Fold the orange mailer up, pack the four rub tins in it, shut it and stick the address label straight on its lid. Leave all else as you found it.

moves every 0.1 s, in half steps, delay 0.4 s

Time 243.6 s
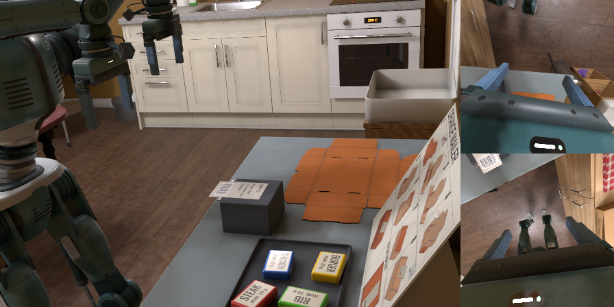C522 R433583522499600500456499410110e374526475 L453581608499600500545500589110e432522680

hold
R500506500 L500504500
R500518500e500518500 L500518500e500518500
R500536500e500536500 L500536500e500536500
R500548500e500546500 L500550500e500546500
R500552500e501548498 L500552500e502546501
R500552500e501548498 L500550500e502546501
R500546500e500544500 L500546500e500544500
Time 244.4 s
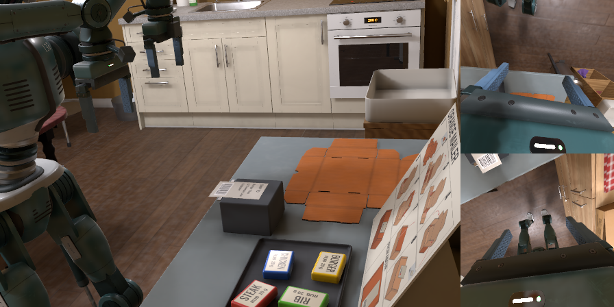C522 R432586522499600500456499410110e374527475 L453584608499600500545500589110e432523680

R500542500e500542500 L500542500e500542500
R500534500e499540502 L500534500e498540499
R500518500e498528503 L500518500e497530501
hold
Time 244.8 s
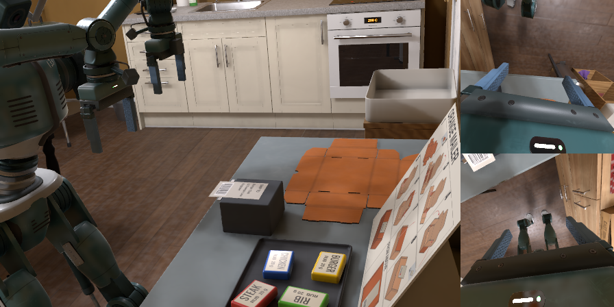C522 R433596522499600500456499410110e374537475 L453595608499600500545500589110e432533680

hold
hold
hold
hold
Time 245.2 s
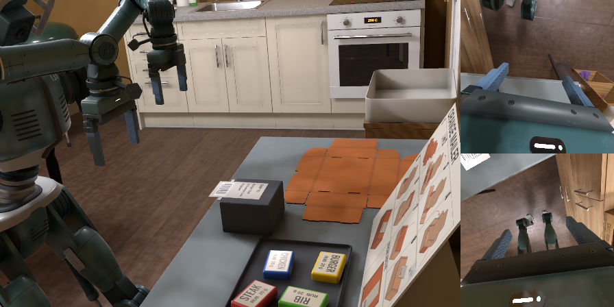C522 R433602522499600500456499410110e374545475 L453600608499600500545500589110e432541680

B503502501
B508506502
B516512504
B525518506
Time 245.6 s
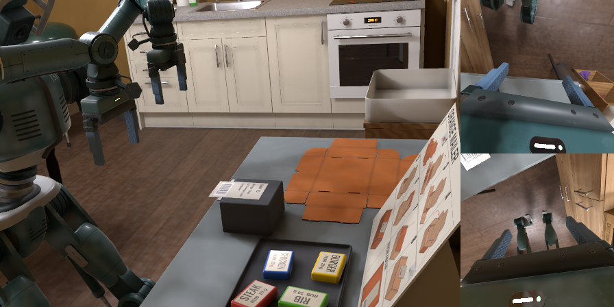C522 R433602522499600500456499410110e374545475 L453600608499600500545500589110e432541680

B533523509
B539528511
B543531512
B548535513
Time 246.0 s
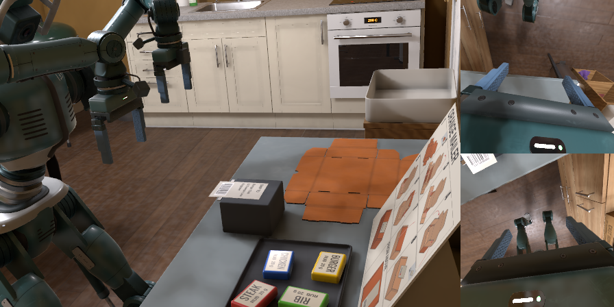C522 R438602524500600500456499410110e378545476 L458600610500600500544500590110e435541681

B550536513
B552538514
B553539514
B553538514
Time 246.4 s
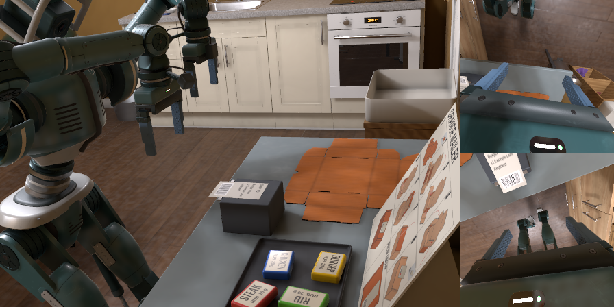C522 R460602530500600500459499409110e400545480 L478600617500600500541500591110e451541687

B551536513
B547534513
B543531512
B537527510
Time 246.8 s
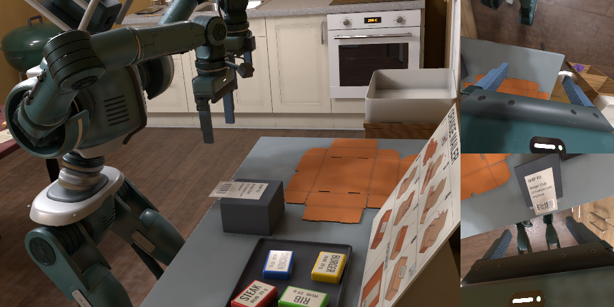C522 R489602539499600500463499407110e431545487 L503600627499600500538500593110e473541695

B531523508
B524517506
B516511505
L498500499 B508505502
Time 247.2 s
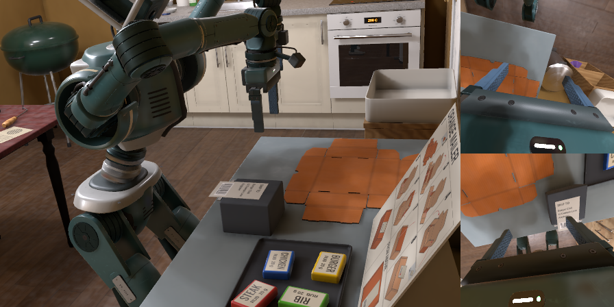C522 R515602548499600499466499406110e459545494 L525600636499600500534500594110e493541704

hold
hold
hold
hold
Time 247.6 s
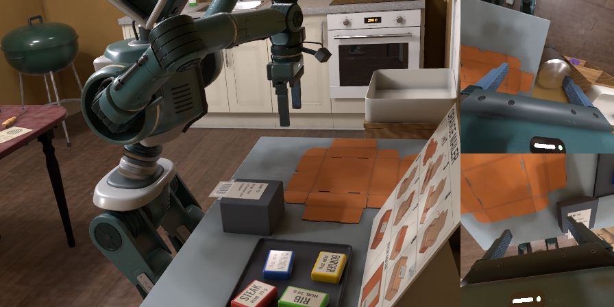C522 R526602553499600499468499405110e474545498 L536601641499600500533500595110e504541709

hold
hold
L504498505497496501500
L508496509496490500500
L514492515493484501500e489510515
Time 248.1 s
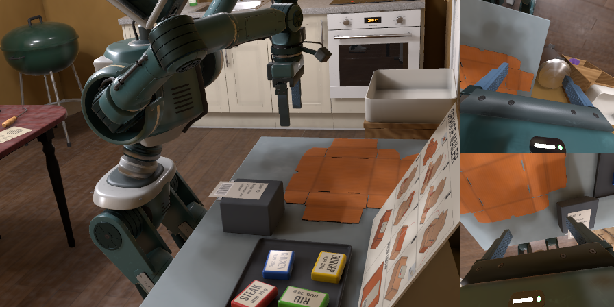C522 R526602553499600500468499405110e474545498 L536601641499600500533500595110e504541709

L520490521490480501500e485512519
L526490527486474504500e482518524
L530490533484468504500e480528530
L533490539481464505500e477536536
L534492545476460505500e476544537
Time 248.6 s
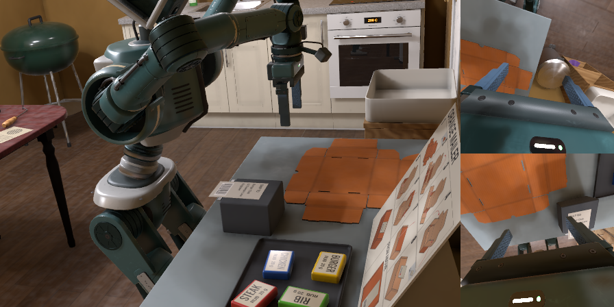C522 R526602553499600500468499405110e474545498 L537600642499600497527503596110e503543711

L537496549474458508500e476548537
L539502552471456511500e480556535
L540510551469456514500e484564532
L539518550467456518500e488572530
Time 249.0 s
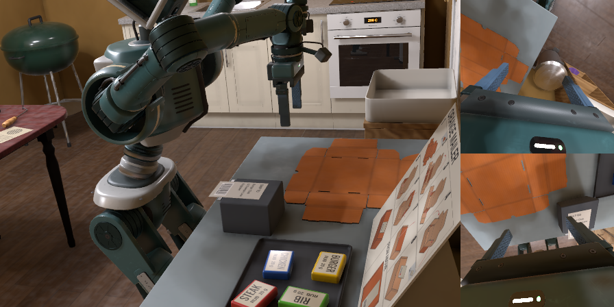C522 R526602553499600500468499405110e474545498 L543597649498599485505515599110e499548717

L539528545467458522500e495578525
L539536536465460526500e504584518
L541548525464462530500e513588510
L547558511465464533500e522594501
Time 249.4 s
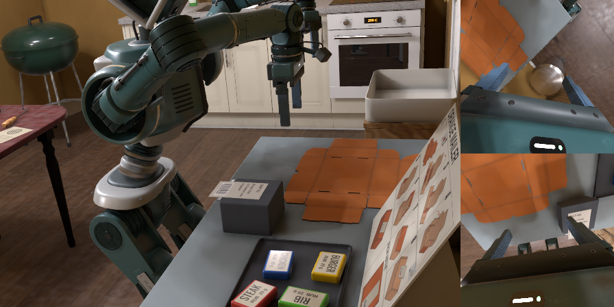C522 R526602553499600500468499405110e474545498 L552597659498593464473534590110e495560725

L553568491466468536500e539600488
L559572469469472535500e550596473
L562572443473478535500e566588457
L560572423480482539500e573574445
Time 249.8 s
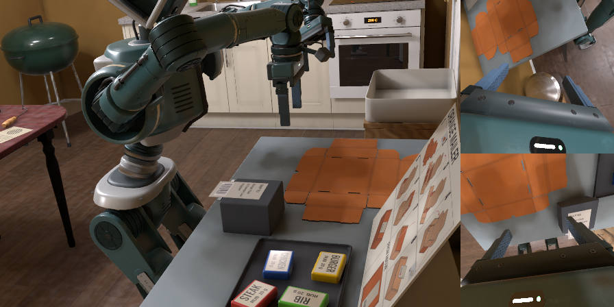C522 R526602553499600500468499405110e474545498 L560604667496580440441546566110e496578729

L555564403487488539500e580558433
L550556384493494537500e585546419
L543544372500500532500e584530410
L536534364506502529500e583512402
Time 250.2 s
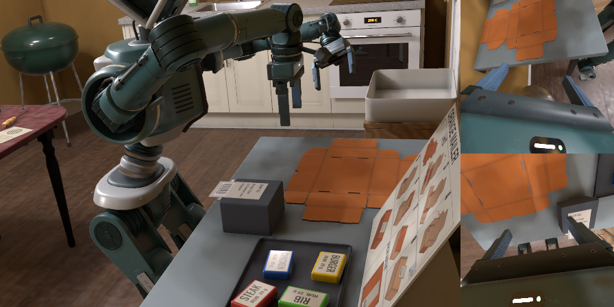C522 R526602553500600500468499405110e474545498 L572619661491562422418539541110e506598723

L530522363514504524500e576494398
L522514368520504518500e569480399
L519506373524504514500e562466395
L516500387528502507500e550462400
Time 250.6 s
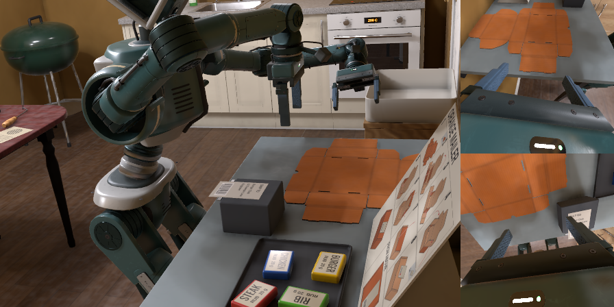C522 R526602553499600499468499405110e474545498 L582631638478553418408517536110e523608707

L514494395531502499500e539458403
L511492407532500493500e530454411
L514488418531498490500e521450415
L515486430530496487500e515448421
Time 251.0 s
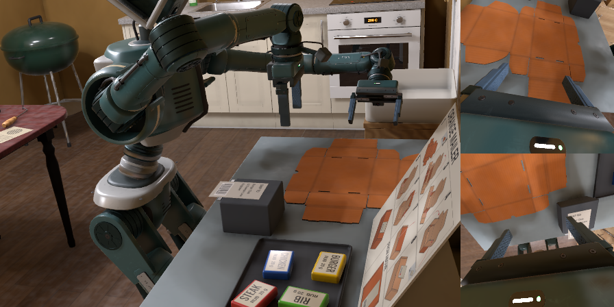C522 R526602553499600499468499405110e474545498 L587634611467559426408498540110e538605684

L514482439528496484500e511446428
L514478451525496484500
L512474459522496485500
L512476467518496485500
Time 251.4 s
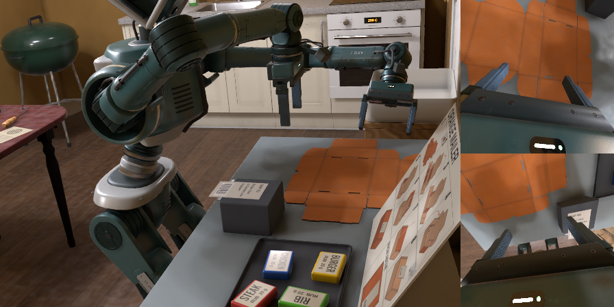C522 R526602553499600499468499405110e474545498 L589633590468575442408491539110e545595664

L510480474515496486500
L509482480511496488500
L506486485508498491500
L505492491505498496500
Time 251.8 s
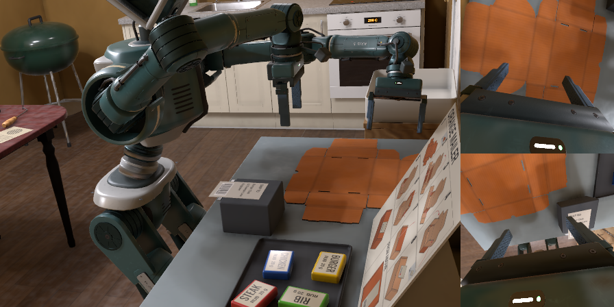C522 R526602553499600499468499405110e474545498 L592629579478587456407494535110e545585650

L502496497
hold
hold
hold
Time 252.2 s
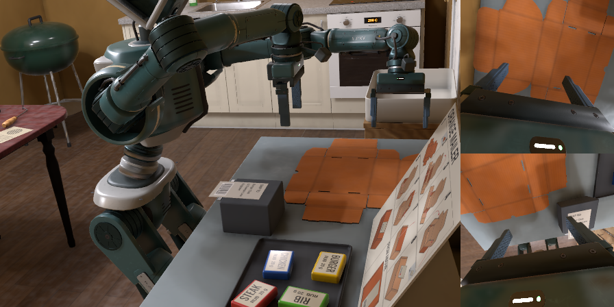C522 R526602553499600500468499405110e474545498 L594625575487592464406500533110e544581644

hold
hold
L500502500
hold
hold
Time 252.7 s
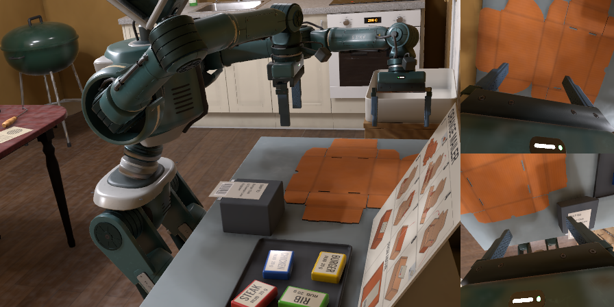C522 R526602553499600500468499405110e474545498 L594624574487593464405500532110e544580642

L498500499501500498500
hold
hold
R501518510501530498460 L502518501500500500480
R503536520502560497460 L502534501
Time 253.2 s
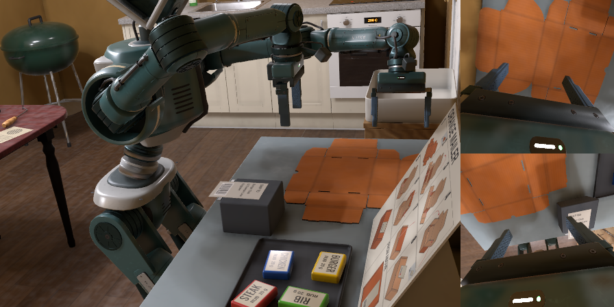C522 R526602553499600500468499405110e474545498 L594625574487593465405500532110e544580642

R502546524502574497460e510490515 L500530500
R502546524502574497463e508486518 L500510500
R502544524503574495500e509486521 L500500500498500499500
R502544524503574495500e510490522
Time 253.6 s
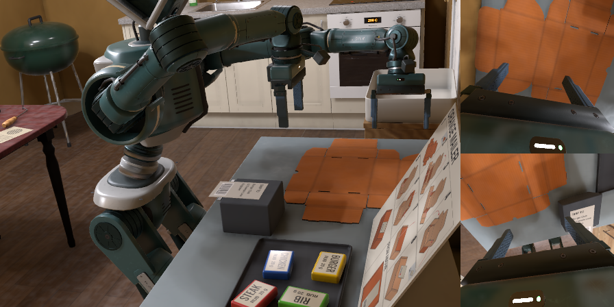C522 R526604554500600500455500411102e474545498 L594627574488593465405500532110e544581643

R503544523503576495500e514490524
R503544523502574497500e515488529
R502542522504574498500e516486532
R501544523505576496500
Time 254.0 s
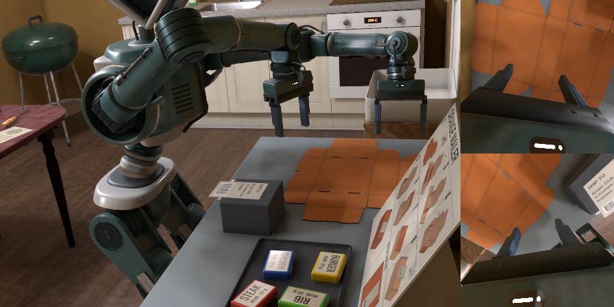C522 R527614559504600500416503446066e477543502 L594629574488593464405500532090e545583643

R503544523503576495500
R503542520502570497500
R502526513502544497500
R500510504501518498500
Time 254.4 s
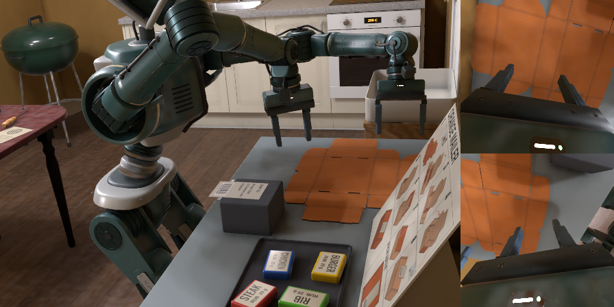C522 R528623564506600499400506498060e480540508 L594629574488593464405500532090e545583644

hold
hold
R502530504 L500530500
R502560504e526520519 L500560500
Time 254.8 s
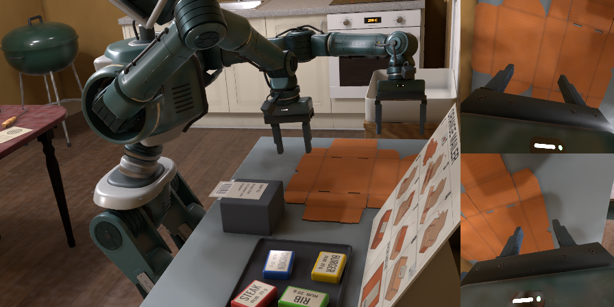C522 R528630567508600497407509537060e484539516 L594629574488593464405500532090e545583644

R501576505 L500578500
R503570506 L500572500
R502558504 L498558499
R502546501 L500544500
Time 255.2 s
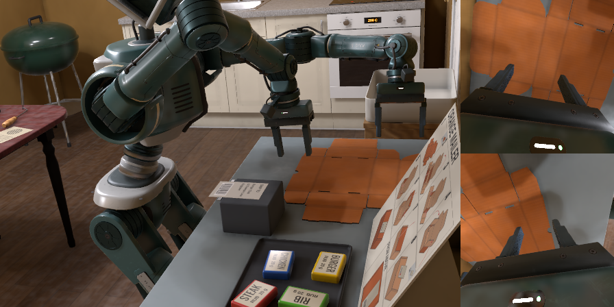C522 R528634568508600497408509537060e485540516 L594633574488593464405501532090e545583644

R500534500 L501532498
R498526499e512520500 L500526500
R500514500e507514495 L500516500
R500514500 L502508501
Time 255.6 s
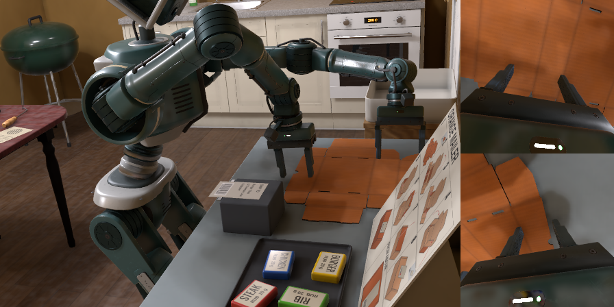C522 R529648568508600497408509537060e492545520 L594647574488593464405500532090e544591644

hold
hold
R507508499 L503512502
R513504501 L506516501
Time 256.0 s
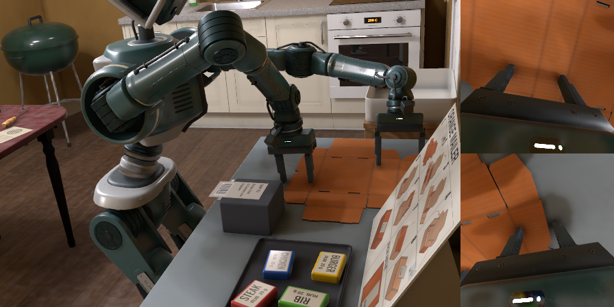C522 R529651568508600497408508537060e494548520 L594650574488593464405500532090e544593643

R522502498
R525502496
R521498496
R511494497
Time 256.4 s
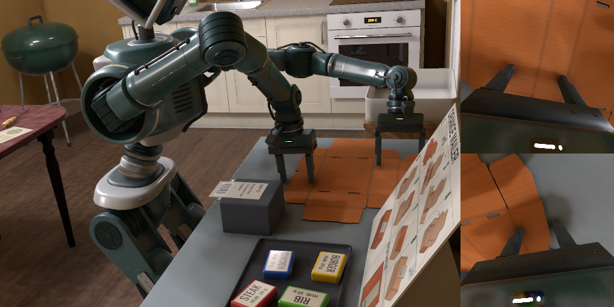C522 R529651568507600497407507537061e494549520 L594651574488592464405500532090e544593642

R511484497
R511474497
R511472497507500495500
R511474497515500490500
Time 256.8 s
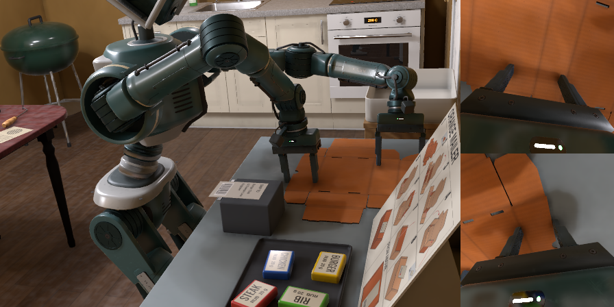C522 R531651568507600497407507537061e494550520 L594651574487592464405500532090e544594642

R511480497523500483500
R510488499528498479500e465508436
R510494499529496473500e462528421
R508496498529494468500e461546415
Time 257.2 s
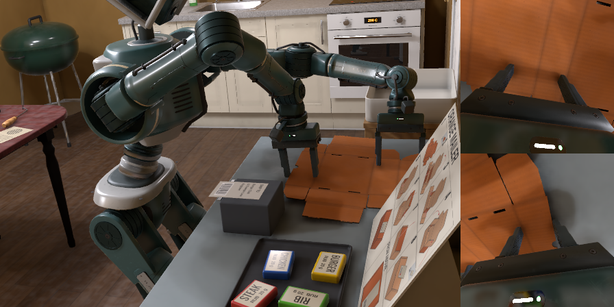C522 R532646568508600501407508537062e492549518 L594651574487592464405500532090e544594642

R502496501526492466500e460556417
R501496503522492462500e460556429 L505516503
R501496503518490460500
R500494504514486460500
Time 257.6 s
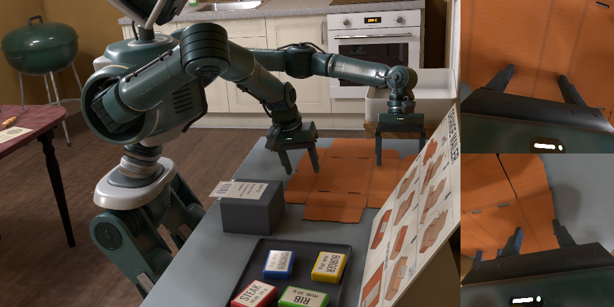C522 R533644568524595520408516537060e486551505 L594651574487592464405500532090e544594642

R501492503506484462500
R501492503498486462500
R502494501492490461500e478576474
R502494501489496464500
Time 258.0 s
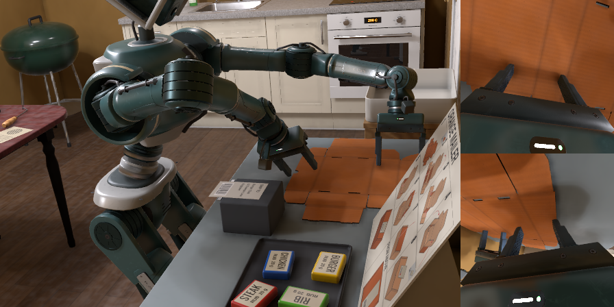C522 R533643568547581535413535535060e477562490 L594651574487592464405500532090e544594642

R505496499489500466500e487570486
R510498499491500472500e484578488 Le499506502
R514506496496500484500e484562491
R515512495e492536498 Le502498501
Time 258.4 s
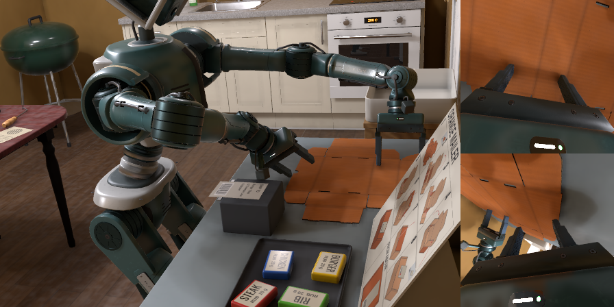C522 R533641569564566539424559526060e471576483 L594651574487592464405500532090e544594642

R512510495e496516500
R505504499500500500500
hold
hold
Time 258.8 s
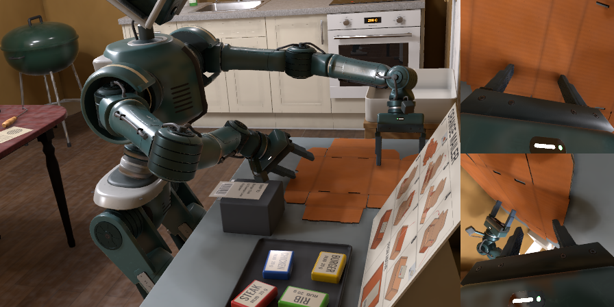C522 R534641568574557535434572523060e468590480 L594651574487592464405500532090e544594642

hold
hold
R503502499
R504502500
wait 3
R500508500491510527500
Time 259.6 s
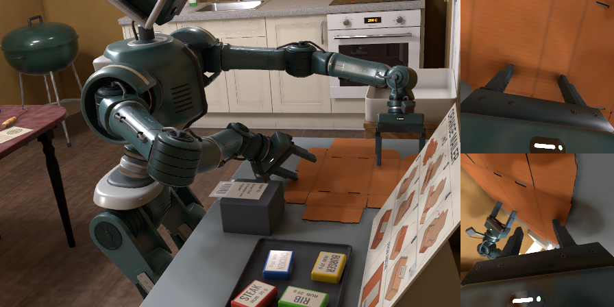C522 R535642568575557535435572523060e468592480 L594651574487592464405500532090e544593642

R495514501482520552500
R489514503477524565500
R486514501477526565500
R486512501477526565500
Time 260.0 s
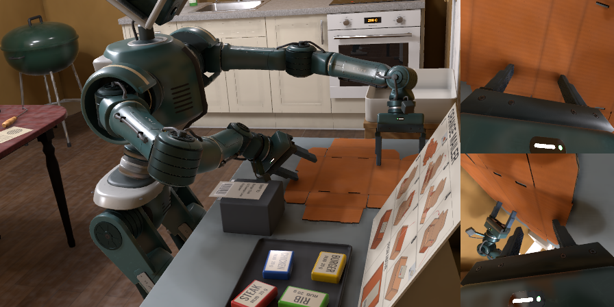C522 R535642568574558534433571523060e468592480 L594651574487592464405500532090e544593642

R485512503477524565500
R485516503482520556500
R486522504486516545500
R493532501492508526500
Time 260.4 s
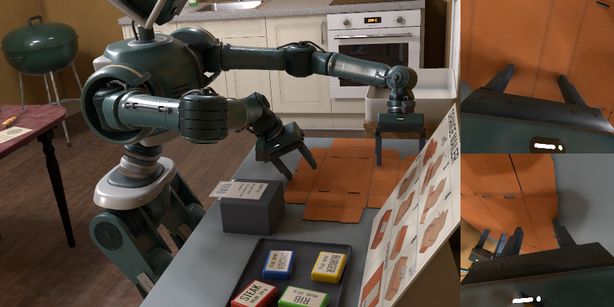C522 R532645568544589512413540528060e483578491 L594651574487592464405500532090e544593642

R498532499e512508516
R501522498e502502504
Re500500500
hold
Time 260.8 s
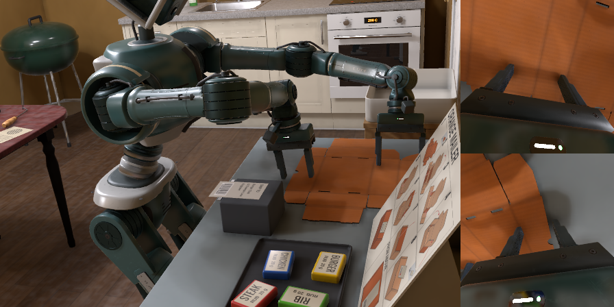C522 R529648569509600497408510537060e493574503 L594651574487592464405500532090e544593642

hold
R509508496
R516504493
R524502491
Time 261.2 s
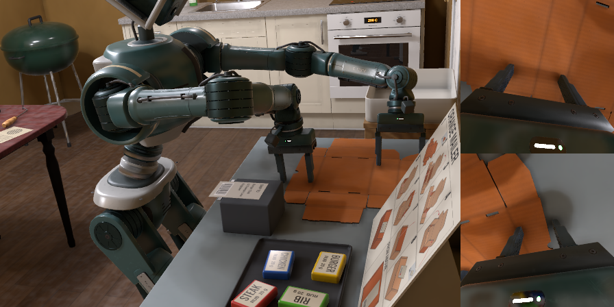C522 R529651569507600497407508537060e494575505 L594651574487592464405500532090e544593642

R527502490
R517500494
R514494496
R514484496499502495500
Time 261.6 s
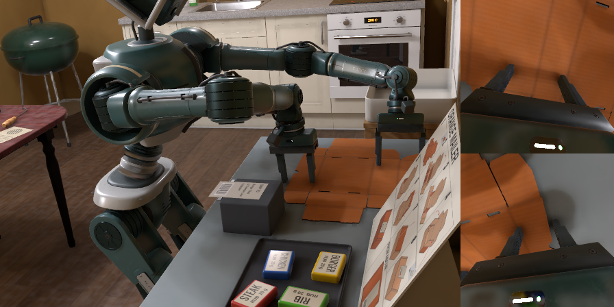C522 R530651569507600497407507537060e495575505 L594651574487592464405500532090e544593642

R514476496500502496500
R515472495507502492500
R516474496515500490500
R516482496523500483500
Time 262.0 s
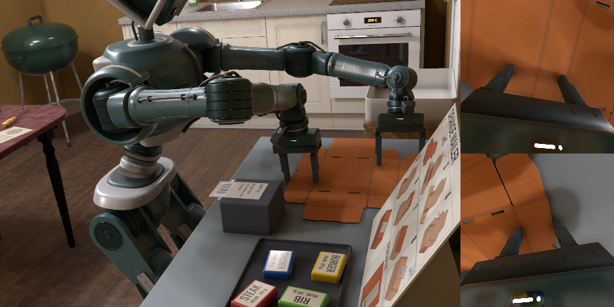C522 R532650568506600497407507536062e495575505 L594651574487592464405500532090e544593642

R516490496527498476500
R516494496529498468500
R516496496530496464500
R517496494526494462500
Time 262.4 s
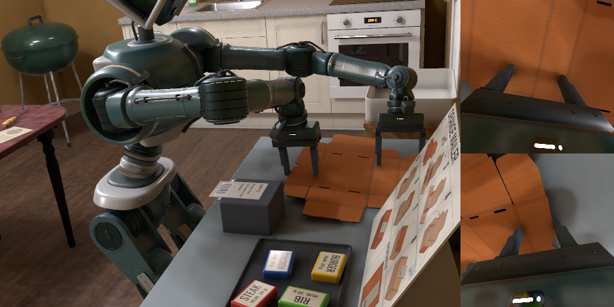C522 R532645568509599504407507536063e492574502 L594651574487592464405500532090e544593642

R517494494521494459500
R517492494516492456507
R516490496512490454500
R516490496505488455500
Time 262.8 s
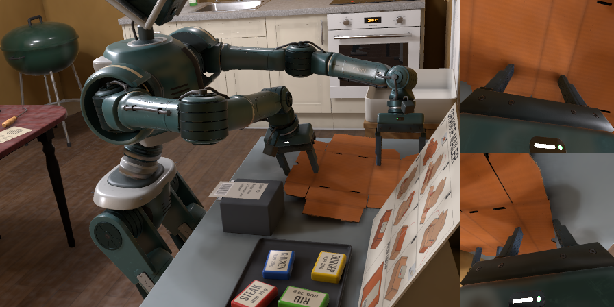C522 R532644568528593526408518536063e482578490 L594651574487592464405500532090e544593642

R516490496498488455500
R515490495492492457500
R516490493489498459500e486532497
R518494492487502463500
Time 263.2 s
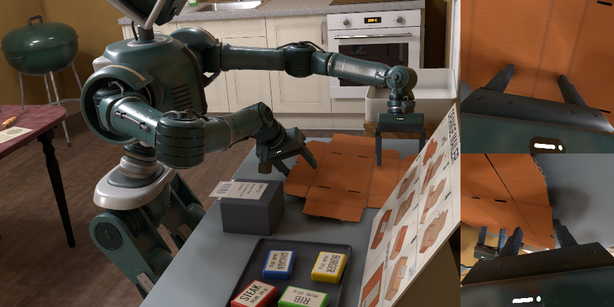C522 R533643568550578539414539532062e472585482 L594651574487592464405500532090e544593642

R516498496490502469500
R516502496495500481500
R519506495499500490500
R515506495
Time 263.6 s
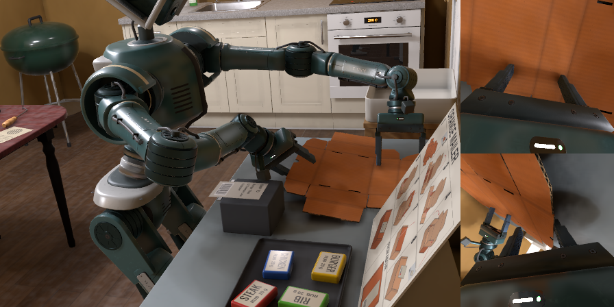C522 R534641568567564538426563525061e466591479 L594651574487592464405500532090e544593642

hold
hold
R505500499500500500510
hold
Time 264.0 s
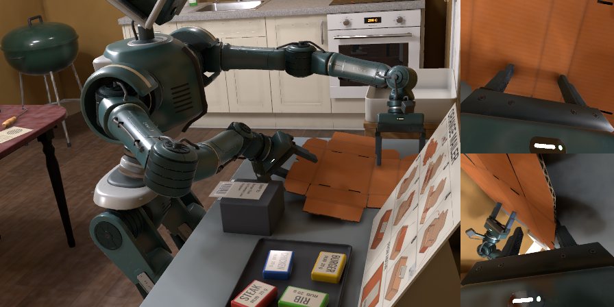C522 R536642567574557535434571523061e466596480 L594651574487592464405500532090e544593642

hold
R502498501500500500491
hold
hold
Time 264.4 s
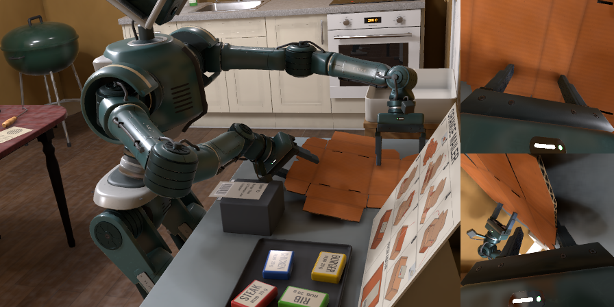C522 R536642567574557535434572523065e465597480 L594651574487592464405500532090e544593642

hold
L501500503
L493484505
L467478513
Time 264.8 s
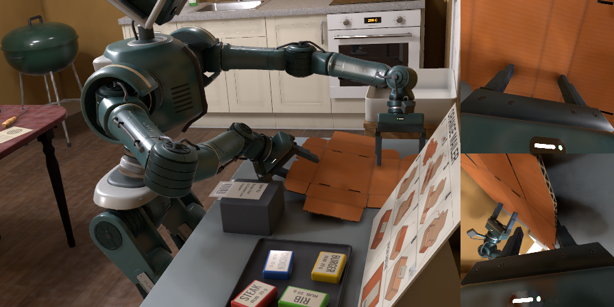C522 R536642567574557535434572523061e466596480 L594651574487592464405500532090e544593642

L440480521
L436496523
L449512517
L469524510
R500502500500500500485 L486528504
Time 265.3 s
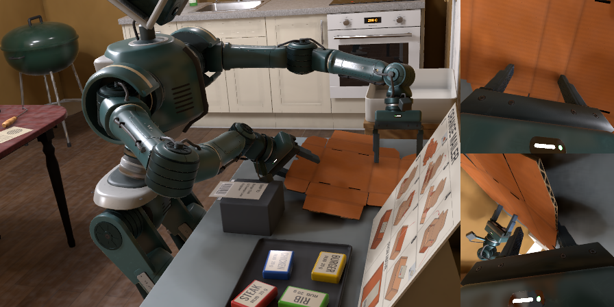C522 R537642567574557535434572523061e466596480 L591648575488593464405500532090e545591648

R496498502502500501500 L493528501
R486492504501500505476
R492486502506500517500 L496524500
R507482495510500531488
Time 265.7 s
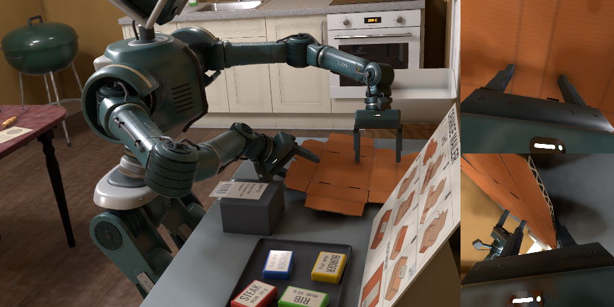C522 R537642567574557535434572523061e466596479 L581649579489593464405501532089e546590661

R523484492513500542500e521416507 Le499510502
R531488490512504548500e531410518 Le499508502
R535492488510506552500e532440521 L496524500501502498500
R537496487510506556500e534484522
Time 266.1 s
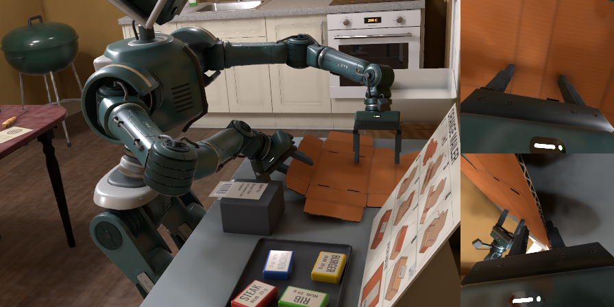C522 R535641567571560536430568524037e466595479 L580649579487592464405500532089e545591660

R543498485510504559497e545504530 L497520501
R547502486510502552500e549512535
R550504485509502537500 L496520502
R548512484507502527500
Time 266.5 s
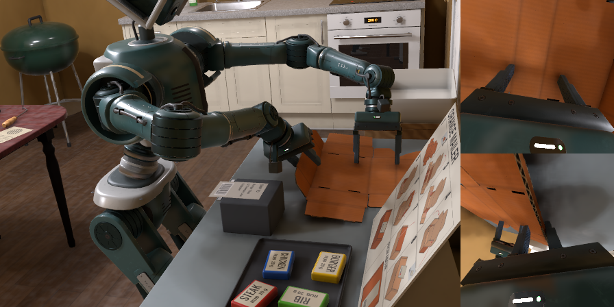C522 R539639565549577540413540530031e471580482 L580650579487592464405499532088e545591660

R547520483507502520500
R535528488505502515500
R525530489502502508500
R522528490
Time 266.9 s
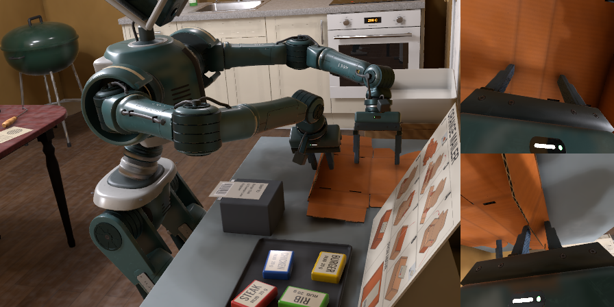C522 R546640563518587546405502532030e480582488 L580650579487592464405500532088e545592660

R519526490
R507512495497502494500
R494494499495502488506
R479480504494502483500
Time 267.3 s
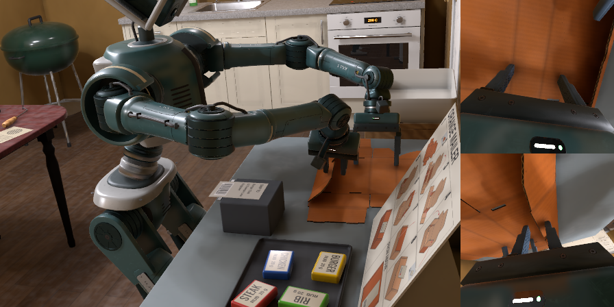C522 R551642562507586551406489532031e485586492 L580650579488592464405500532089e545592660

R464474511492500482507
R452488516493500480500
R445508519493500480494
R459522516496500486500
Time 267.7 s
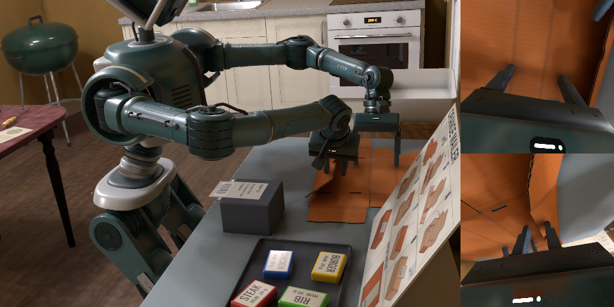C522 R551642562509586550406491532029e484586492 L580650579487592464405500532089e545592660

R482526508500498496480
R496520500
hold
hold
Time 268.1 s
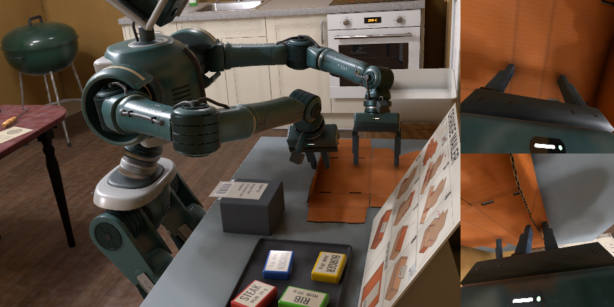C522 R542640565522587545406507533020e477581486 L580650579487592464405500532089e545592660

hold
hold
R508504498498506499500 L503462499501496503461
L504416500500488512500
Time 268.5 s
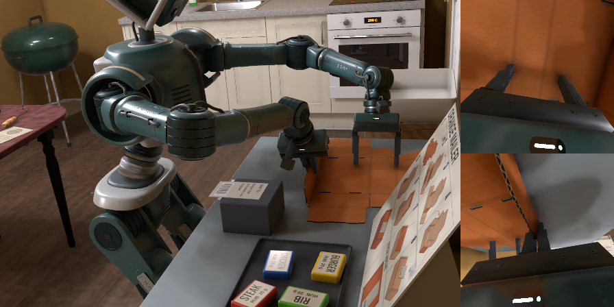C522 R539643566523586546405508531004e476583485 L580650579488592464405500532089e545592660

L503396515498472529500
R506504494 L497422537498458545500
R500502496501504498500 L498440552497450554500
R496498495506500497500 L499446555496450555500
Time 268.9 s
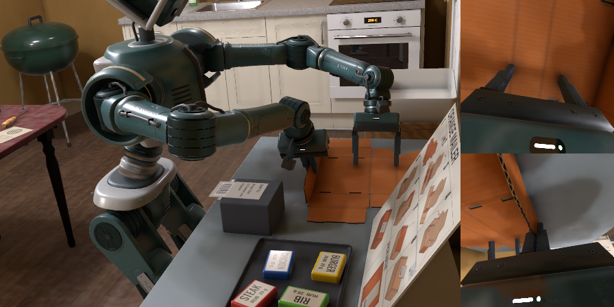C522 R539643566522586546405508530004e476583485 L580649579486593465405498532086e545591660

R497492494512494495500 L498448552496450555500
R497486494516488496500 L499448550497450554500
R499482493518484496500 L503456552494450554500
R498482492521482496500 L509468553492452555500
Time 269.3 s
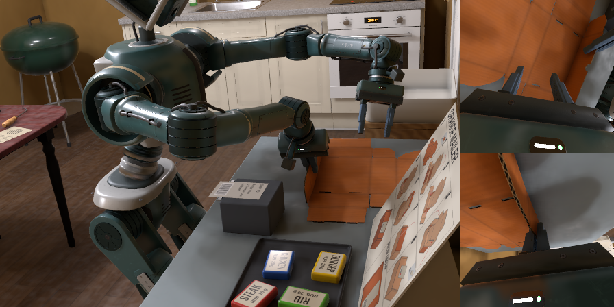C522 R539643566522586546405508530004e476583485 L580630585472586458404472506051e545586664

R498482492521484496500 L521494556484452556500e488526546
R499484490518486496500 L533520556480454555500
R501488494513488498500 L544540557477454553500
R502494497510492499500 L546548552474456550500
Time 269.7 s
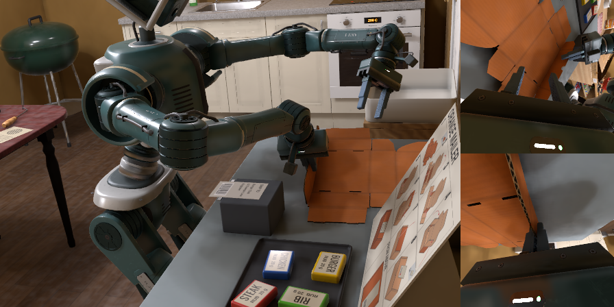C522 R538640565521580556403509524003e472586482 L580620596459571443426437475050e544586674

R501496498 L536548523478462543500
L515544486482472531480
L494536450490484517500
L482528435
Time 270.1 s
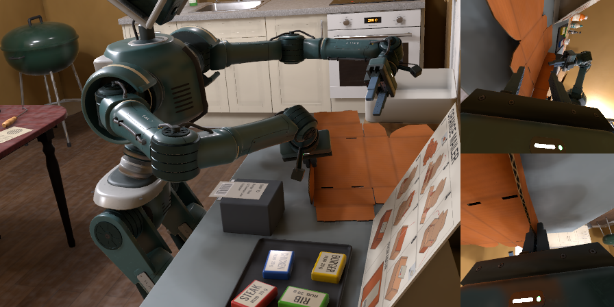C522 R537637563516572567401509514003e468590480 L587622608458545421468411466050e541594682

L478518430500500500500
L478516437
L481516441
L482516443500500500470
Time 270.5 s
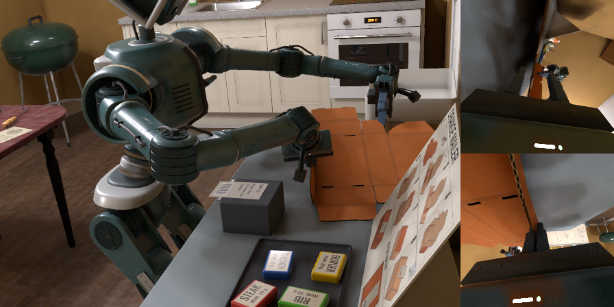C522 R538636563516571569401509513003e468591480 L591631607468525409497403474040e539604683

L488510465
hold
L498502499
hold
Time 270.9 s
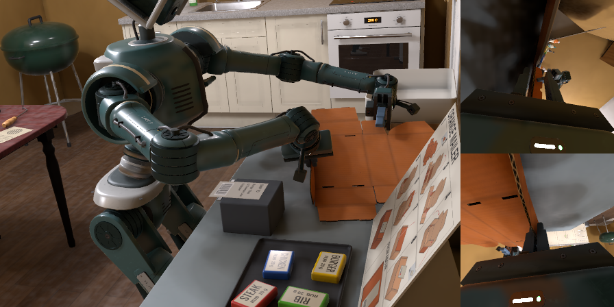C522 R538636563516571569401509513003e468591480 L586635594468525409497403474030e539607679

hold
hold
hold
R502502508500500500500 L502500501498504487500
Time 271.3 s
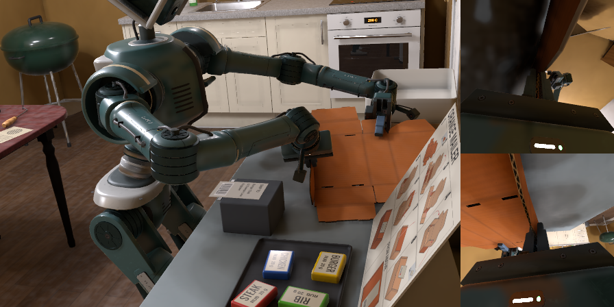C522 R537636563515571569401509513003e468591480 L585636589468525409497403474004e539608678

R504502516497502501500 L504498505496510475500
R507504527496504500500 L507498511491514463500
R510506535493504501500 L509500517487518451500
R514508545491506500500 L509502524484522440500
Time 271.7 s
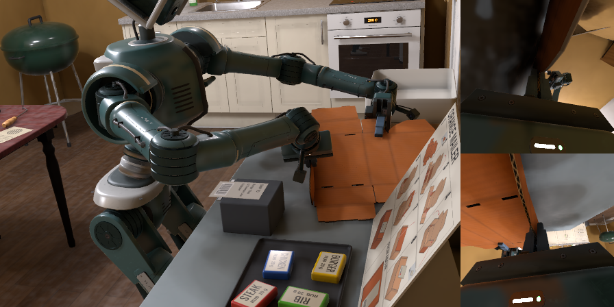C522 R537636563515570569401508513003e468591480 L585636589468525409497403475003e539608678

R515508550491508500500e543472529 L511504529481524432500
R517508556488510500500e549472535 L508508534478524425500
R517508558488510500500e553472544 L506512538476524424500
R519508559488510500500 L505516540474522425500e494504515
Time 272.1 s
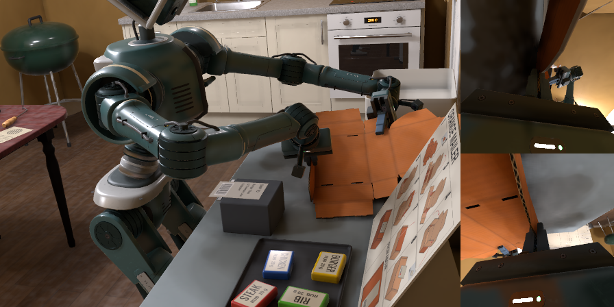C522 R539638568517574565402508517003e472590482 L587635592465526410467407486003e540608676

R518508557488508500500 L502518538473520430500
R518508554490508501500 L500518537474518432500
R518508549490508501500 L498520536476514438500
R516506544490506501500 L497520530478512446500
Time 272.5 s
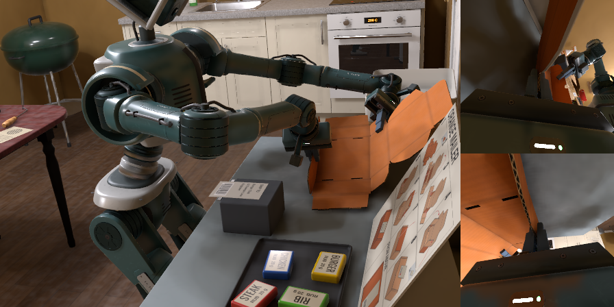C522 R542640579521580557403508524003e482584489 L589636600465527410426434509003e540609676

R514506536493506501500 L496518523484510456500
R511506525496504500500 L495516513494506467500
R509506517 L494512503501504473500
R506504510497500498500 L494510499507502483500
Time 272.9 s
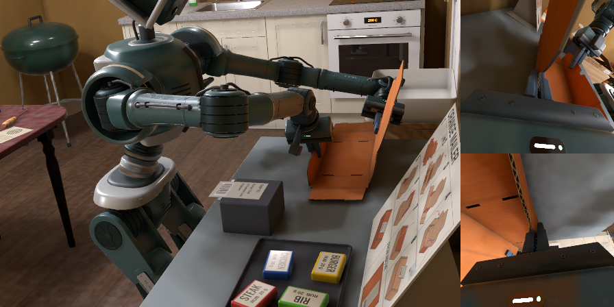C522 R545642589523584549405508530003e491579499 L589639608467523409407477528003e538611679

R505504507
hold
hold
R504504505498498499519
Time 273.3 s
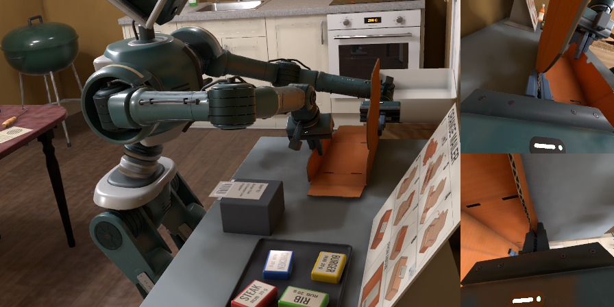C522 R546643593523586546406508533003e495578505 L589641611469523408405500532003e536614682

hold
hold
hold
R499494495500500500500
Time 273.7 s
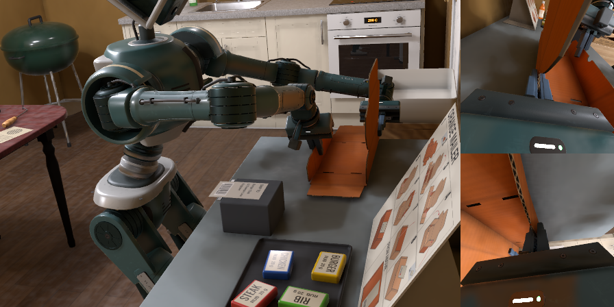C522 R546643593524586545406508533003e495577505 L589641611469525408405500532003e536613683

R491462479
R479432460501496498494
R455442446503482490500
R432472441506466481500
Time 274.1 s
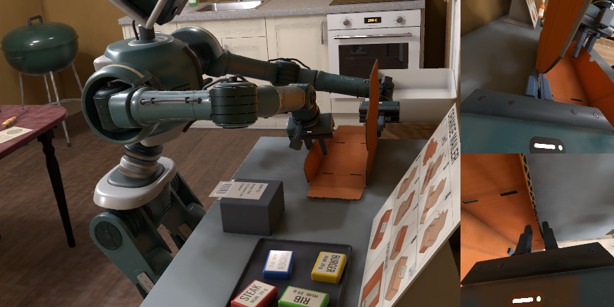C522 R547643594524586545406509532022e496578506 L588642611468526409405500532003e536613683

R417496439509454475500 L500502500
R416510441510450474500
R430524449509456475500
R456538456508464482500
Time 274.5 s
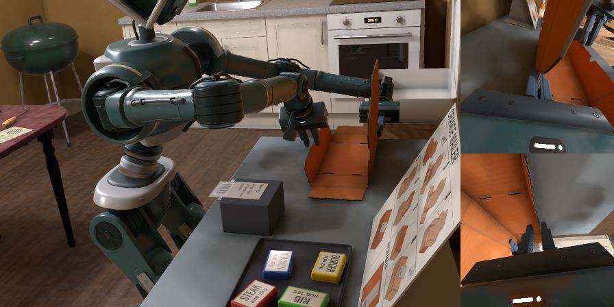C522 R540633585524584548404513525016e489574498 L588642611469525408405499532003e536613683

R487552470503478490500
R518552480502492497509
R545528486
R556500486500500500525
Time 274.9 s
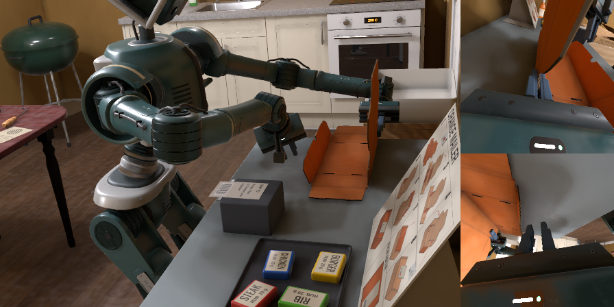C522 R524636574521577561405530495016e470582481 L588642611469526408405500532002e536613683

R550490494
R534496508500502500514e524496514
R527500522510512499500e516496509
R523502532518524496503e509508508
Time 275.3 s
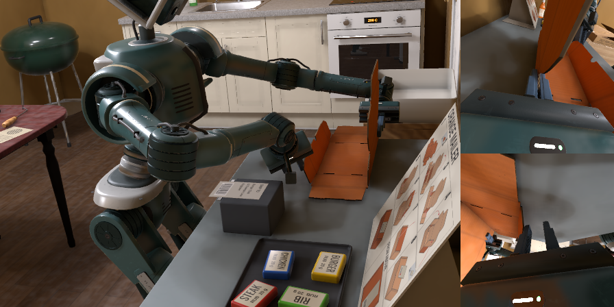C522 R529643569519575564406533489029e467589480 L588642611469526408405500532002e535613683

R519502539525528496500e504518505
R517500542530526496497
R516500541529524494500
R512500539528522495486
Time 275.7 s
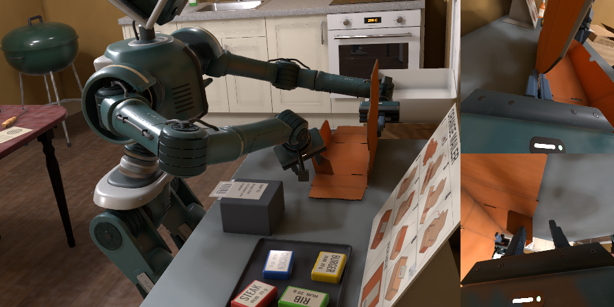C522 R537642572523572566406534496050e472589482 L589642611469526408405500532002e536613683

R510500535527516501500
R511500529525510512482
R516502521521506528500
R519500515516502537474
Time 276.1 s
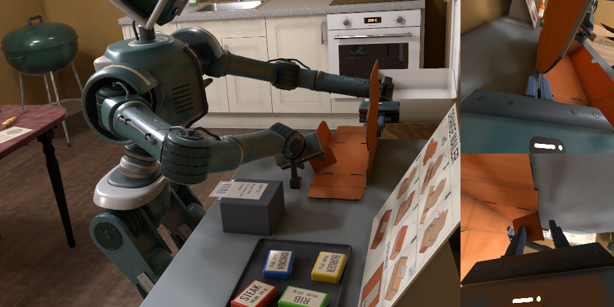C522 R541642580539557572409536521043e472593483 L588642611468526409405500532002e536614683

R513500510510500527500
hold
hold
hold
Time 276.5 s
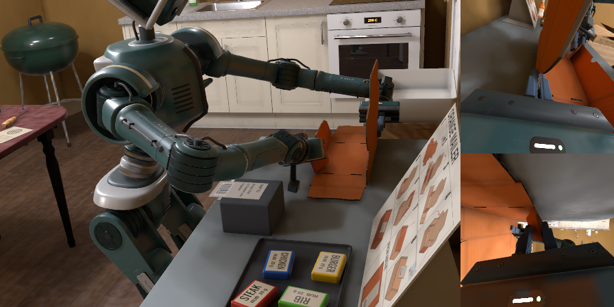C522 R543642585538549578407519532017e475598485 L588642611469526409405500532002e536613683

hold
R489498487485494478540
R478498469472488461509
R474500441461478471500e472450473
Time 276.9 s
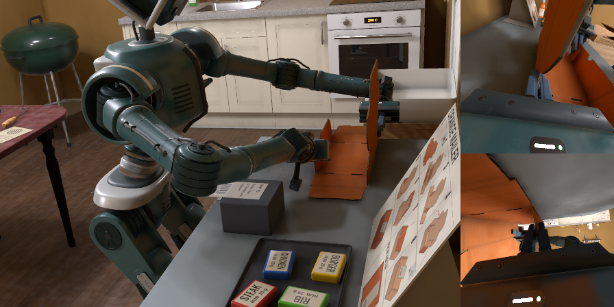C522 R544642586534549580406510533007e476601487 L589642611469526409405500532002e536613683

R480500422463474493500
R508496413491488516500
R536492412522508531500
R552490412538522538500
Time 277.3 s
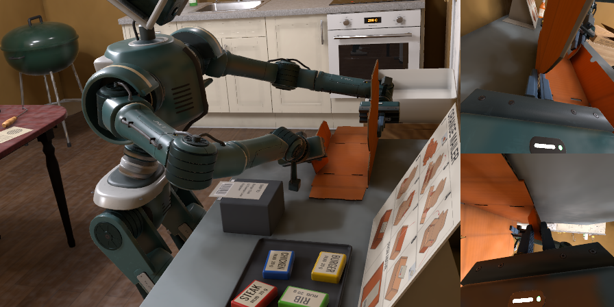C522 R542642582539554575408530526016e474596484 L588642610469526408405499532003e536614683

R553486420541524537500
R533490450527516525500
R514496480
R503500499
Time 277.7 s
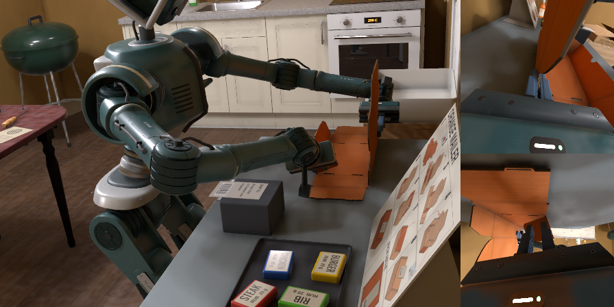C522 R545641564529558577404518522016e467596480 L588642611469526408405500532003e535614683

hold
hold
hold
R499500502
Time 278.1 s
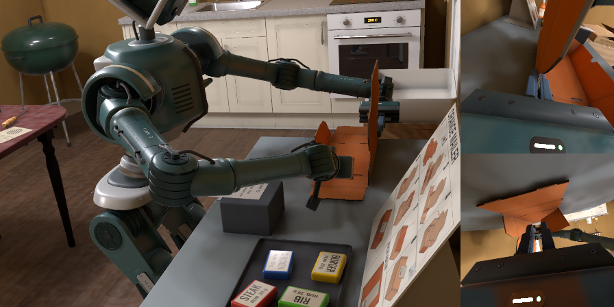C522 R550639555528549583405499533016e466601480 L588642611469526408405500532003e535613683

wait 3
Re501488498
Re506466497
R500500500e513448498
Re512448500
R498500499e512448502
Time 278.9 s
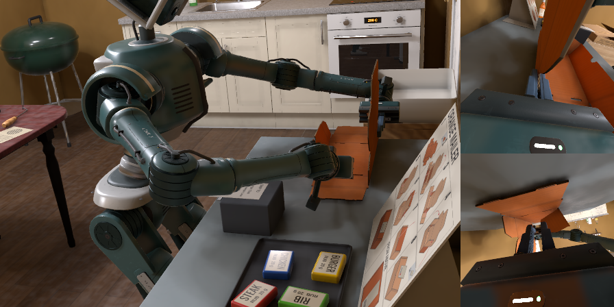C522 R550639555528549583405500533016e466601480 L588642611469526408405500532003e535613683

Re516450504
Re516450509 Le501500503
Re515452511
Re517450514
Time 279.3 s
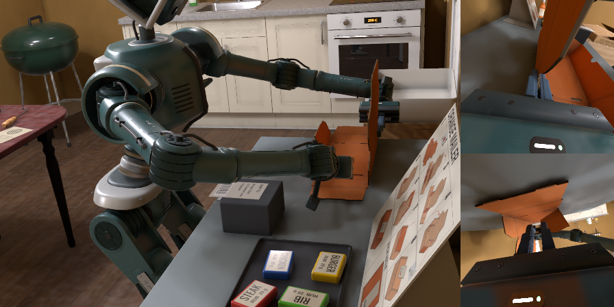C522 R550639556528549583405500533016e468592480 L588642611469526408405500532003e535613683

Re519458515
Re520456518
Re520456521
Re520454525
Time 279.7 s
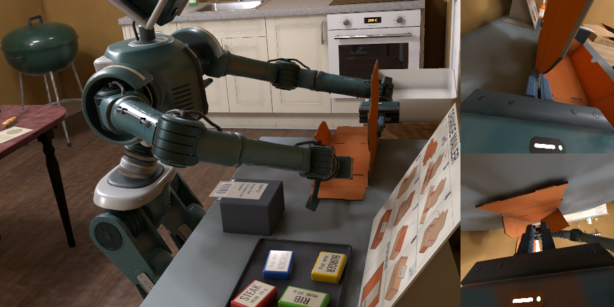C522 R550639556528549583405500532016e471582482 L589642611469526408405500532003e536614684

R500500500
Re507488508
hold
hold
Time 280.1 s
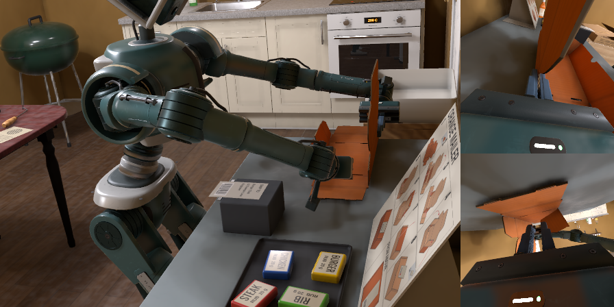C522 R550639556528549583405500533016e475573485 L589642611469526408405500532002e536613683

hold
R543498485514522492500e487550479
R587496469528544484500e478588469
R607498453532556479500
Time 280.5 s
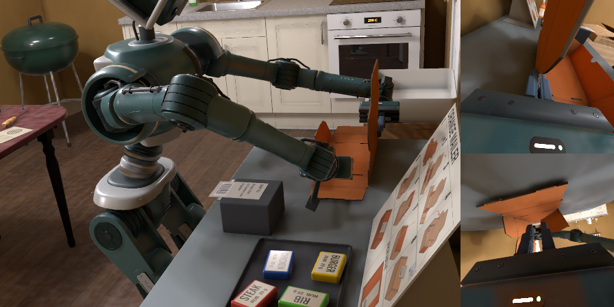C522 R550639555528549583405500532016e477569488 L589642611469526408405500532002e536613684

R605496461531552481500
R581496495524530486500
R547500534514504492500
R503500548505494496500
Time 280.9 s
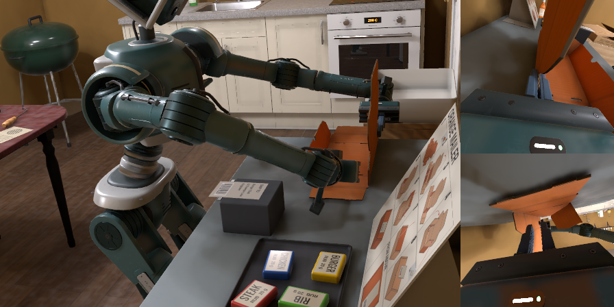C522 R559639553543539581411501546016e475578485 L588642611469526408405500532002e535614684

R466502540501496498516
R462504531
R478506531500498500517e494510499
R495510536500488500500e521498516 L503502499501500498500
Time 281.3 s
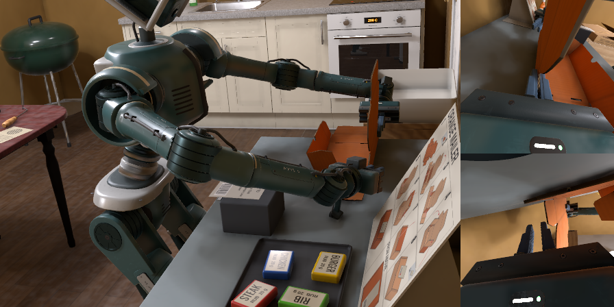C522 R575638551563520575423500564016e477594486 L588642611469526409405500532002e536614684

R504508541500478500500e544486532
R511506545500472500500
R515500543500470500500
R515500538500472500500
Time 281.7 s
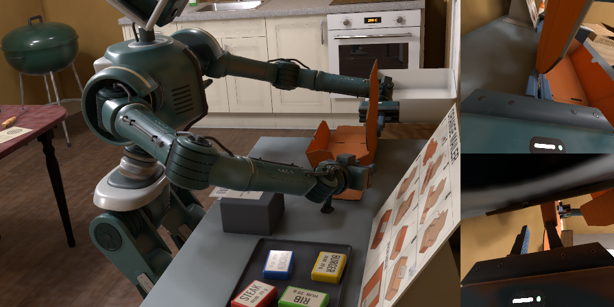C522 R570639559561519577422500562037e475597485 L588642611469526409405500533002e536613684

R514500531500474500489
R514500529500480500500
R516500525499488502486
R516500521
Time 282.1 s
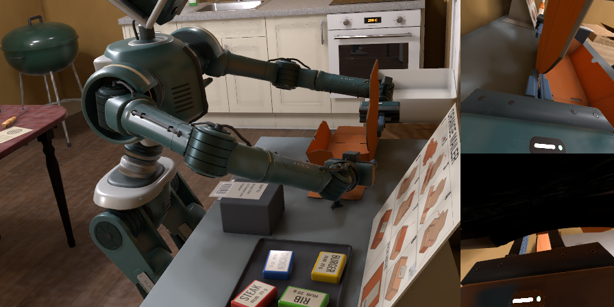C522 R571640568546519587412500547037e484594492 L589642611469526409405500532002e536613683

R514500515500498500480
R508500509
hold
R502500501500502500500
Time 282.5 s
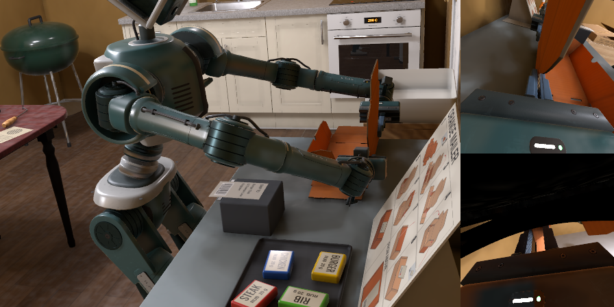C522 R574640574532519593406500533021e492594501 L589642611469526409405500532002e536613683

hold
hold
R486500469500518500532
R466498439497530498526e436482418
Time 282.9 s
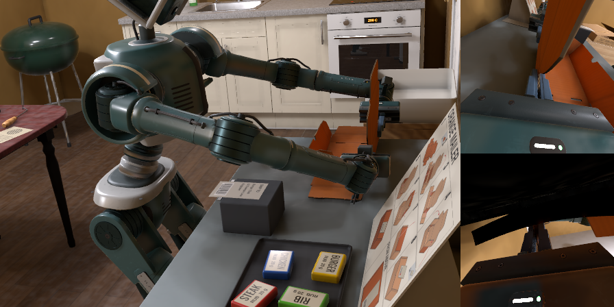C522 R576640576531519593405500531007e494595504 L589642611469526409405500533002e536613683

R456492427477524487500e435450419
R454484455456500480500e458426453
R463480476442482476500e479402484
R467482486439474477500e497392510
R468480491439470477500e501390523
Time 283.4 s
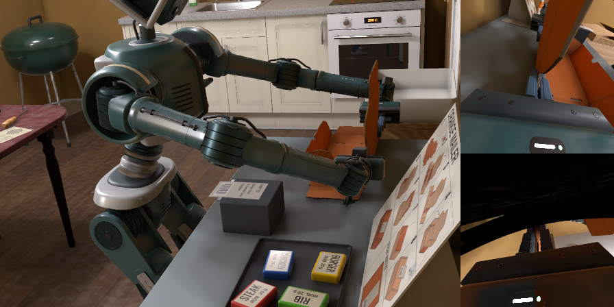C522 R573640570540520589409501541016e488593496 L589642610468526409406500533003e536613683

R468478491439468477500e496398528 L500500500
R469478489439470477500e490408529
R469478489437470478500e487410534
R473480494438472476500e490414542
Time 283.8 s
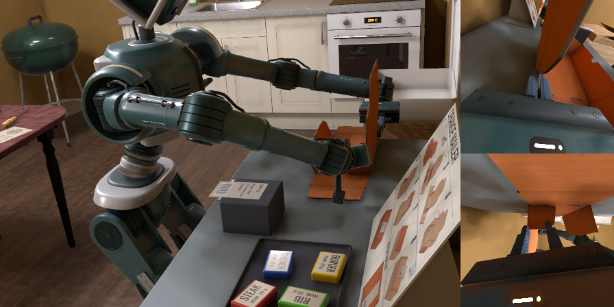C522 R564637563539545580408528529033e483575491 L588642611468525409405500533002e536613683

R478484499438472476500e494412559
R481488512439474474500e500406590
R485492522440478473500e501402623
R486496524446480474500e500420622
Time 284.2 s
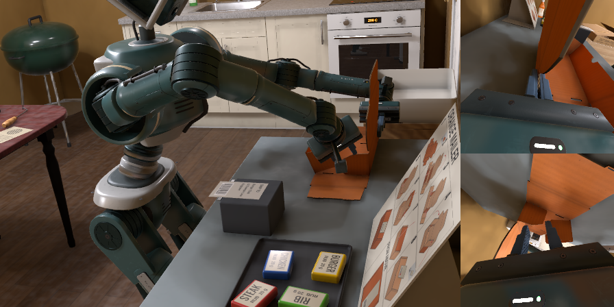C522 R557632561533571562413548491033e481555497 L588642611468526409405500533002e536613683

R488498521453484478500e499446603
R489498519458486481500e498462593
R492496523456484477500e493466604
R491496525451484477500e495478594
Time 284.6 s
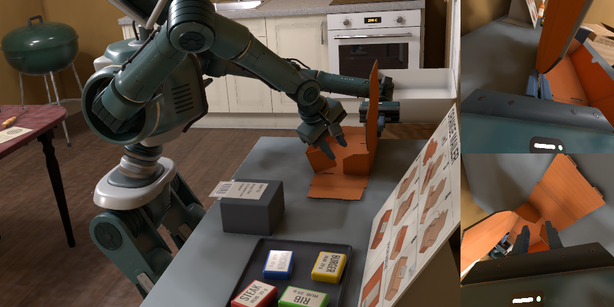C522 R553630563539586532427550453033e481536515 L588642611468526409405500533002e536613683

R489496528446482474500e505496567
R491492527443480470500e518512545
R492494530440478468500e529524546
R491496532438480467500e537536553
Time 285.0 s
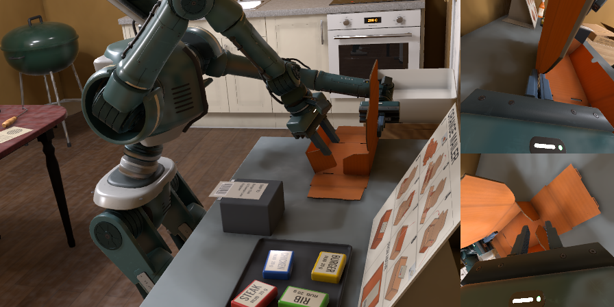C522 R551630567551586508442541430033e480526536 L588642611468526409405500533002e536613683

R497528526450484474500e557562537
R506574510473492487500e580596504
R521590496490498494500e580606472
R532572488497500498497e560592456
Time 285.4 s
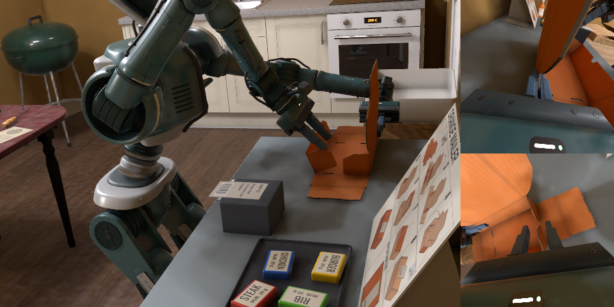C522 R549628573568571483459518410033e483528548 L588642611468526409405500533002e536613683

R536540486e536566449
R536514486e519542446
R533498487e509528452
R532496488500500500497e506524457
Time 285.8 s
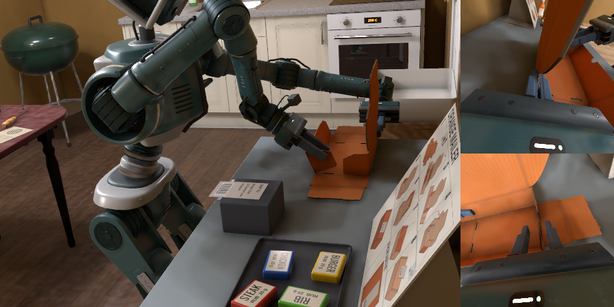C522 R550640576577558473467500405033e497545551 L588642611468526409405500533002e536613683

R530498487500500500500e503520470
R527502490
R520502493
hold
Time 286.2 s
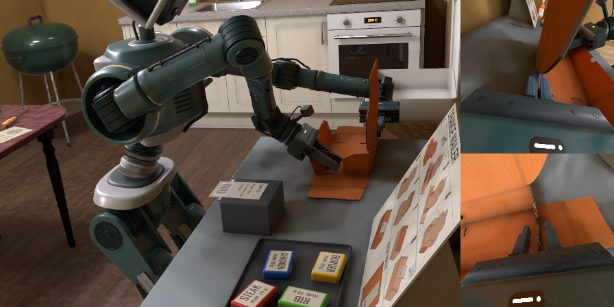C522 R557644574577557473467500406030e502556540 L588642611469526409405500533002e536613683

hold
hold
R497500501500502500488
R495500501500502500474
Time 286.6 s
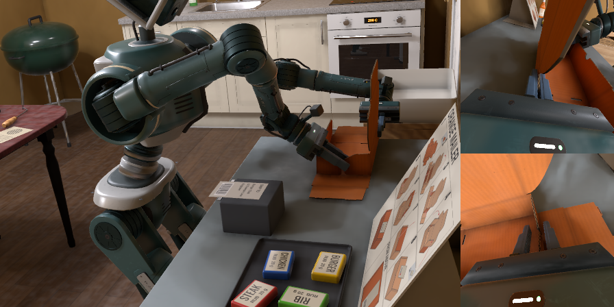C522 R562644572577558474468500405027e503558536 L589642611469526408405500532002e536613683

hold
hold
hold
hold
hold
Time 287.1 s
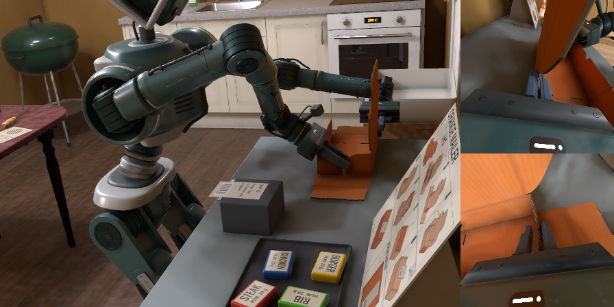C522 R562644572578558474468501405016e503558536 L589642611469526408405500532003e536613684

hold
hold
L498502499503502499513
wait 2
L501498498500500500500
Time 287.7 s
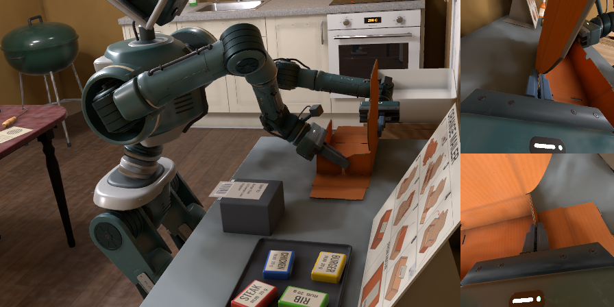C522 R561644572577558474468501405003e503558536 L589642611469526408405500532002e536613684

L508492523500496500500
L522480566500492500500
L534472602500488500500
L538468611500486500500
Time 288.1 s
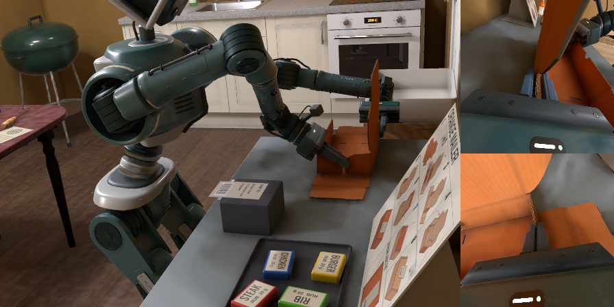C522 R562644572577558473467500406003e503558536 L588642611468527409406500533015e536613683

L545482583496476500500
L556508539488458500500
L546524492486464501500
L515516453490494501500
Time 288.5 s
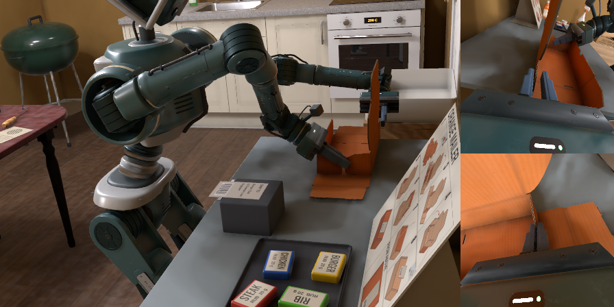C522 R562644572577558473467500405003e503558536 L594638625474527407404500527015e535611687

L482508446496514502500
L455506474
L446508497500502500515e464504563
L456506496
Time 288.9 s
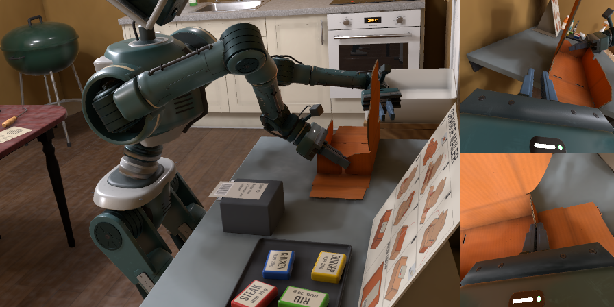C522 R562644572577558473467500406003e503558536 L603639631495520402400501505015e532612692

L469508478500504500517
L475510467500512500500
L480508463500518500500
L483504461500518500500
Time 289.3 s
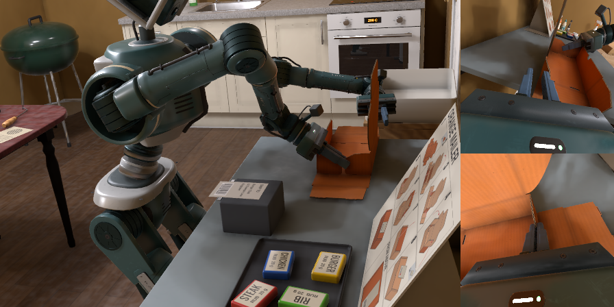C522 R561644572577558474468500405003e503558536 L595640626489519402401500512024e530614694

L488500461500518500500
L490500465500516500500
L493500468500514500489
L495500472500510500500
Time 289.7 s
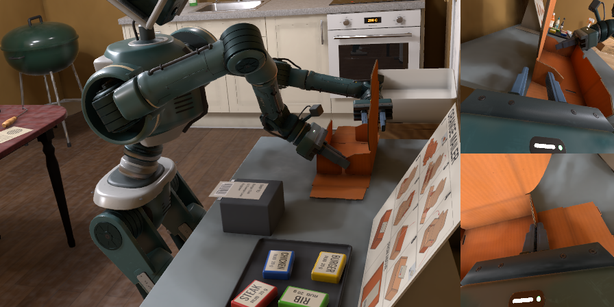C522 R562644572577558474467500405003e503558536 L589641620480519404402500520036e530615694

L499500474501506498487
L501500478
L501500482500500500480
L502500492
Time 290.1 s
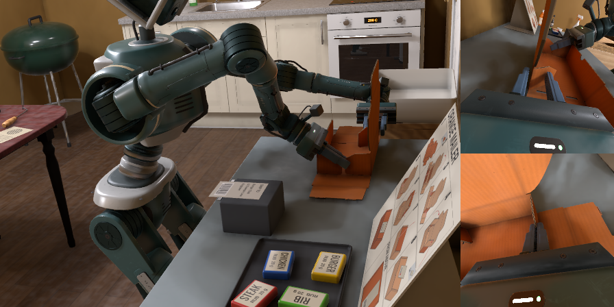C522 R562644572577558473467500406003e503558536 L587641613469518407405500531029e534615686

hold
hold
hold
hold
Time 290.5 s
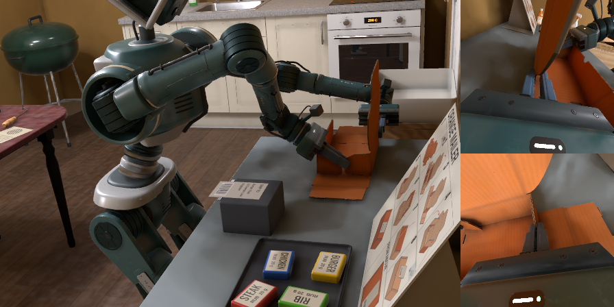C522 R561644572577558474468500405003e503558536 L588642609468519407405500532008e535615682

L504500530500490500531
L505500565502484501509
L496496599508486498500
L482494609514496496500
L466492612519508495500
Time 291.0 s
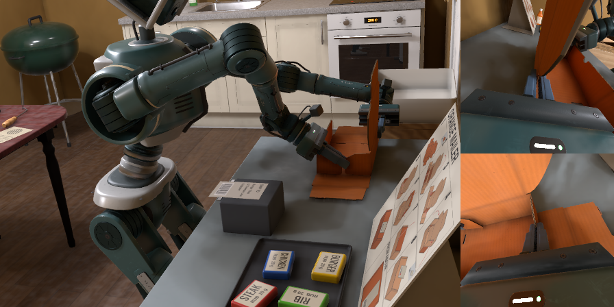C522 R562644572578558474468500405003e503558536 L588642609468519407405500533006e535615682

L451494606522514494500
L427498583523510492500
L405502558522504494500
L391504542522502494500
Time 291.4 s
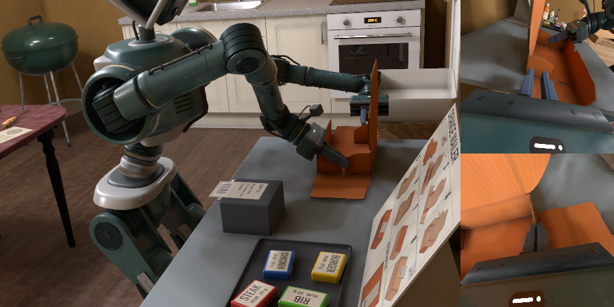C522 R562644572577557474468500405003e503558536 L586641629475526407403500526015e529613696

L395504527520502493500
L424502491514502496500
L466500455
L506502448502500501500e526510483
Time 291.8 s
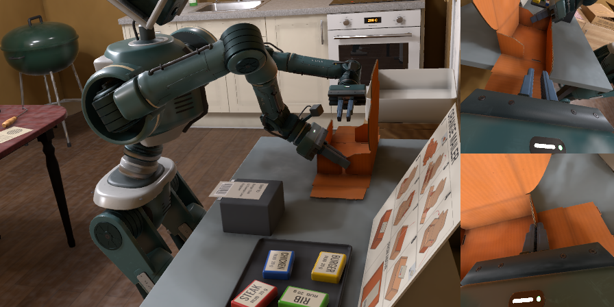C522 R562644572577557473467500406003e503558536 L570640645471542414405500532015e518605713

L532504463500500500513
L533506470
L519508467500500500519
L507508463
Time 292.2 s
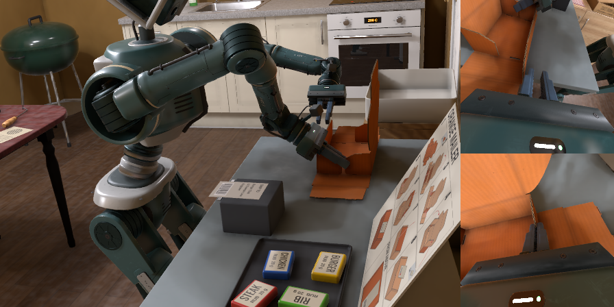C522 R562644572577557473467500405003e503558536 L557641641472549418405500533015e508597722

L498506460500500500504
L492504461
L491502463
L491502467
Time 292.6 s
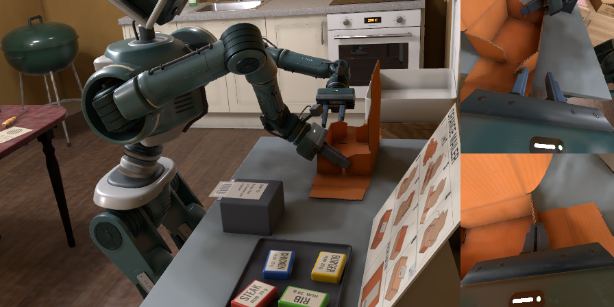C522 R562644572577557473467500406003e503558536 L562642635472550418405500532035e514601718

L489500471500500500488
L486500471
L485498473500500500482
L486500480
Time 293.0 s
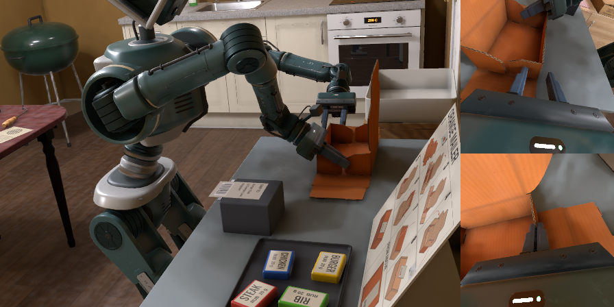C522 R562644572578557474468500405003e503558536 L561643627472550418405500532039e516603715

L484500484
hold
L498500496
hold
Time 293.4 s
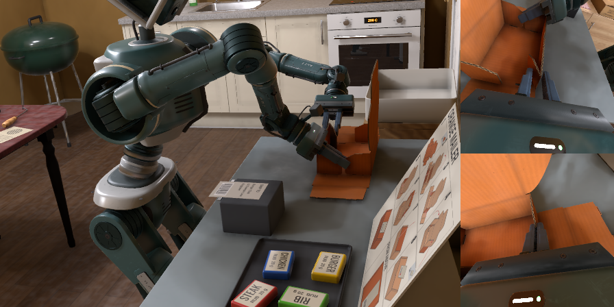C522 R562644572578557474468501405003e503558536 L558643621472550418405500532020e517604714

L500500500500500500479
hold
hold
hold
hold
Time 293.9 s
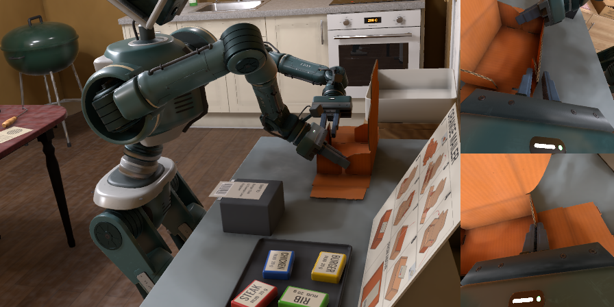C522 R562644572578557474468500405003e503558536 L557643620472550418405500532020e517604714

hold
hold
hold
L514500531499504497530
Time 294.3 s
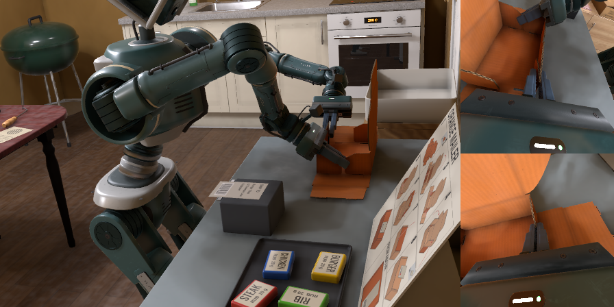C522 R561644572578557474468501405003e503558536 L557643620473550418405500531007e517604714

L533498560499506495495
L549488579500512475500
L548474564500520452488
R498502499505500499500 L547464550501526438500
R498500499511500497500 L545462542500528436500
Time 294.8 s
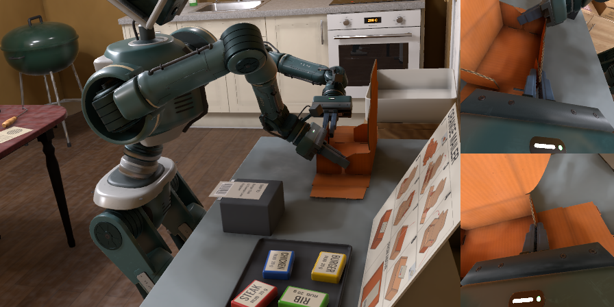C522 R561644573578557474468501405003e503558537 L557642620472550418405499531007e517604715

R498500496515500495500 L546462536500526436500
R498500496516500496500 L545464535501526434500
R498500496515500495500 L544470536503526435500
R499502497512500495500 L544478539504526436500
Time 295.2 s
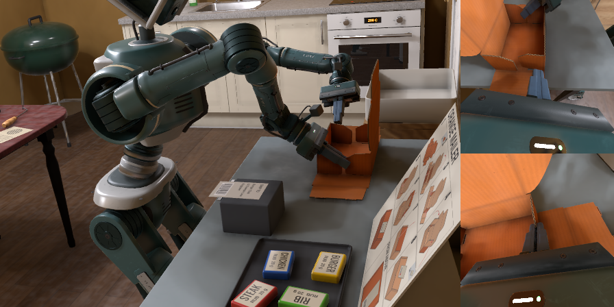C522 R562644572578557474467501406003e503558536 L568638635478557420413526542000e515601716

L544492544508528438500e493486508
R500502500503500499500 L542504547511528437500
L543510550513528436500
L540510548513528441500
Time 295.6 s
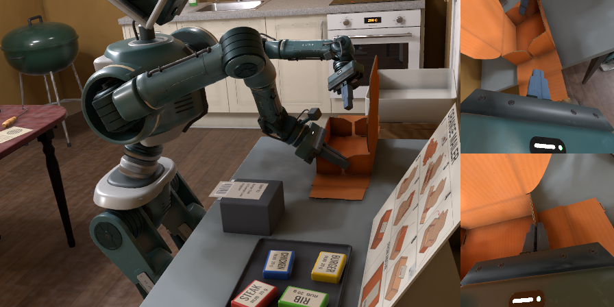C522 R561644571580557480468512406003e502559531 L577631642492564423444561556000e514598718

L529510535509520457500
L515512518504510477500
L508514507502506488500
L506514506503504490500
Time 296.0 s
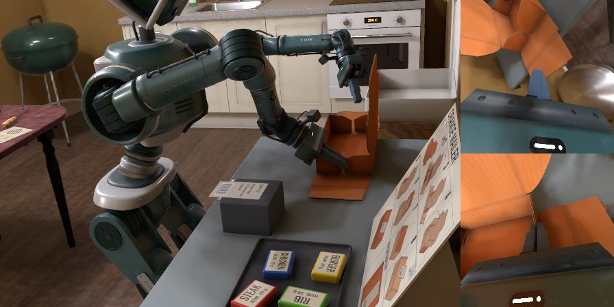C522 R561644571580557481468515407003e502560529 L586630651508568427488573567000e513596720

L506514506503504490500
L506512506501504489500e496516500
L508508493502508488500e504542489
L507508488502512488500e508568477
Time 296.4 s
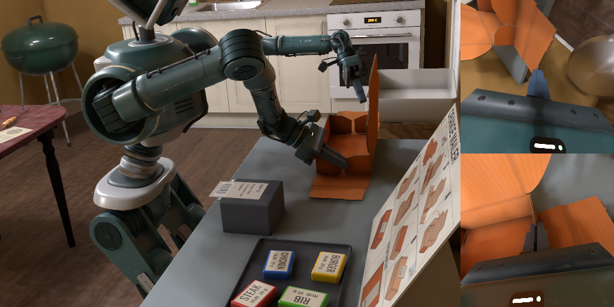C522 R561644571580557481468515407003e502560529 L590633656516569429512570570000e511596720

L508512502501506489500e500584472
L501530510501498494500e488580477
L493548492e486556485
L487546463
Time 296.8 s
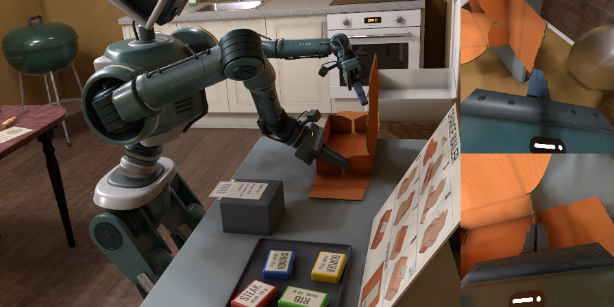C522 R561644571580557481468515407003e502560529 L592635657518569430520568571000e511600720

L484528447
R500502500500500500500 L485500454499500502500
R502502501497500501500 L493470473496500502500
R502502504494500503500 L496462486492500502510
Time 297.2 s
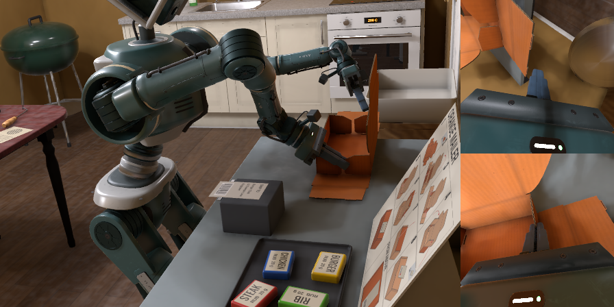C522 R561644571580557481468515407003e502560529 L592641656521568430525566571000e509615715

R503502506491500504500 L498474492487500502507
R503502506488500505500 L499486495486500504516
R501502505488500505500 L498490492486500504500
R501502503488500505500 L496486486488500505526
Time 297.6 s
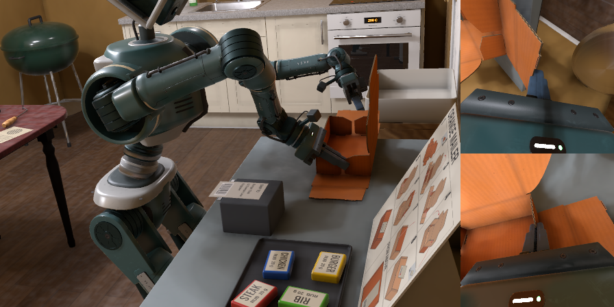C522 R561644571580557481468514406003e502559530 L589642648520568429524566571000e509617714

R501502503488500505500 L493480480491500504500
R502502501492500502500 L490472469492500502523
L486468455
R500502500497500501500 L484474447498500499518
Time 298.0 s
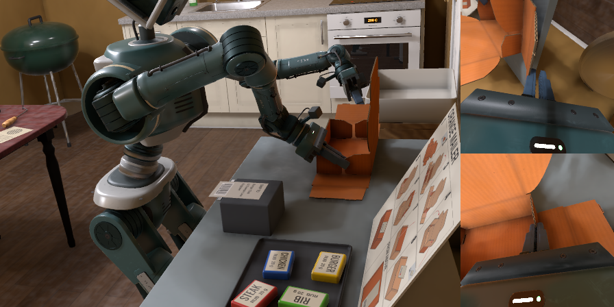C522 R561644571579557477467506406003e503559533 L589638647519562424522573565012e509618714

L483488442
L481500441499502502500
L478510437494502503500
L480516438505500499500
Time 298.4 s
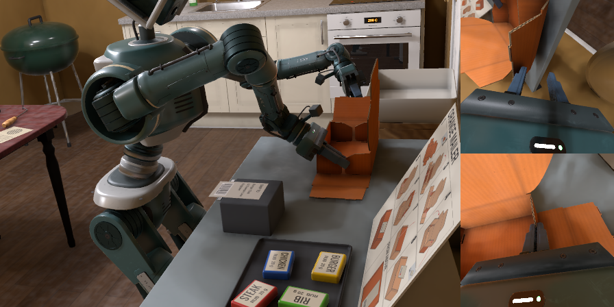C522 R561644572578557474467501405003e503558536 L586633640518558420521577560044e510618713

L482518443531500490500
L483518449554500482500
L484520456571502476503
R502500501 L490520469576500476500
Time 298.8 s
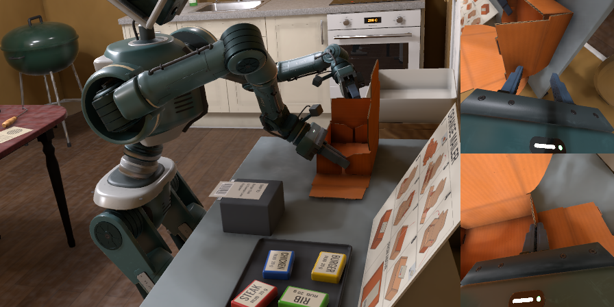C522 R561644572577557473467500406003e503558536 L582632628517557419521578559056e512620711

L496520484567500479496
L500522496556500483492
L501526503546500485500
R502502501 L503528506534498489490
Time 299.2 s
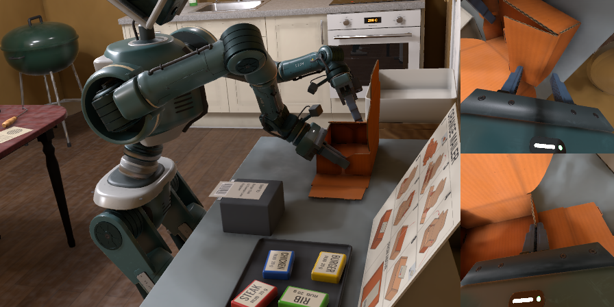C522 R561644572578557473467500406003e503558536 L578636617525577442528552581058e520618704

L504532509518500496500
R502502501 L503534511502500501485
L505536515487500506500e475518527
L506526513489500503490
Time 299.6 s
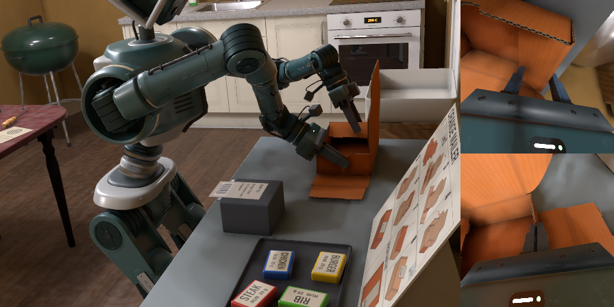C522 R561644572578557473467500406003e503558536 L578639615537590477533511594050e530615693

L510514506507500492500
L516500504513500477493
L520490505501498466500
L518490505491498460496
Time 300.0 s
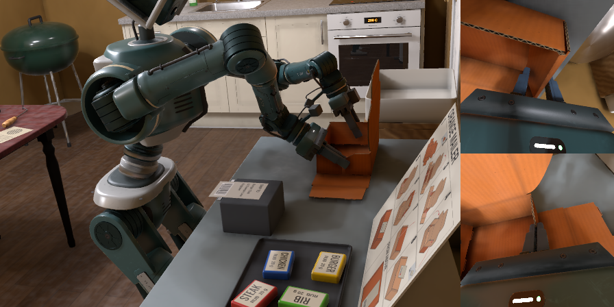C522 R561644572578557473467500405003e503558536 L579644618539590480532507594029e529617694

L512496507488500461497
L507498504491500472493
L503500502496500486500
L502500501
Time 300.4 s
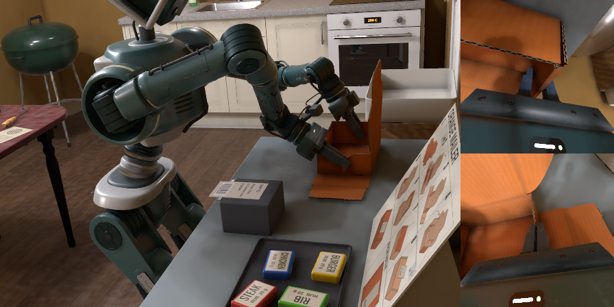C522 R562644572578557473467501406003e503558536 L582645618551584482533501595019e527618696

hold
hold
hold
L502510501
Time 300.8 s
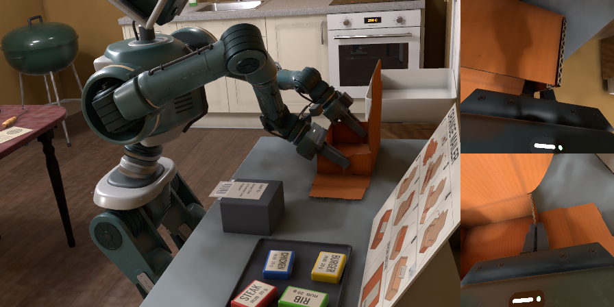C522 R562644572578557473467500406003e503558536 L583644619566571477533500595009e522619701

L503518499
L502528501500498500497
L500536500
L499536502
L499534502502498504500
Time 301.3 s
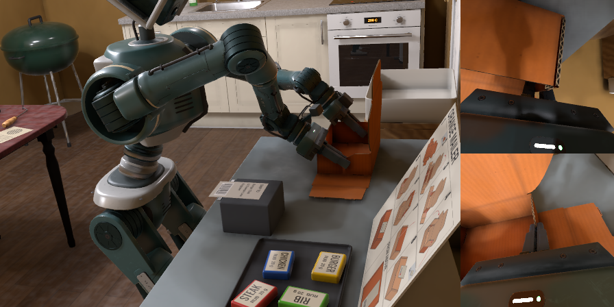C522 R562644572578557473467500406003e503558536 L583644619567570476533501594009e522619701

hold
hold
hold
hold
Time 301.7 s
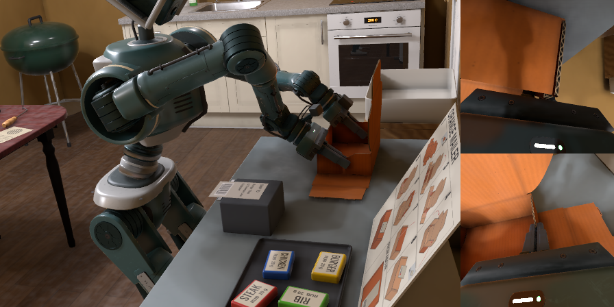C522 R562644572578557473467500406003e503559537 L583645619568569476533500594009e521619702

L499528502
L499524502504498505515
L501520503513498501500
L502510504522498494500
L502512504527498490500
L502516501527498490500
L500528500517498494500
L499536497
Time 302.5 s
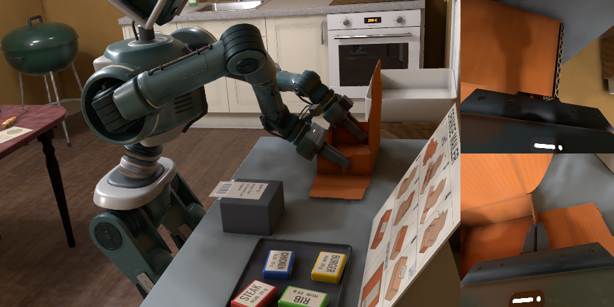C522 R562644572578557473467500406003e503559536 L583646619567571478533497594024e522619701

L499538497
hold
L501530498502500497500
L501528498
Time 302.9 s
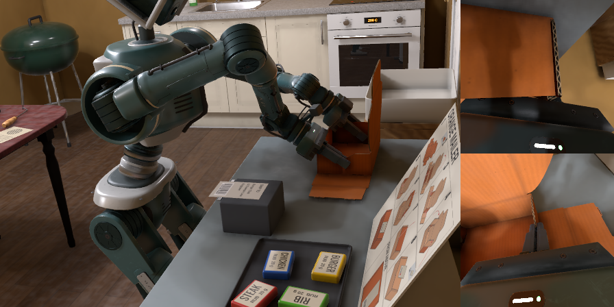C522 R562644572578557473467500406003e503558536 L583646620571570490532481593024e525620697

hold
hold
hold
L500512496488498500497
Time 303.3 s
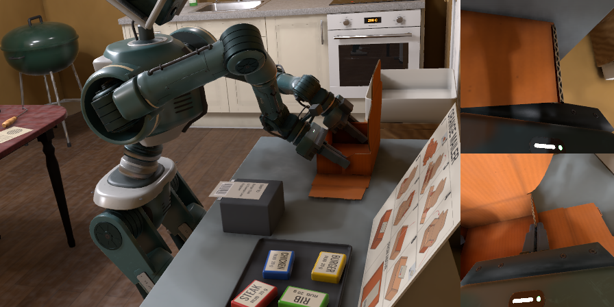C522 R562644572578557473467500406003e503559537 L583647620570570490533480592024e525620697

R500502500501498503521 L500500496477498503494
L501494494471498502500
R500496500 L501494494471500502482
R494468503 L499496497483500502500
R487438506
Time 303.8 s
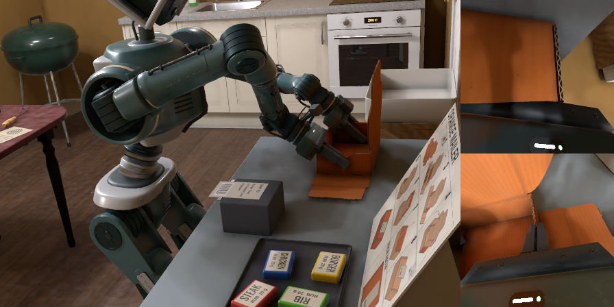C522 R562644572578557473467500406003e503558537 L583647620568572488533485593019e525620697

R480410503504500500500 L499498497498500499500
R477404492513498501500 L501500498
R474430465535492506500 L514500496495500501500e498508496
R474470437555486513500 L526500494490500501500
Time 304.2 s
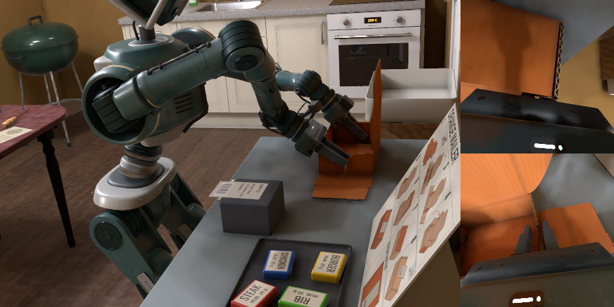C522 R560640572577558473467500405024e502556536 L583646619566571477532500595009e522619701

R473494422566484514500 L536500489486500504500
R476500422566484514476 L542500487483500506500
R485506420558486515500e390562366 L538500490484500504500
R500512415549488514500e406560403 L528500495487500502500
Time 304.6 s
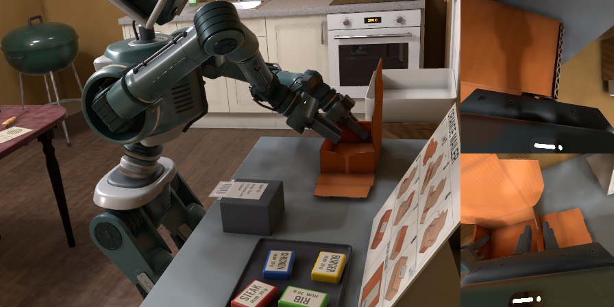C522 R555624568576563487471515406024e492544523 L585646619566571475532503595009e522620701

R518518416537492512500e440536448 L515500497493500501500
R534520425523494508500e474532473 L507500499
R539526432512496507500e490560473 L502500501
R538548434511496509500
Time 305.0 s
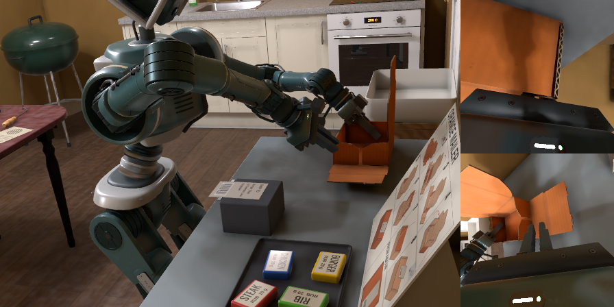C522 R552624551569569524477552418005e470553489 L593646616564570468532514594009e523620699

R533568443509496508500
R524572482506496506500
R518560524
R517538551
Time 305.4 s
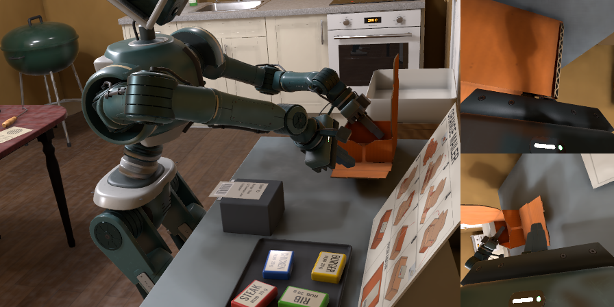C522 R558629536562568538476564427000e461563480 L594646616564570467532516593009e523620699

R516516553
R511484536501500498500 L500500500502500501500
R505464519505500499510e503480506 L499500497504500500500
R503466511509500496507e491498495 L496500491506500497500
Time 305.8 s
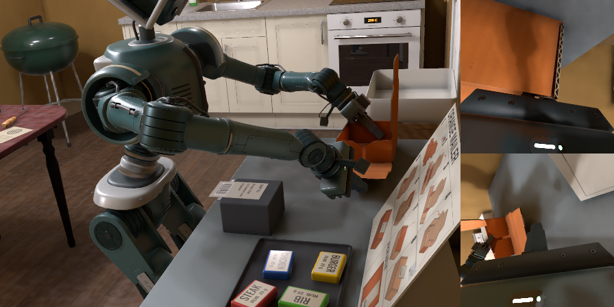C522 R563643534559568543475566429000e466576479 L594646616564570467532515593009e523620699

R502480508512500495514e486520488 L496498491509500496500
R502490508514500496500e490524490 L497500494512502495500
R502490508514500496524 L499500495512502495500
R507482516510500494500 L499502497511500497500
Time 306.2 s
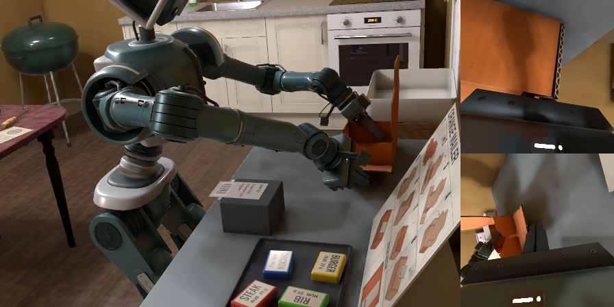C522 R565639540560567544476568431006e471573483 L594646617564570469532512594009e524620699

R509476524509500496520 L499500497511500497500
R512470539
R515470550503500499518
R518480557
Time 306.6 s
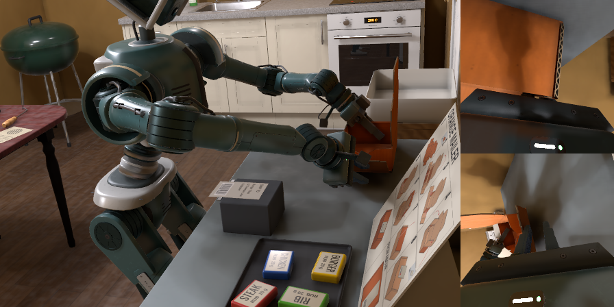C522 R566637542562561550478574437028e469577481 L594646615566570474532504595009e525621696

R519494559
R521506560503500499500
R521510565
R518516561484498507500
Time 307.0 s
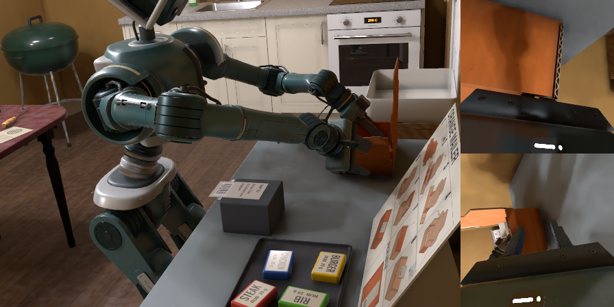C522 R568631551563558552479577439056e472574484 L594646615567571477532501595009e526621695

R516516553460498514500e561394636
R515518543435500521500e554408648
R516518537422500524500e550462627
R511522525426500525500e545508595
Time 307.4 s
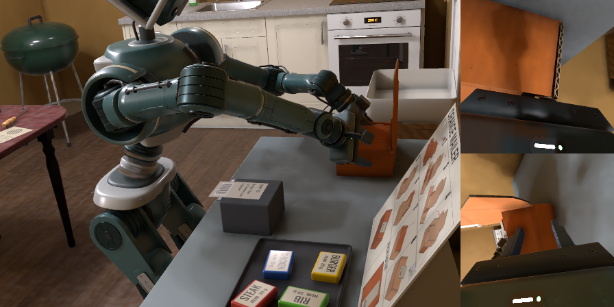C522 R573632563563558552479577440057e483566494 L594646615567571477532500595009e526621695

R506522510438500520494e539528573
R500524500452500516500e531532555
R498524496463500513487e525532542
R497530494476500509500e518530522
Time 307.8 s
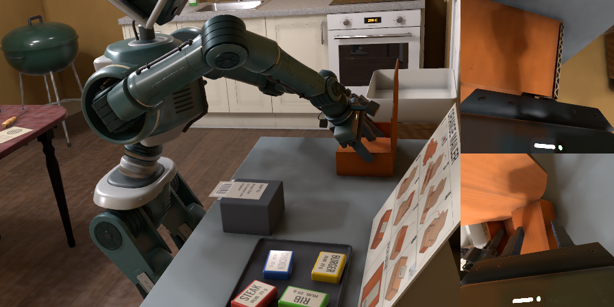C522 R576636572552583519470539413056e494551520 L594646616567571478532500595009e526621695

R496536495491500504485e512530500
R494536490508500498500
R495532493516498496490e497522457
R500524491502498497500
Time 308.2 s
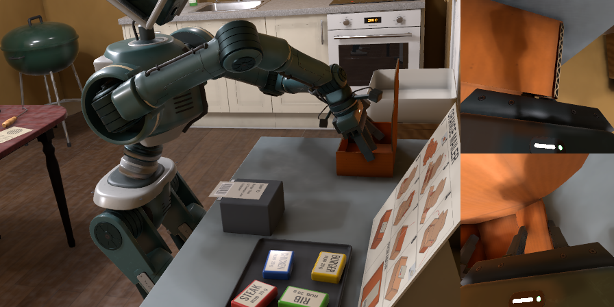C522 R576639572542590490467505406043e501556532 L594646616567571478532500595009e526621694

R507510492484500496490
R510496490478502483493e504498518
R512492486483500470490e500504496
R510494483487500463490e501510487
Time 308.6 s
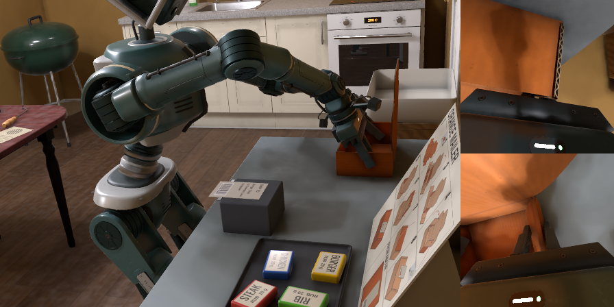C522 R575644569544590493468508406026e502560529 L594646615567571478532500595009e526620694

R507498483486502464490e504516493
R506502490489504475490e504514500
hold
hold
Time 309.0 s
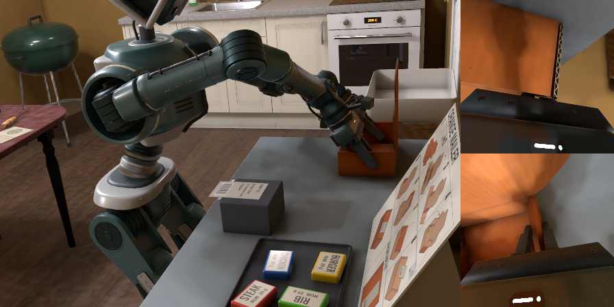C522 R577643568556581482469501405021e502560530 L594646615568570478531500595009e526621694

hold
hold
hold
hold
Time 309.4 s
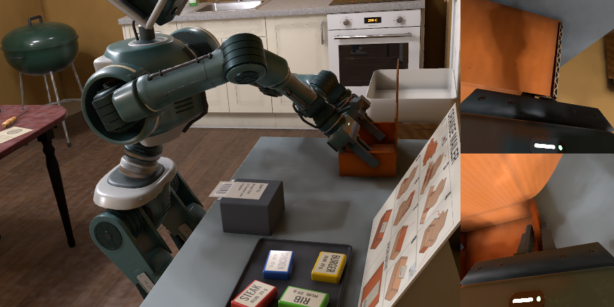C522 R578642567567571478468501405017e503562529 L594646615567571478530500595009e526621694

hold
hold
R500508496497502501490
hold
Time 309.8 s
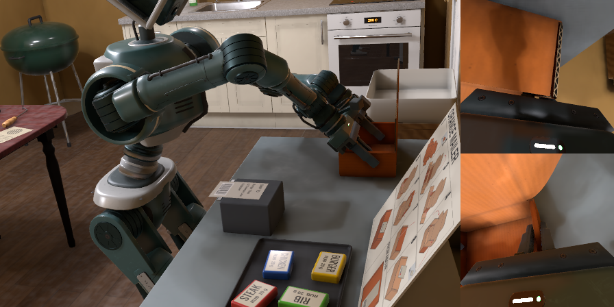C522 R578642567567571479469501405015e502562529 L594646615567571479530500595009e526621694

hold
R500506496496504502495
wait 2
R500506496497504501504
hold
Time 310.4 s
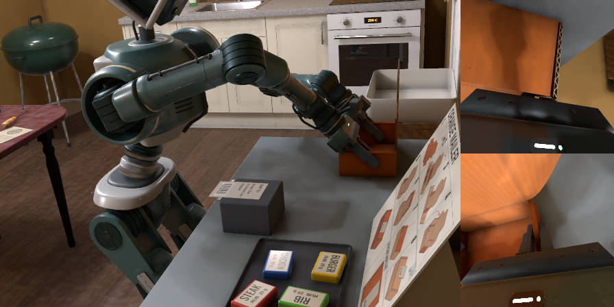C522 R578642567568571479469502405012e502562528 L594646615567571479530500595009e526621694

hold
R501516498e507518504
R502526501e510528503
R502536501e511536501
R502546501e512542502
R501544503e510534503
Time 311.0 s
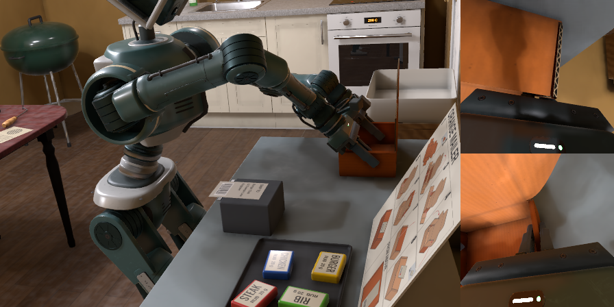C522 R578642567568570479469502405012e502562528 L594646615567571479530500595009e526621694

R499530502
hold
hold
hold
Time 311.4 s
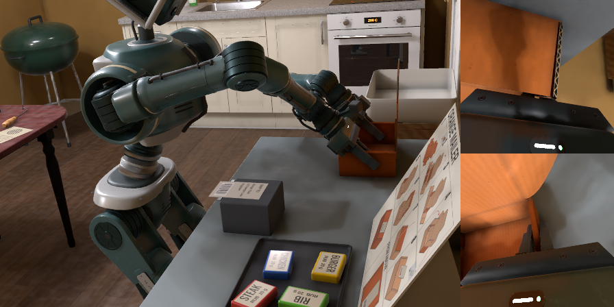C522 R578645567568570478468501405012e503566527 L594646616567571479530500595009e526621694

hold
R499522502
R499518502496502502513
R498512499487502506500
R499508497477502508500
R499508497471502506500
R499514497471502506500e511518536
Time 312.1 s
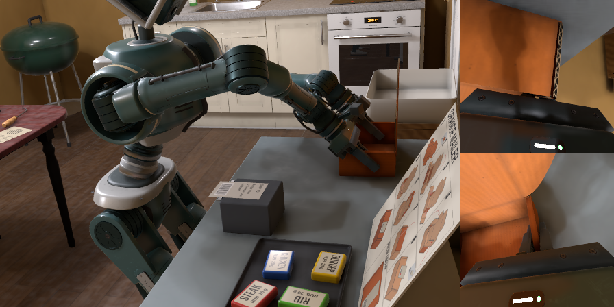C522 R578645567568570478468501405011e504567527 L594646616567571479530500595009e526621694

R499524497481502505500e511532520
R498534499e509536505
R500534500e507530504
hold
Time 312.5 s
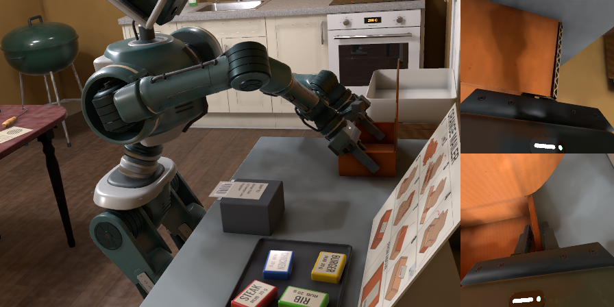C522 R578646566564570469468488406024e505566532 L594646616567571478531500595009e526621694

hold
R500530500
hold
hold
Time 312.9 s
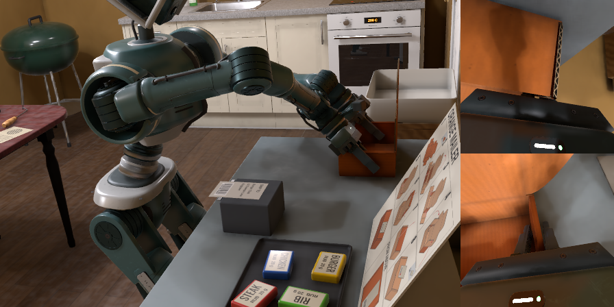C522 R578646566561570464469480407024e506569533 L594646616567571479530500595009e526621694

hold
R492480507513502494506
R478434510529502494540
R464396498531504499540
R446398478526504515540
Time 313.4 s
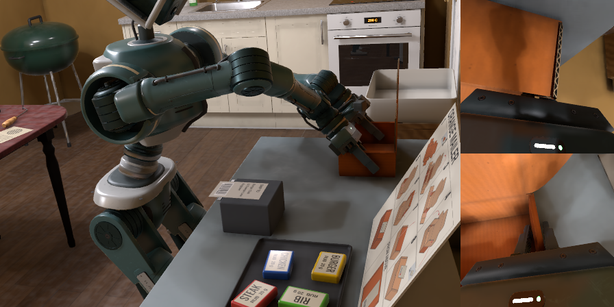C522 R578646566561571465469480407024e506570533 L594646616567571479530500595009e526621694

R441420446521502528540
R442444412516502537536
R444464392512500535500
R447476387509500528500
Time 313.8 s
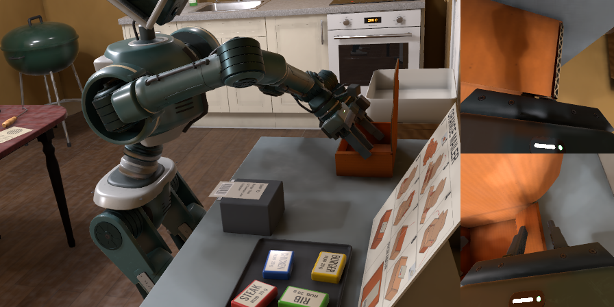C522 R572633567560577477468497405048e501562524 L594646615567571477532500595009e526621695

R450492382506500517500 L494500494
R454502379 L488500484
R454510379501502503500 L480498470
R455510380e418520435 L470498460
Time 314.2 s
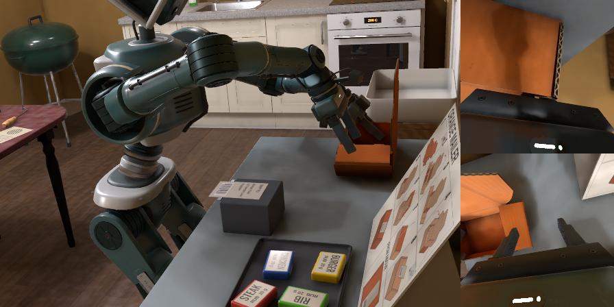C522 R560622549540590486467500405084e488555505 L594646615567571477532500595009e526621695

R457510381e417522444 L461498450
R457510381501502503500e418524451 L458500444
R455512380e418526458 L455500438
R458510380 L455500438
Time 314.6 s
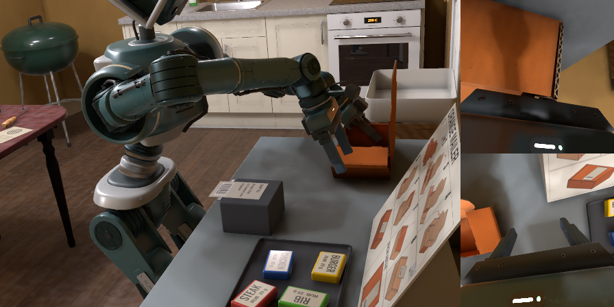C522 R550622524535593488467500406088e472559488 L591646611567571477532500595009e527621693

R459510382 L460500445
R457512381 L466500455
R457512381499502502500 L475502467
R460510388 L485502478
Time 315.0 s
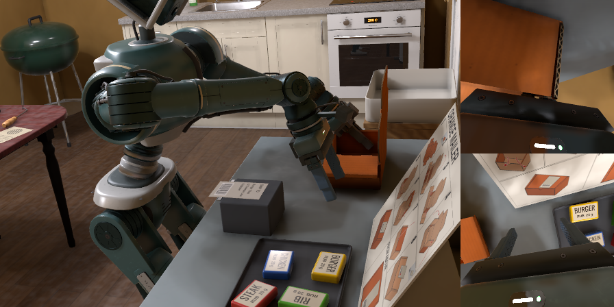C522 R541624499534593488466501406088e454564478 L582646599567571477532500595009e529625684

R473506430 L494502490
R490502473
hold
hold
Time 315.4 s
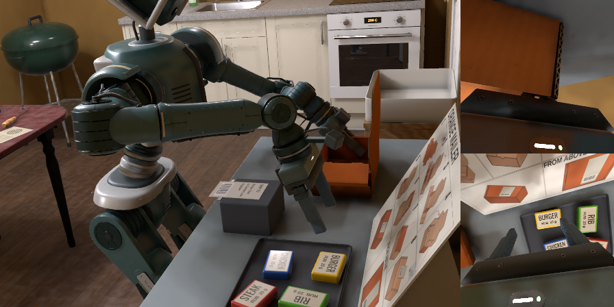C522 R532626474534593488466501406088e439571473 L575646591567571477532500595009e531628675

hold
hold
R510490552517498498479e508488502
R518482602533496498500
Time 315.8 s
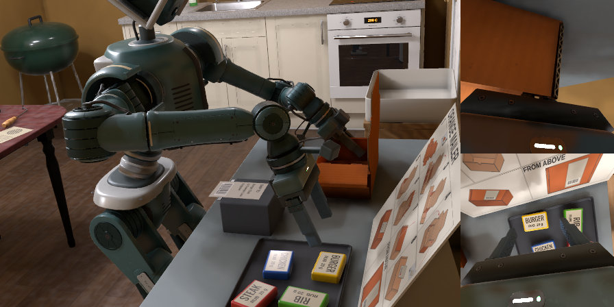C522 R530627468534593488465500406088e435573472 L575646590567571477532500595009e531628674

R522476627542494499500
R522478627545494498500
R526482625546494496500
R530492625548492497500e534500505
R540512620553492496500e544510507
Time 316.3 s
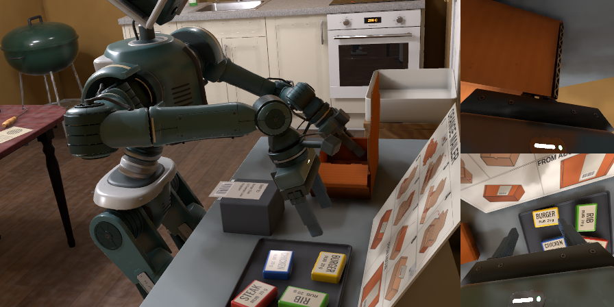C522 R532625478535594499467511406077e437572472 L575646590567571477532500595009e531628674

R552530610556492495500
R559542603558492496500
R556542592555492497500
R535526557534496496500 L500500500
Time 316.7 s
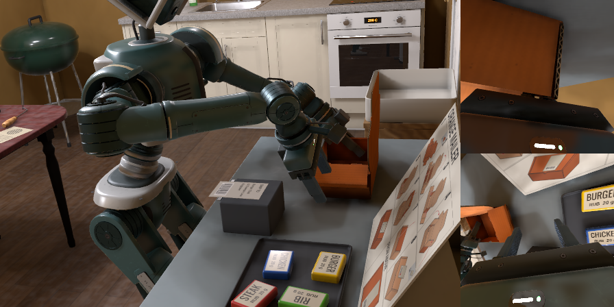C522 R537621504535588530472541413067e443572473 L575646590567571477532500595009e531628674

R513510521
R503500502504500498500
hold
hold
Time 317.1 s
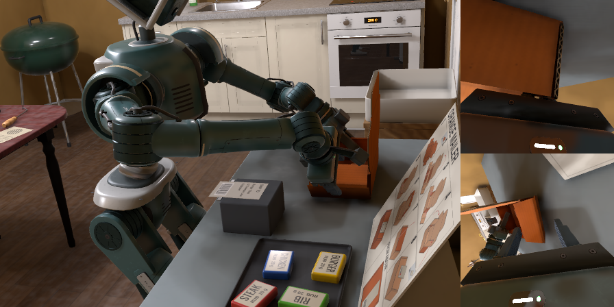C522 R548628526534568564478573435067e456580475 L575646590567571477532500595009e531628674

hold
R498500499
R502508508
R512524523
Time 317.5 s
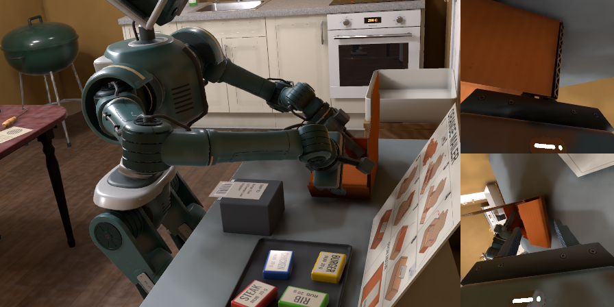C522 R550630529535563569479577440067e458583475 L575646590567571477532500595009e531628674

R520536534
R522538538
R519526539482502504488e537476519
R515504538455506507500e550414533
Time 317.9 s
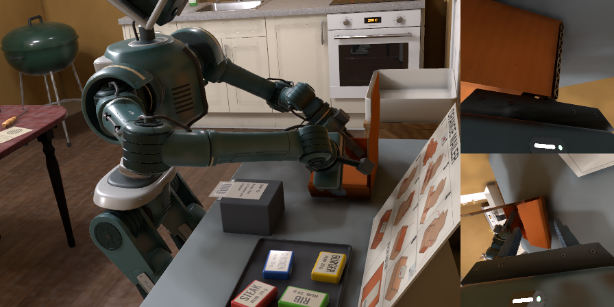C522 R551631530535563569479577440067e458583475 L575646590567571477532500595009e531628674

R513488537441512503491e552382546
R511494534444518493500e545392554
R511502534449516489500e546414561
R509506533449512489500e551442564
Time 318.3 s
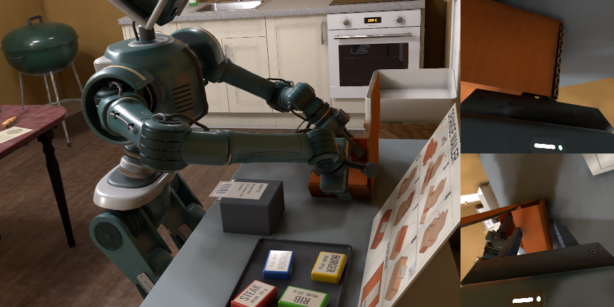C522 R555637538534570563477571433060e465584478 L575646590567571477532500595009e531628674

R507514527445508496494e559462570
R504524514439506502500e565482576
R502530501449502505489e555502561
R499532495474500506500
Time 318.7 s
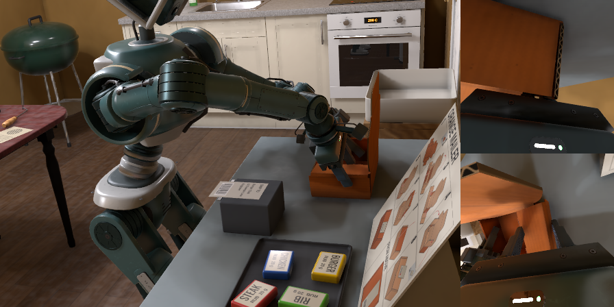C522 R557637544542587525471539413056e475562489 L575646590567571477532500595009e531628674

R497534494499500502490
R494532490515500497487
R498526492512500495490
R504514493492500498500
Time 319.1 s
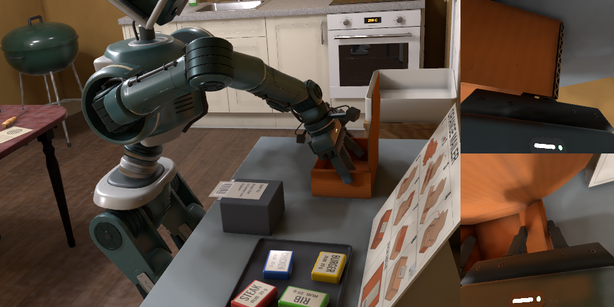C522 R558641546542590489468504405042e487557503 L575646591567571478532500595009e531628674

R511500493478500490494e514504515
R513492489480502475500e505518496
R511492488486502464495e497530480
R508494491488500461500
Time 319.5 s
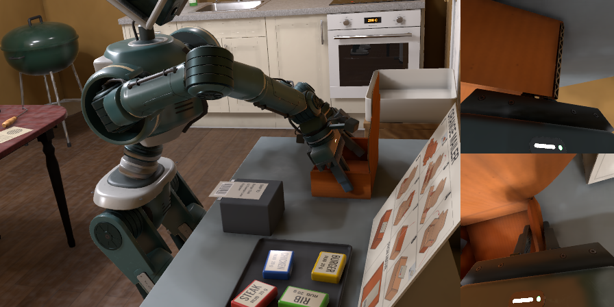C522 R557645543544589492468507406025e487560500 L575646590567571478532500595009e531628674

R506498494490500469492 L497500498500502500500
R501502498495500485492
hold
R502504501500502500497
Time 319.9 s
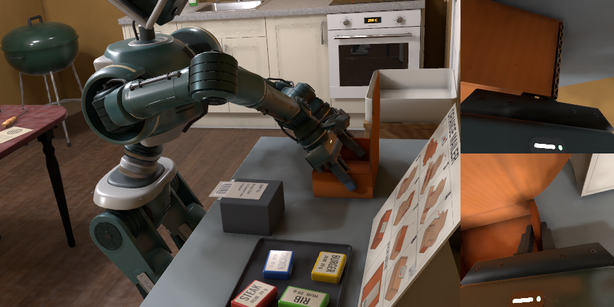C522 R560644541559578480467500405016e488563501 L575646590567571478531500595009e531628674

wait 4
R502512501
R502522501
R500534500
R500544500
R500544500
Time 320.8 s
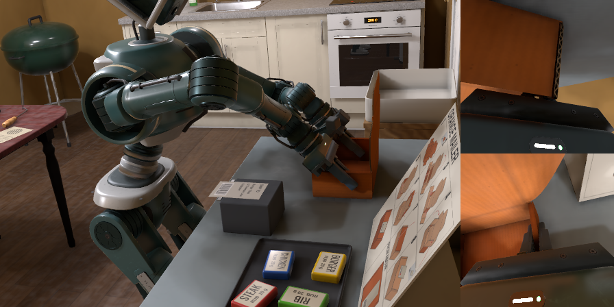C522 R560643541567571477468500405009e488565499 L575646590567571478531500595009e531628674

R499536502501502503504
hold
hold
hold
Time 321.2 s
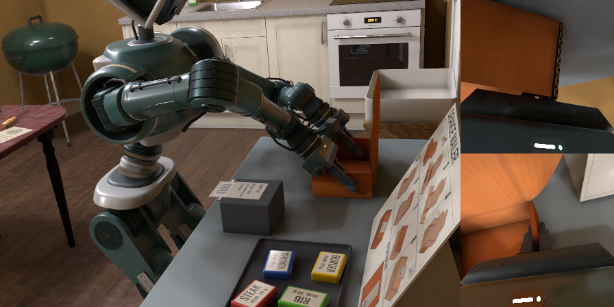C522 R560645541568570477468500405010e488566499 L575646591567571478531500595009e531628674

hold
R500526500
R500522500498502503515
R498518499490502506500
R499512497479502509500
R500510496473502507500
R500514496471502506500
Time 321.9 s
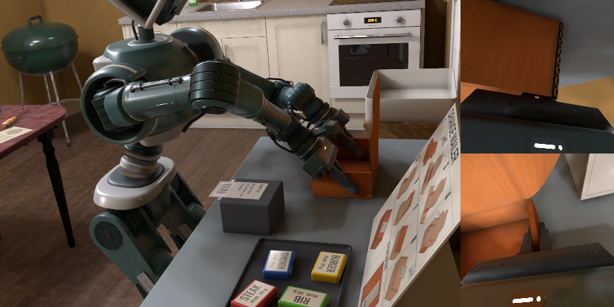C522 R560646541568570477468500405010e489567499 L575646591567571478531500595009e531628674

R500522496479502504500
R501530498
R501530498
R500530500
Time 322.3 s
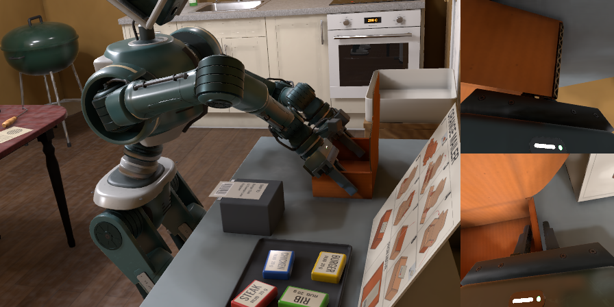C522 R560646541564571470469488406025e491565504 L575646590567571478531500595009e531628674

hold
hold
hold
hold
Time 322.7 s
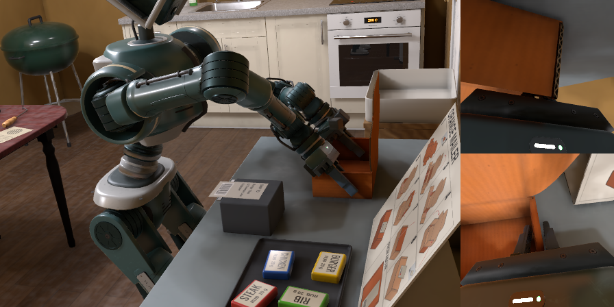C522 R560647540562570465470480407025e493565507 L575646591567571478531500595009e531628674

hold
R502508501508504491506
R503490502519504488500
R503478502520504486500
R502476501516502488500 L498498499
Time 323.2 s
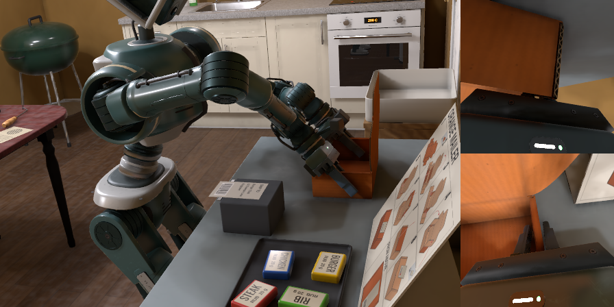C522 R559647540561571465470480407025e493565507 L575646591567571478531500595009e531628674

R501486503508500493500
R503494499504500498500
hold
hold
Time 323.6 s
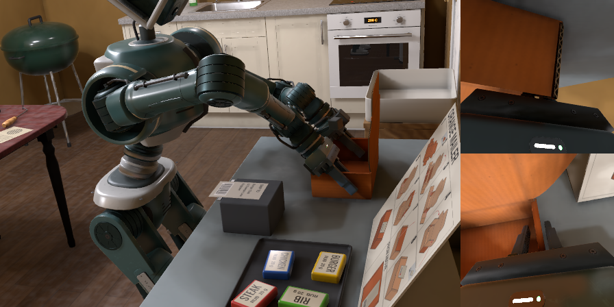C522 R560645541564571472468492406031e490565502 L574646590567571477532500595009e531628674

R474456506505500507500
R450416504512502516540
R440408473515502527540
R440428436514500536540
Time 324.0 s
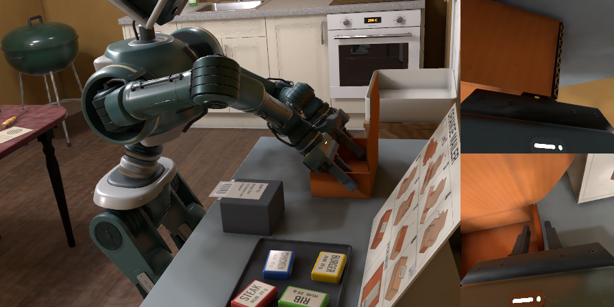C522 R560643541566571475468497405031e489564500 L574646590567571477532500595009e531628674

R444446408515500538540
R449462395514502536539
R458482384510502527500e419514449
R468500378505502515500e426526456
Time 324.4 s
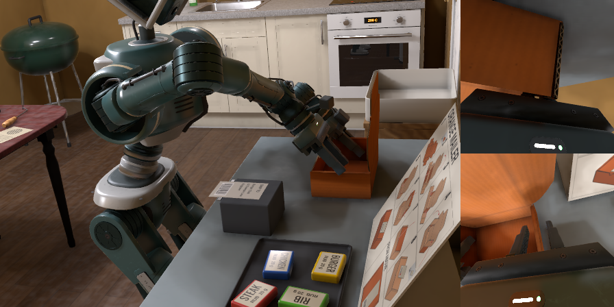C522 R552630540558579479467499406040e479555495 L574646590567571477532500595009e531628674

R475510373501504507500e430550453
R479516375500506504500
R479518371
R480516374499506502500
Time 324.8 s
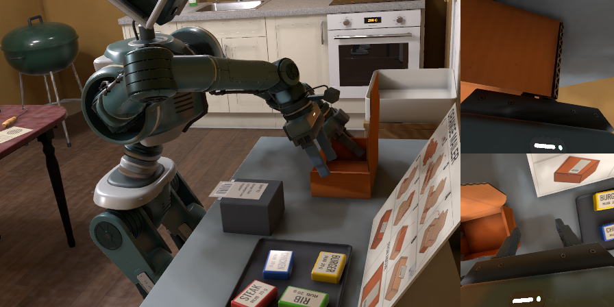C522 R541621519538592487467500406076e460554483 L574646590567571477532500595009e531628674

R478516373
R480516385499504502500
R489510427
R497502473
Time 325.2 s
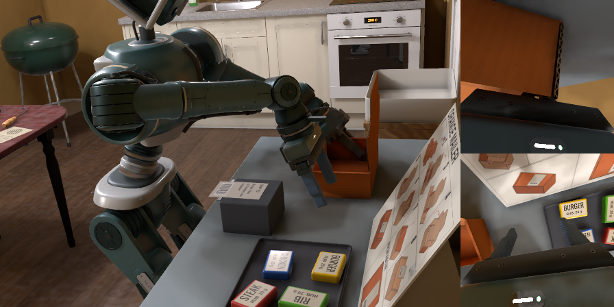C522 R536624493534593488465500407088e446564475 L574646590567571477532500595009e531628674

R501500498498502499500
R499500502
hold
R500506500
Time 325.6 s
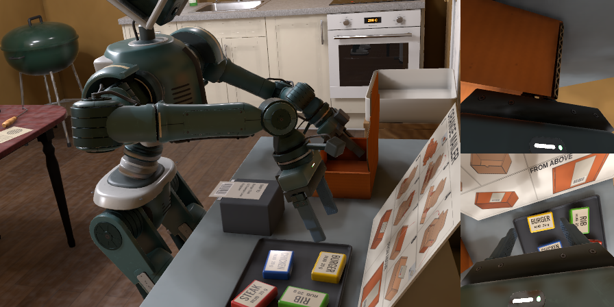C522 R532627470533594487462500408088e439570473 L574646590567571477532500595009e531628674

R502540501
R499576502
R499584502
R499568502
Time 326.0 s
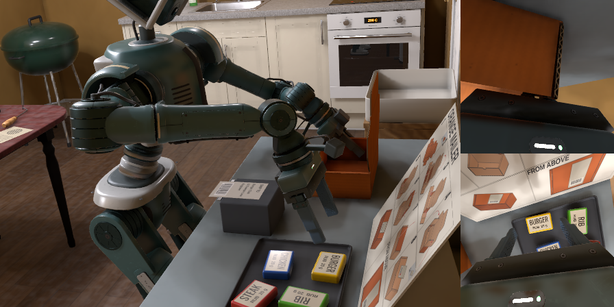C522 R532627470533593486461500408088e439570473 L574646590567571477532500595009e531628674

R500552500
R498542499
R500526500
hold
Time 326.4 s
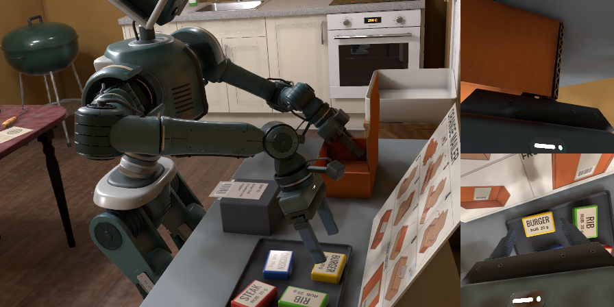C522 R532639470533593486461500408088e440573472 L574646590567571477532500595009e531628674

R500500500
R500498500500500500476
hold
R500500500
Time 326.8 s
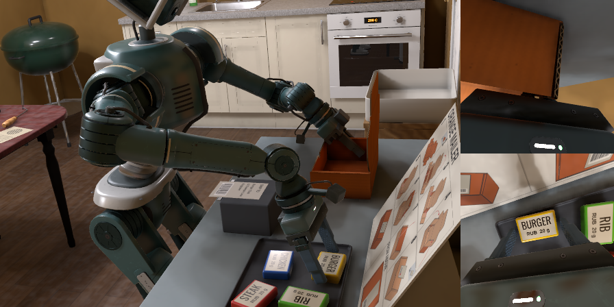C522 R532648470533593486461500408088e441576472 L574646590567571477532500595009e531628674

hold
hold
hold
hold
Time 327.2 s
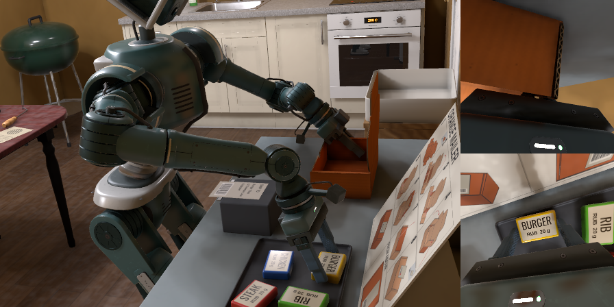C522 R532648470533593486461500408075e442576472 L574646590567571477532500595009e531628674

hold
R500450500 L500500500500500500521
R501404505 L497492501
R507394536 L480454507501500505500e521466503
R512424571500498500500 L464416514499498513521e538430506
R519454600500496500500 L472416521491490532500e534434505
R520474615502496501500 L487436527481482549500
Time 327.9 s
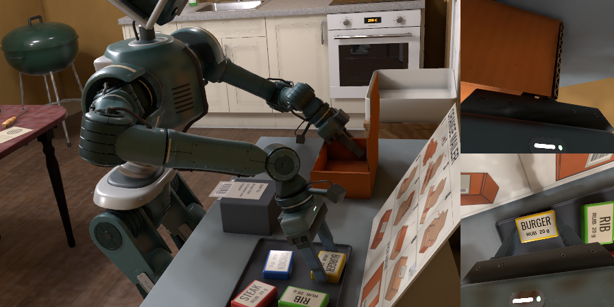C522 R532645470533593486461500408074e441575472 L575646590567571477532500595010e531628674

R520486622502496501500 L502460529473478560500
R521486625500496500500e560466525 L510472527469476563500
R520486622500496500500e566466530 L513480526470474561500
R520486622500494500500e569464537 L514478524470474561500e500488512
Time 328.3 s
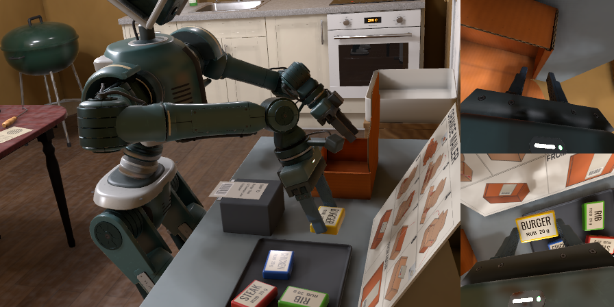C522 R534628483533593486462500407074e443569473 L570633593560577477529506595040e536618675

R521490620e572468543 L512476523471476559500e502480517
R527490619503496499500e576470552 L514474524471476559500
R538496616 L515472522470476561500
R550502611 L514472520470476561500e500488512
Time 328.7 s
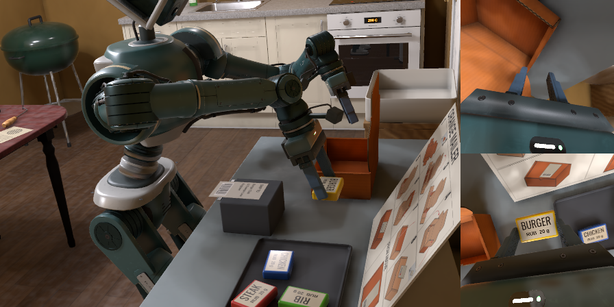C522 R539625508534593487465499407074e455563478 L571626598527591467504533594040e537616677

R558508609 L516472516471474559500e500488512
R560506608 L521472512471474559500e502494501
R561506606 L523476504471474559500e501508487
R561508606 L527476497469474558500
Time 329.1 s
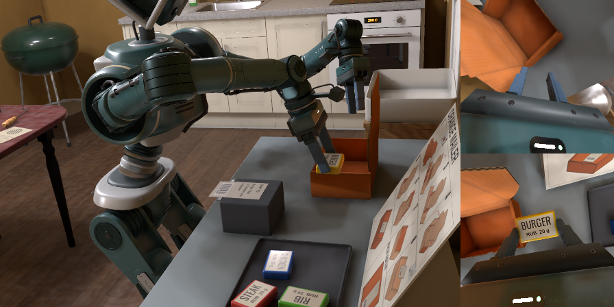C522 R545623533534593488467500406074e472557489 L574621603494587450470546584040e537614679

R562514605 L527478493469474558500
R560522596 L530478492468474560500
R543544561498498499500 L531478490471474559500
R528566527 L529480485472474558485
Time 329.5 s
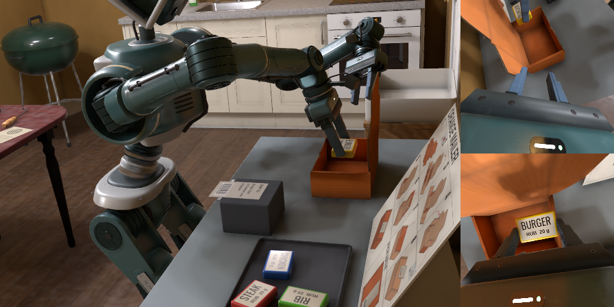C522 R557625556533594489467500406074e490557507 L578615606471566431436541565040e538612679

R514570503499500497500 L517488462477480544500
R506560501 L502496439484486532500
R502544504 L488502429491492516500
R501536505 L478506425
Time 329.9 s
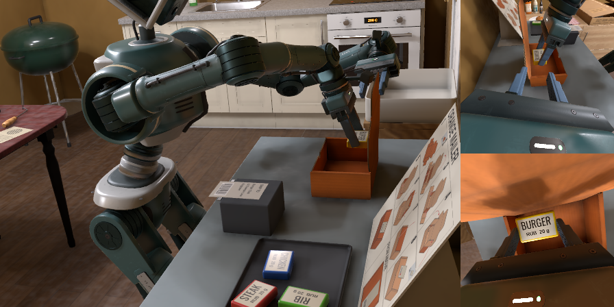C522 R569630575533594489467500405074e502563525 L585610604464534413412519544040e537615675

R502528504 L474512425
R500522500 L475512431500500500474
R498512499 L485508454
hold
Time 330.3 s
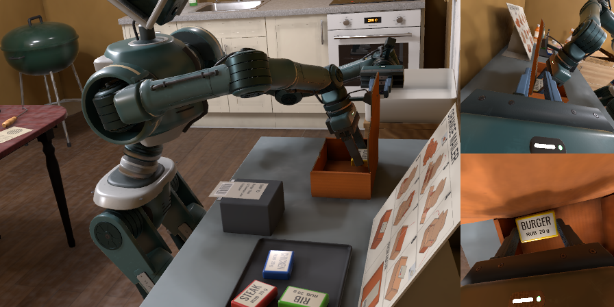C522 R571643576534593488467500406074e504570528 L586609593468514406406500533025e536621670

hold
hold
hold
hold
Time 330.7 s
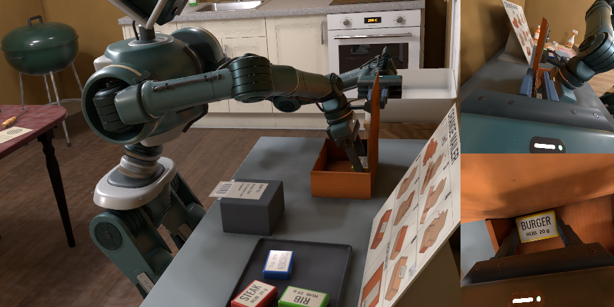C522 R571648577534593488467500406074e505572529 L581611580468514406405500533013e535624664

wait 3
R500500500500500500510
R500500500500500500505
hold
hold
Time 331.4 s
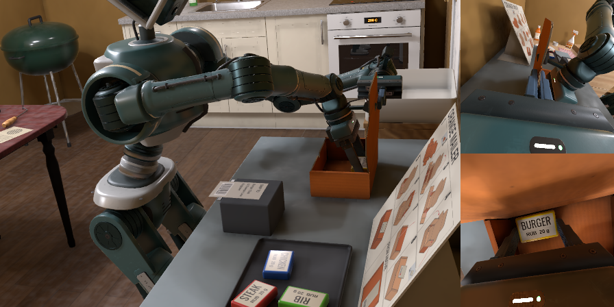C522 R571648577534593488467500406074e505572529 L581611580468514406405500532002e535624664

hold
hold
R500482500
R500450500
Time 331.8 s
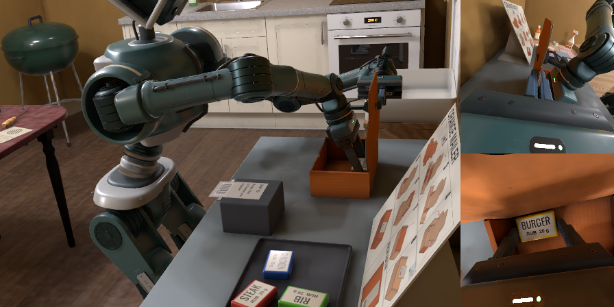C522 R571648577534593488467500406079e505572528 L581611580468514406405500532002e535624664

R492418493500500500509
R480398486e475438474
R465410460e465438452
R452444427e454454423
R444478401e444474404
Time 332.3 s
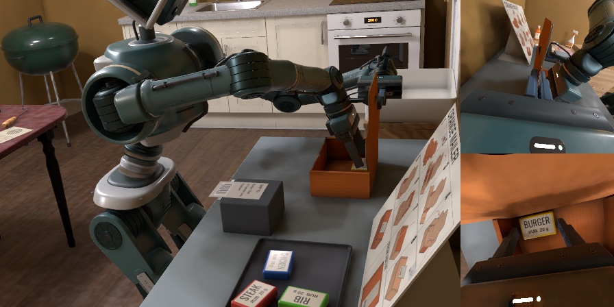C522 R571641577534593488467500406079e505570528 L581611580468514406405500532002e535624664

R440490392e436484399
R438494391e428490404
R439494389
R439496389501500503500
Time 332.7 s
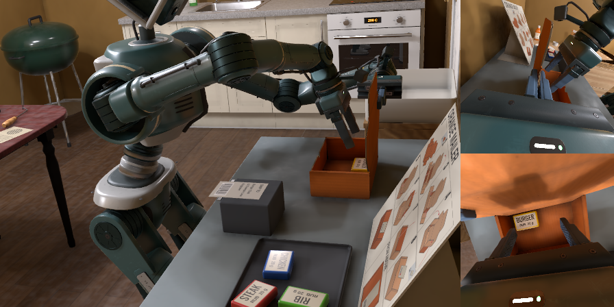C522 R562626566534593488468500405088e497558518 L581611580468514406405500532002e535624664

R441496390
R438500391
R435504392501498503500e398520433
R433506395500496504500e396522443
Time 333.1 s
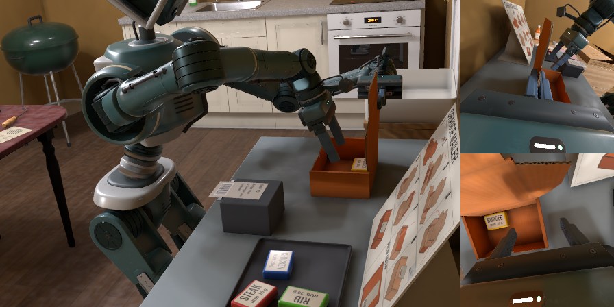C522 R550624543535593488468500405088e482556498 L581611580468514406405500533002e535625664

R433508395500496504500
R433510395500496504500
R436508394500496504500
R436508394500496504500
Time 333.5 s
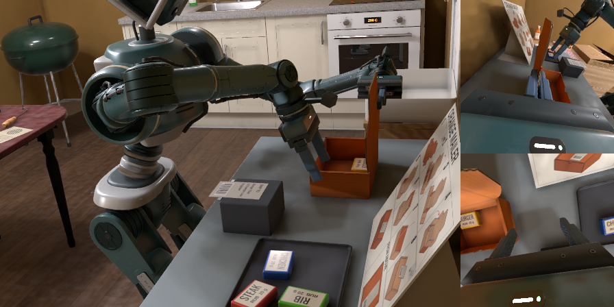C522 R537623521534594490469501405088e462560482 L581611580468514406405500533002e535625664

R434508393501496505500
R435508396501496505500
R437508397500496504500
R450508418
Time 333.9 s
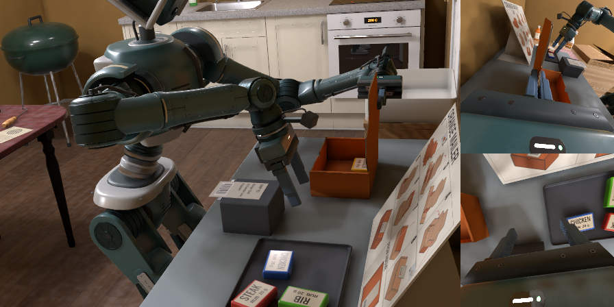C522 R523625499531594491472500404088e439568473 L581611580468514406405500532002e535624664

R474504457
R494500490499500502500
hold
hold
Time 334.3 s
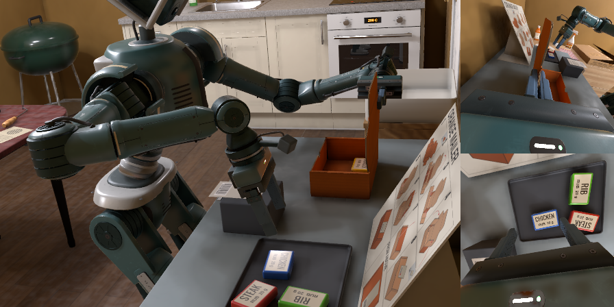C522 R509627477529595493475501403088e420579472 L581611580468514406405500532002e535624664

hold
R507540504
R512578507
R510584506
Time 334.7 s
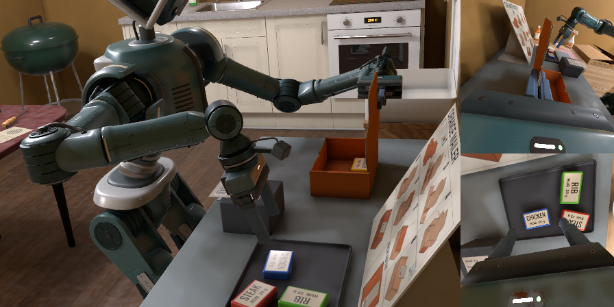C522 R507627474528596493475500403088e416582472 L581611580468514406405500532002e535624664

R507568504
R503552502
R500544500
R500526500
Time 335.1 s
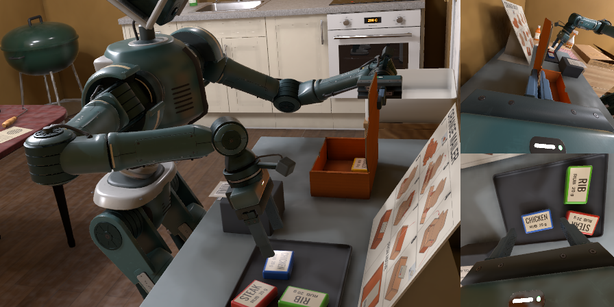C522 R509637475528596493475500403088e417582472 L581611580468514406405500532002e535625664

hold
hold
R500500500500500500476
R500500500
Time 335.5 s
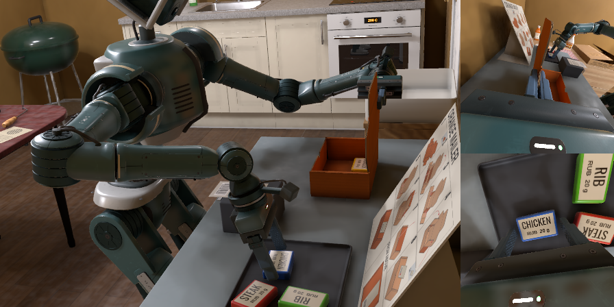C522 R509648475528596493475500403088e419583472 L581611580468514406405500532002e535624664

hold
hold
hold
hold
R500450500
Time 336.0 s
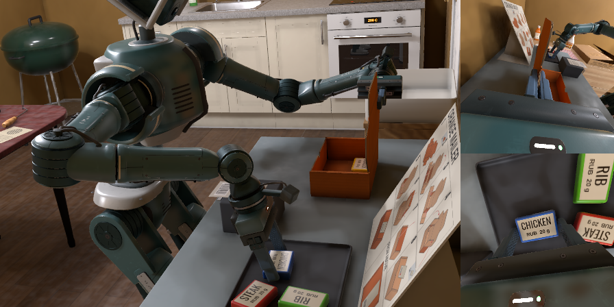C522 R510648475528596493475500403076e420583472 L581611580468514406405500532002e535624664

R504404505
R518398529
R536424557500502500500e545462498
R552454583500504500500e572454499
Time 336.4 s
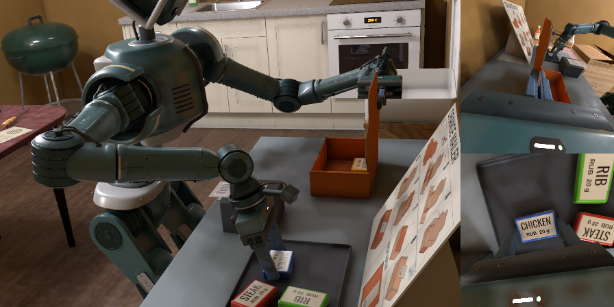C522 R509648475528596493475500403074e420583472 L581611580468514406405500532002e535624664

R557474597500504500500e585450505
R560486605500504500500e597452512
R561486604500504500500e599454520
R562488605502504501500e603454529
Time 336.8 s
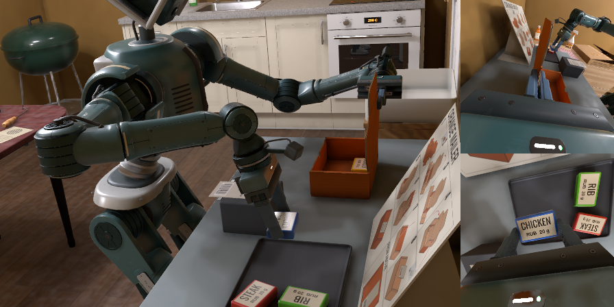C522 R514629483528596492474500403074e423579471 L581611580468514406405500532002e535624664

R563488603501504498500
R562486602501504498500
R561488604501504498500
R564494601
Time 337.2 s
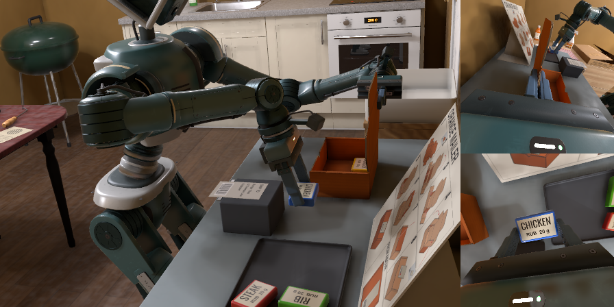C522 R527626505527596491471499404074e443568473 L581611580468514406405500532002e535624664

R567500600500502500500e596482571
R568506599e592488577
R569510597e585498581
R570518595e579508584
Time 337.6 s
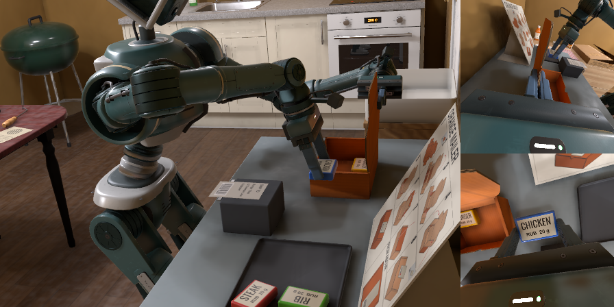C522 R540624526528596490468500405074e464561483 L581611580468514406405500532002e535625664

R566528586
R549550555
R529568521
R511570497
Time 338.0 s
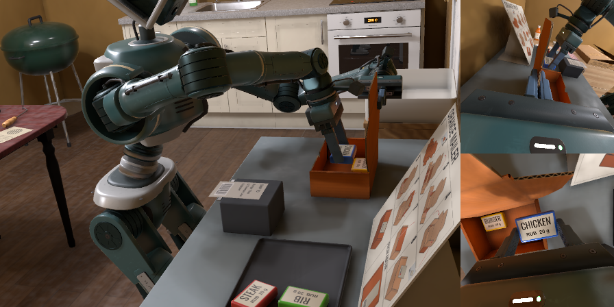C522 R555625547527596490467500406074e484559498 L581611580468514406405500532002e535624664

R500556488
R496544491
R499538495
R500530500
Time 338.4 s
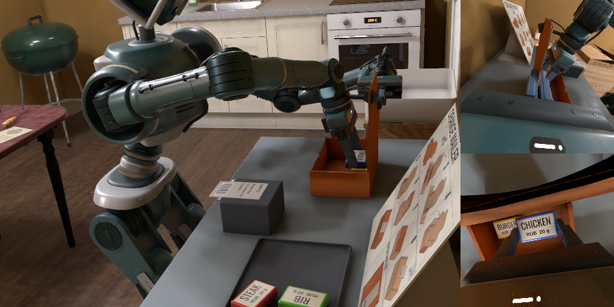C522 R564637557527596490467500406074e496565511 L581611580468514406405500532002e535624664

R500522500
hold
hold
R500500500
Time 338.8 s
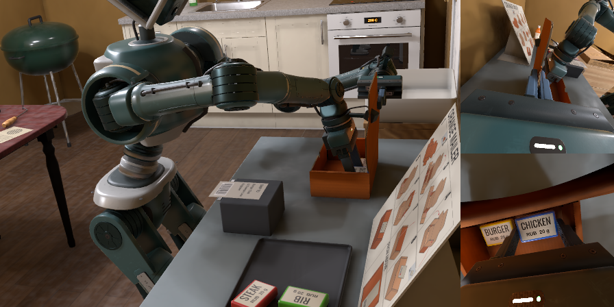C522 R564646556527596491467500406074e497570510 L581611580468514406405500532002e535624664

hold
R500500500500500500510
R500500500500500500505
hold
hold
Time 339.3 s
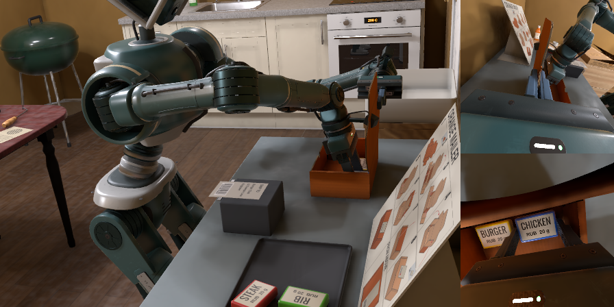C522 R564648556527596491467500406074e497572510 L581611580468514406405500532002e535624664

R500494500
R500466500
R497430501500500500509
R486402497
R471396486e465440476
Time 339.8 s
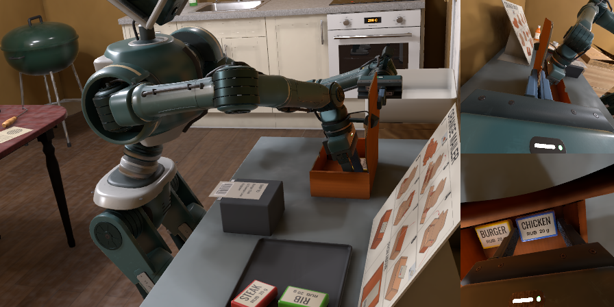C522 R564648556527596491467500406079e498572510 L581611580468514406405500532002e535624664

R453424453e446452449
R436460418500500500500e429474423
R428484397e415492410
R428488392e406498414
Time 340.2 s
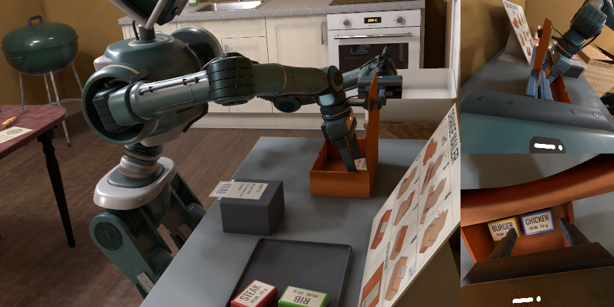C522 R562635556527596491467500406088e495565509 L581611580468514406405500532002e535624664

R430494393501504503500
R430500389501508505500
R434506389503512506500
R437508388504512509500
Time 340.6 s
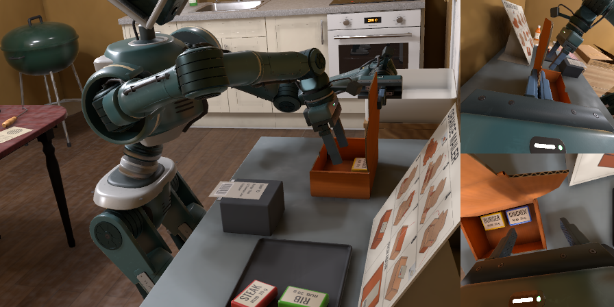C522 R550624541528595491467500405088e481559495 L581611580468514406405500533002e535624664

R435508385504514509500e405524460
R436506385502514508500
R435506387502514508500
R435508387502514508500
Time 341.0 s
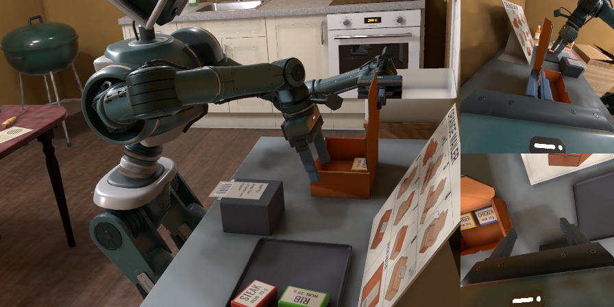C522 R536623519526596491463501407088e460562480 L581611580468514406405500532002e535625664

R435508387502514508500
R435508387502514508500
R436506385502514508500
R438506386503514506500
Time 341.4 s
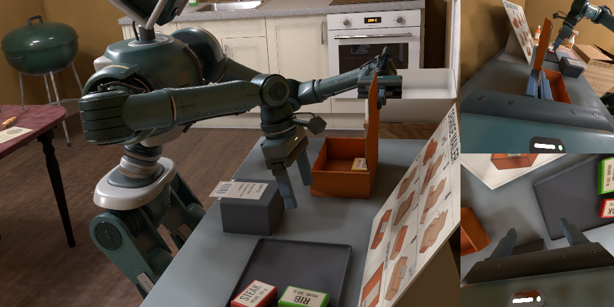C522 R522624495519598491454501411088e441568473 L581611580468514406405500532002e535625664

R437506388503514506500
R439508396502514508500
R461506432
hold
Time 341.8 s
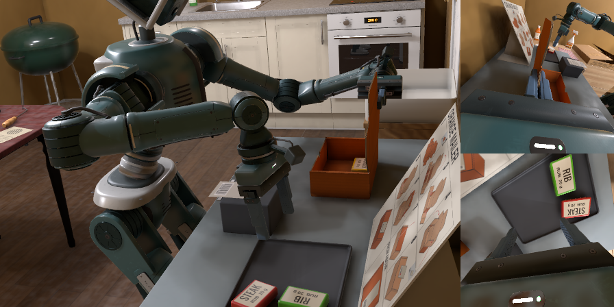C522 R509626472513599493446501416088e426576471 L581611580468514406405500532002e535625664

R501498498
hold
hold
hold
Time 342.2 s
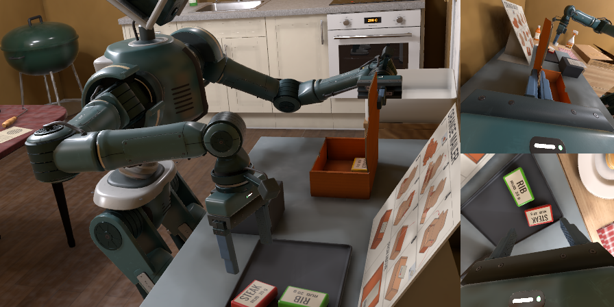C522 R497627452509599495439501421088e419581472 L581611580468514406405500532002e535625664

hold
R501498498
hold
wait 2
R502538501
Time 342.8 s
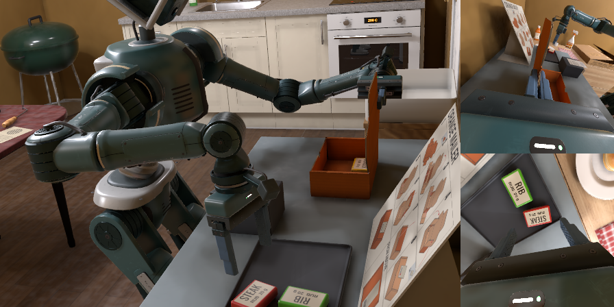C522 R497627452508599494439500421088e419581472 L581611580468514406405500532002e535625664

R502574501
R500582500e502506501
R500564500500498500500e503502499
R502550501e503502499
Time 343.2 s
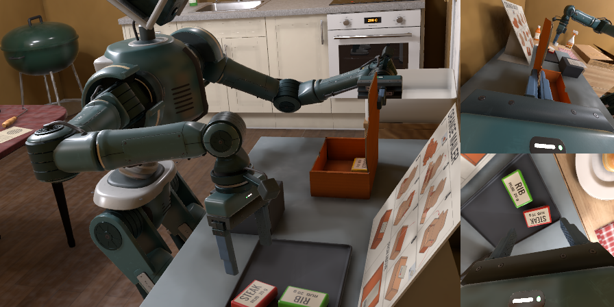C522 R497627451509599494439500421088e419581472 L581611580468514406405500532002e535625664

R499542502
R500522500
hold
R500500500
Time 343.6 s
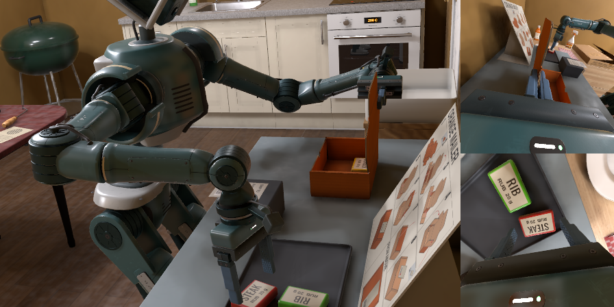C522 R498643451508599494439500421088e419582472 L581611580468514406405500532002e535624664

R500500500500500500476
hold
hold
hold
hold
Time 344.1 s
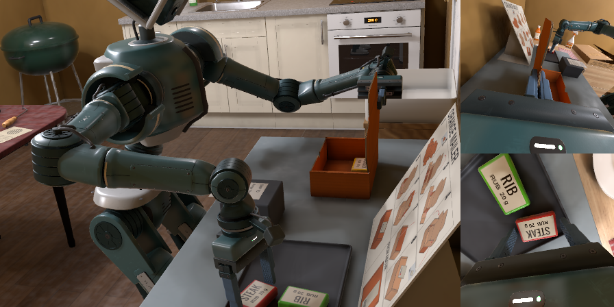C522 R498647452508599494439500421088e420582472 L581611580468514406405500532002e535624664

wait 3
R500450500
R503404506
R523400536500496500500
R540434571500492500500
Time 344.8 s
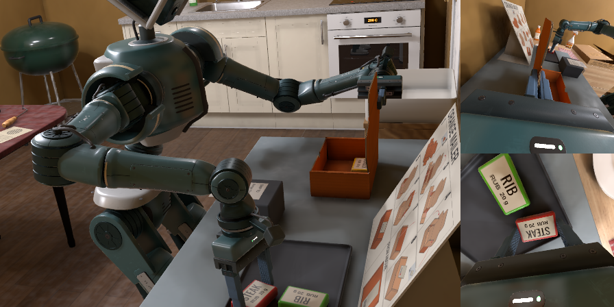C522 R498647452508599494439500421074e420582472 L581611580468514406405500532002e535624664

R555462593500488500500
R560480605500488500500e553466500
R562490609502488501500e567460504
R562490609501488498500
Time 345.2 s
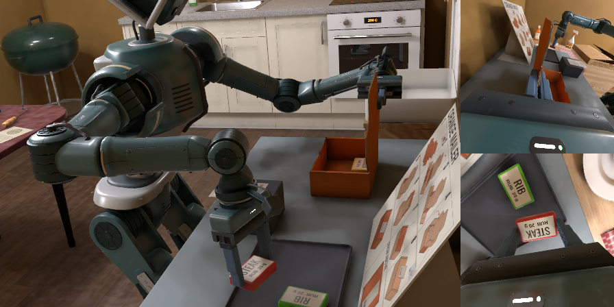C522 R499633454509599494440500420074e420581472 L581611580468514406405500532002e535624664

R562490609501486498500
R561490611501486498500
R562490609502486501500
R560490608502488501500e586464531
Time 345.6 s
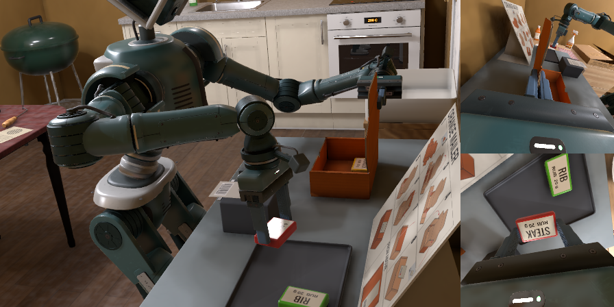C522 R511627475508599494447499415074e431574472 L581611580468514406405500532002e535624664

R561490606500488500500
R562488609501488498500
R560492608501488498500
R559492607501488498500
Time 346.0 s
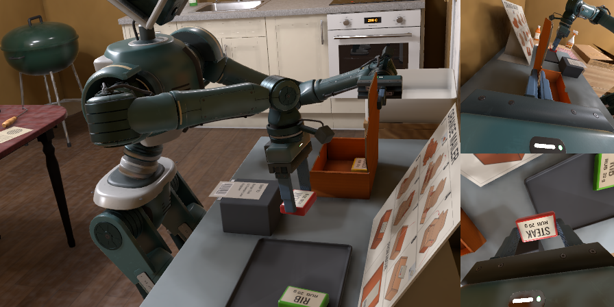C522 R524625498509599495456500410074e448568475 L581611580468514406405500532002e535624664

R552498610e582482565
R545502615500496500500
R539506617
R538508619
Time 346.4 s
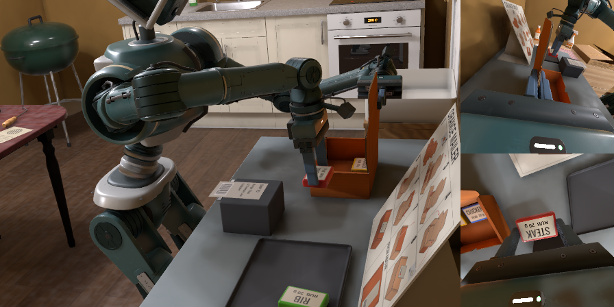C522 R537623521509599496463500407074e467562484 L581611580468514406405500532002e535624664

R538506619
R537508618e557500590
R536512615
R532522606
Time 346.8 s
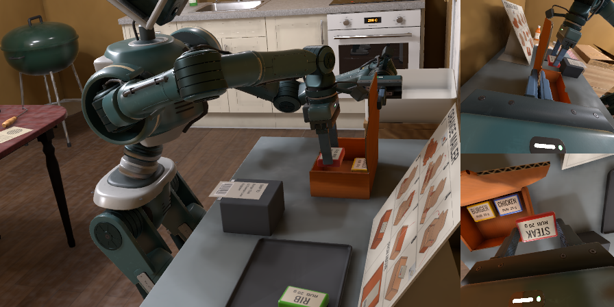C522 R547624544509600496467499406074e485560498 L581611580468514406405500532002e535625664

R518546577
R505568540
R498566512
R498552503
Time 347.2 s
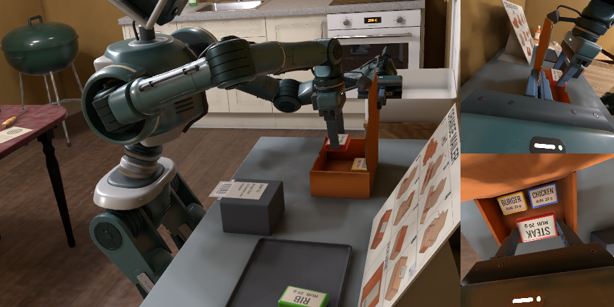C522 R555626569509600496467499406074e498561517 L581611580468514406405500532002e535625664

R502538504
R503534506
R501528505
R500524500
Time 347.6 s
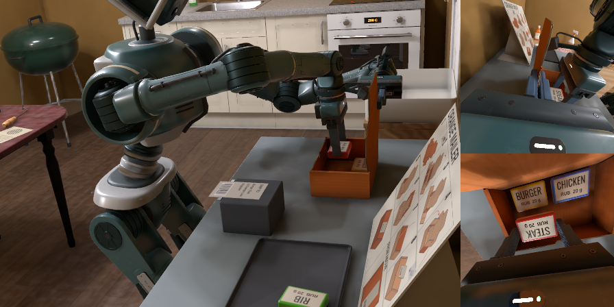C522 R557637580509600497467500406074e503567526 L581611580468514406405500532002e535625664

R498514499
hold
R500500500
hold
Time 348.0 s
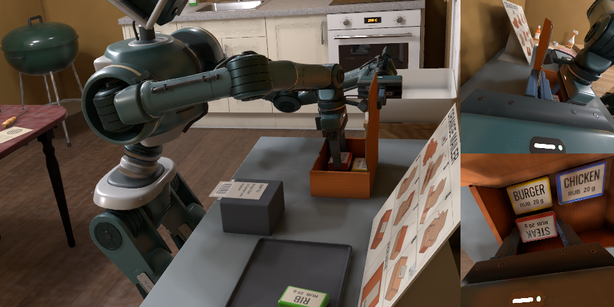C522 R558645581509600497467500406074e505571527 L581611580468514406405500532002e535625664

R500500500500500500510
R500500500500500500505
hold
hold
R500494500
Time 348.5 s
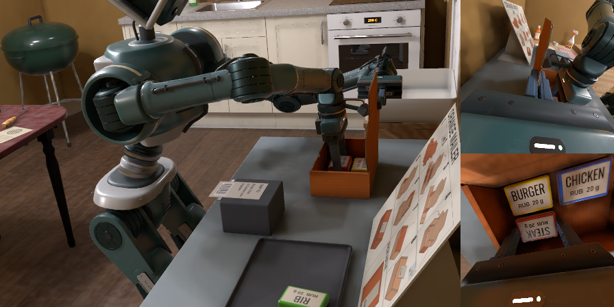C522 R558647581509599497467500406074e505572527 L581611580468514406405500532002e535625664

R501464498
R503428495501500498509e490458494
R502404476
R496404454
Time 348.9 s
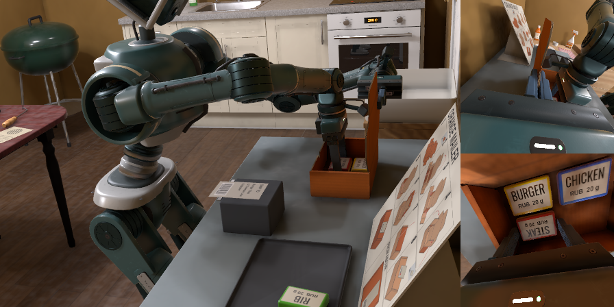C522 R558647581509599497467500406079e505572527 L581611580468514406405500532002e535625664

R481434420
R468470394
R461490379499500502500
R461492379e437492409
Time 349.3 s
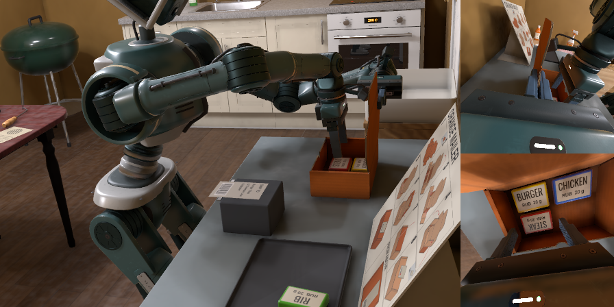C522 R558634579510599497467500406088e503565525 L581611580468514406405500532002e535624664

R460492380e431494415
R459492378499502502500e426500419
R462496377499512502500e426504428
R463496375500528500500e425506437
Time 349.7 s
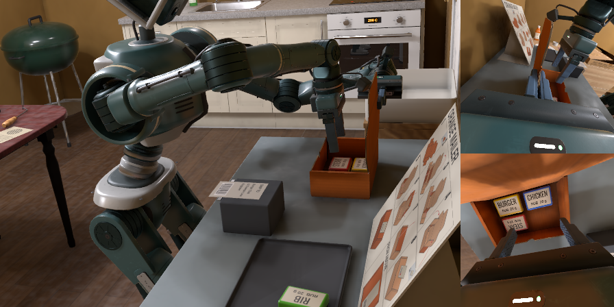C522 R552625559510599497467501406088e493560508 L581611580468514406405500533002e535624664

R463502375500548500500e428508445
R464504374499564502500e433510455
R465508376499572502500e440512464
R464506374500576500500e441514466
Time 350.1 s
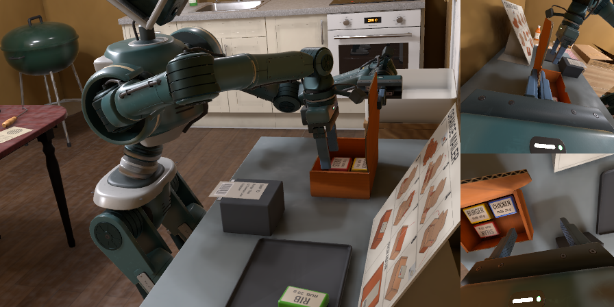C522 R544623534510599496464500407088e477560491 L581611580468514406405500532002e535625664

R464506374500574500500e447514472
R465506376499572502500e453514478
R465508376499572502500e462514483
R464506374500574500500e462512485
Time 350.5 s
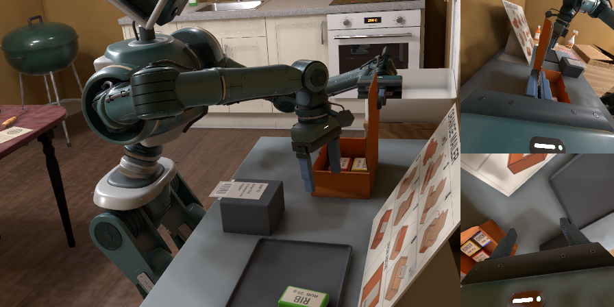C522 R536624507508599493429500429088e463562481 L581611580468514406405500532002e535625664

R465506376500572500500
R463506375499574502500
R465508376497574501500
R467506384497568501500
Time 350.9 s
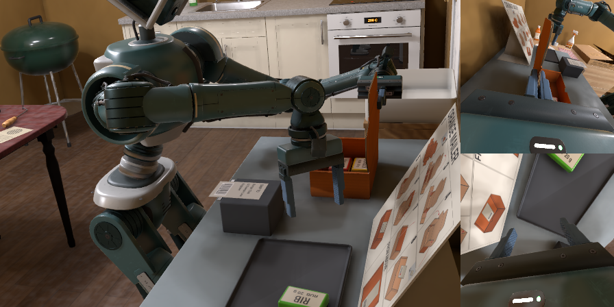C522 R529625481503599490403500476088e452565476 L581611580468514406405500532002e535624664

R478504425498542499500
R493502475498514499500
R500500500
hold
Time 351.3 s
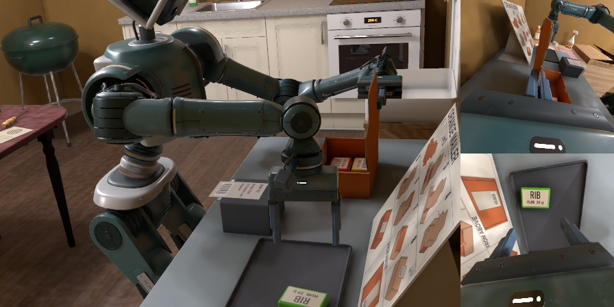C522 R521626455497600491404500529088e448568475 L581611580468514406405500532002e535624664

R502506501500500500500
R500536500500502500500
R497570501
R496578500500502500500
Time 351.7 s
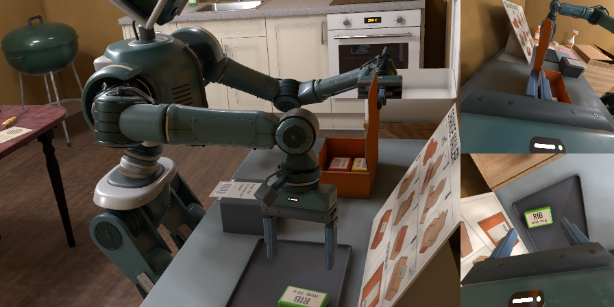C522 R518627446495599491411500546088e448569474 L581611580468514406405500532002e535624664

R497566501500502500500
R500550500500502500500
R500540500
R500524500
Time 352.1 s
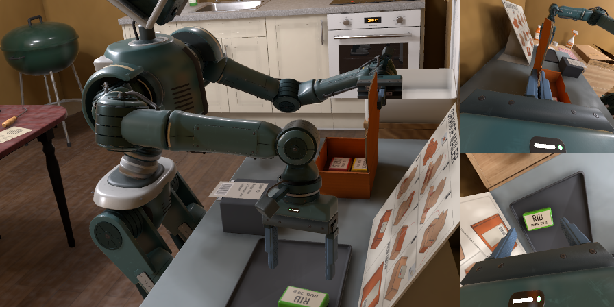C522 R518634446495599491412500547088e448572474 L581611580468514406405500532002e535624664

hold
hold
R500498500500500500476
hold
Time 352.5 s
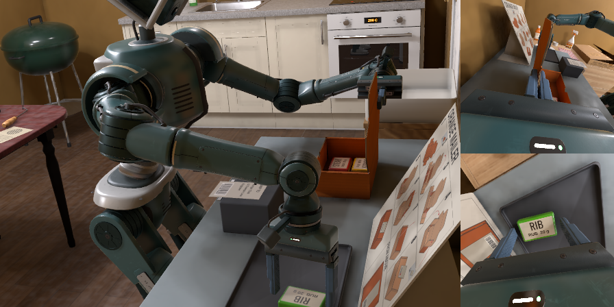C522 R518646446495599491412500548088e450576473 L581611580468514406405500532002e535624664

R500500500
hold
hold
hold
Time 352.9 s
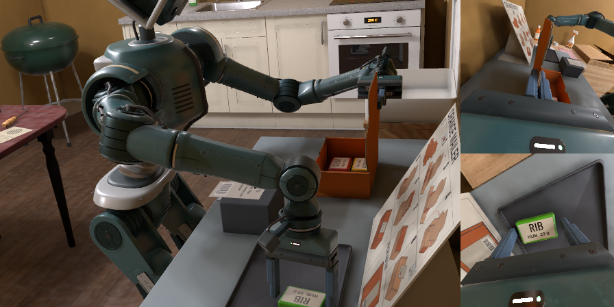C522 R517647446495599491413500548086e450576473 L581611580468514406405500532002e535624664

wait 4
R500502500
hold
hold
R500450500
R502404508500496500500
R514400545500474500500
R524434583500450500500
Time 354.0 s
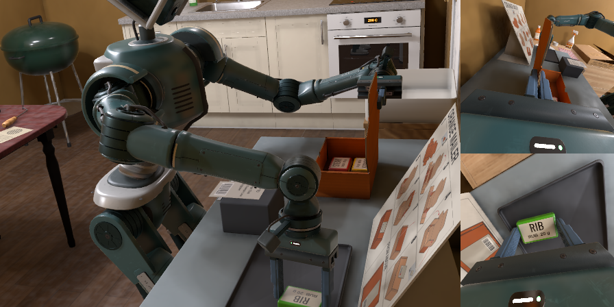C522 R518647446495599491413500548074e450576473 L581611580468514406405500532002e535624664

R534464609500434500500
R536480619502430501500
R538488623502428501500
R537490625502426501500e532482513
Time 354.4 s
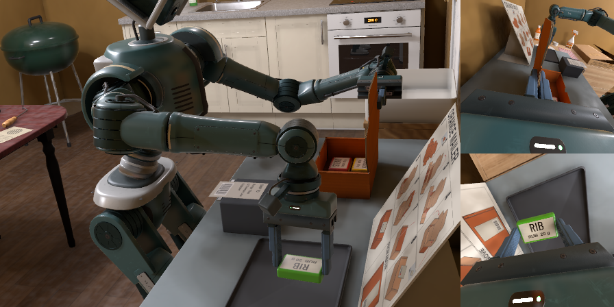C522 R519631452496599490407500538074e448572474 L581611580468514406405500532002e535624664

R537490625500424500500e537480516
R535490624501426498500e542480519
R537490625503426499500
R536490626502426501500
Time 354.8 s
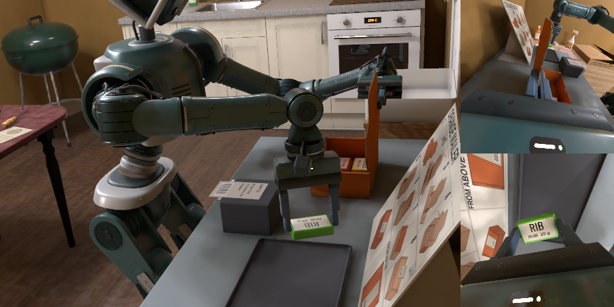C522 R527627476501599489401500487074e450569475 L581611580468514406405500532002e535624664

R536490626500426500500
R535490624500428500500
R535494624500438500500
R536498622501452498500e571488554
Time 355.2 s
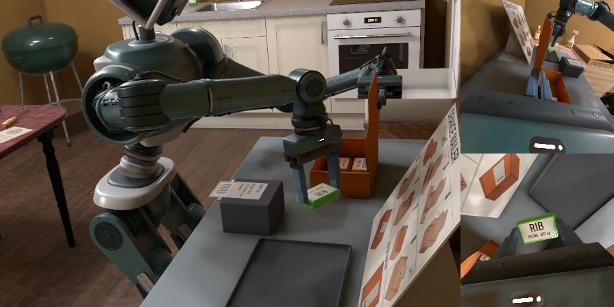C522 R534625502507599492422500438074e459565479 L581611580468514406405500532002e535625664

R537504625501472498500e574488565
R537510625e576494573
R535518621500498500500e573502578
R532526613e566508579
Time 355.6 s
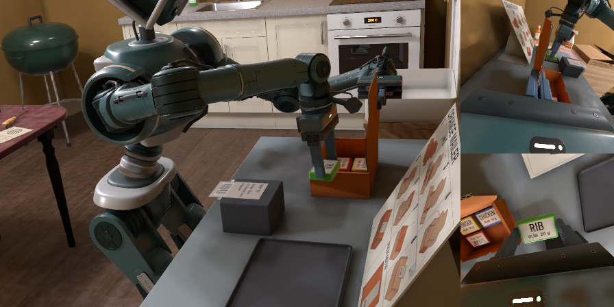C522 R542623528509599495459499409074e473564486 L581611580468514406405500532002e535625664

R516550576e544520553
R503570539e524530523
R497568505e509530500
R496552495
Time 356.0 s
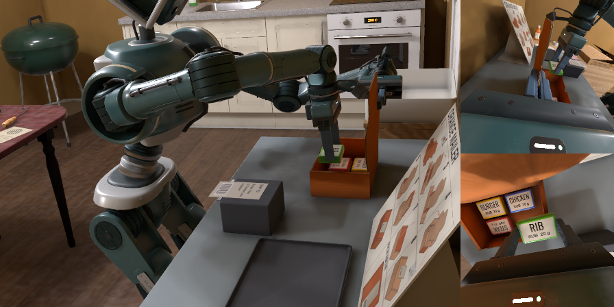C522 R550626554509599496468499405074e489562501 L581611580468514406405500532002e535624664

R497536494
R498534496
R499528497
R498524499
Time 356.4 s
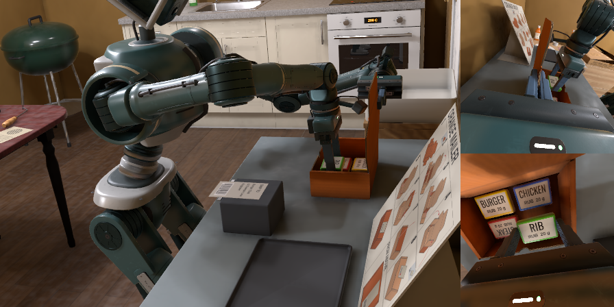C522 R551639561510599496467500405074e495567509 L581611580468514406405500532002e535625664

R500514500
R500506500
R500500500
hold
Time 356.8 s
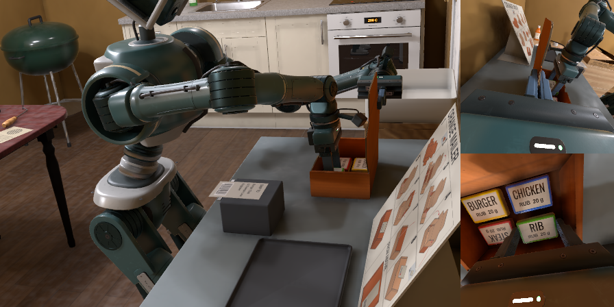C522 R550646560510599496467500405074e496571508 L581611580468514406405500532002e535625664

hold
hold
R500498500
hold
R500498500
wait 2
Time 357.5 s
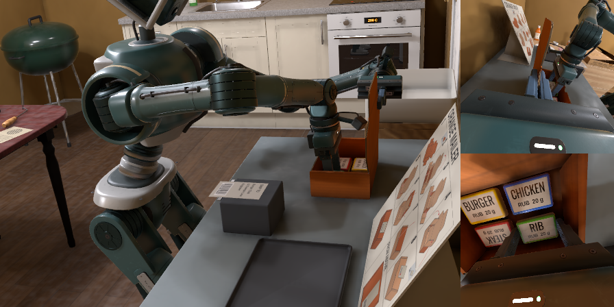C522 R550647560510599496467500405074e496572508 L581611580468514406405500532002e535625664

R500500500500500500510
R500500500500500500505
hold
hold
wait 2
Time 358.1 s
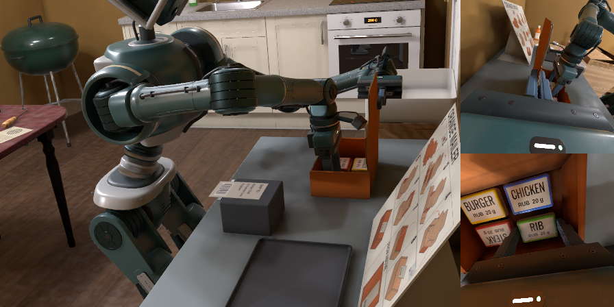C522 R550647560510599496467500405081e496572508 L581611580468514406405500532002e535625664

R503464499
R506428501502502501460
R511398504506510501460
R515390511512520502460
R516398516523536504460e488464500
R511420520534552505460
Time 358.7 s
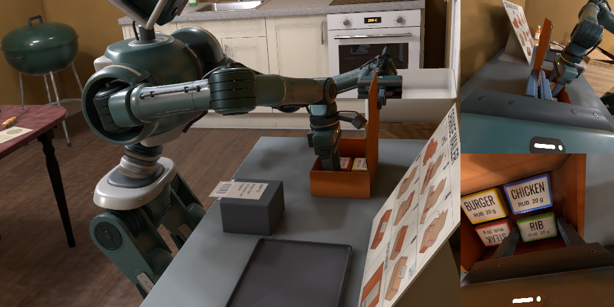C522 R550644560510599496467500405079e496571508 L581611580468514406405500532002e535625664

R511432520540560507460
R511436520540560507461
R513436521540560507500
R515434522540560507500
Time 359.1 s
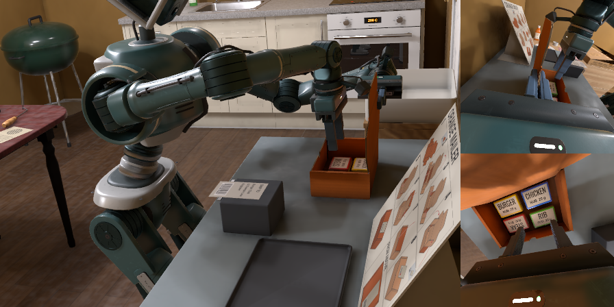C522 R553623563508600504454508411048e493563508 L581611580468514406405500532002e535625664

R520430521540560507500
R528426520540560507500e482484487
R534418517542562508500e485478494
R541416517540560507500e488478500
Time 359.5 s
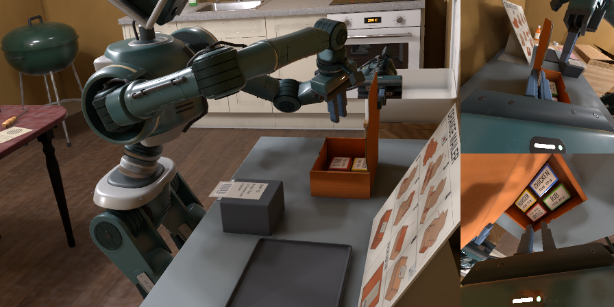C522 R555609567511595528421526444012e490561504 L581611580468514406405500532002e535624664

R557418514538558506500e500480512
R572428511534550505500e513484526
R589458502521530503500
R601488496508512502500
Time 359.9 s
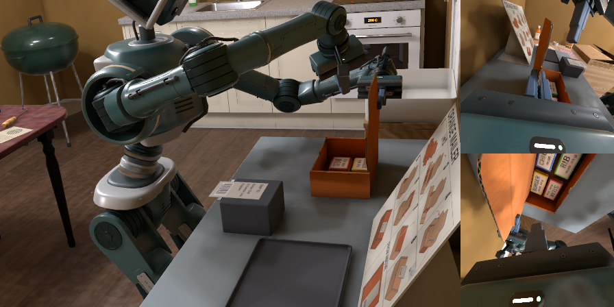C522 R561593571523585547405531491000e487558502 L581611580468514406405500532002e535625664

R581536495503502506500
R538582501503500511500
R497580505503500511500
R470542513
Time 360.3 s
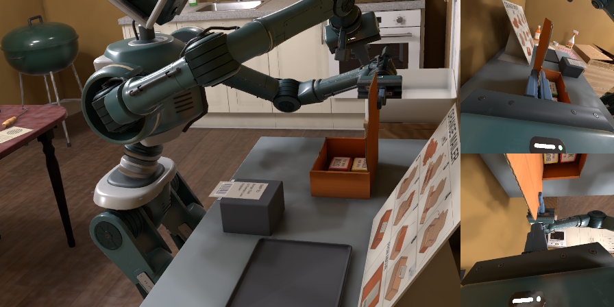C522 R575579573538575555408524530000e490555507 L581611580468514406405500532002e535624664

R454508515502500508500
R450502515505500515500
R453510514507500520500
R453520517507500520500
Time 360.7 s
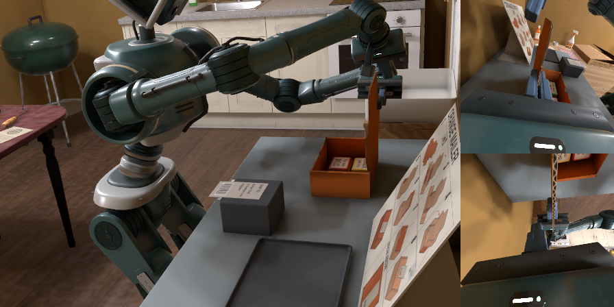C522 R585591573533575557407517532000e497563514 L581611580468514406405500532002e535624664

R456534516504498516500
R462544515503496511500
R473548510e495514485
R482546508500498504500e496510491
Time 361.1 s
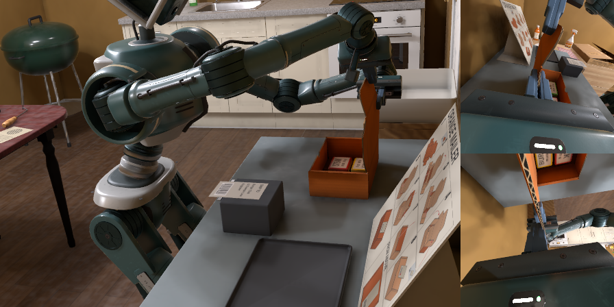C522 R576592576528576559406508533000e494563509 L580611580467514407406501534003e535624664

R491538504
R496534502
R497528501
hold
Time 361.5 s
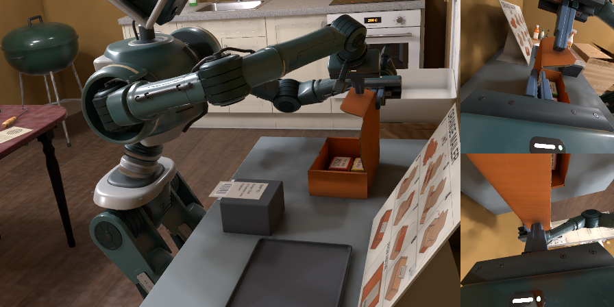C522 R570599578522576561406501533000e493565505 L580611580466514407406502534003e535625664

R489494482501498503500
R475462456503498502500
R463446424504500500500
R454452403505500499516
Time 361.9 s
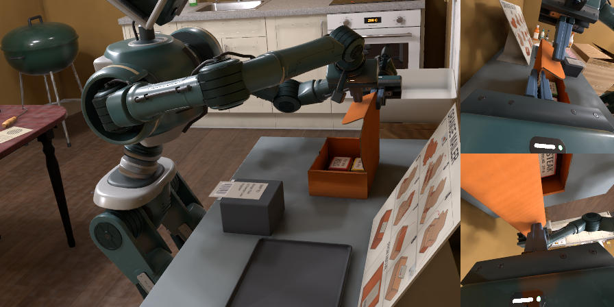C522 R569604578523576561406501533000e493567504 L580611580467514407406501534003e535625664

R455468394509500496500
R457480393514500496500
R469498393518498496500e438534444
R483520389522498494500e446546453
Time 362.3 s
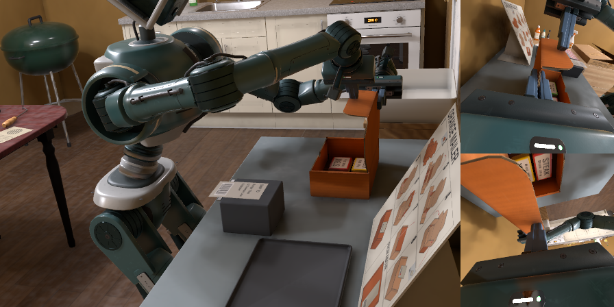C522 R564598570522575563406500533000e487566498 L581611580468514406405500533003e535625664

R493534390525500493500e455556463
R495542391526500492500e461556471
R516550408527500490500
R540564430526500492500
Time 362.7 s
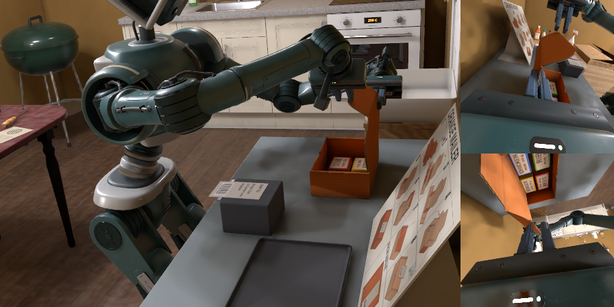C522 R556593548524568570406500533016e472570484 L581611580468514406405500532002e535625664

R562578459526500492500
R573578484525500493500
R560560520517500494500
R534530558
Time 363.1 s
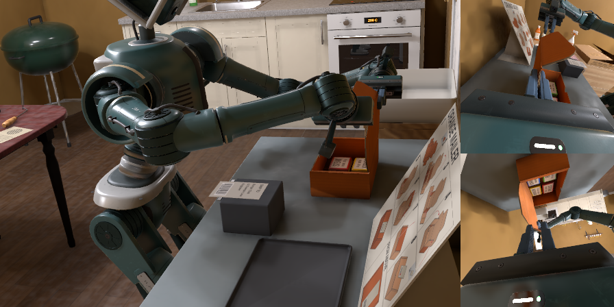C522 R556601526528551581406501533016e465582478 L581611580468514406405500532002e535624664

R513508558501500498500
R504502530
hold
hold
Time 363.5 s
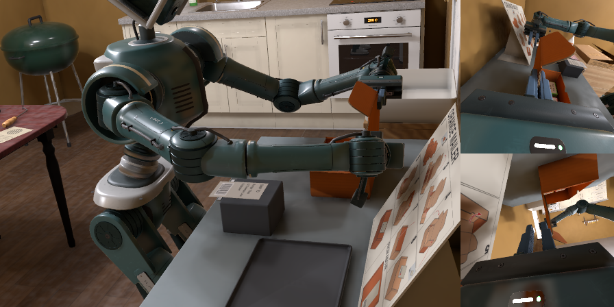C522 R568616522530535589405500532016e477594486 L581611580468514406405500533002e535624664

R481496512
R466494524500500500511
R465496529
R476496530503500499523e475496483
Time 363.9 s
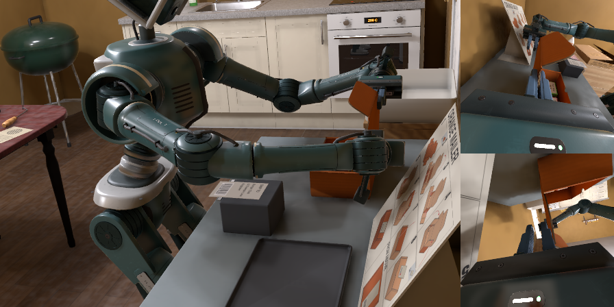C522 R570617529530534589405500532016e478595487 L581611580468514406405500532002e535624664

R486498536
R495498541500498500508
R502498545
R508498546500500500497
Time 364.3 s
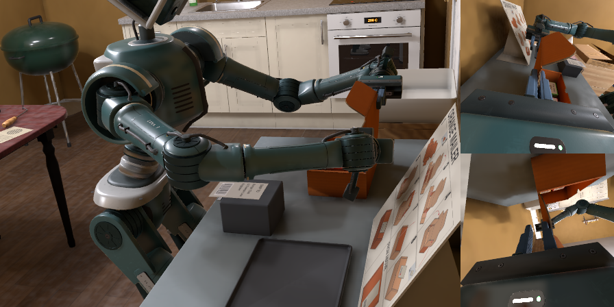C522 R565617532531535589406500533024e473595483 L581611580466514407406500534003e535624664

R513498542
R516500537502500501489
R517500530
R517500526500500500491
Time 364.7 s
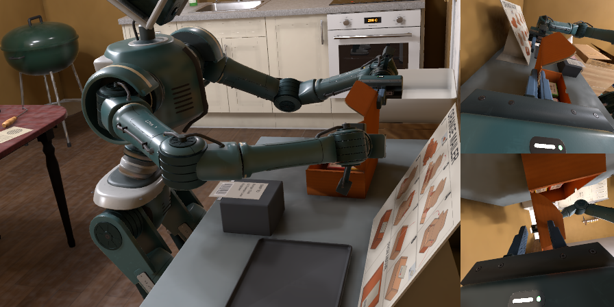C522 R564617540531535589405500532041e472595483 L581611580466514407406500534003e535624664

R518500522
R518500517500500500479 L499500497500500500515
R513500510
hold
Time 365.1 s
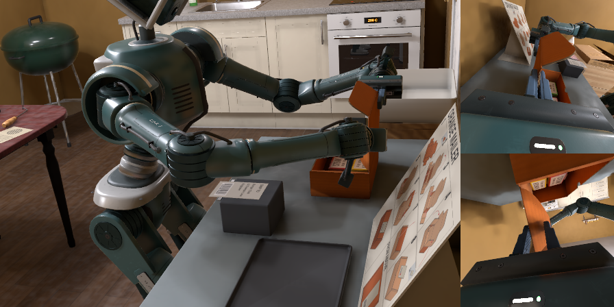C522 R566616547530534589405499532027e475595485 L581611580468514406405500532002e535624664

hold
L502498508
L514494545500496500500
L529488586500492500500
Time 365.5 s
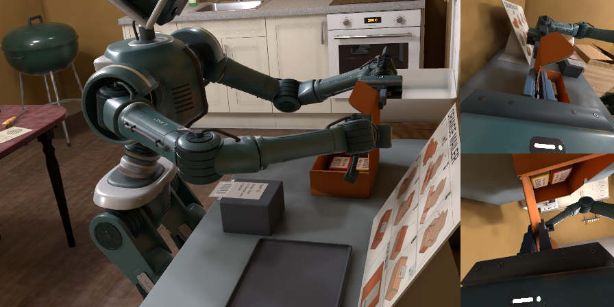C522 R570616551530534589405499532008e479595488 L581611580468514406405500533014e535624664

L538488607502490501500
L542496600505490499500
L550532554522492494500
L552562502538496490500
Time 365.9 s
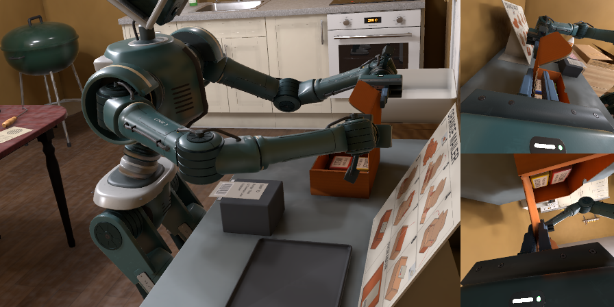C522 R570616551530534589405499532008e479595488 L582610583469514406405500532017e535624666

L521552455530508492500
L485522438514516496500
L463506460503512499500
L456502493501506498509
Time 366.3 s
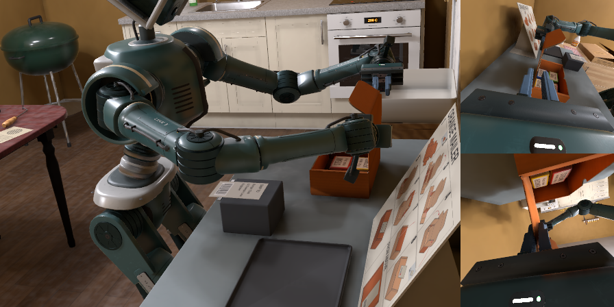C522 R570616551530534589405500532007e479595488 L591611602476520405403500525017e536619675

L459500504500502500500
R504500500500504500500 L464502495500500500521
R506500497 L467502481
L469500473500502500507
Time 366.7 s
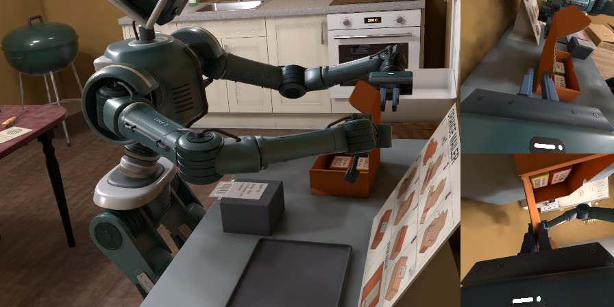C522 R570616551530534589405500532007e479595488 L591618592470534411405500532017e539615667

L476500466
L479500460e497512480
L483500461499500502497e501510478
L491500463500500500486e501506478
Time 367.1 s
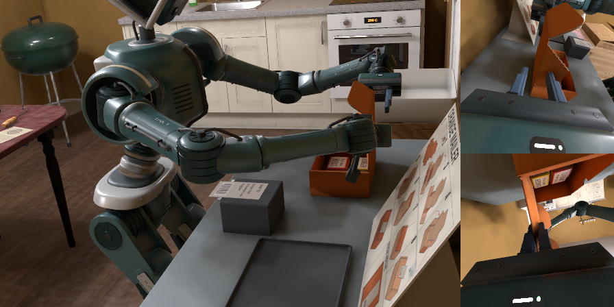C522 R569616551528534590404500529008e479595488 L584618592471534411405501532038e536621673

L495500468
L499500469500500500479
L501500473
R499500502500500500517 L504500477500500500461
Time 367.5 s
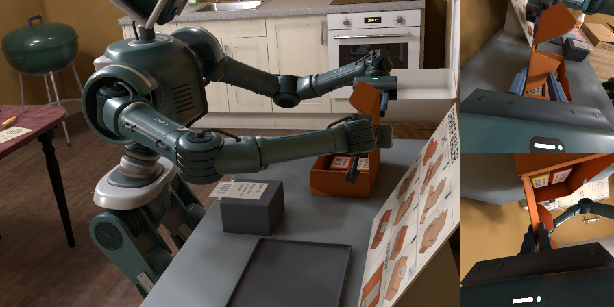C522 R570616550530534589405500532008e479595488 L579618585469534411405500533041e535623670

R492500498 L503500486
R485500489500500500522
R480500479 L499500497
R476500473500500500506
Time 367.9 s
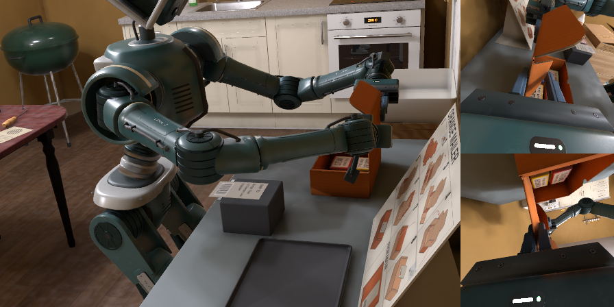C522 R570616550531534589405500533007e479595488 L579618578469534411406500533030e536623665

R479500468
R483498461500500500503 L499500502500500500517
R481480441492500502500e476472482 L497500510
R479456424480500507500 L495500518500498500524
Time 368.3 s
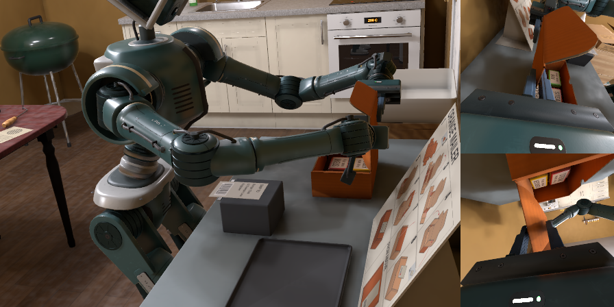C522 R567616549530534589405500532036e476595486 L579618577469534411406500533007e536622664

R483420437466500511500 L496500528
R488398468457500515489 L499500534500500500509
R500394504453500517500 L503500539
R513408530458500517500 L512502544500500500462
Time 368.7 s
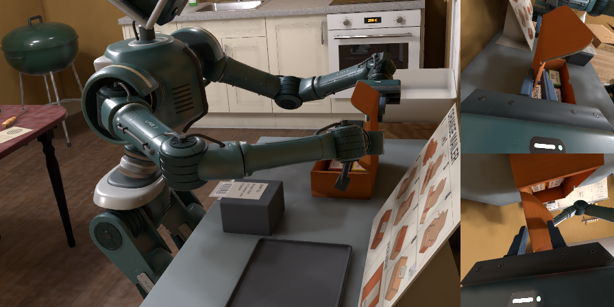C522 R563615540530536588405500533041e471593482 L579618577469534411406500533020e536622664

R530444568471500515500 L532514557499500502500
R546482597483500509500e566454570 L549532567497500501500
R554500616491498508500 L559562545495502501500
R553502617493500508500 L553586507
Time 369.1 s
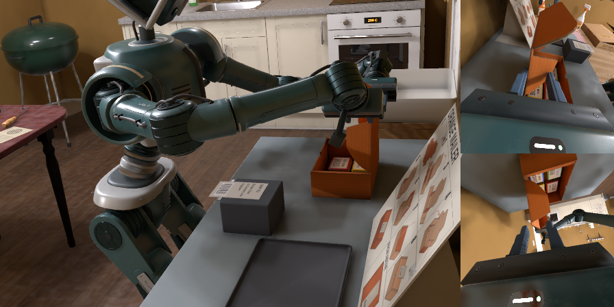C522 R560596532526562574405500533031e472575483 L578618584470534411405500532038e535623669

R553506617493500508500 L525598464497508501500
R550510611494500506500 L493592436500512500500
R537522592495500504500 L470568411500516500500
R524532567 L463540403501518498500
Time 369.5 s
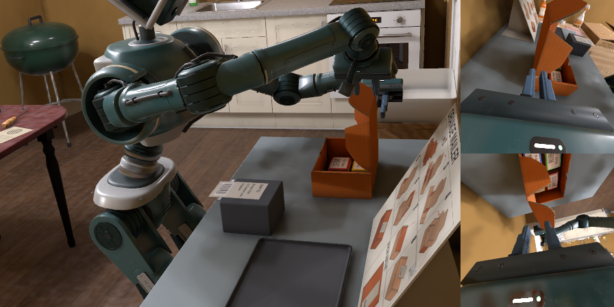C522 R568589550519575564405497532030e486564497 L588624595469532410405500533006e536621671

R512524535 L461518418503514499500
R506510510 L469508450503508499500
L481504480
hold
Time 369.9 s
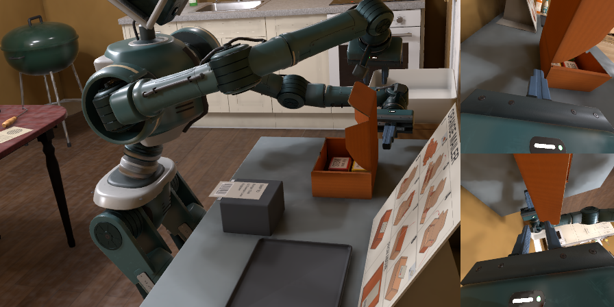C522 R578592572514579560406493532030e499563518 L588642584462530413408500540000e538619655

L500500500
hold
hold
L500500500
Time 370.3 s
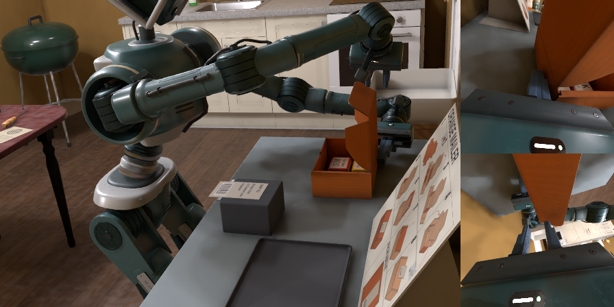C522 R580595577515579560406493533030e501565521 L581645572456531416412500547000e537619647

R496510502501498503511 L499500502
R489532507501496505500 L500500504500498500500
R485544510502496508504 L500500504500496500500
R487542506502498508500
R485536505501500505493
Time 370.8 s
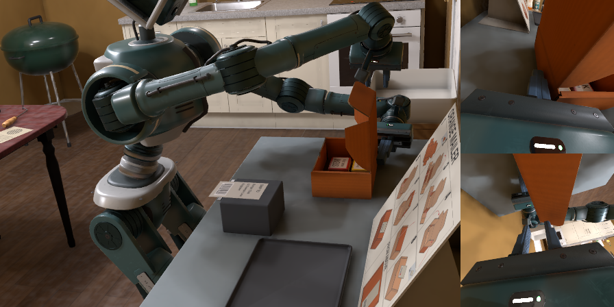C522 R580595577515578560406493533030e501565521 L581645572456531416412500547000e537620647

R477532508499500502500
R468532512493500496500e481492464
R457534515485498487500
R451538518476498482500
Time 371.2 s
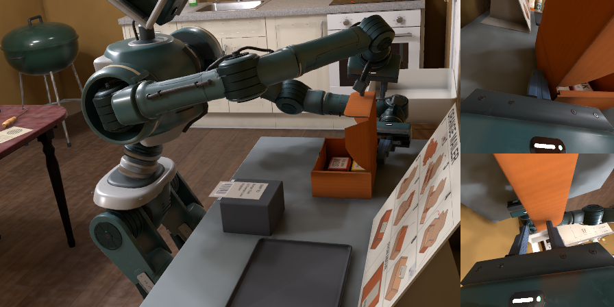C522 R577602578509578562406487530033e501568519 L581645572458531415411500545000e537621650

R452544516471498479500
R454548515467500477503 L502502501
R457554515466502474500
R463552513466504471500
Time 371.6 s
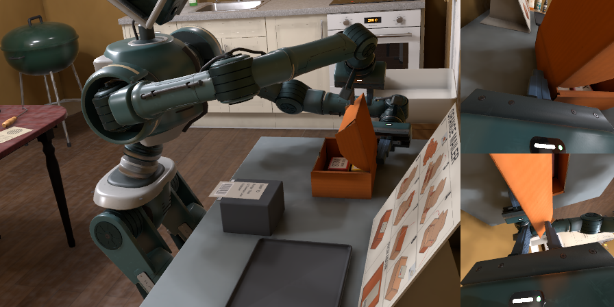C522 R570607581514581557405495530031e498567512 L581645572457531415411500545000e537621649

R471552511466506471500
R477550508472506468490e491434552
R481550505480502463490
R484546504487500467503
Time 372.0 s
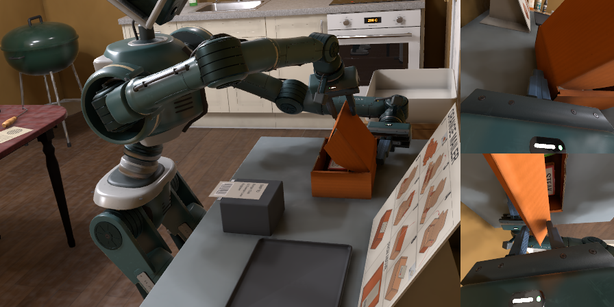C522 R561616584530588537407519530037e492558509 L581645573457531415411500545000e537621649

R484542504489498471500
R486528504498500492500
R481514505508500523500e504524477
R477504508514500547509e507548451 L500500500
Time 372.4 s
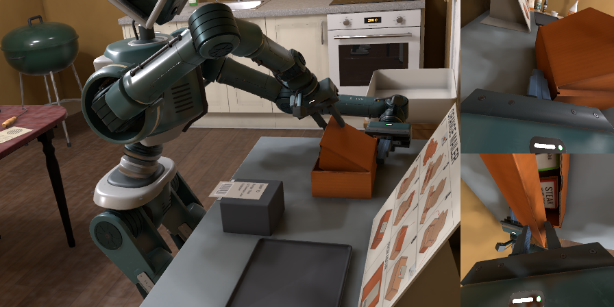C522 R556626585553583519416548527034e490544518 L581645573457531415411500545000e537621649

R481502505517500558500e515566453
R486506504518500561504
R489512503517500551500
R491518504513500537500
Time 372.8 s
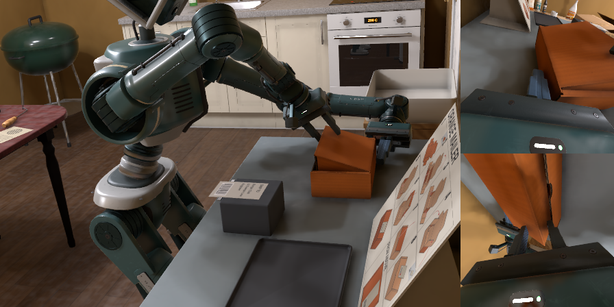C522 R552630586551584519415546527044e491545520 L581645573457531415411500545000e537621649

R494522503507500520500
R496522502
R497520501
R499514502
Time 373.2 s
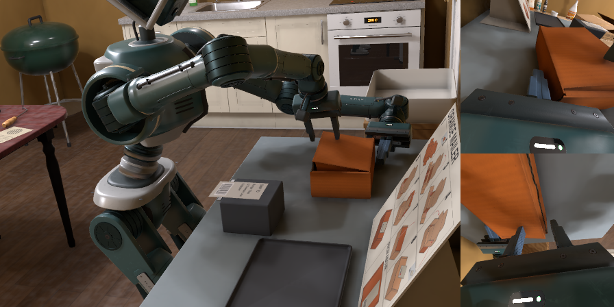C522 R549631587516594531405506531053e495558513 L581645573457531415411500545000e537622650

hold
hold
hold
L500498500
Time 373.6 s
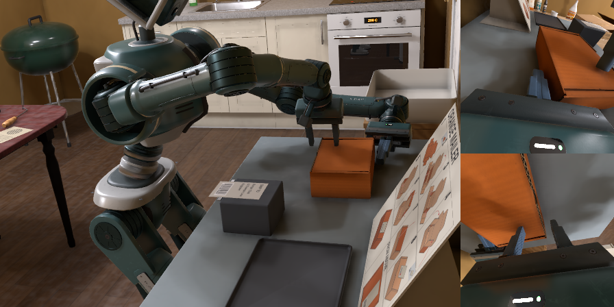C522 R549635587511594533405501531053e496563513 L581645573457531415411500545000e537622650

R500494500e502490501 L500490500e499490497
R499478502e502476501 L500476500e499476497
R500460500e502462501 L500460500e498462499
R500448500e500454500 L500448500e501458503
R501446498e498452499 L500448500e500458504
R500456500e500458500 L500456500e501460503
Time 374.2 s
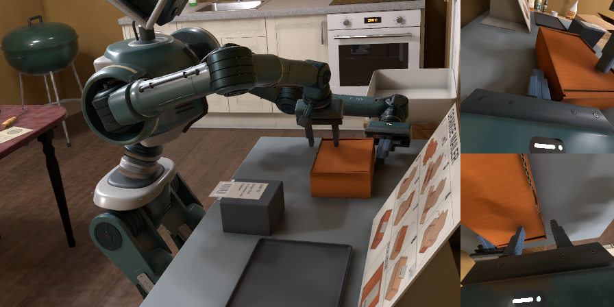C522 R549635587511594532405501531052e497563513 L581644573457531415411500545000e537621650

R500462500e502462501 L500464500e500462500
R500462500e502462501 L500462500e500460500
R500460500e502460501 L500460500e500460500
R500462500e502460501 L500462500e500460500
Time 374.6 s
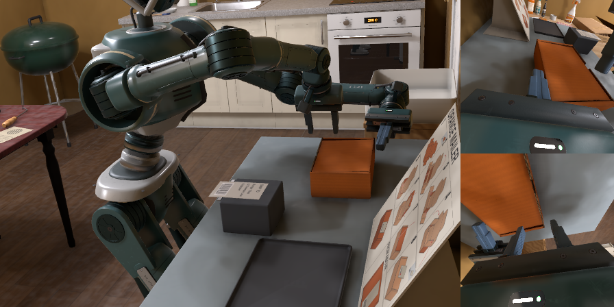C522 R549625588511594533405500531052e496554513 L581634573457531415411500545000e537613650

R500462500e502462501 L500462500e498460499
R500462500e502460501 L500462500e498460499
R500466500e502462501 L500466500e499460497
R500480500e503472502 L500480500e499468497
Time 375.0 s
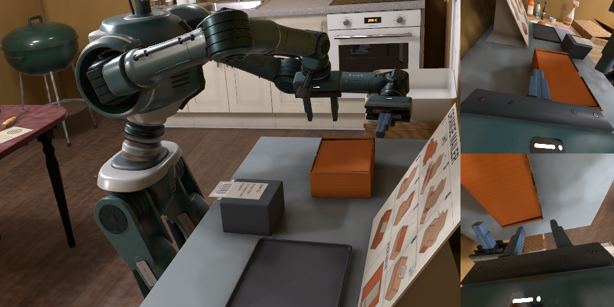C522 R549616588511594533405500531052e496545513 L581626572457531415411500545000e537604650

Le499484497
hold
hold
hold
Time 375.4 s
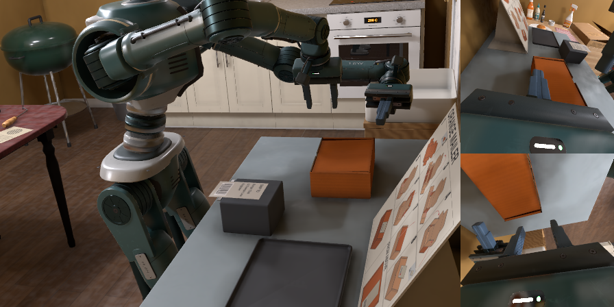C522 R549609588511594533405500531052e496537513 L581618573457531415411500545000e537596650

hold
B498498503
B493493511
B485487524
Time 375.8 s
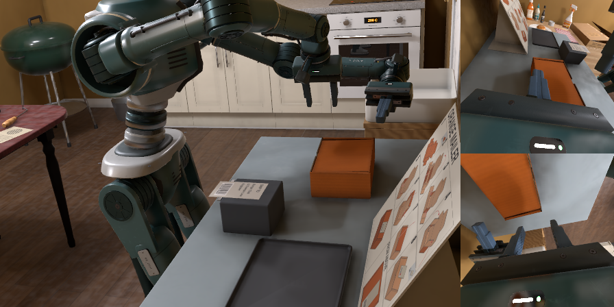C522 R549608588511594533405500531052e497535513 L581618572457531415411500545000e536594649

B478480537
B472473548
B467467556
B464464562
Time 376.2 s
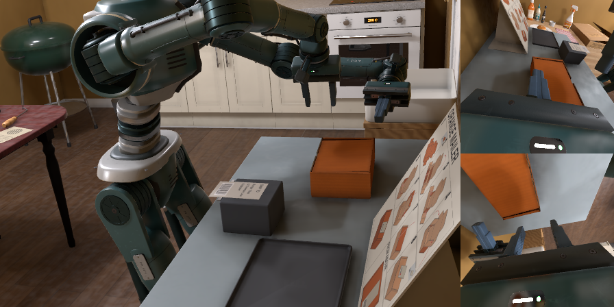C522 R547608589510594533404500529052e496535513 L580618574459531414410500543000e535594650

B462463565
B463463565
B464463564
B467467557
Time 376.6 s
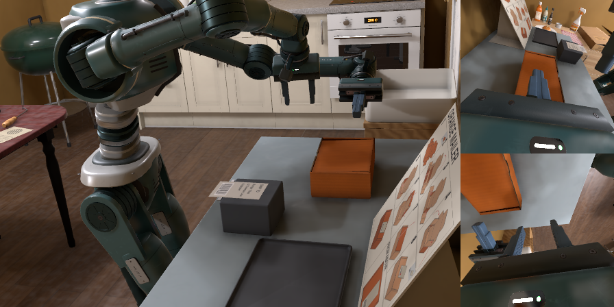C522 R533608597505594534401500515052e494535515 L568617588472531409405500530000e515594655

B471472550
B477478540
B484484529
B491491516
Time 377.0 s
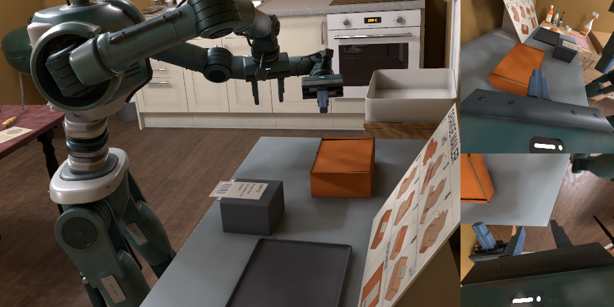C522 R514608605499594534400500496052e491535517 L550617602489531406401500511000e485594659

hold
hold
hold
hold
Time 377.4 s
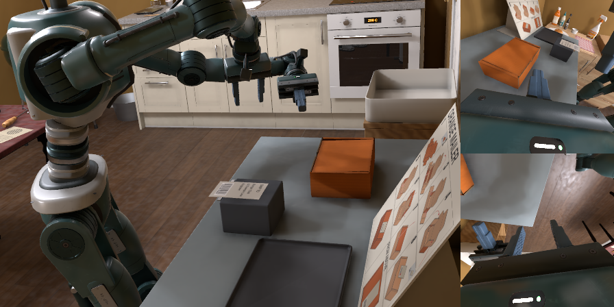C522 R502608607495594534401501485052e489535518 L538617608500531405400500500000e465594658

hold
hold
hold
R513498477498504499460 L474498508503502490520
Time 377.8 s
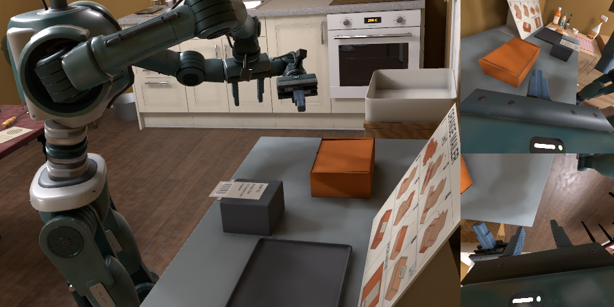C522 R503608608495594534401500485052e489535518 L539617609500531405400500500000e464594657

R526494455496508495460 L448496514506502481500
R532492444494510494460 L434496520508502477500
R536492440494512494467 L425492519508504474500
R546494423492514493500 L408492524509506468500
R555490407490516490500 L395494511512506463506
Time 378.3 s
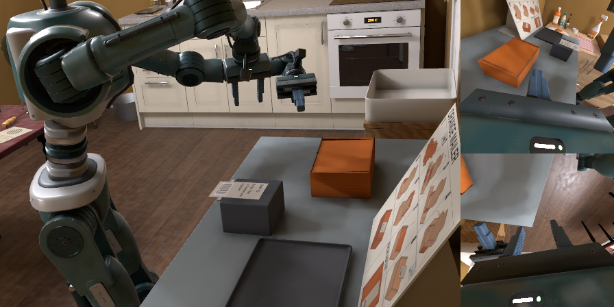C522 R503608606496594534401501486052e489535516 L537617609500532405400503501000e462596659

R558488402490518490500e480478442 L399496470512506463500
R564492403490518490491 L414502428510506466500
R578502411490518490500 L430508400510506471500e456536489
R591514425488520489500 L441510390508504474500
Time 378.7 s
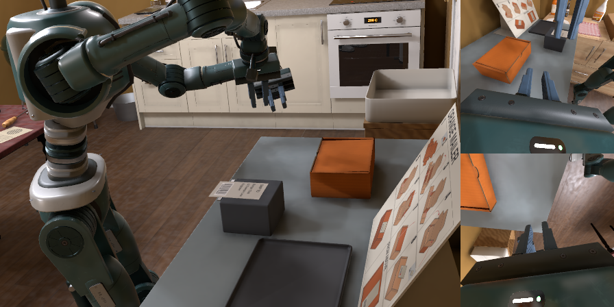C522 R511606592503596530400505495016e487533507 L521616614505538407402522504020e445607673

R600524442490520490500 L444508385508504474500
R603528453490518490500 L444508388507504476500
R606532455490516490500 L443510387508504477500
R605532456490516490500 L443510389508504477500
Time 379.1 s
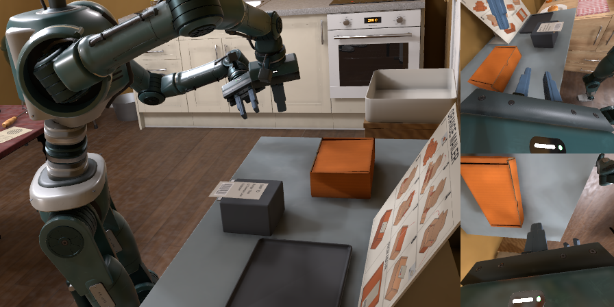C522 R525605573514597522401512507000e483530497 L502616602512543411411544510026e429613679

R605532456490518490500 L443508389508504474500e498534439
R592526463491516488500 L443508389508504474500e495538428
R553514480 L443508389509502475500e493534420
R519504495 L450506402507502479500e492528424
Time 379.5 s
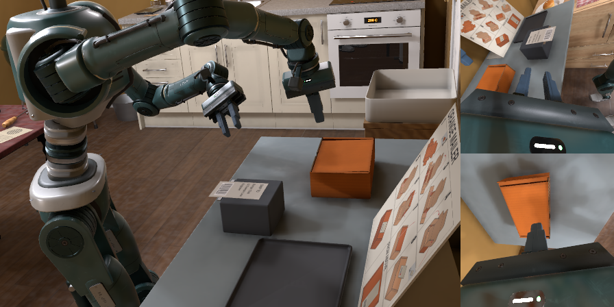C522 R546610561522597512404520519000e486536500 L490618578517546413420559515026e427620671

L469504441503502486500
hold
hold
hold
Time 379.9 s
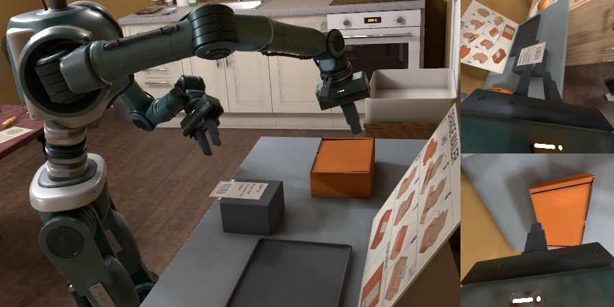C522 R564616554529596504408527527000e490543507 L478620555524547415432571521026e426627657

L500500500
hold
R501500503
hold
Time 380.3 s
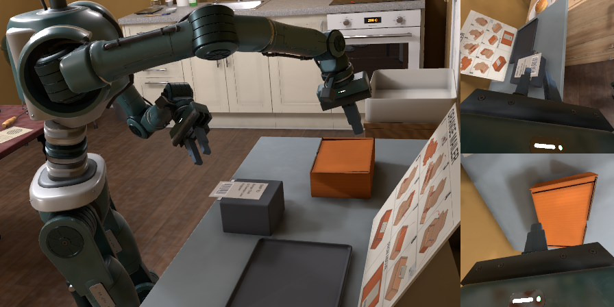C522 R564616554530595504408527527000e490543507 L474621548526547416437575522026e425629651

hold
hold
L508520493493500475500
L514540487485500454500
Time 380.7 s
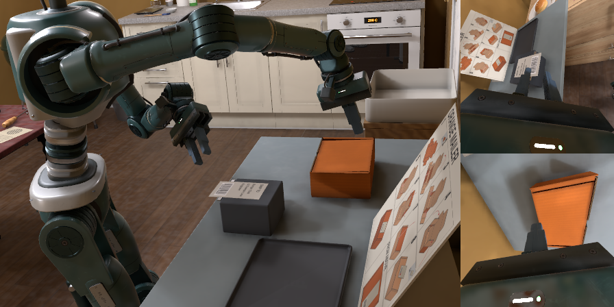C522 R564616554530595504408528527000e490543507 L474621548526547416437574522026e425629651

L518546480483500449500
L521538475485500457500
L524526470491500472500
L522514469495500485500
L522506469497500494500
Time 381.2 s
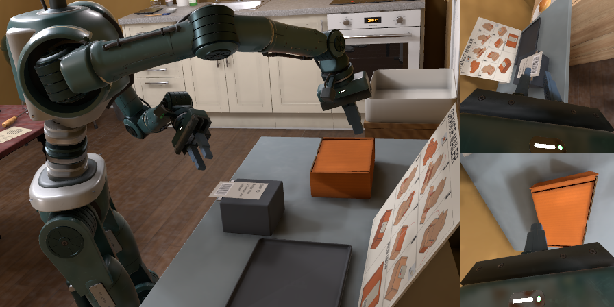C522 R564616554530595504408527527000e490543507 L475624546532538413449584518026e421630654

L520506472499500497474
L515504481
hold
L500498500
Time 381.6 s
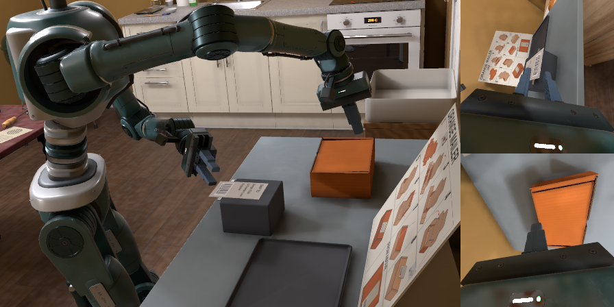C522 R564616554530595504408527527000e490543507 L480630540539523411469595511026e420630652

hold
L497502501500500500500
hold
R500500500
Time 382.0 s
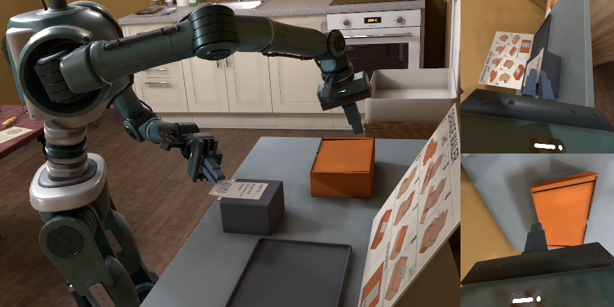C522 R564616554530595504408527527000e490543507 L483631536539522411470595511003e423630649

hold
hold
L491486504500500500500
L486466508499500497500
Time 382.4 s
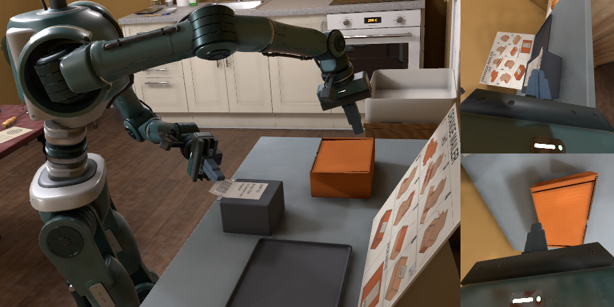C522 R564616554530595504408527527000e490543507 L483631536540521411471595510000e423630649

L487442523498500492500
L501430535496500486500
L541452546497498489500
L583486552497498494500
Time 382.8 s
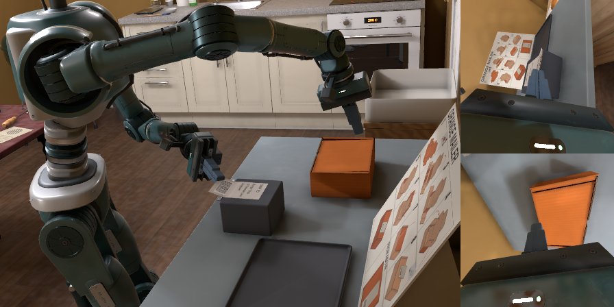C522 R564616554530595504408527527000e490543507 L483630536540521411471595510000e422631649

L605506555498498496500
L605508555499498495500
L584504546
L560502532
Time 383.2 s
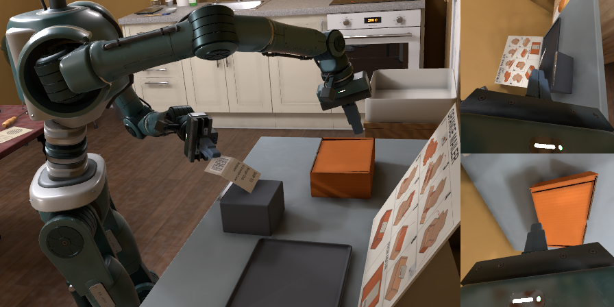C522 R564616554530595504408528527000e490543507 L484618543542517411478597508000e424629654

L544502523
L541504521499500497500
L546504524499498497500
L560506532501496498500
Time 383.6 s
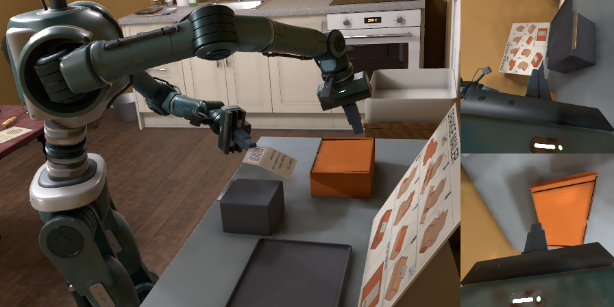C522 R564616554530595504408528527000e490543507 L505619553543514411481598506000e441615666

L568506539501498498500
L573504542499500497500
L586504547499500497500
L599506552499498497500
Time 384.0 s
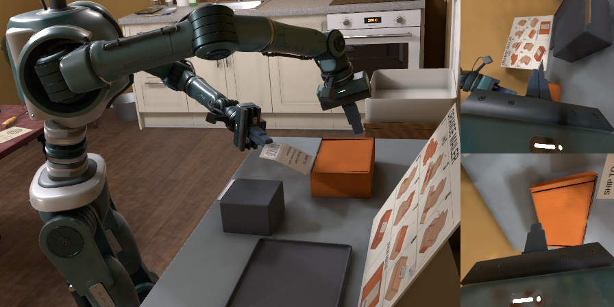C522 R564616554530595504408528527000e490543507 L514620558544513411482598505000e455597671

L606512553500498496500
L594520549499498497500
L560528532
L527536518500498500500
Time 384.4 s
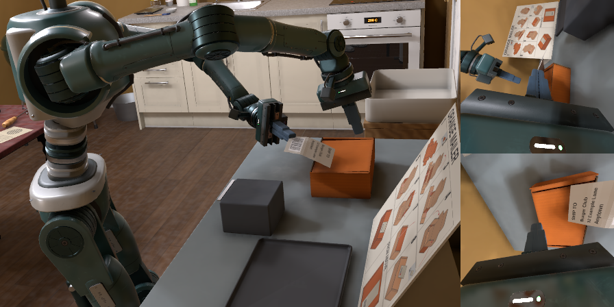C522 R564616554530595504408528527000e490543507 L530621566545511412484599505000e467577667

L504542505
L499542502
L498528499
hold
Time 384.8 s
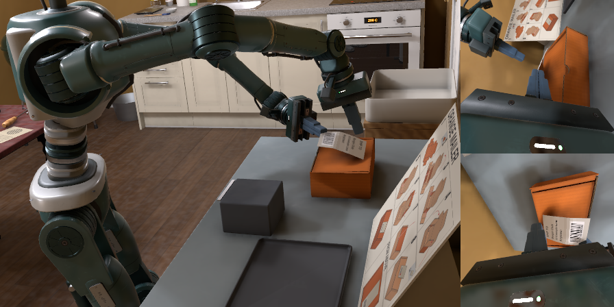C522 R564616554530595504408528527000e490543507 L548624576546510412486599504000e472575657

hold
hold
hold
L502500501
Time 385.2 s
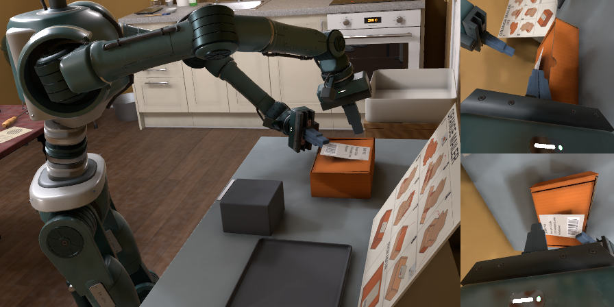C522 R564616554530595504408528527000e490543507 L549632576546510412486599504000e471580653

L503500502
hold
hold
hold
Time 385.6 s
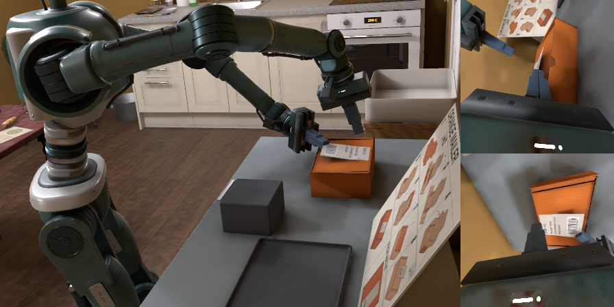C522 R564616554530595504408527527000e490543507 L549632576547510412486599504000e471580653

R510530531 L494500499500498500500
R519558559 L489500499
R517570567 L493500501500498500500
R514560552498502499500 L497500501
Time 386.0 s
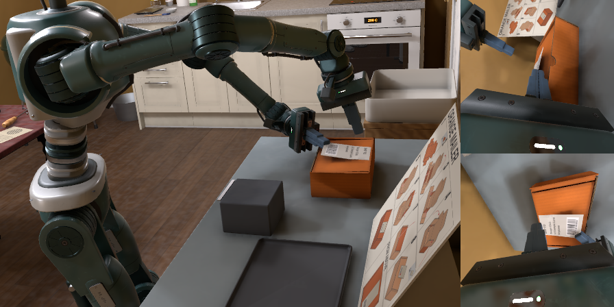C522 R564616554530595504408527527000e490543507 L549632576547510412486599504000e471581653

R509548528
R505538512
R502532504
R500528500
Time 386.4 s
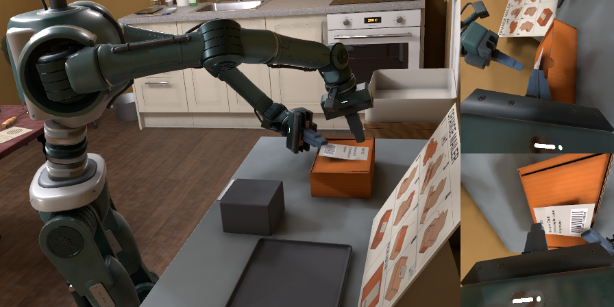C522 R567626565529596504408527527000e492551518 L548632576548510413486599504000e471580655

R500518500
hold
hold
L500500500500500500512
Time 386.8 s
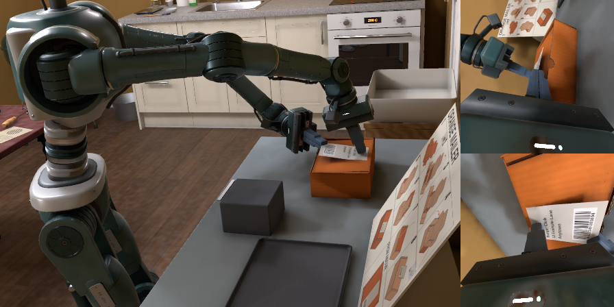C522 R568634567530595504408527528000e492559525 L548632576548510413486599504000e471580655

L500496500
L498492503
L486492524
L475496548
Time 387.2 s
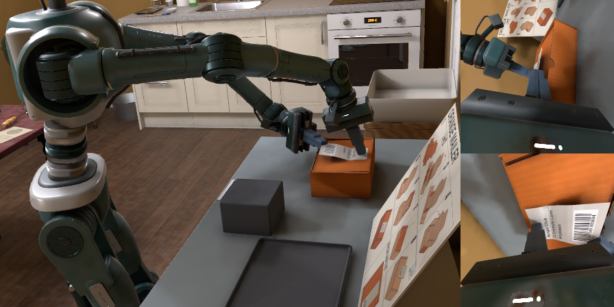C522 R568634567530595504408528528000e492560525 L548632576548510413486599504000e471580655

L474494566
R498508499 L484492565
R498494499 L510482575501502503500
R492480502 L534472590500502504538
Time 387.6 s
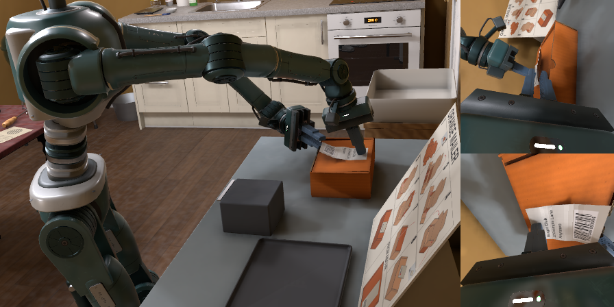C522 R568634567530595504408528528000e492559525 L546631579548510413487599504012e470579657

R466478511e502456480 L550458598500502504500
R443490516e500454468 L554450595501502503500e504482500
R452508512502500501500e500480472 L552440590501502503500e503488499
R475520507e501504487 L548436582
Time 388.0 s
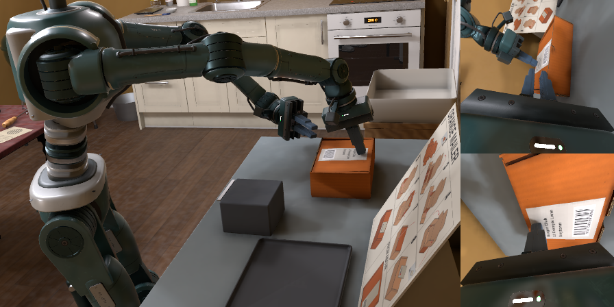C522 R568634567530595504408528528000e492559525 L545628594548511413485599504012e467575668

R494524503e501516498 L527458550
R497522501 L510484519
hold
R500512500
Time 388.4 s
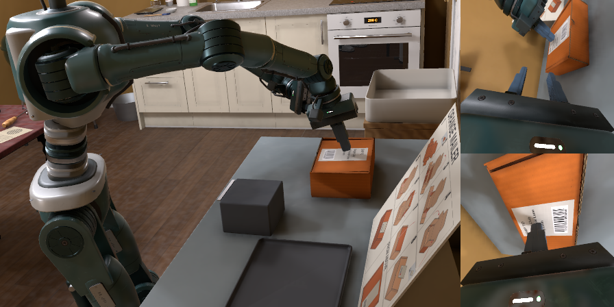C522 R559633570530595504408528528000e492552519 L556617614546512412483599505046e468570669

L503502499
hold
hold
R500508500
R500494500
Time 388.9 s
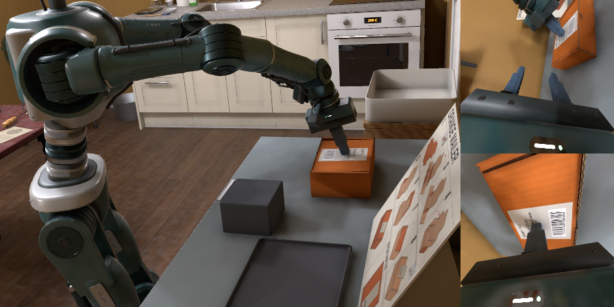C522 R559635570530595504408528528000e492554519 L558613618546512412483598505050e468569668

R495480501
R469480510
R444490517
R451508513
R478518506
R493524501
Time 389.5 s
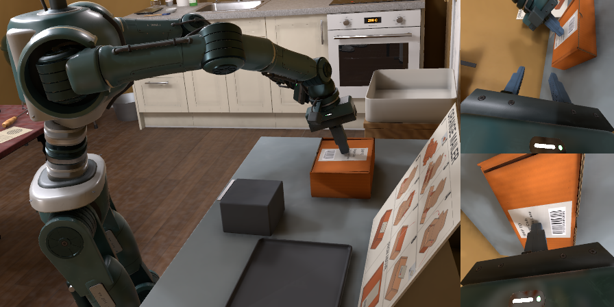C522 R559633570529595504408527528000e492553519 L559613618546512412483598505050e468569668

R499522502
R500512500
R500512500
hold
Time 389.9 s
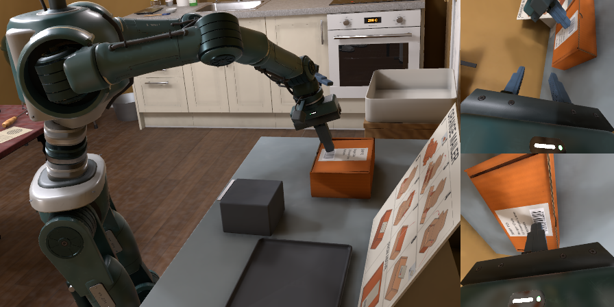C522 R550634573530595504408528528000e492549517 L558613618546512412483598505050e468569668

hold
hold
hold
hold
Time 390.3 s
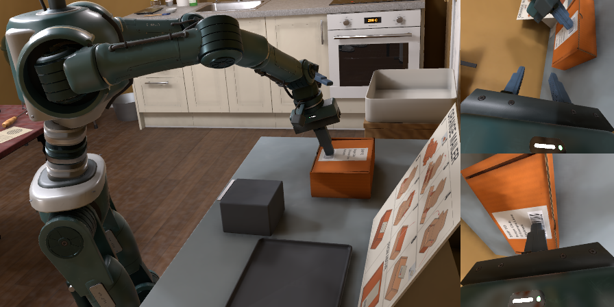C522 R550635573530595504408528528000e492550517 L558613618546512412483599505050e468569668

hold
hold
L503502499
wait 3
R499470497
R498432487499500502540
R496414466500500500540
R490424441502500501540
R489434427502500501540
R488438420500500500540
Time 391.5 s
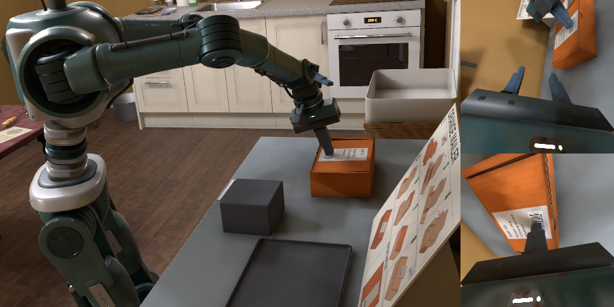C522 R550634572530595503408527528000e492548516 L559613618546512412483598505050e468569668

R487442421500500500540
R490446425500500500540e468466436
R494466450499500502536e479480460
Re494494487
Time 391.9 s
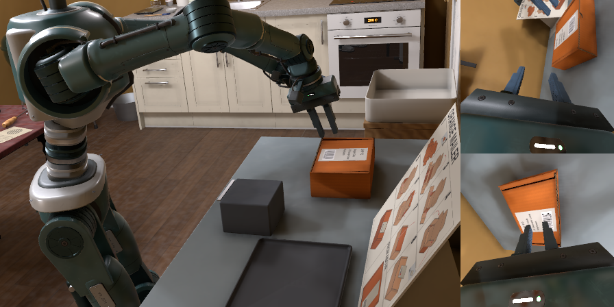C522 R548617562530595504408527528027e488538504 L559613618546512412483598505050e468569668

R498502499
hold
hold
hold
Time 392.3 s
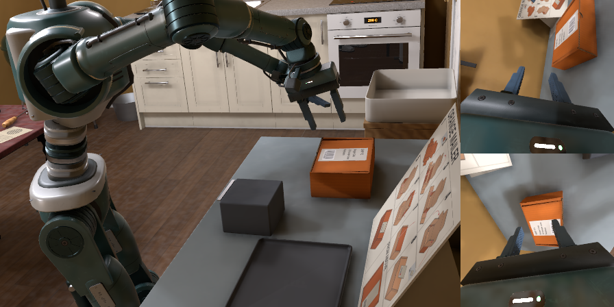C522 R546606547530595504408528528063e482532491 L559613618546512412483598505050e468569668

hold
hold
hold
hold
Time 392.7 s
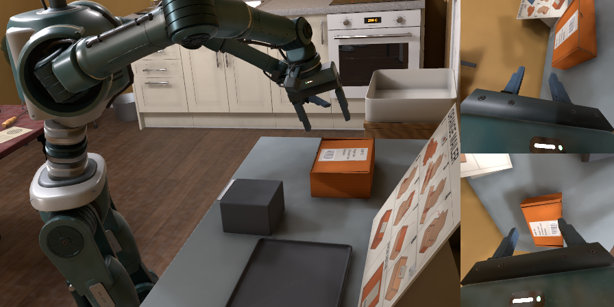C522 R546606547529596504408527527081e482532490 L559613618546512412483598505050e468569668

hold
hold
hold
hold
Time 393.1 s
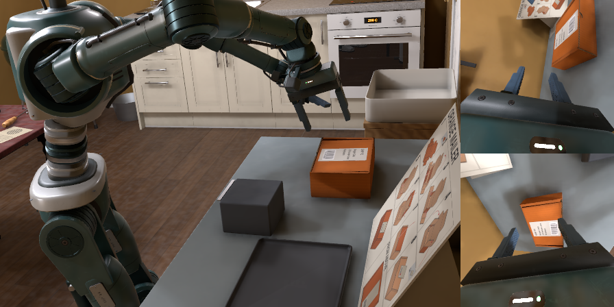C522 R546606547529596504408527527081e482532490 L559613618546512412483598505050e468569668

hold
hold
hold
hold
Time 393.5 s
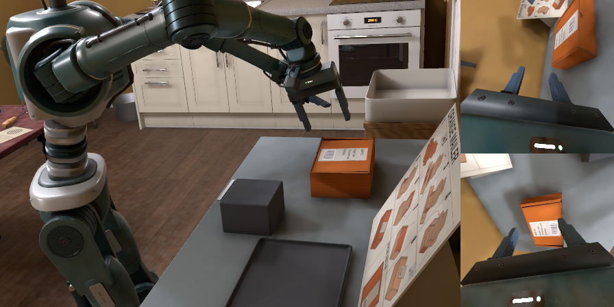C522 R546606547529596504408527527081e482532490 L559613618546512412483598505050e468569668

done
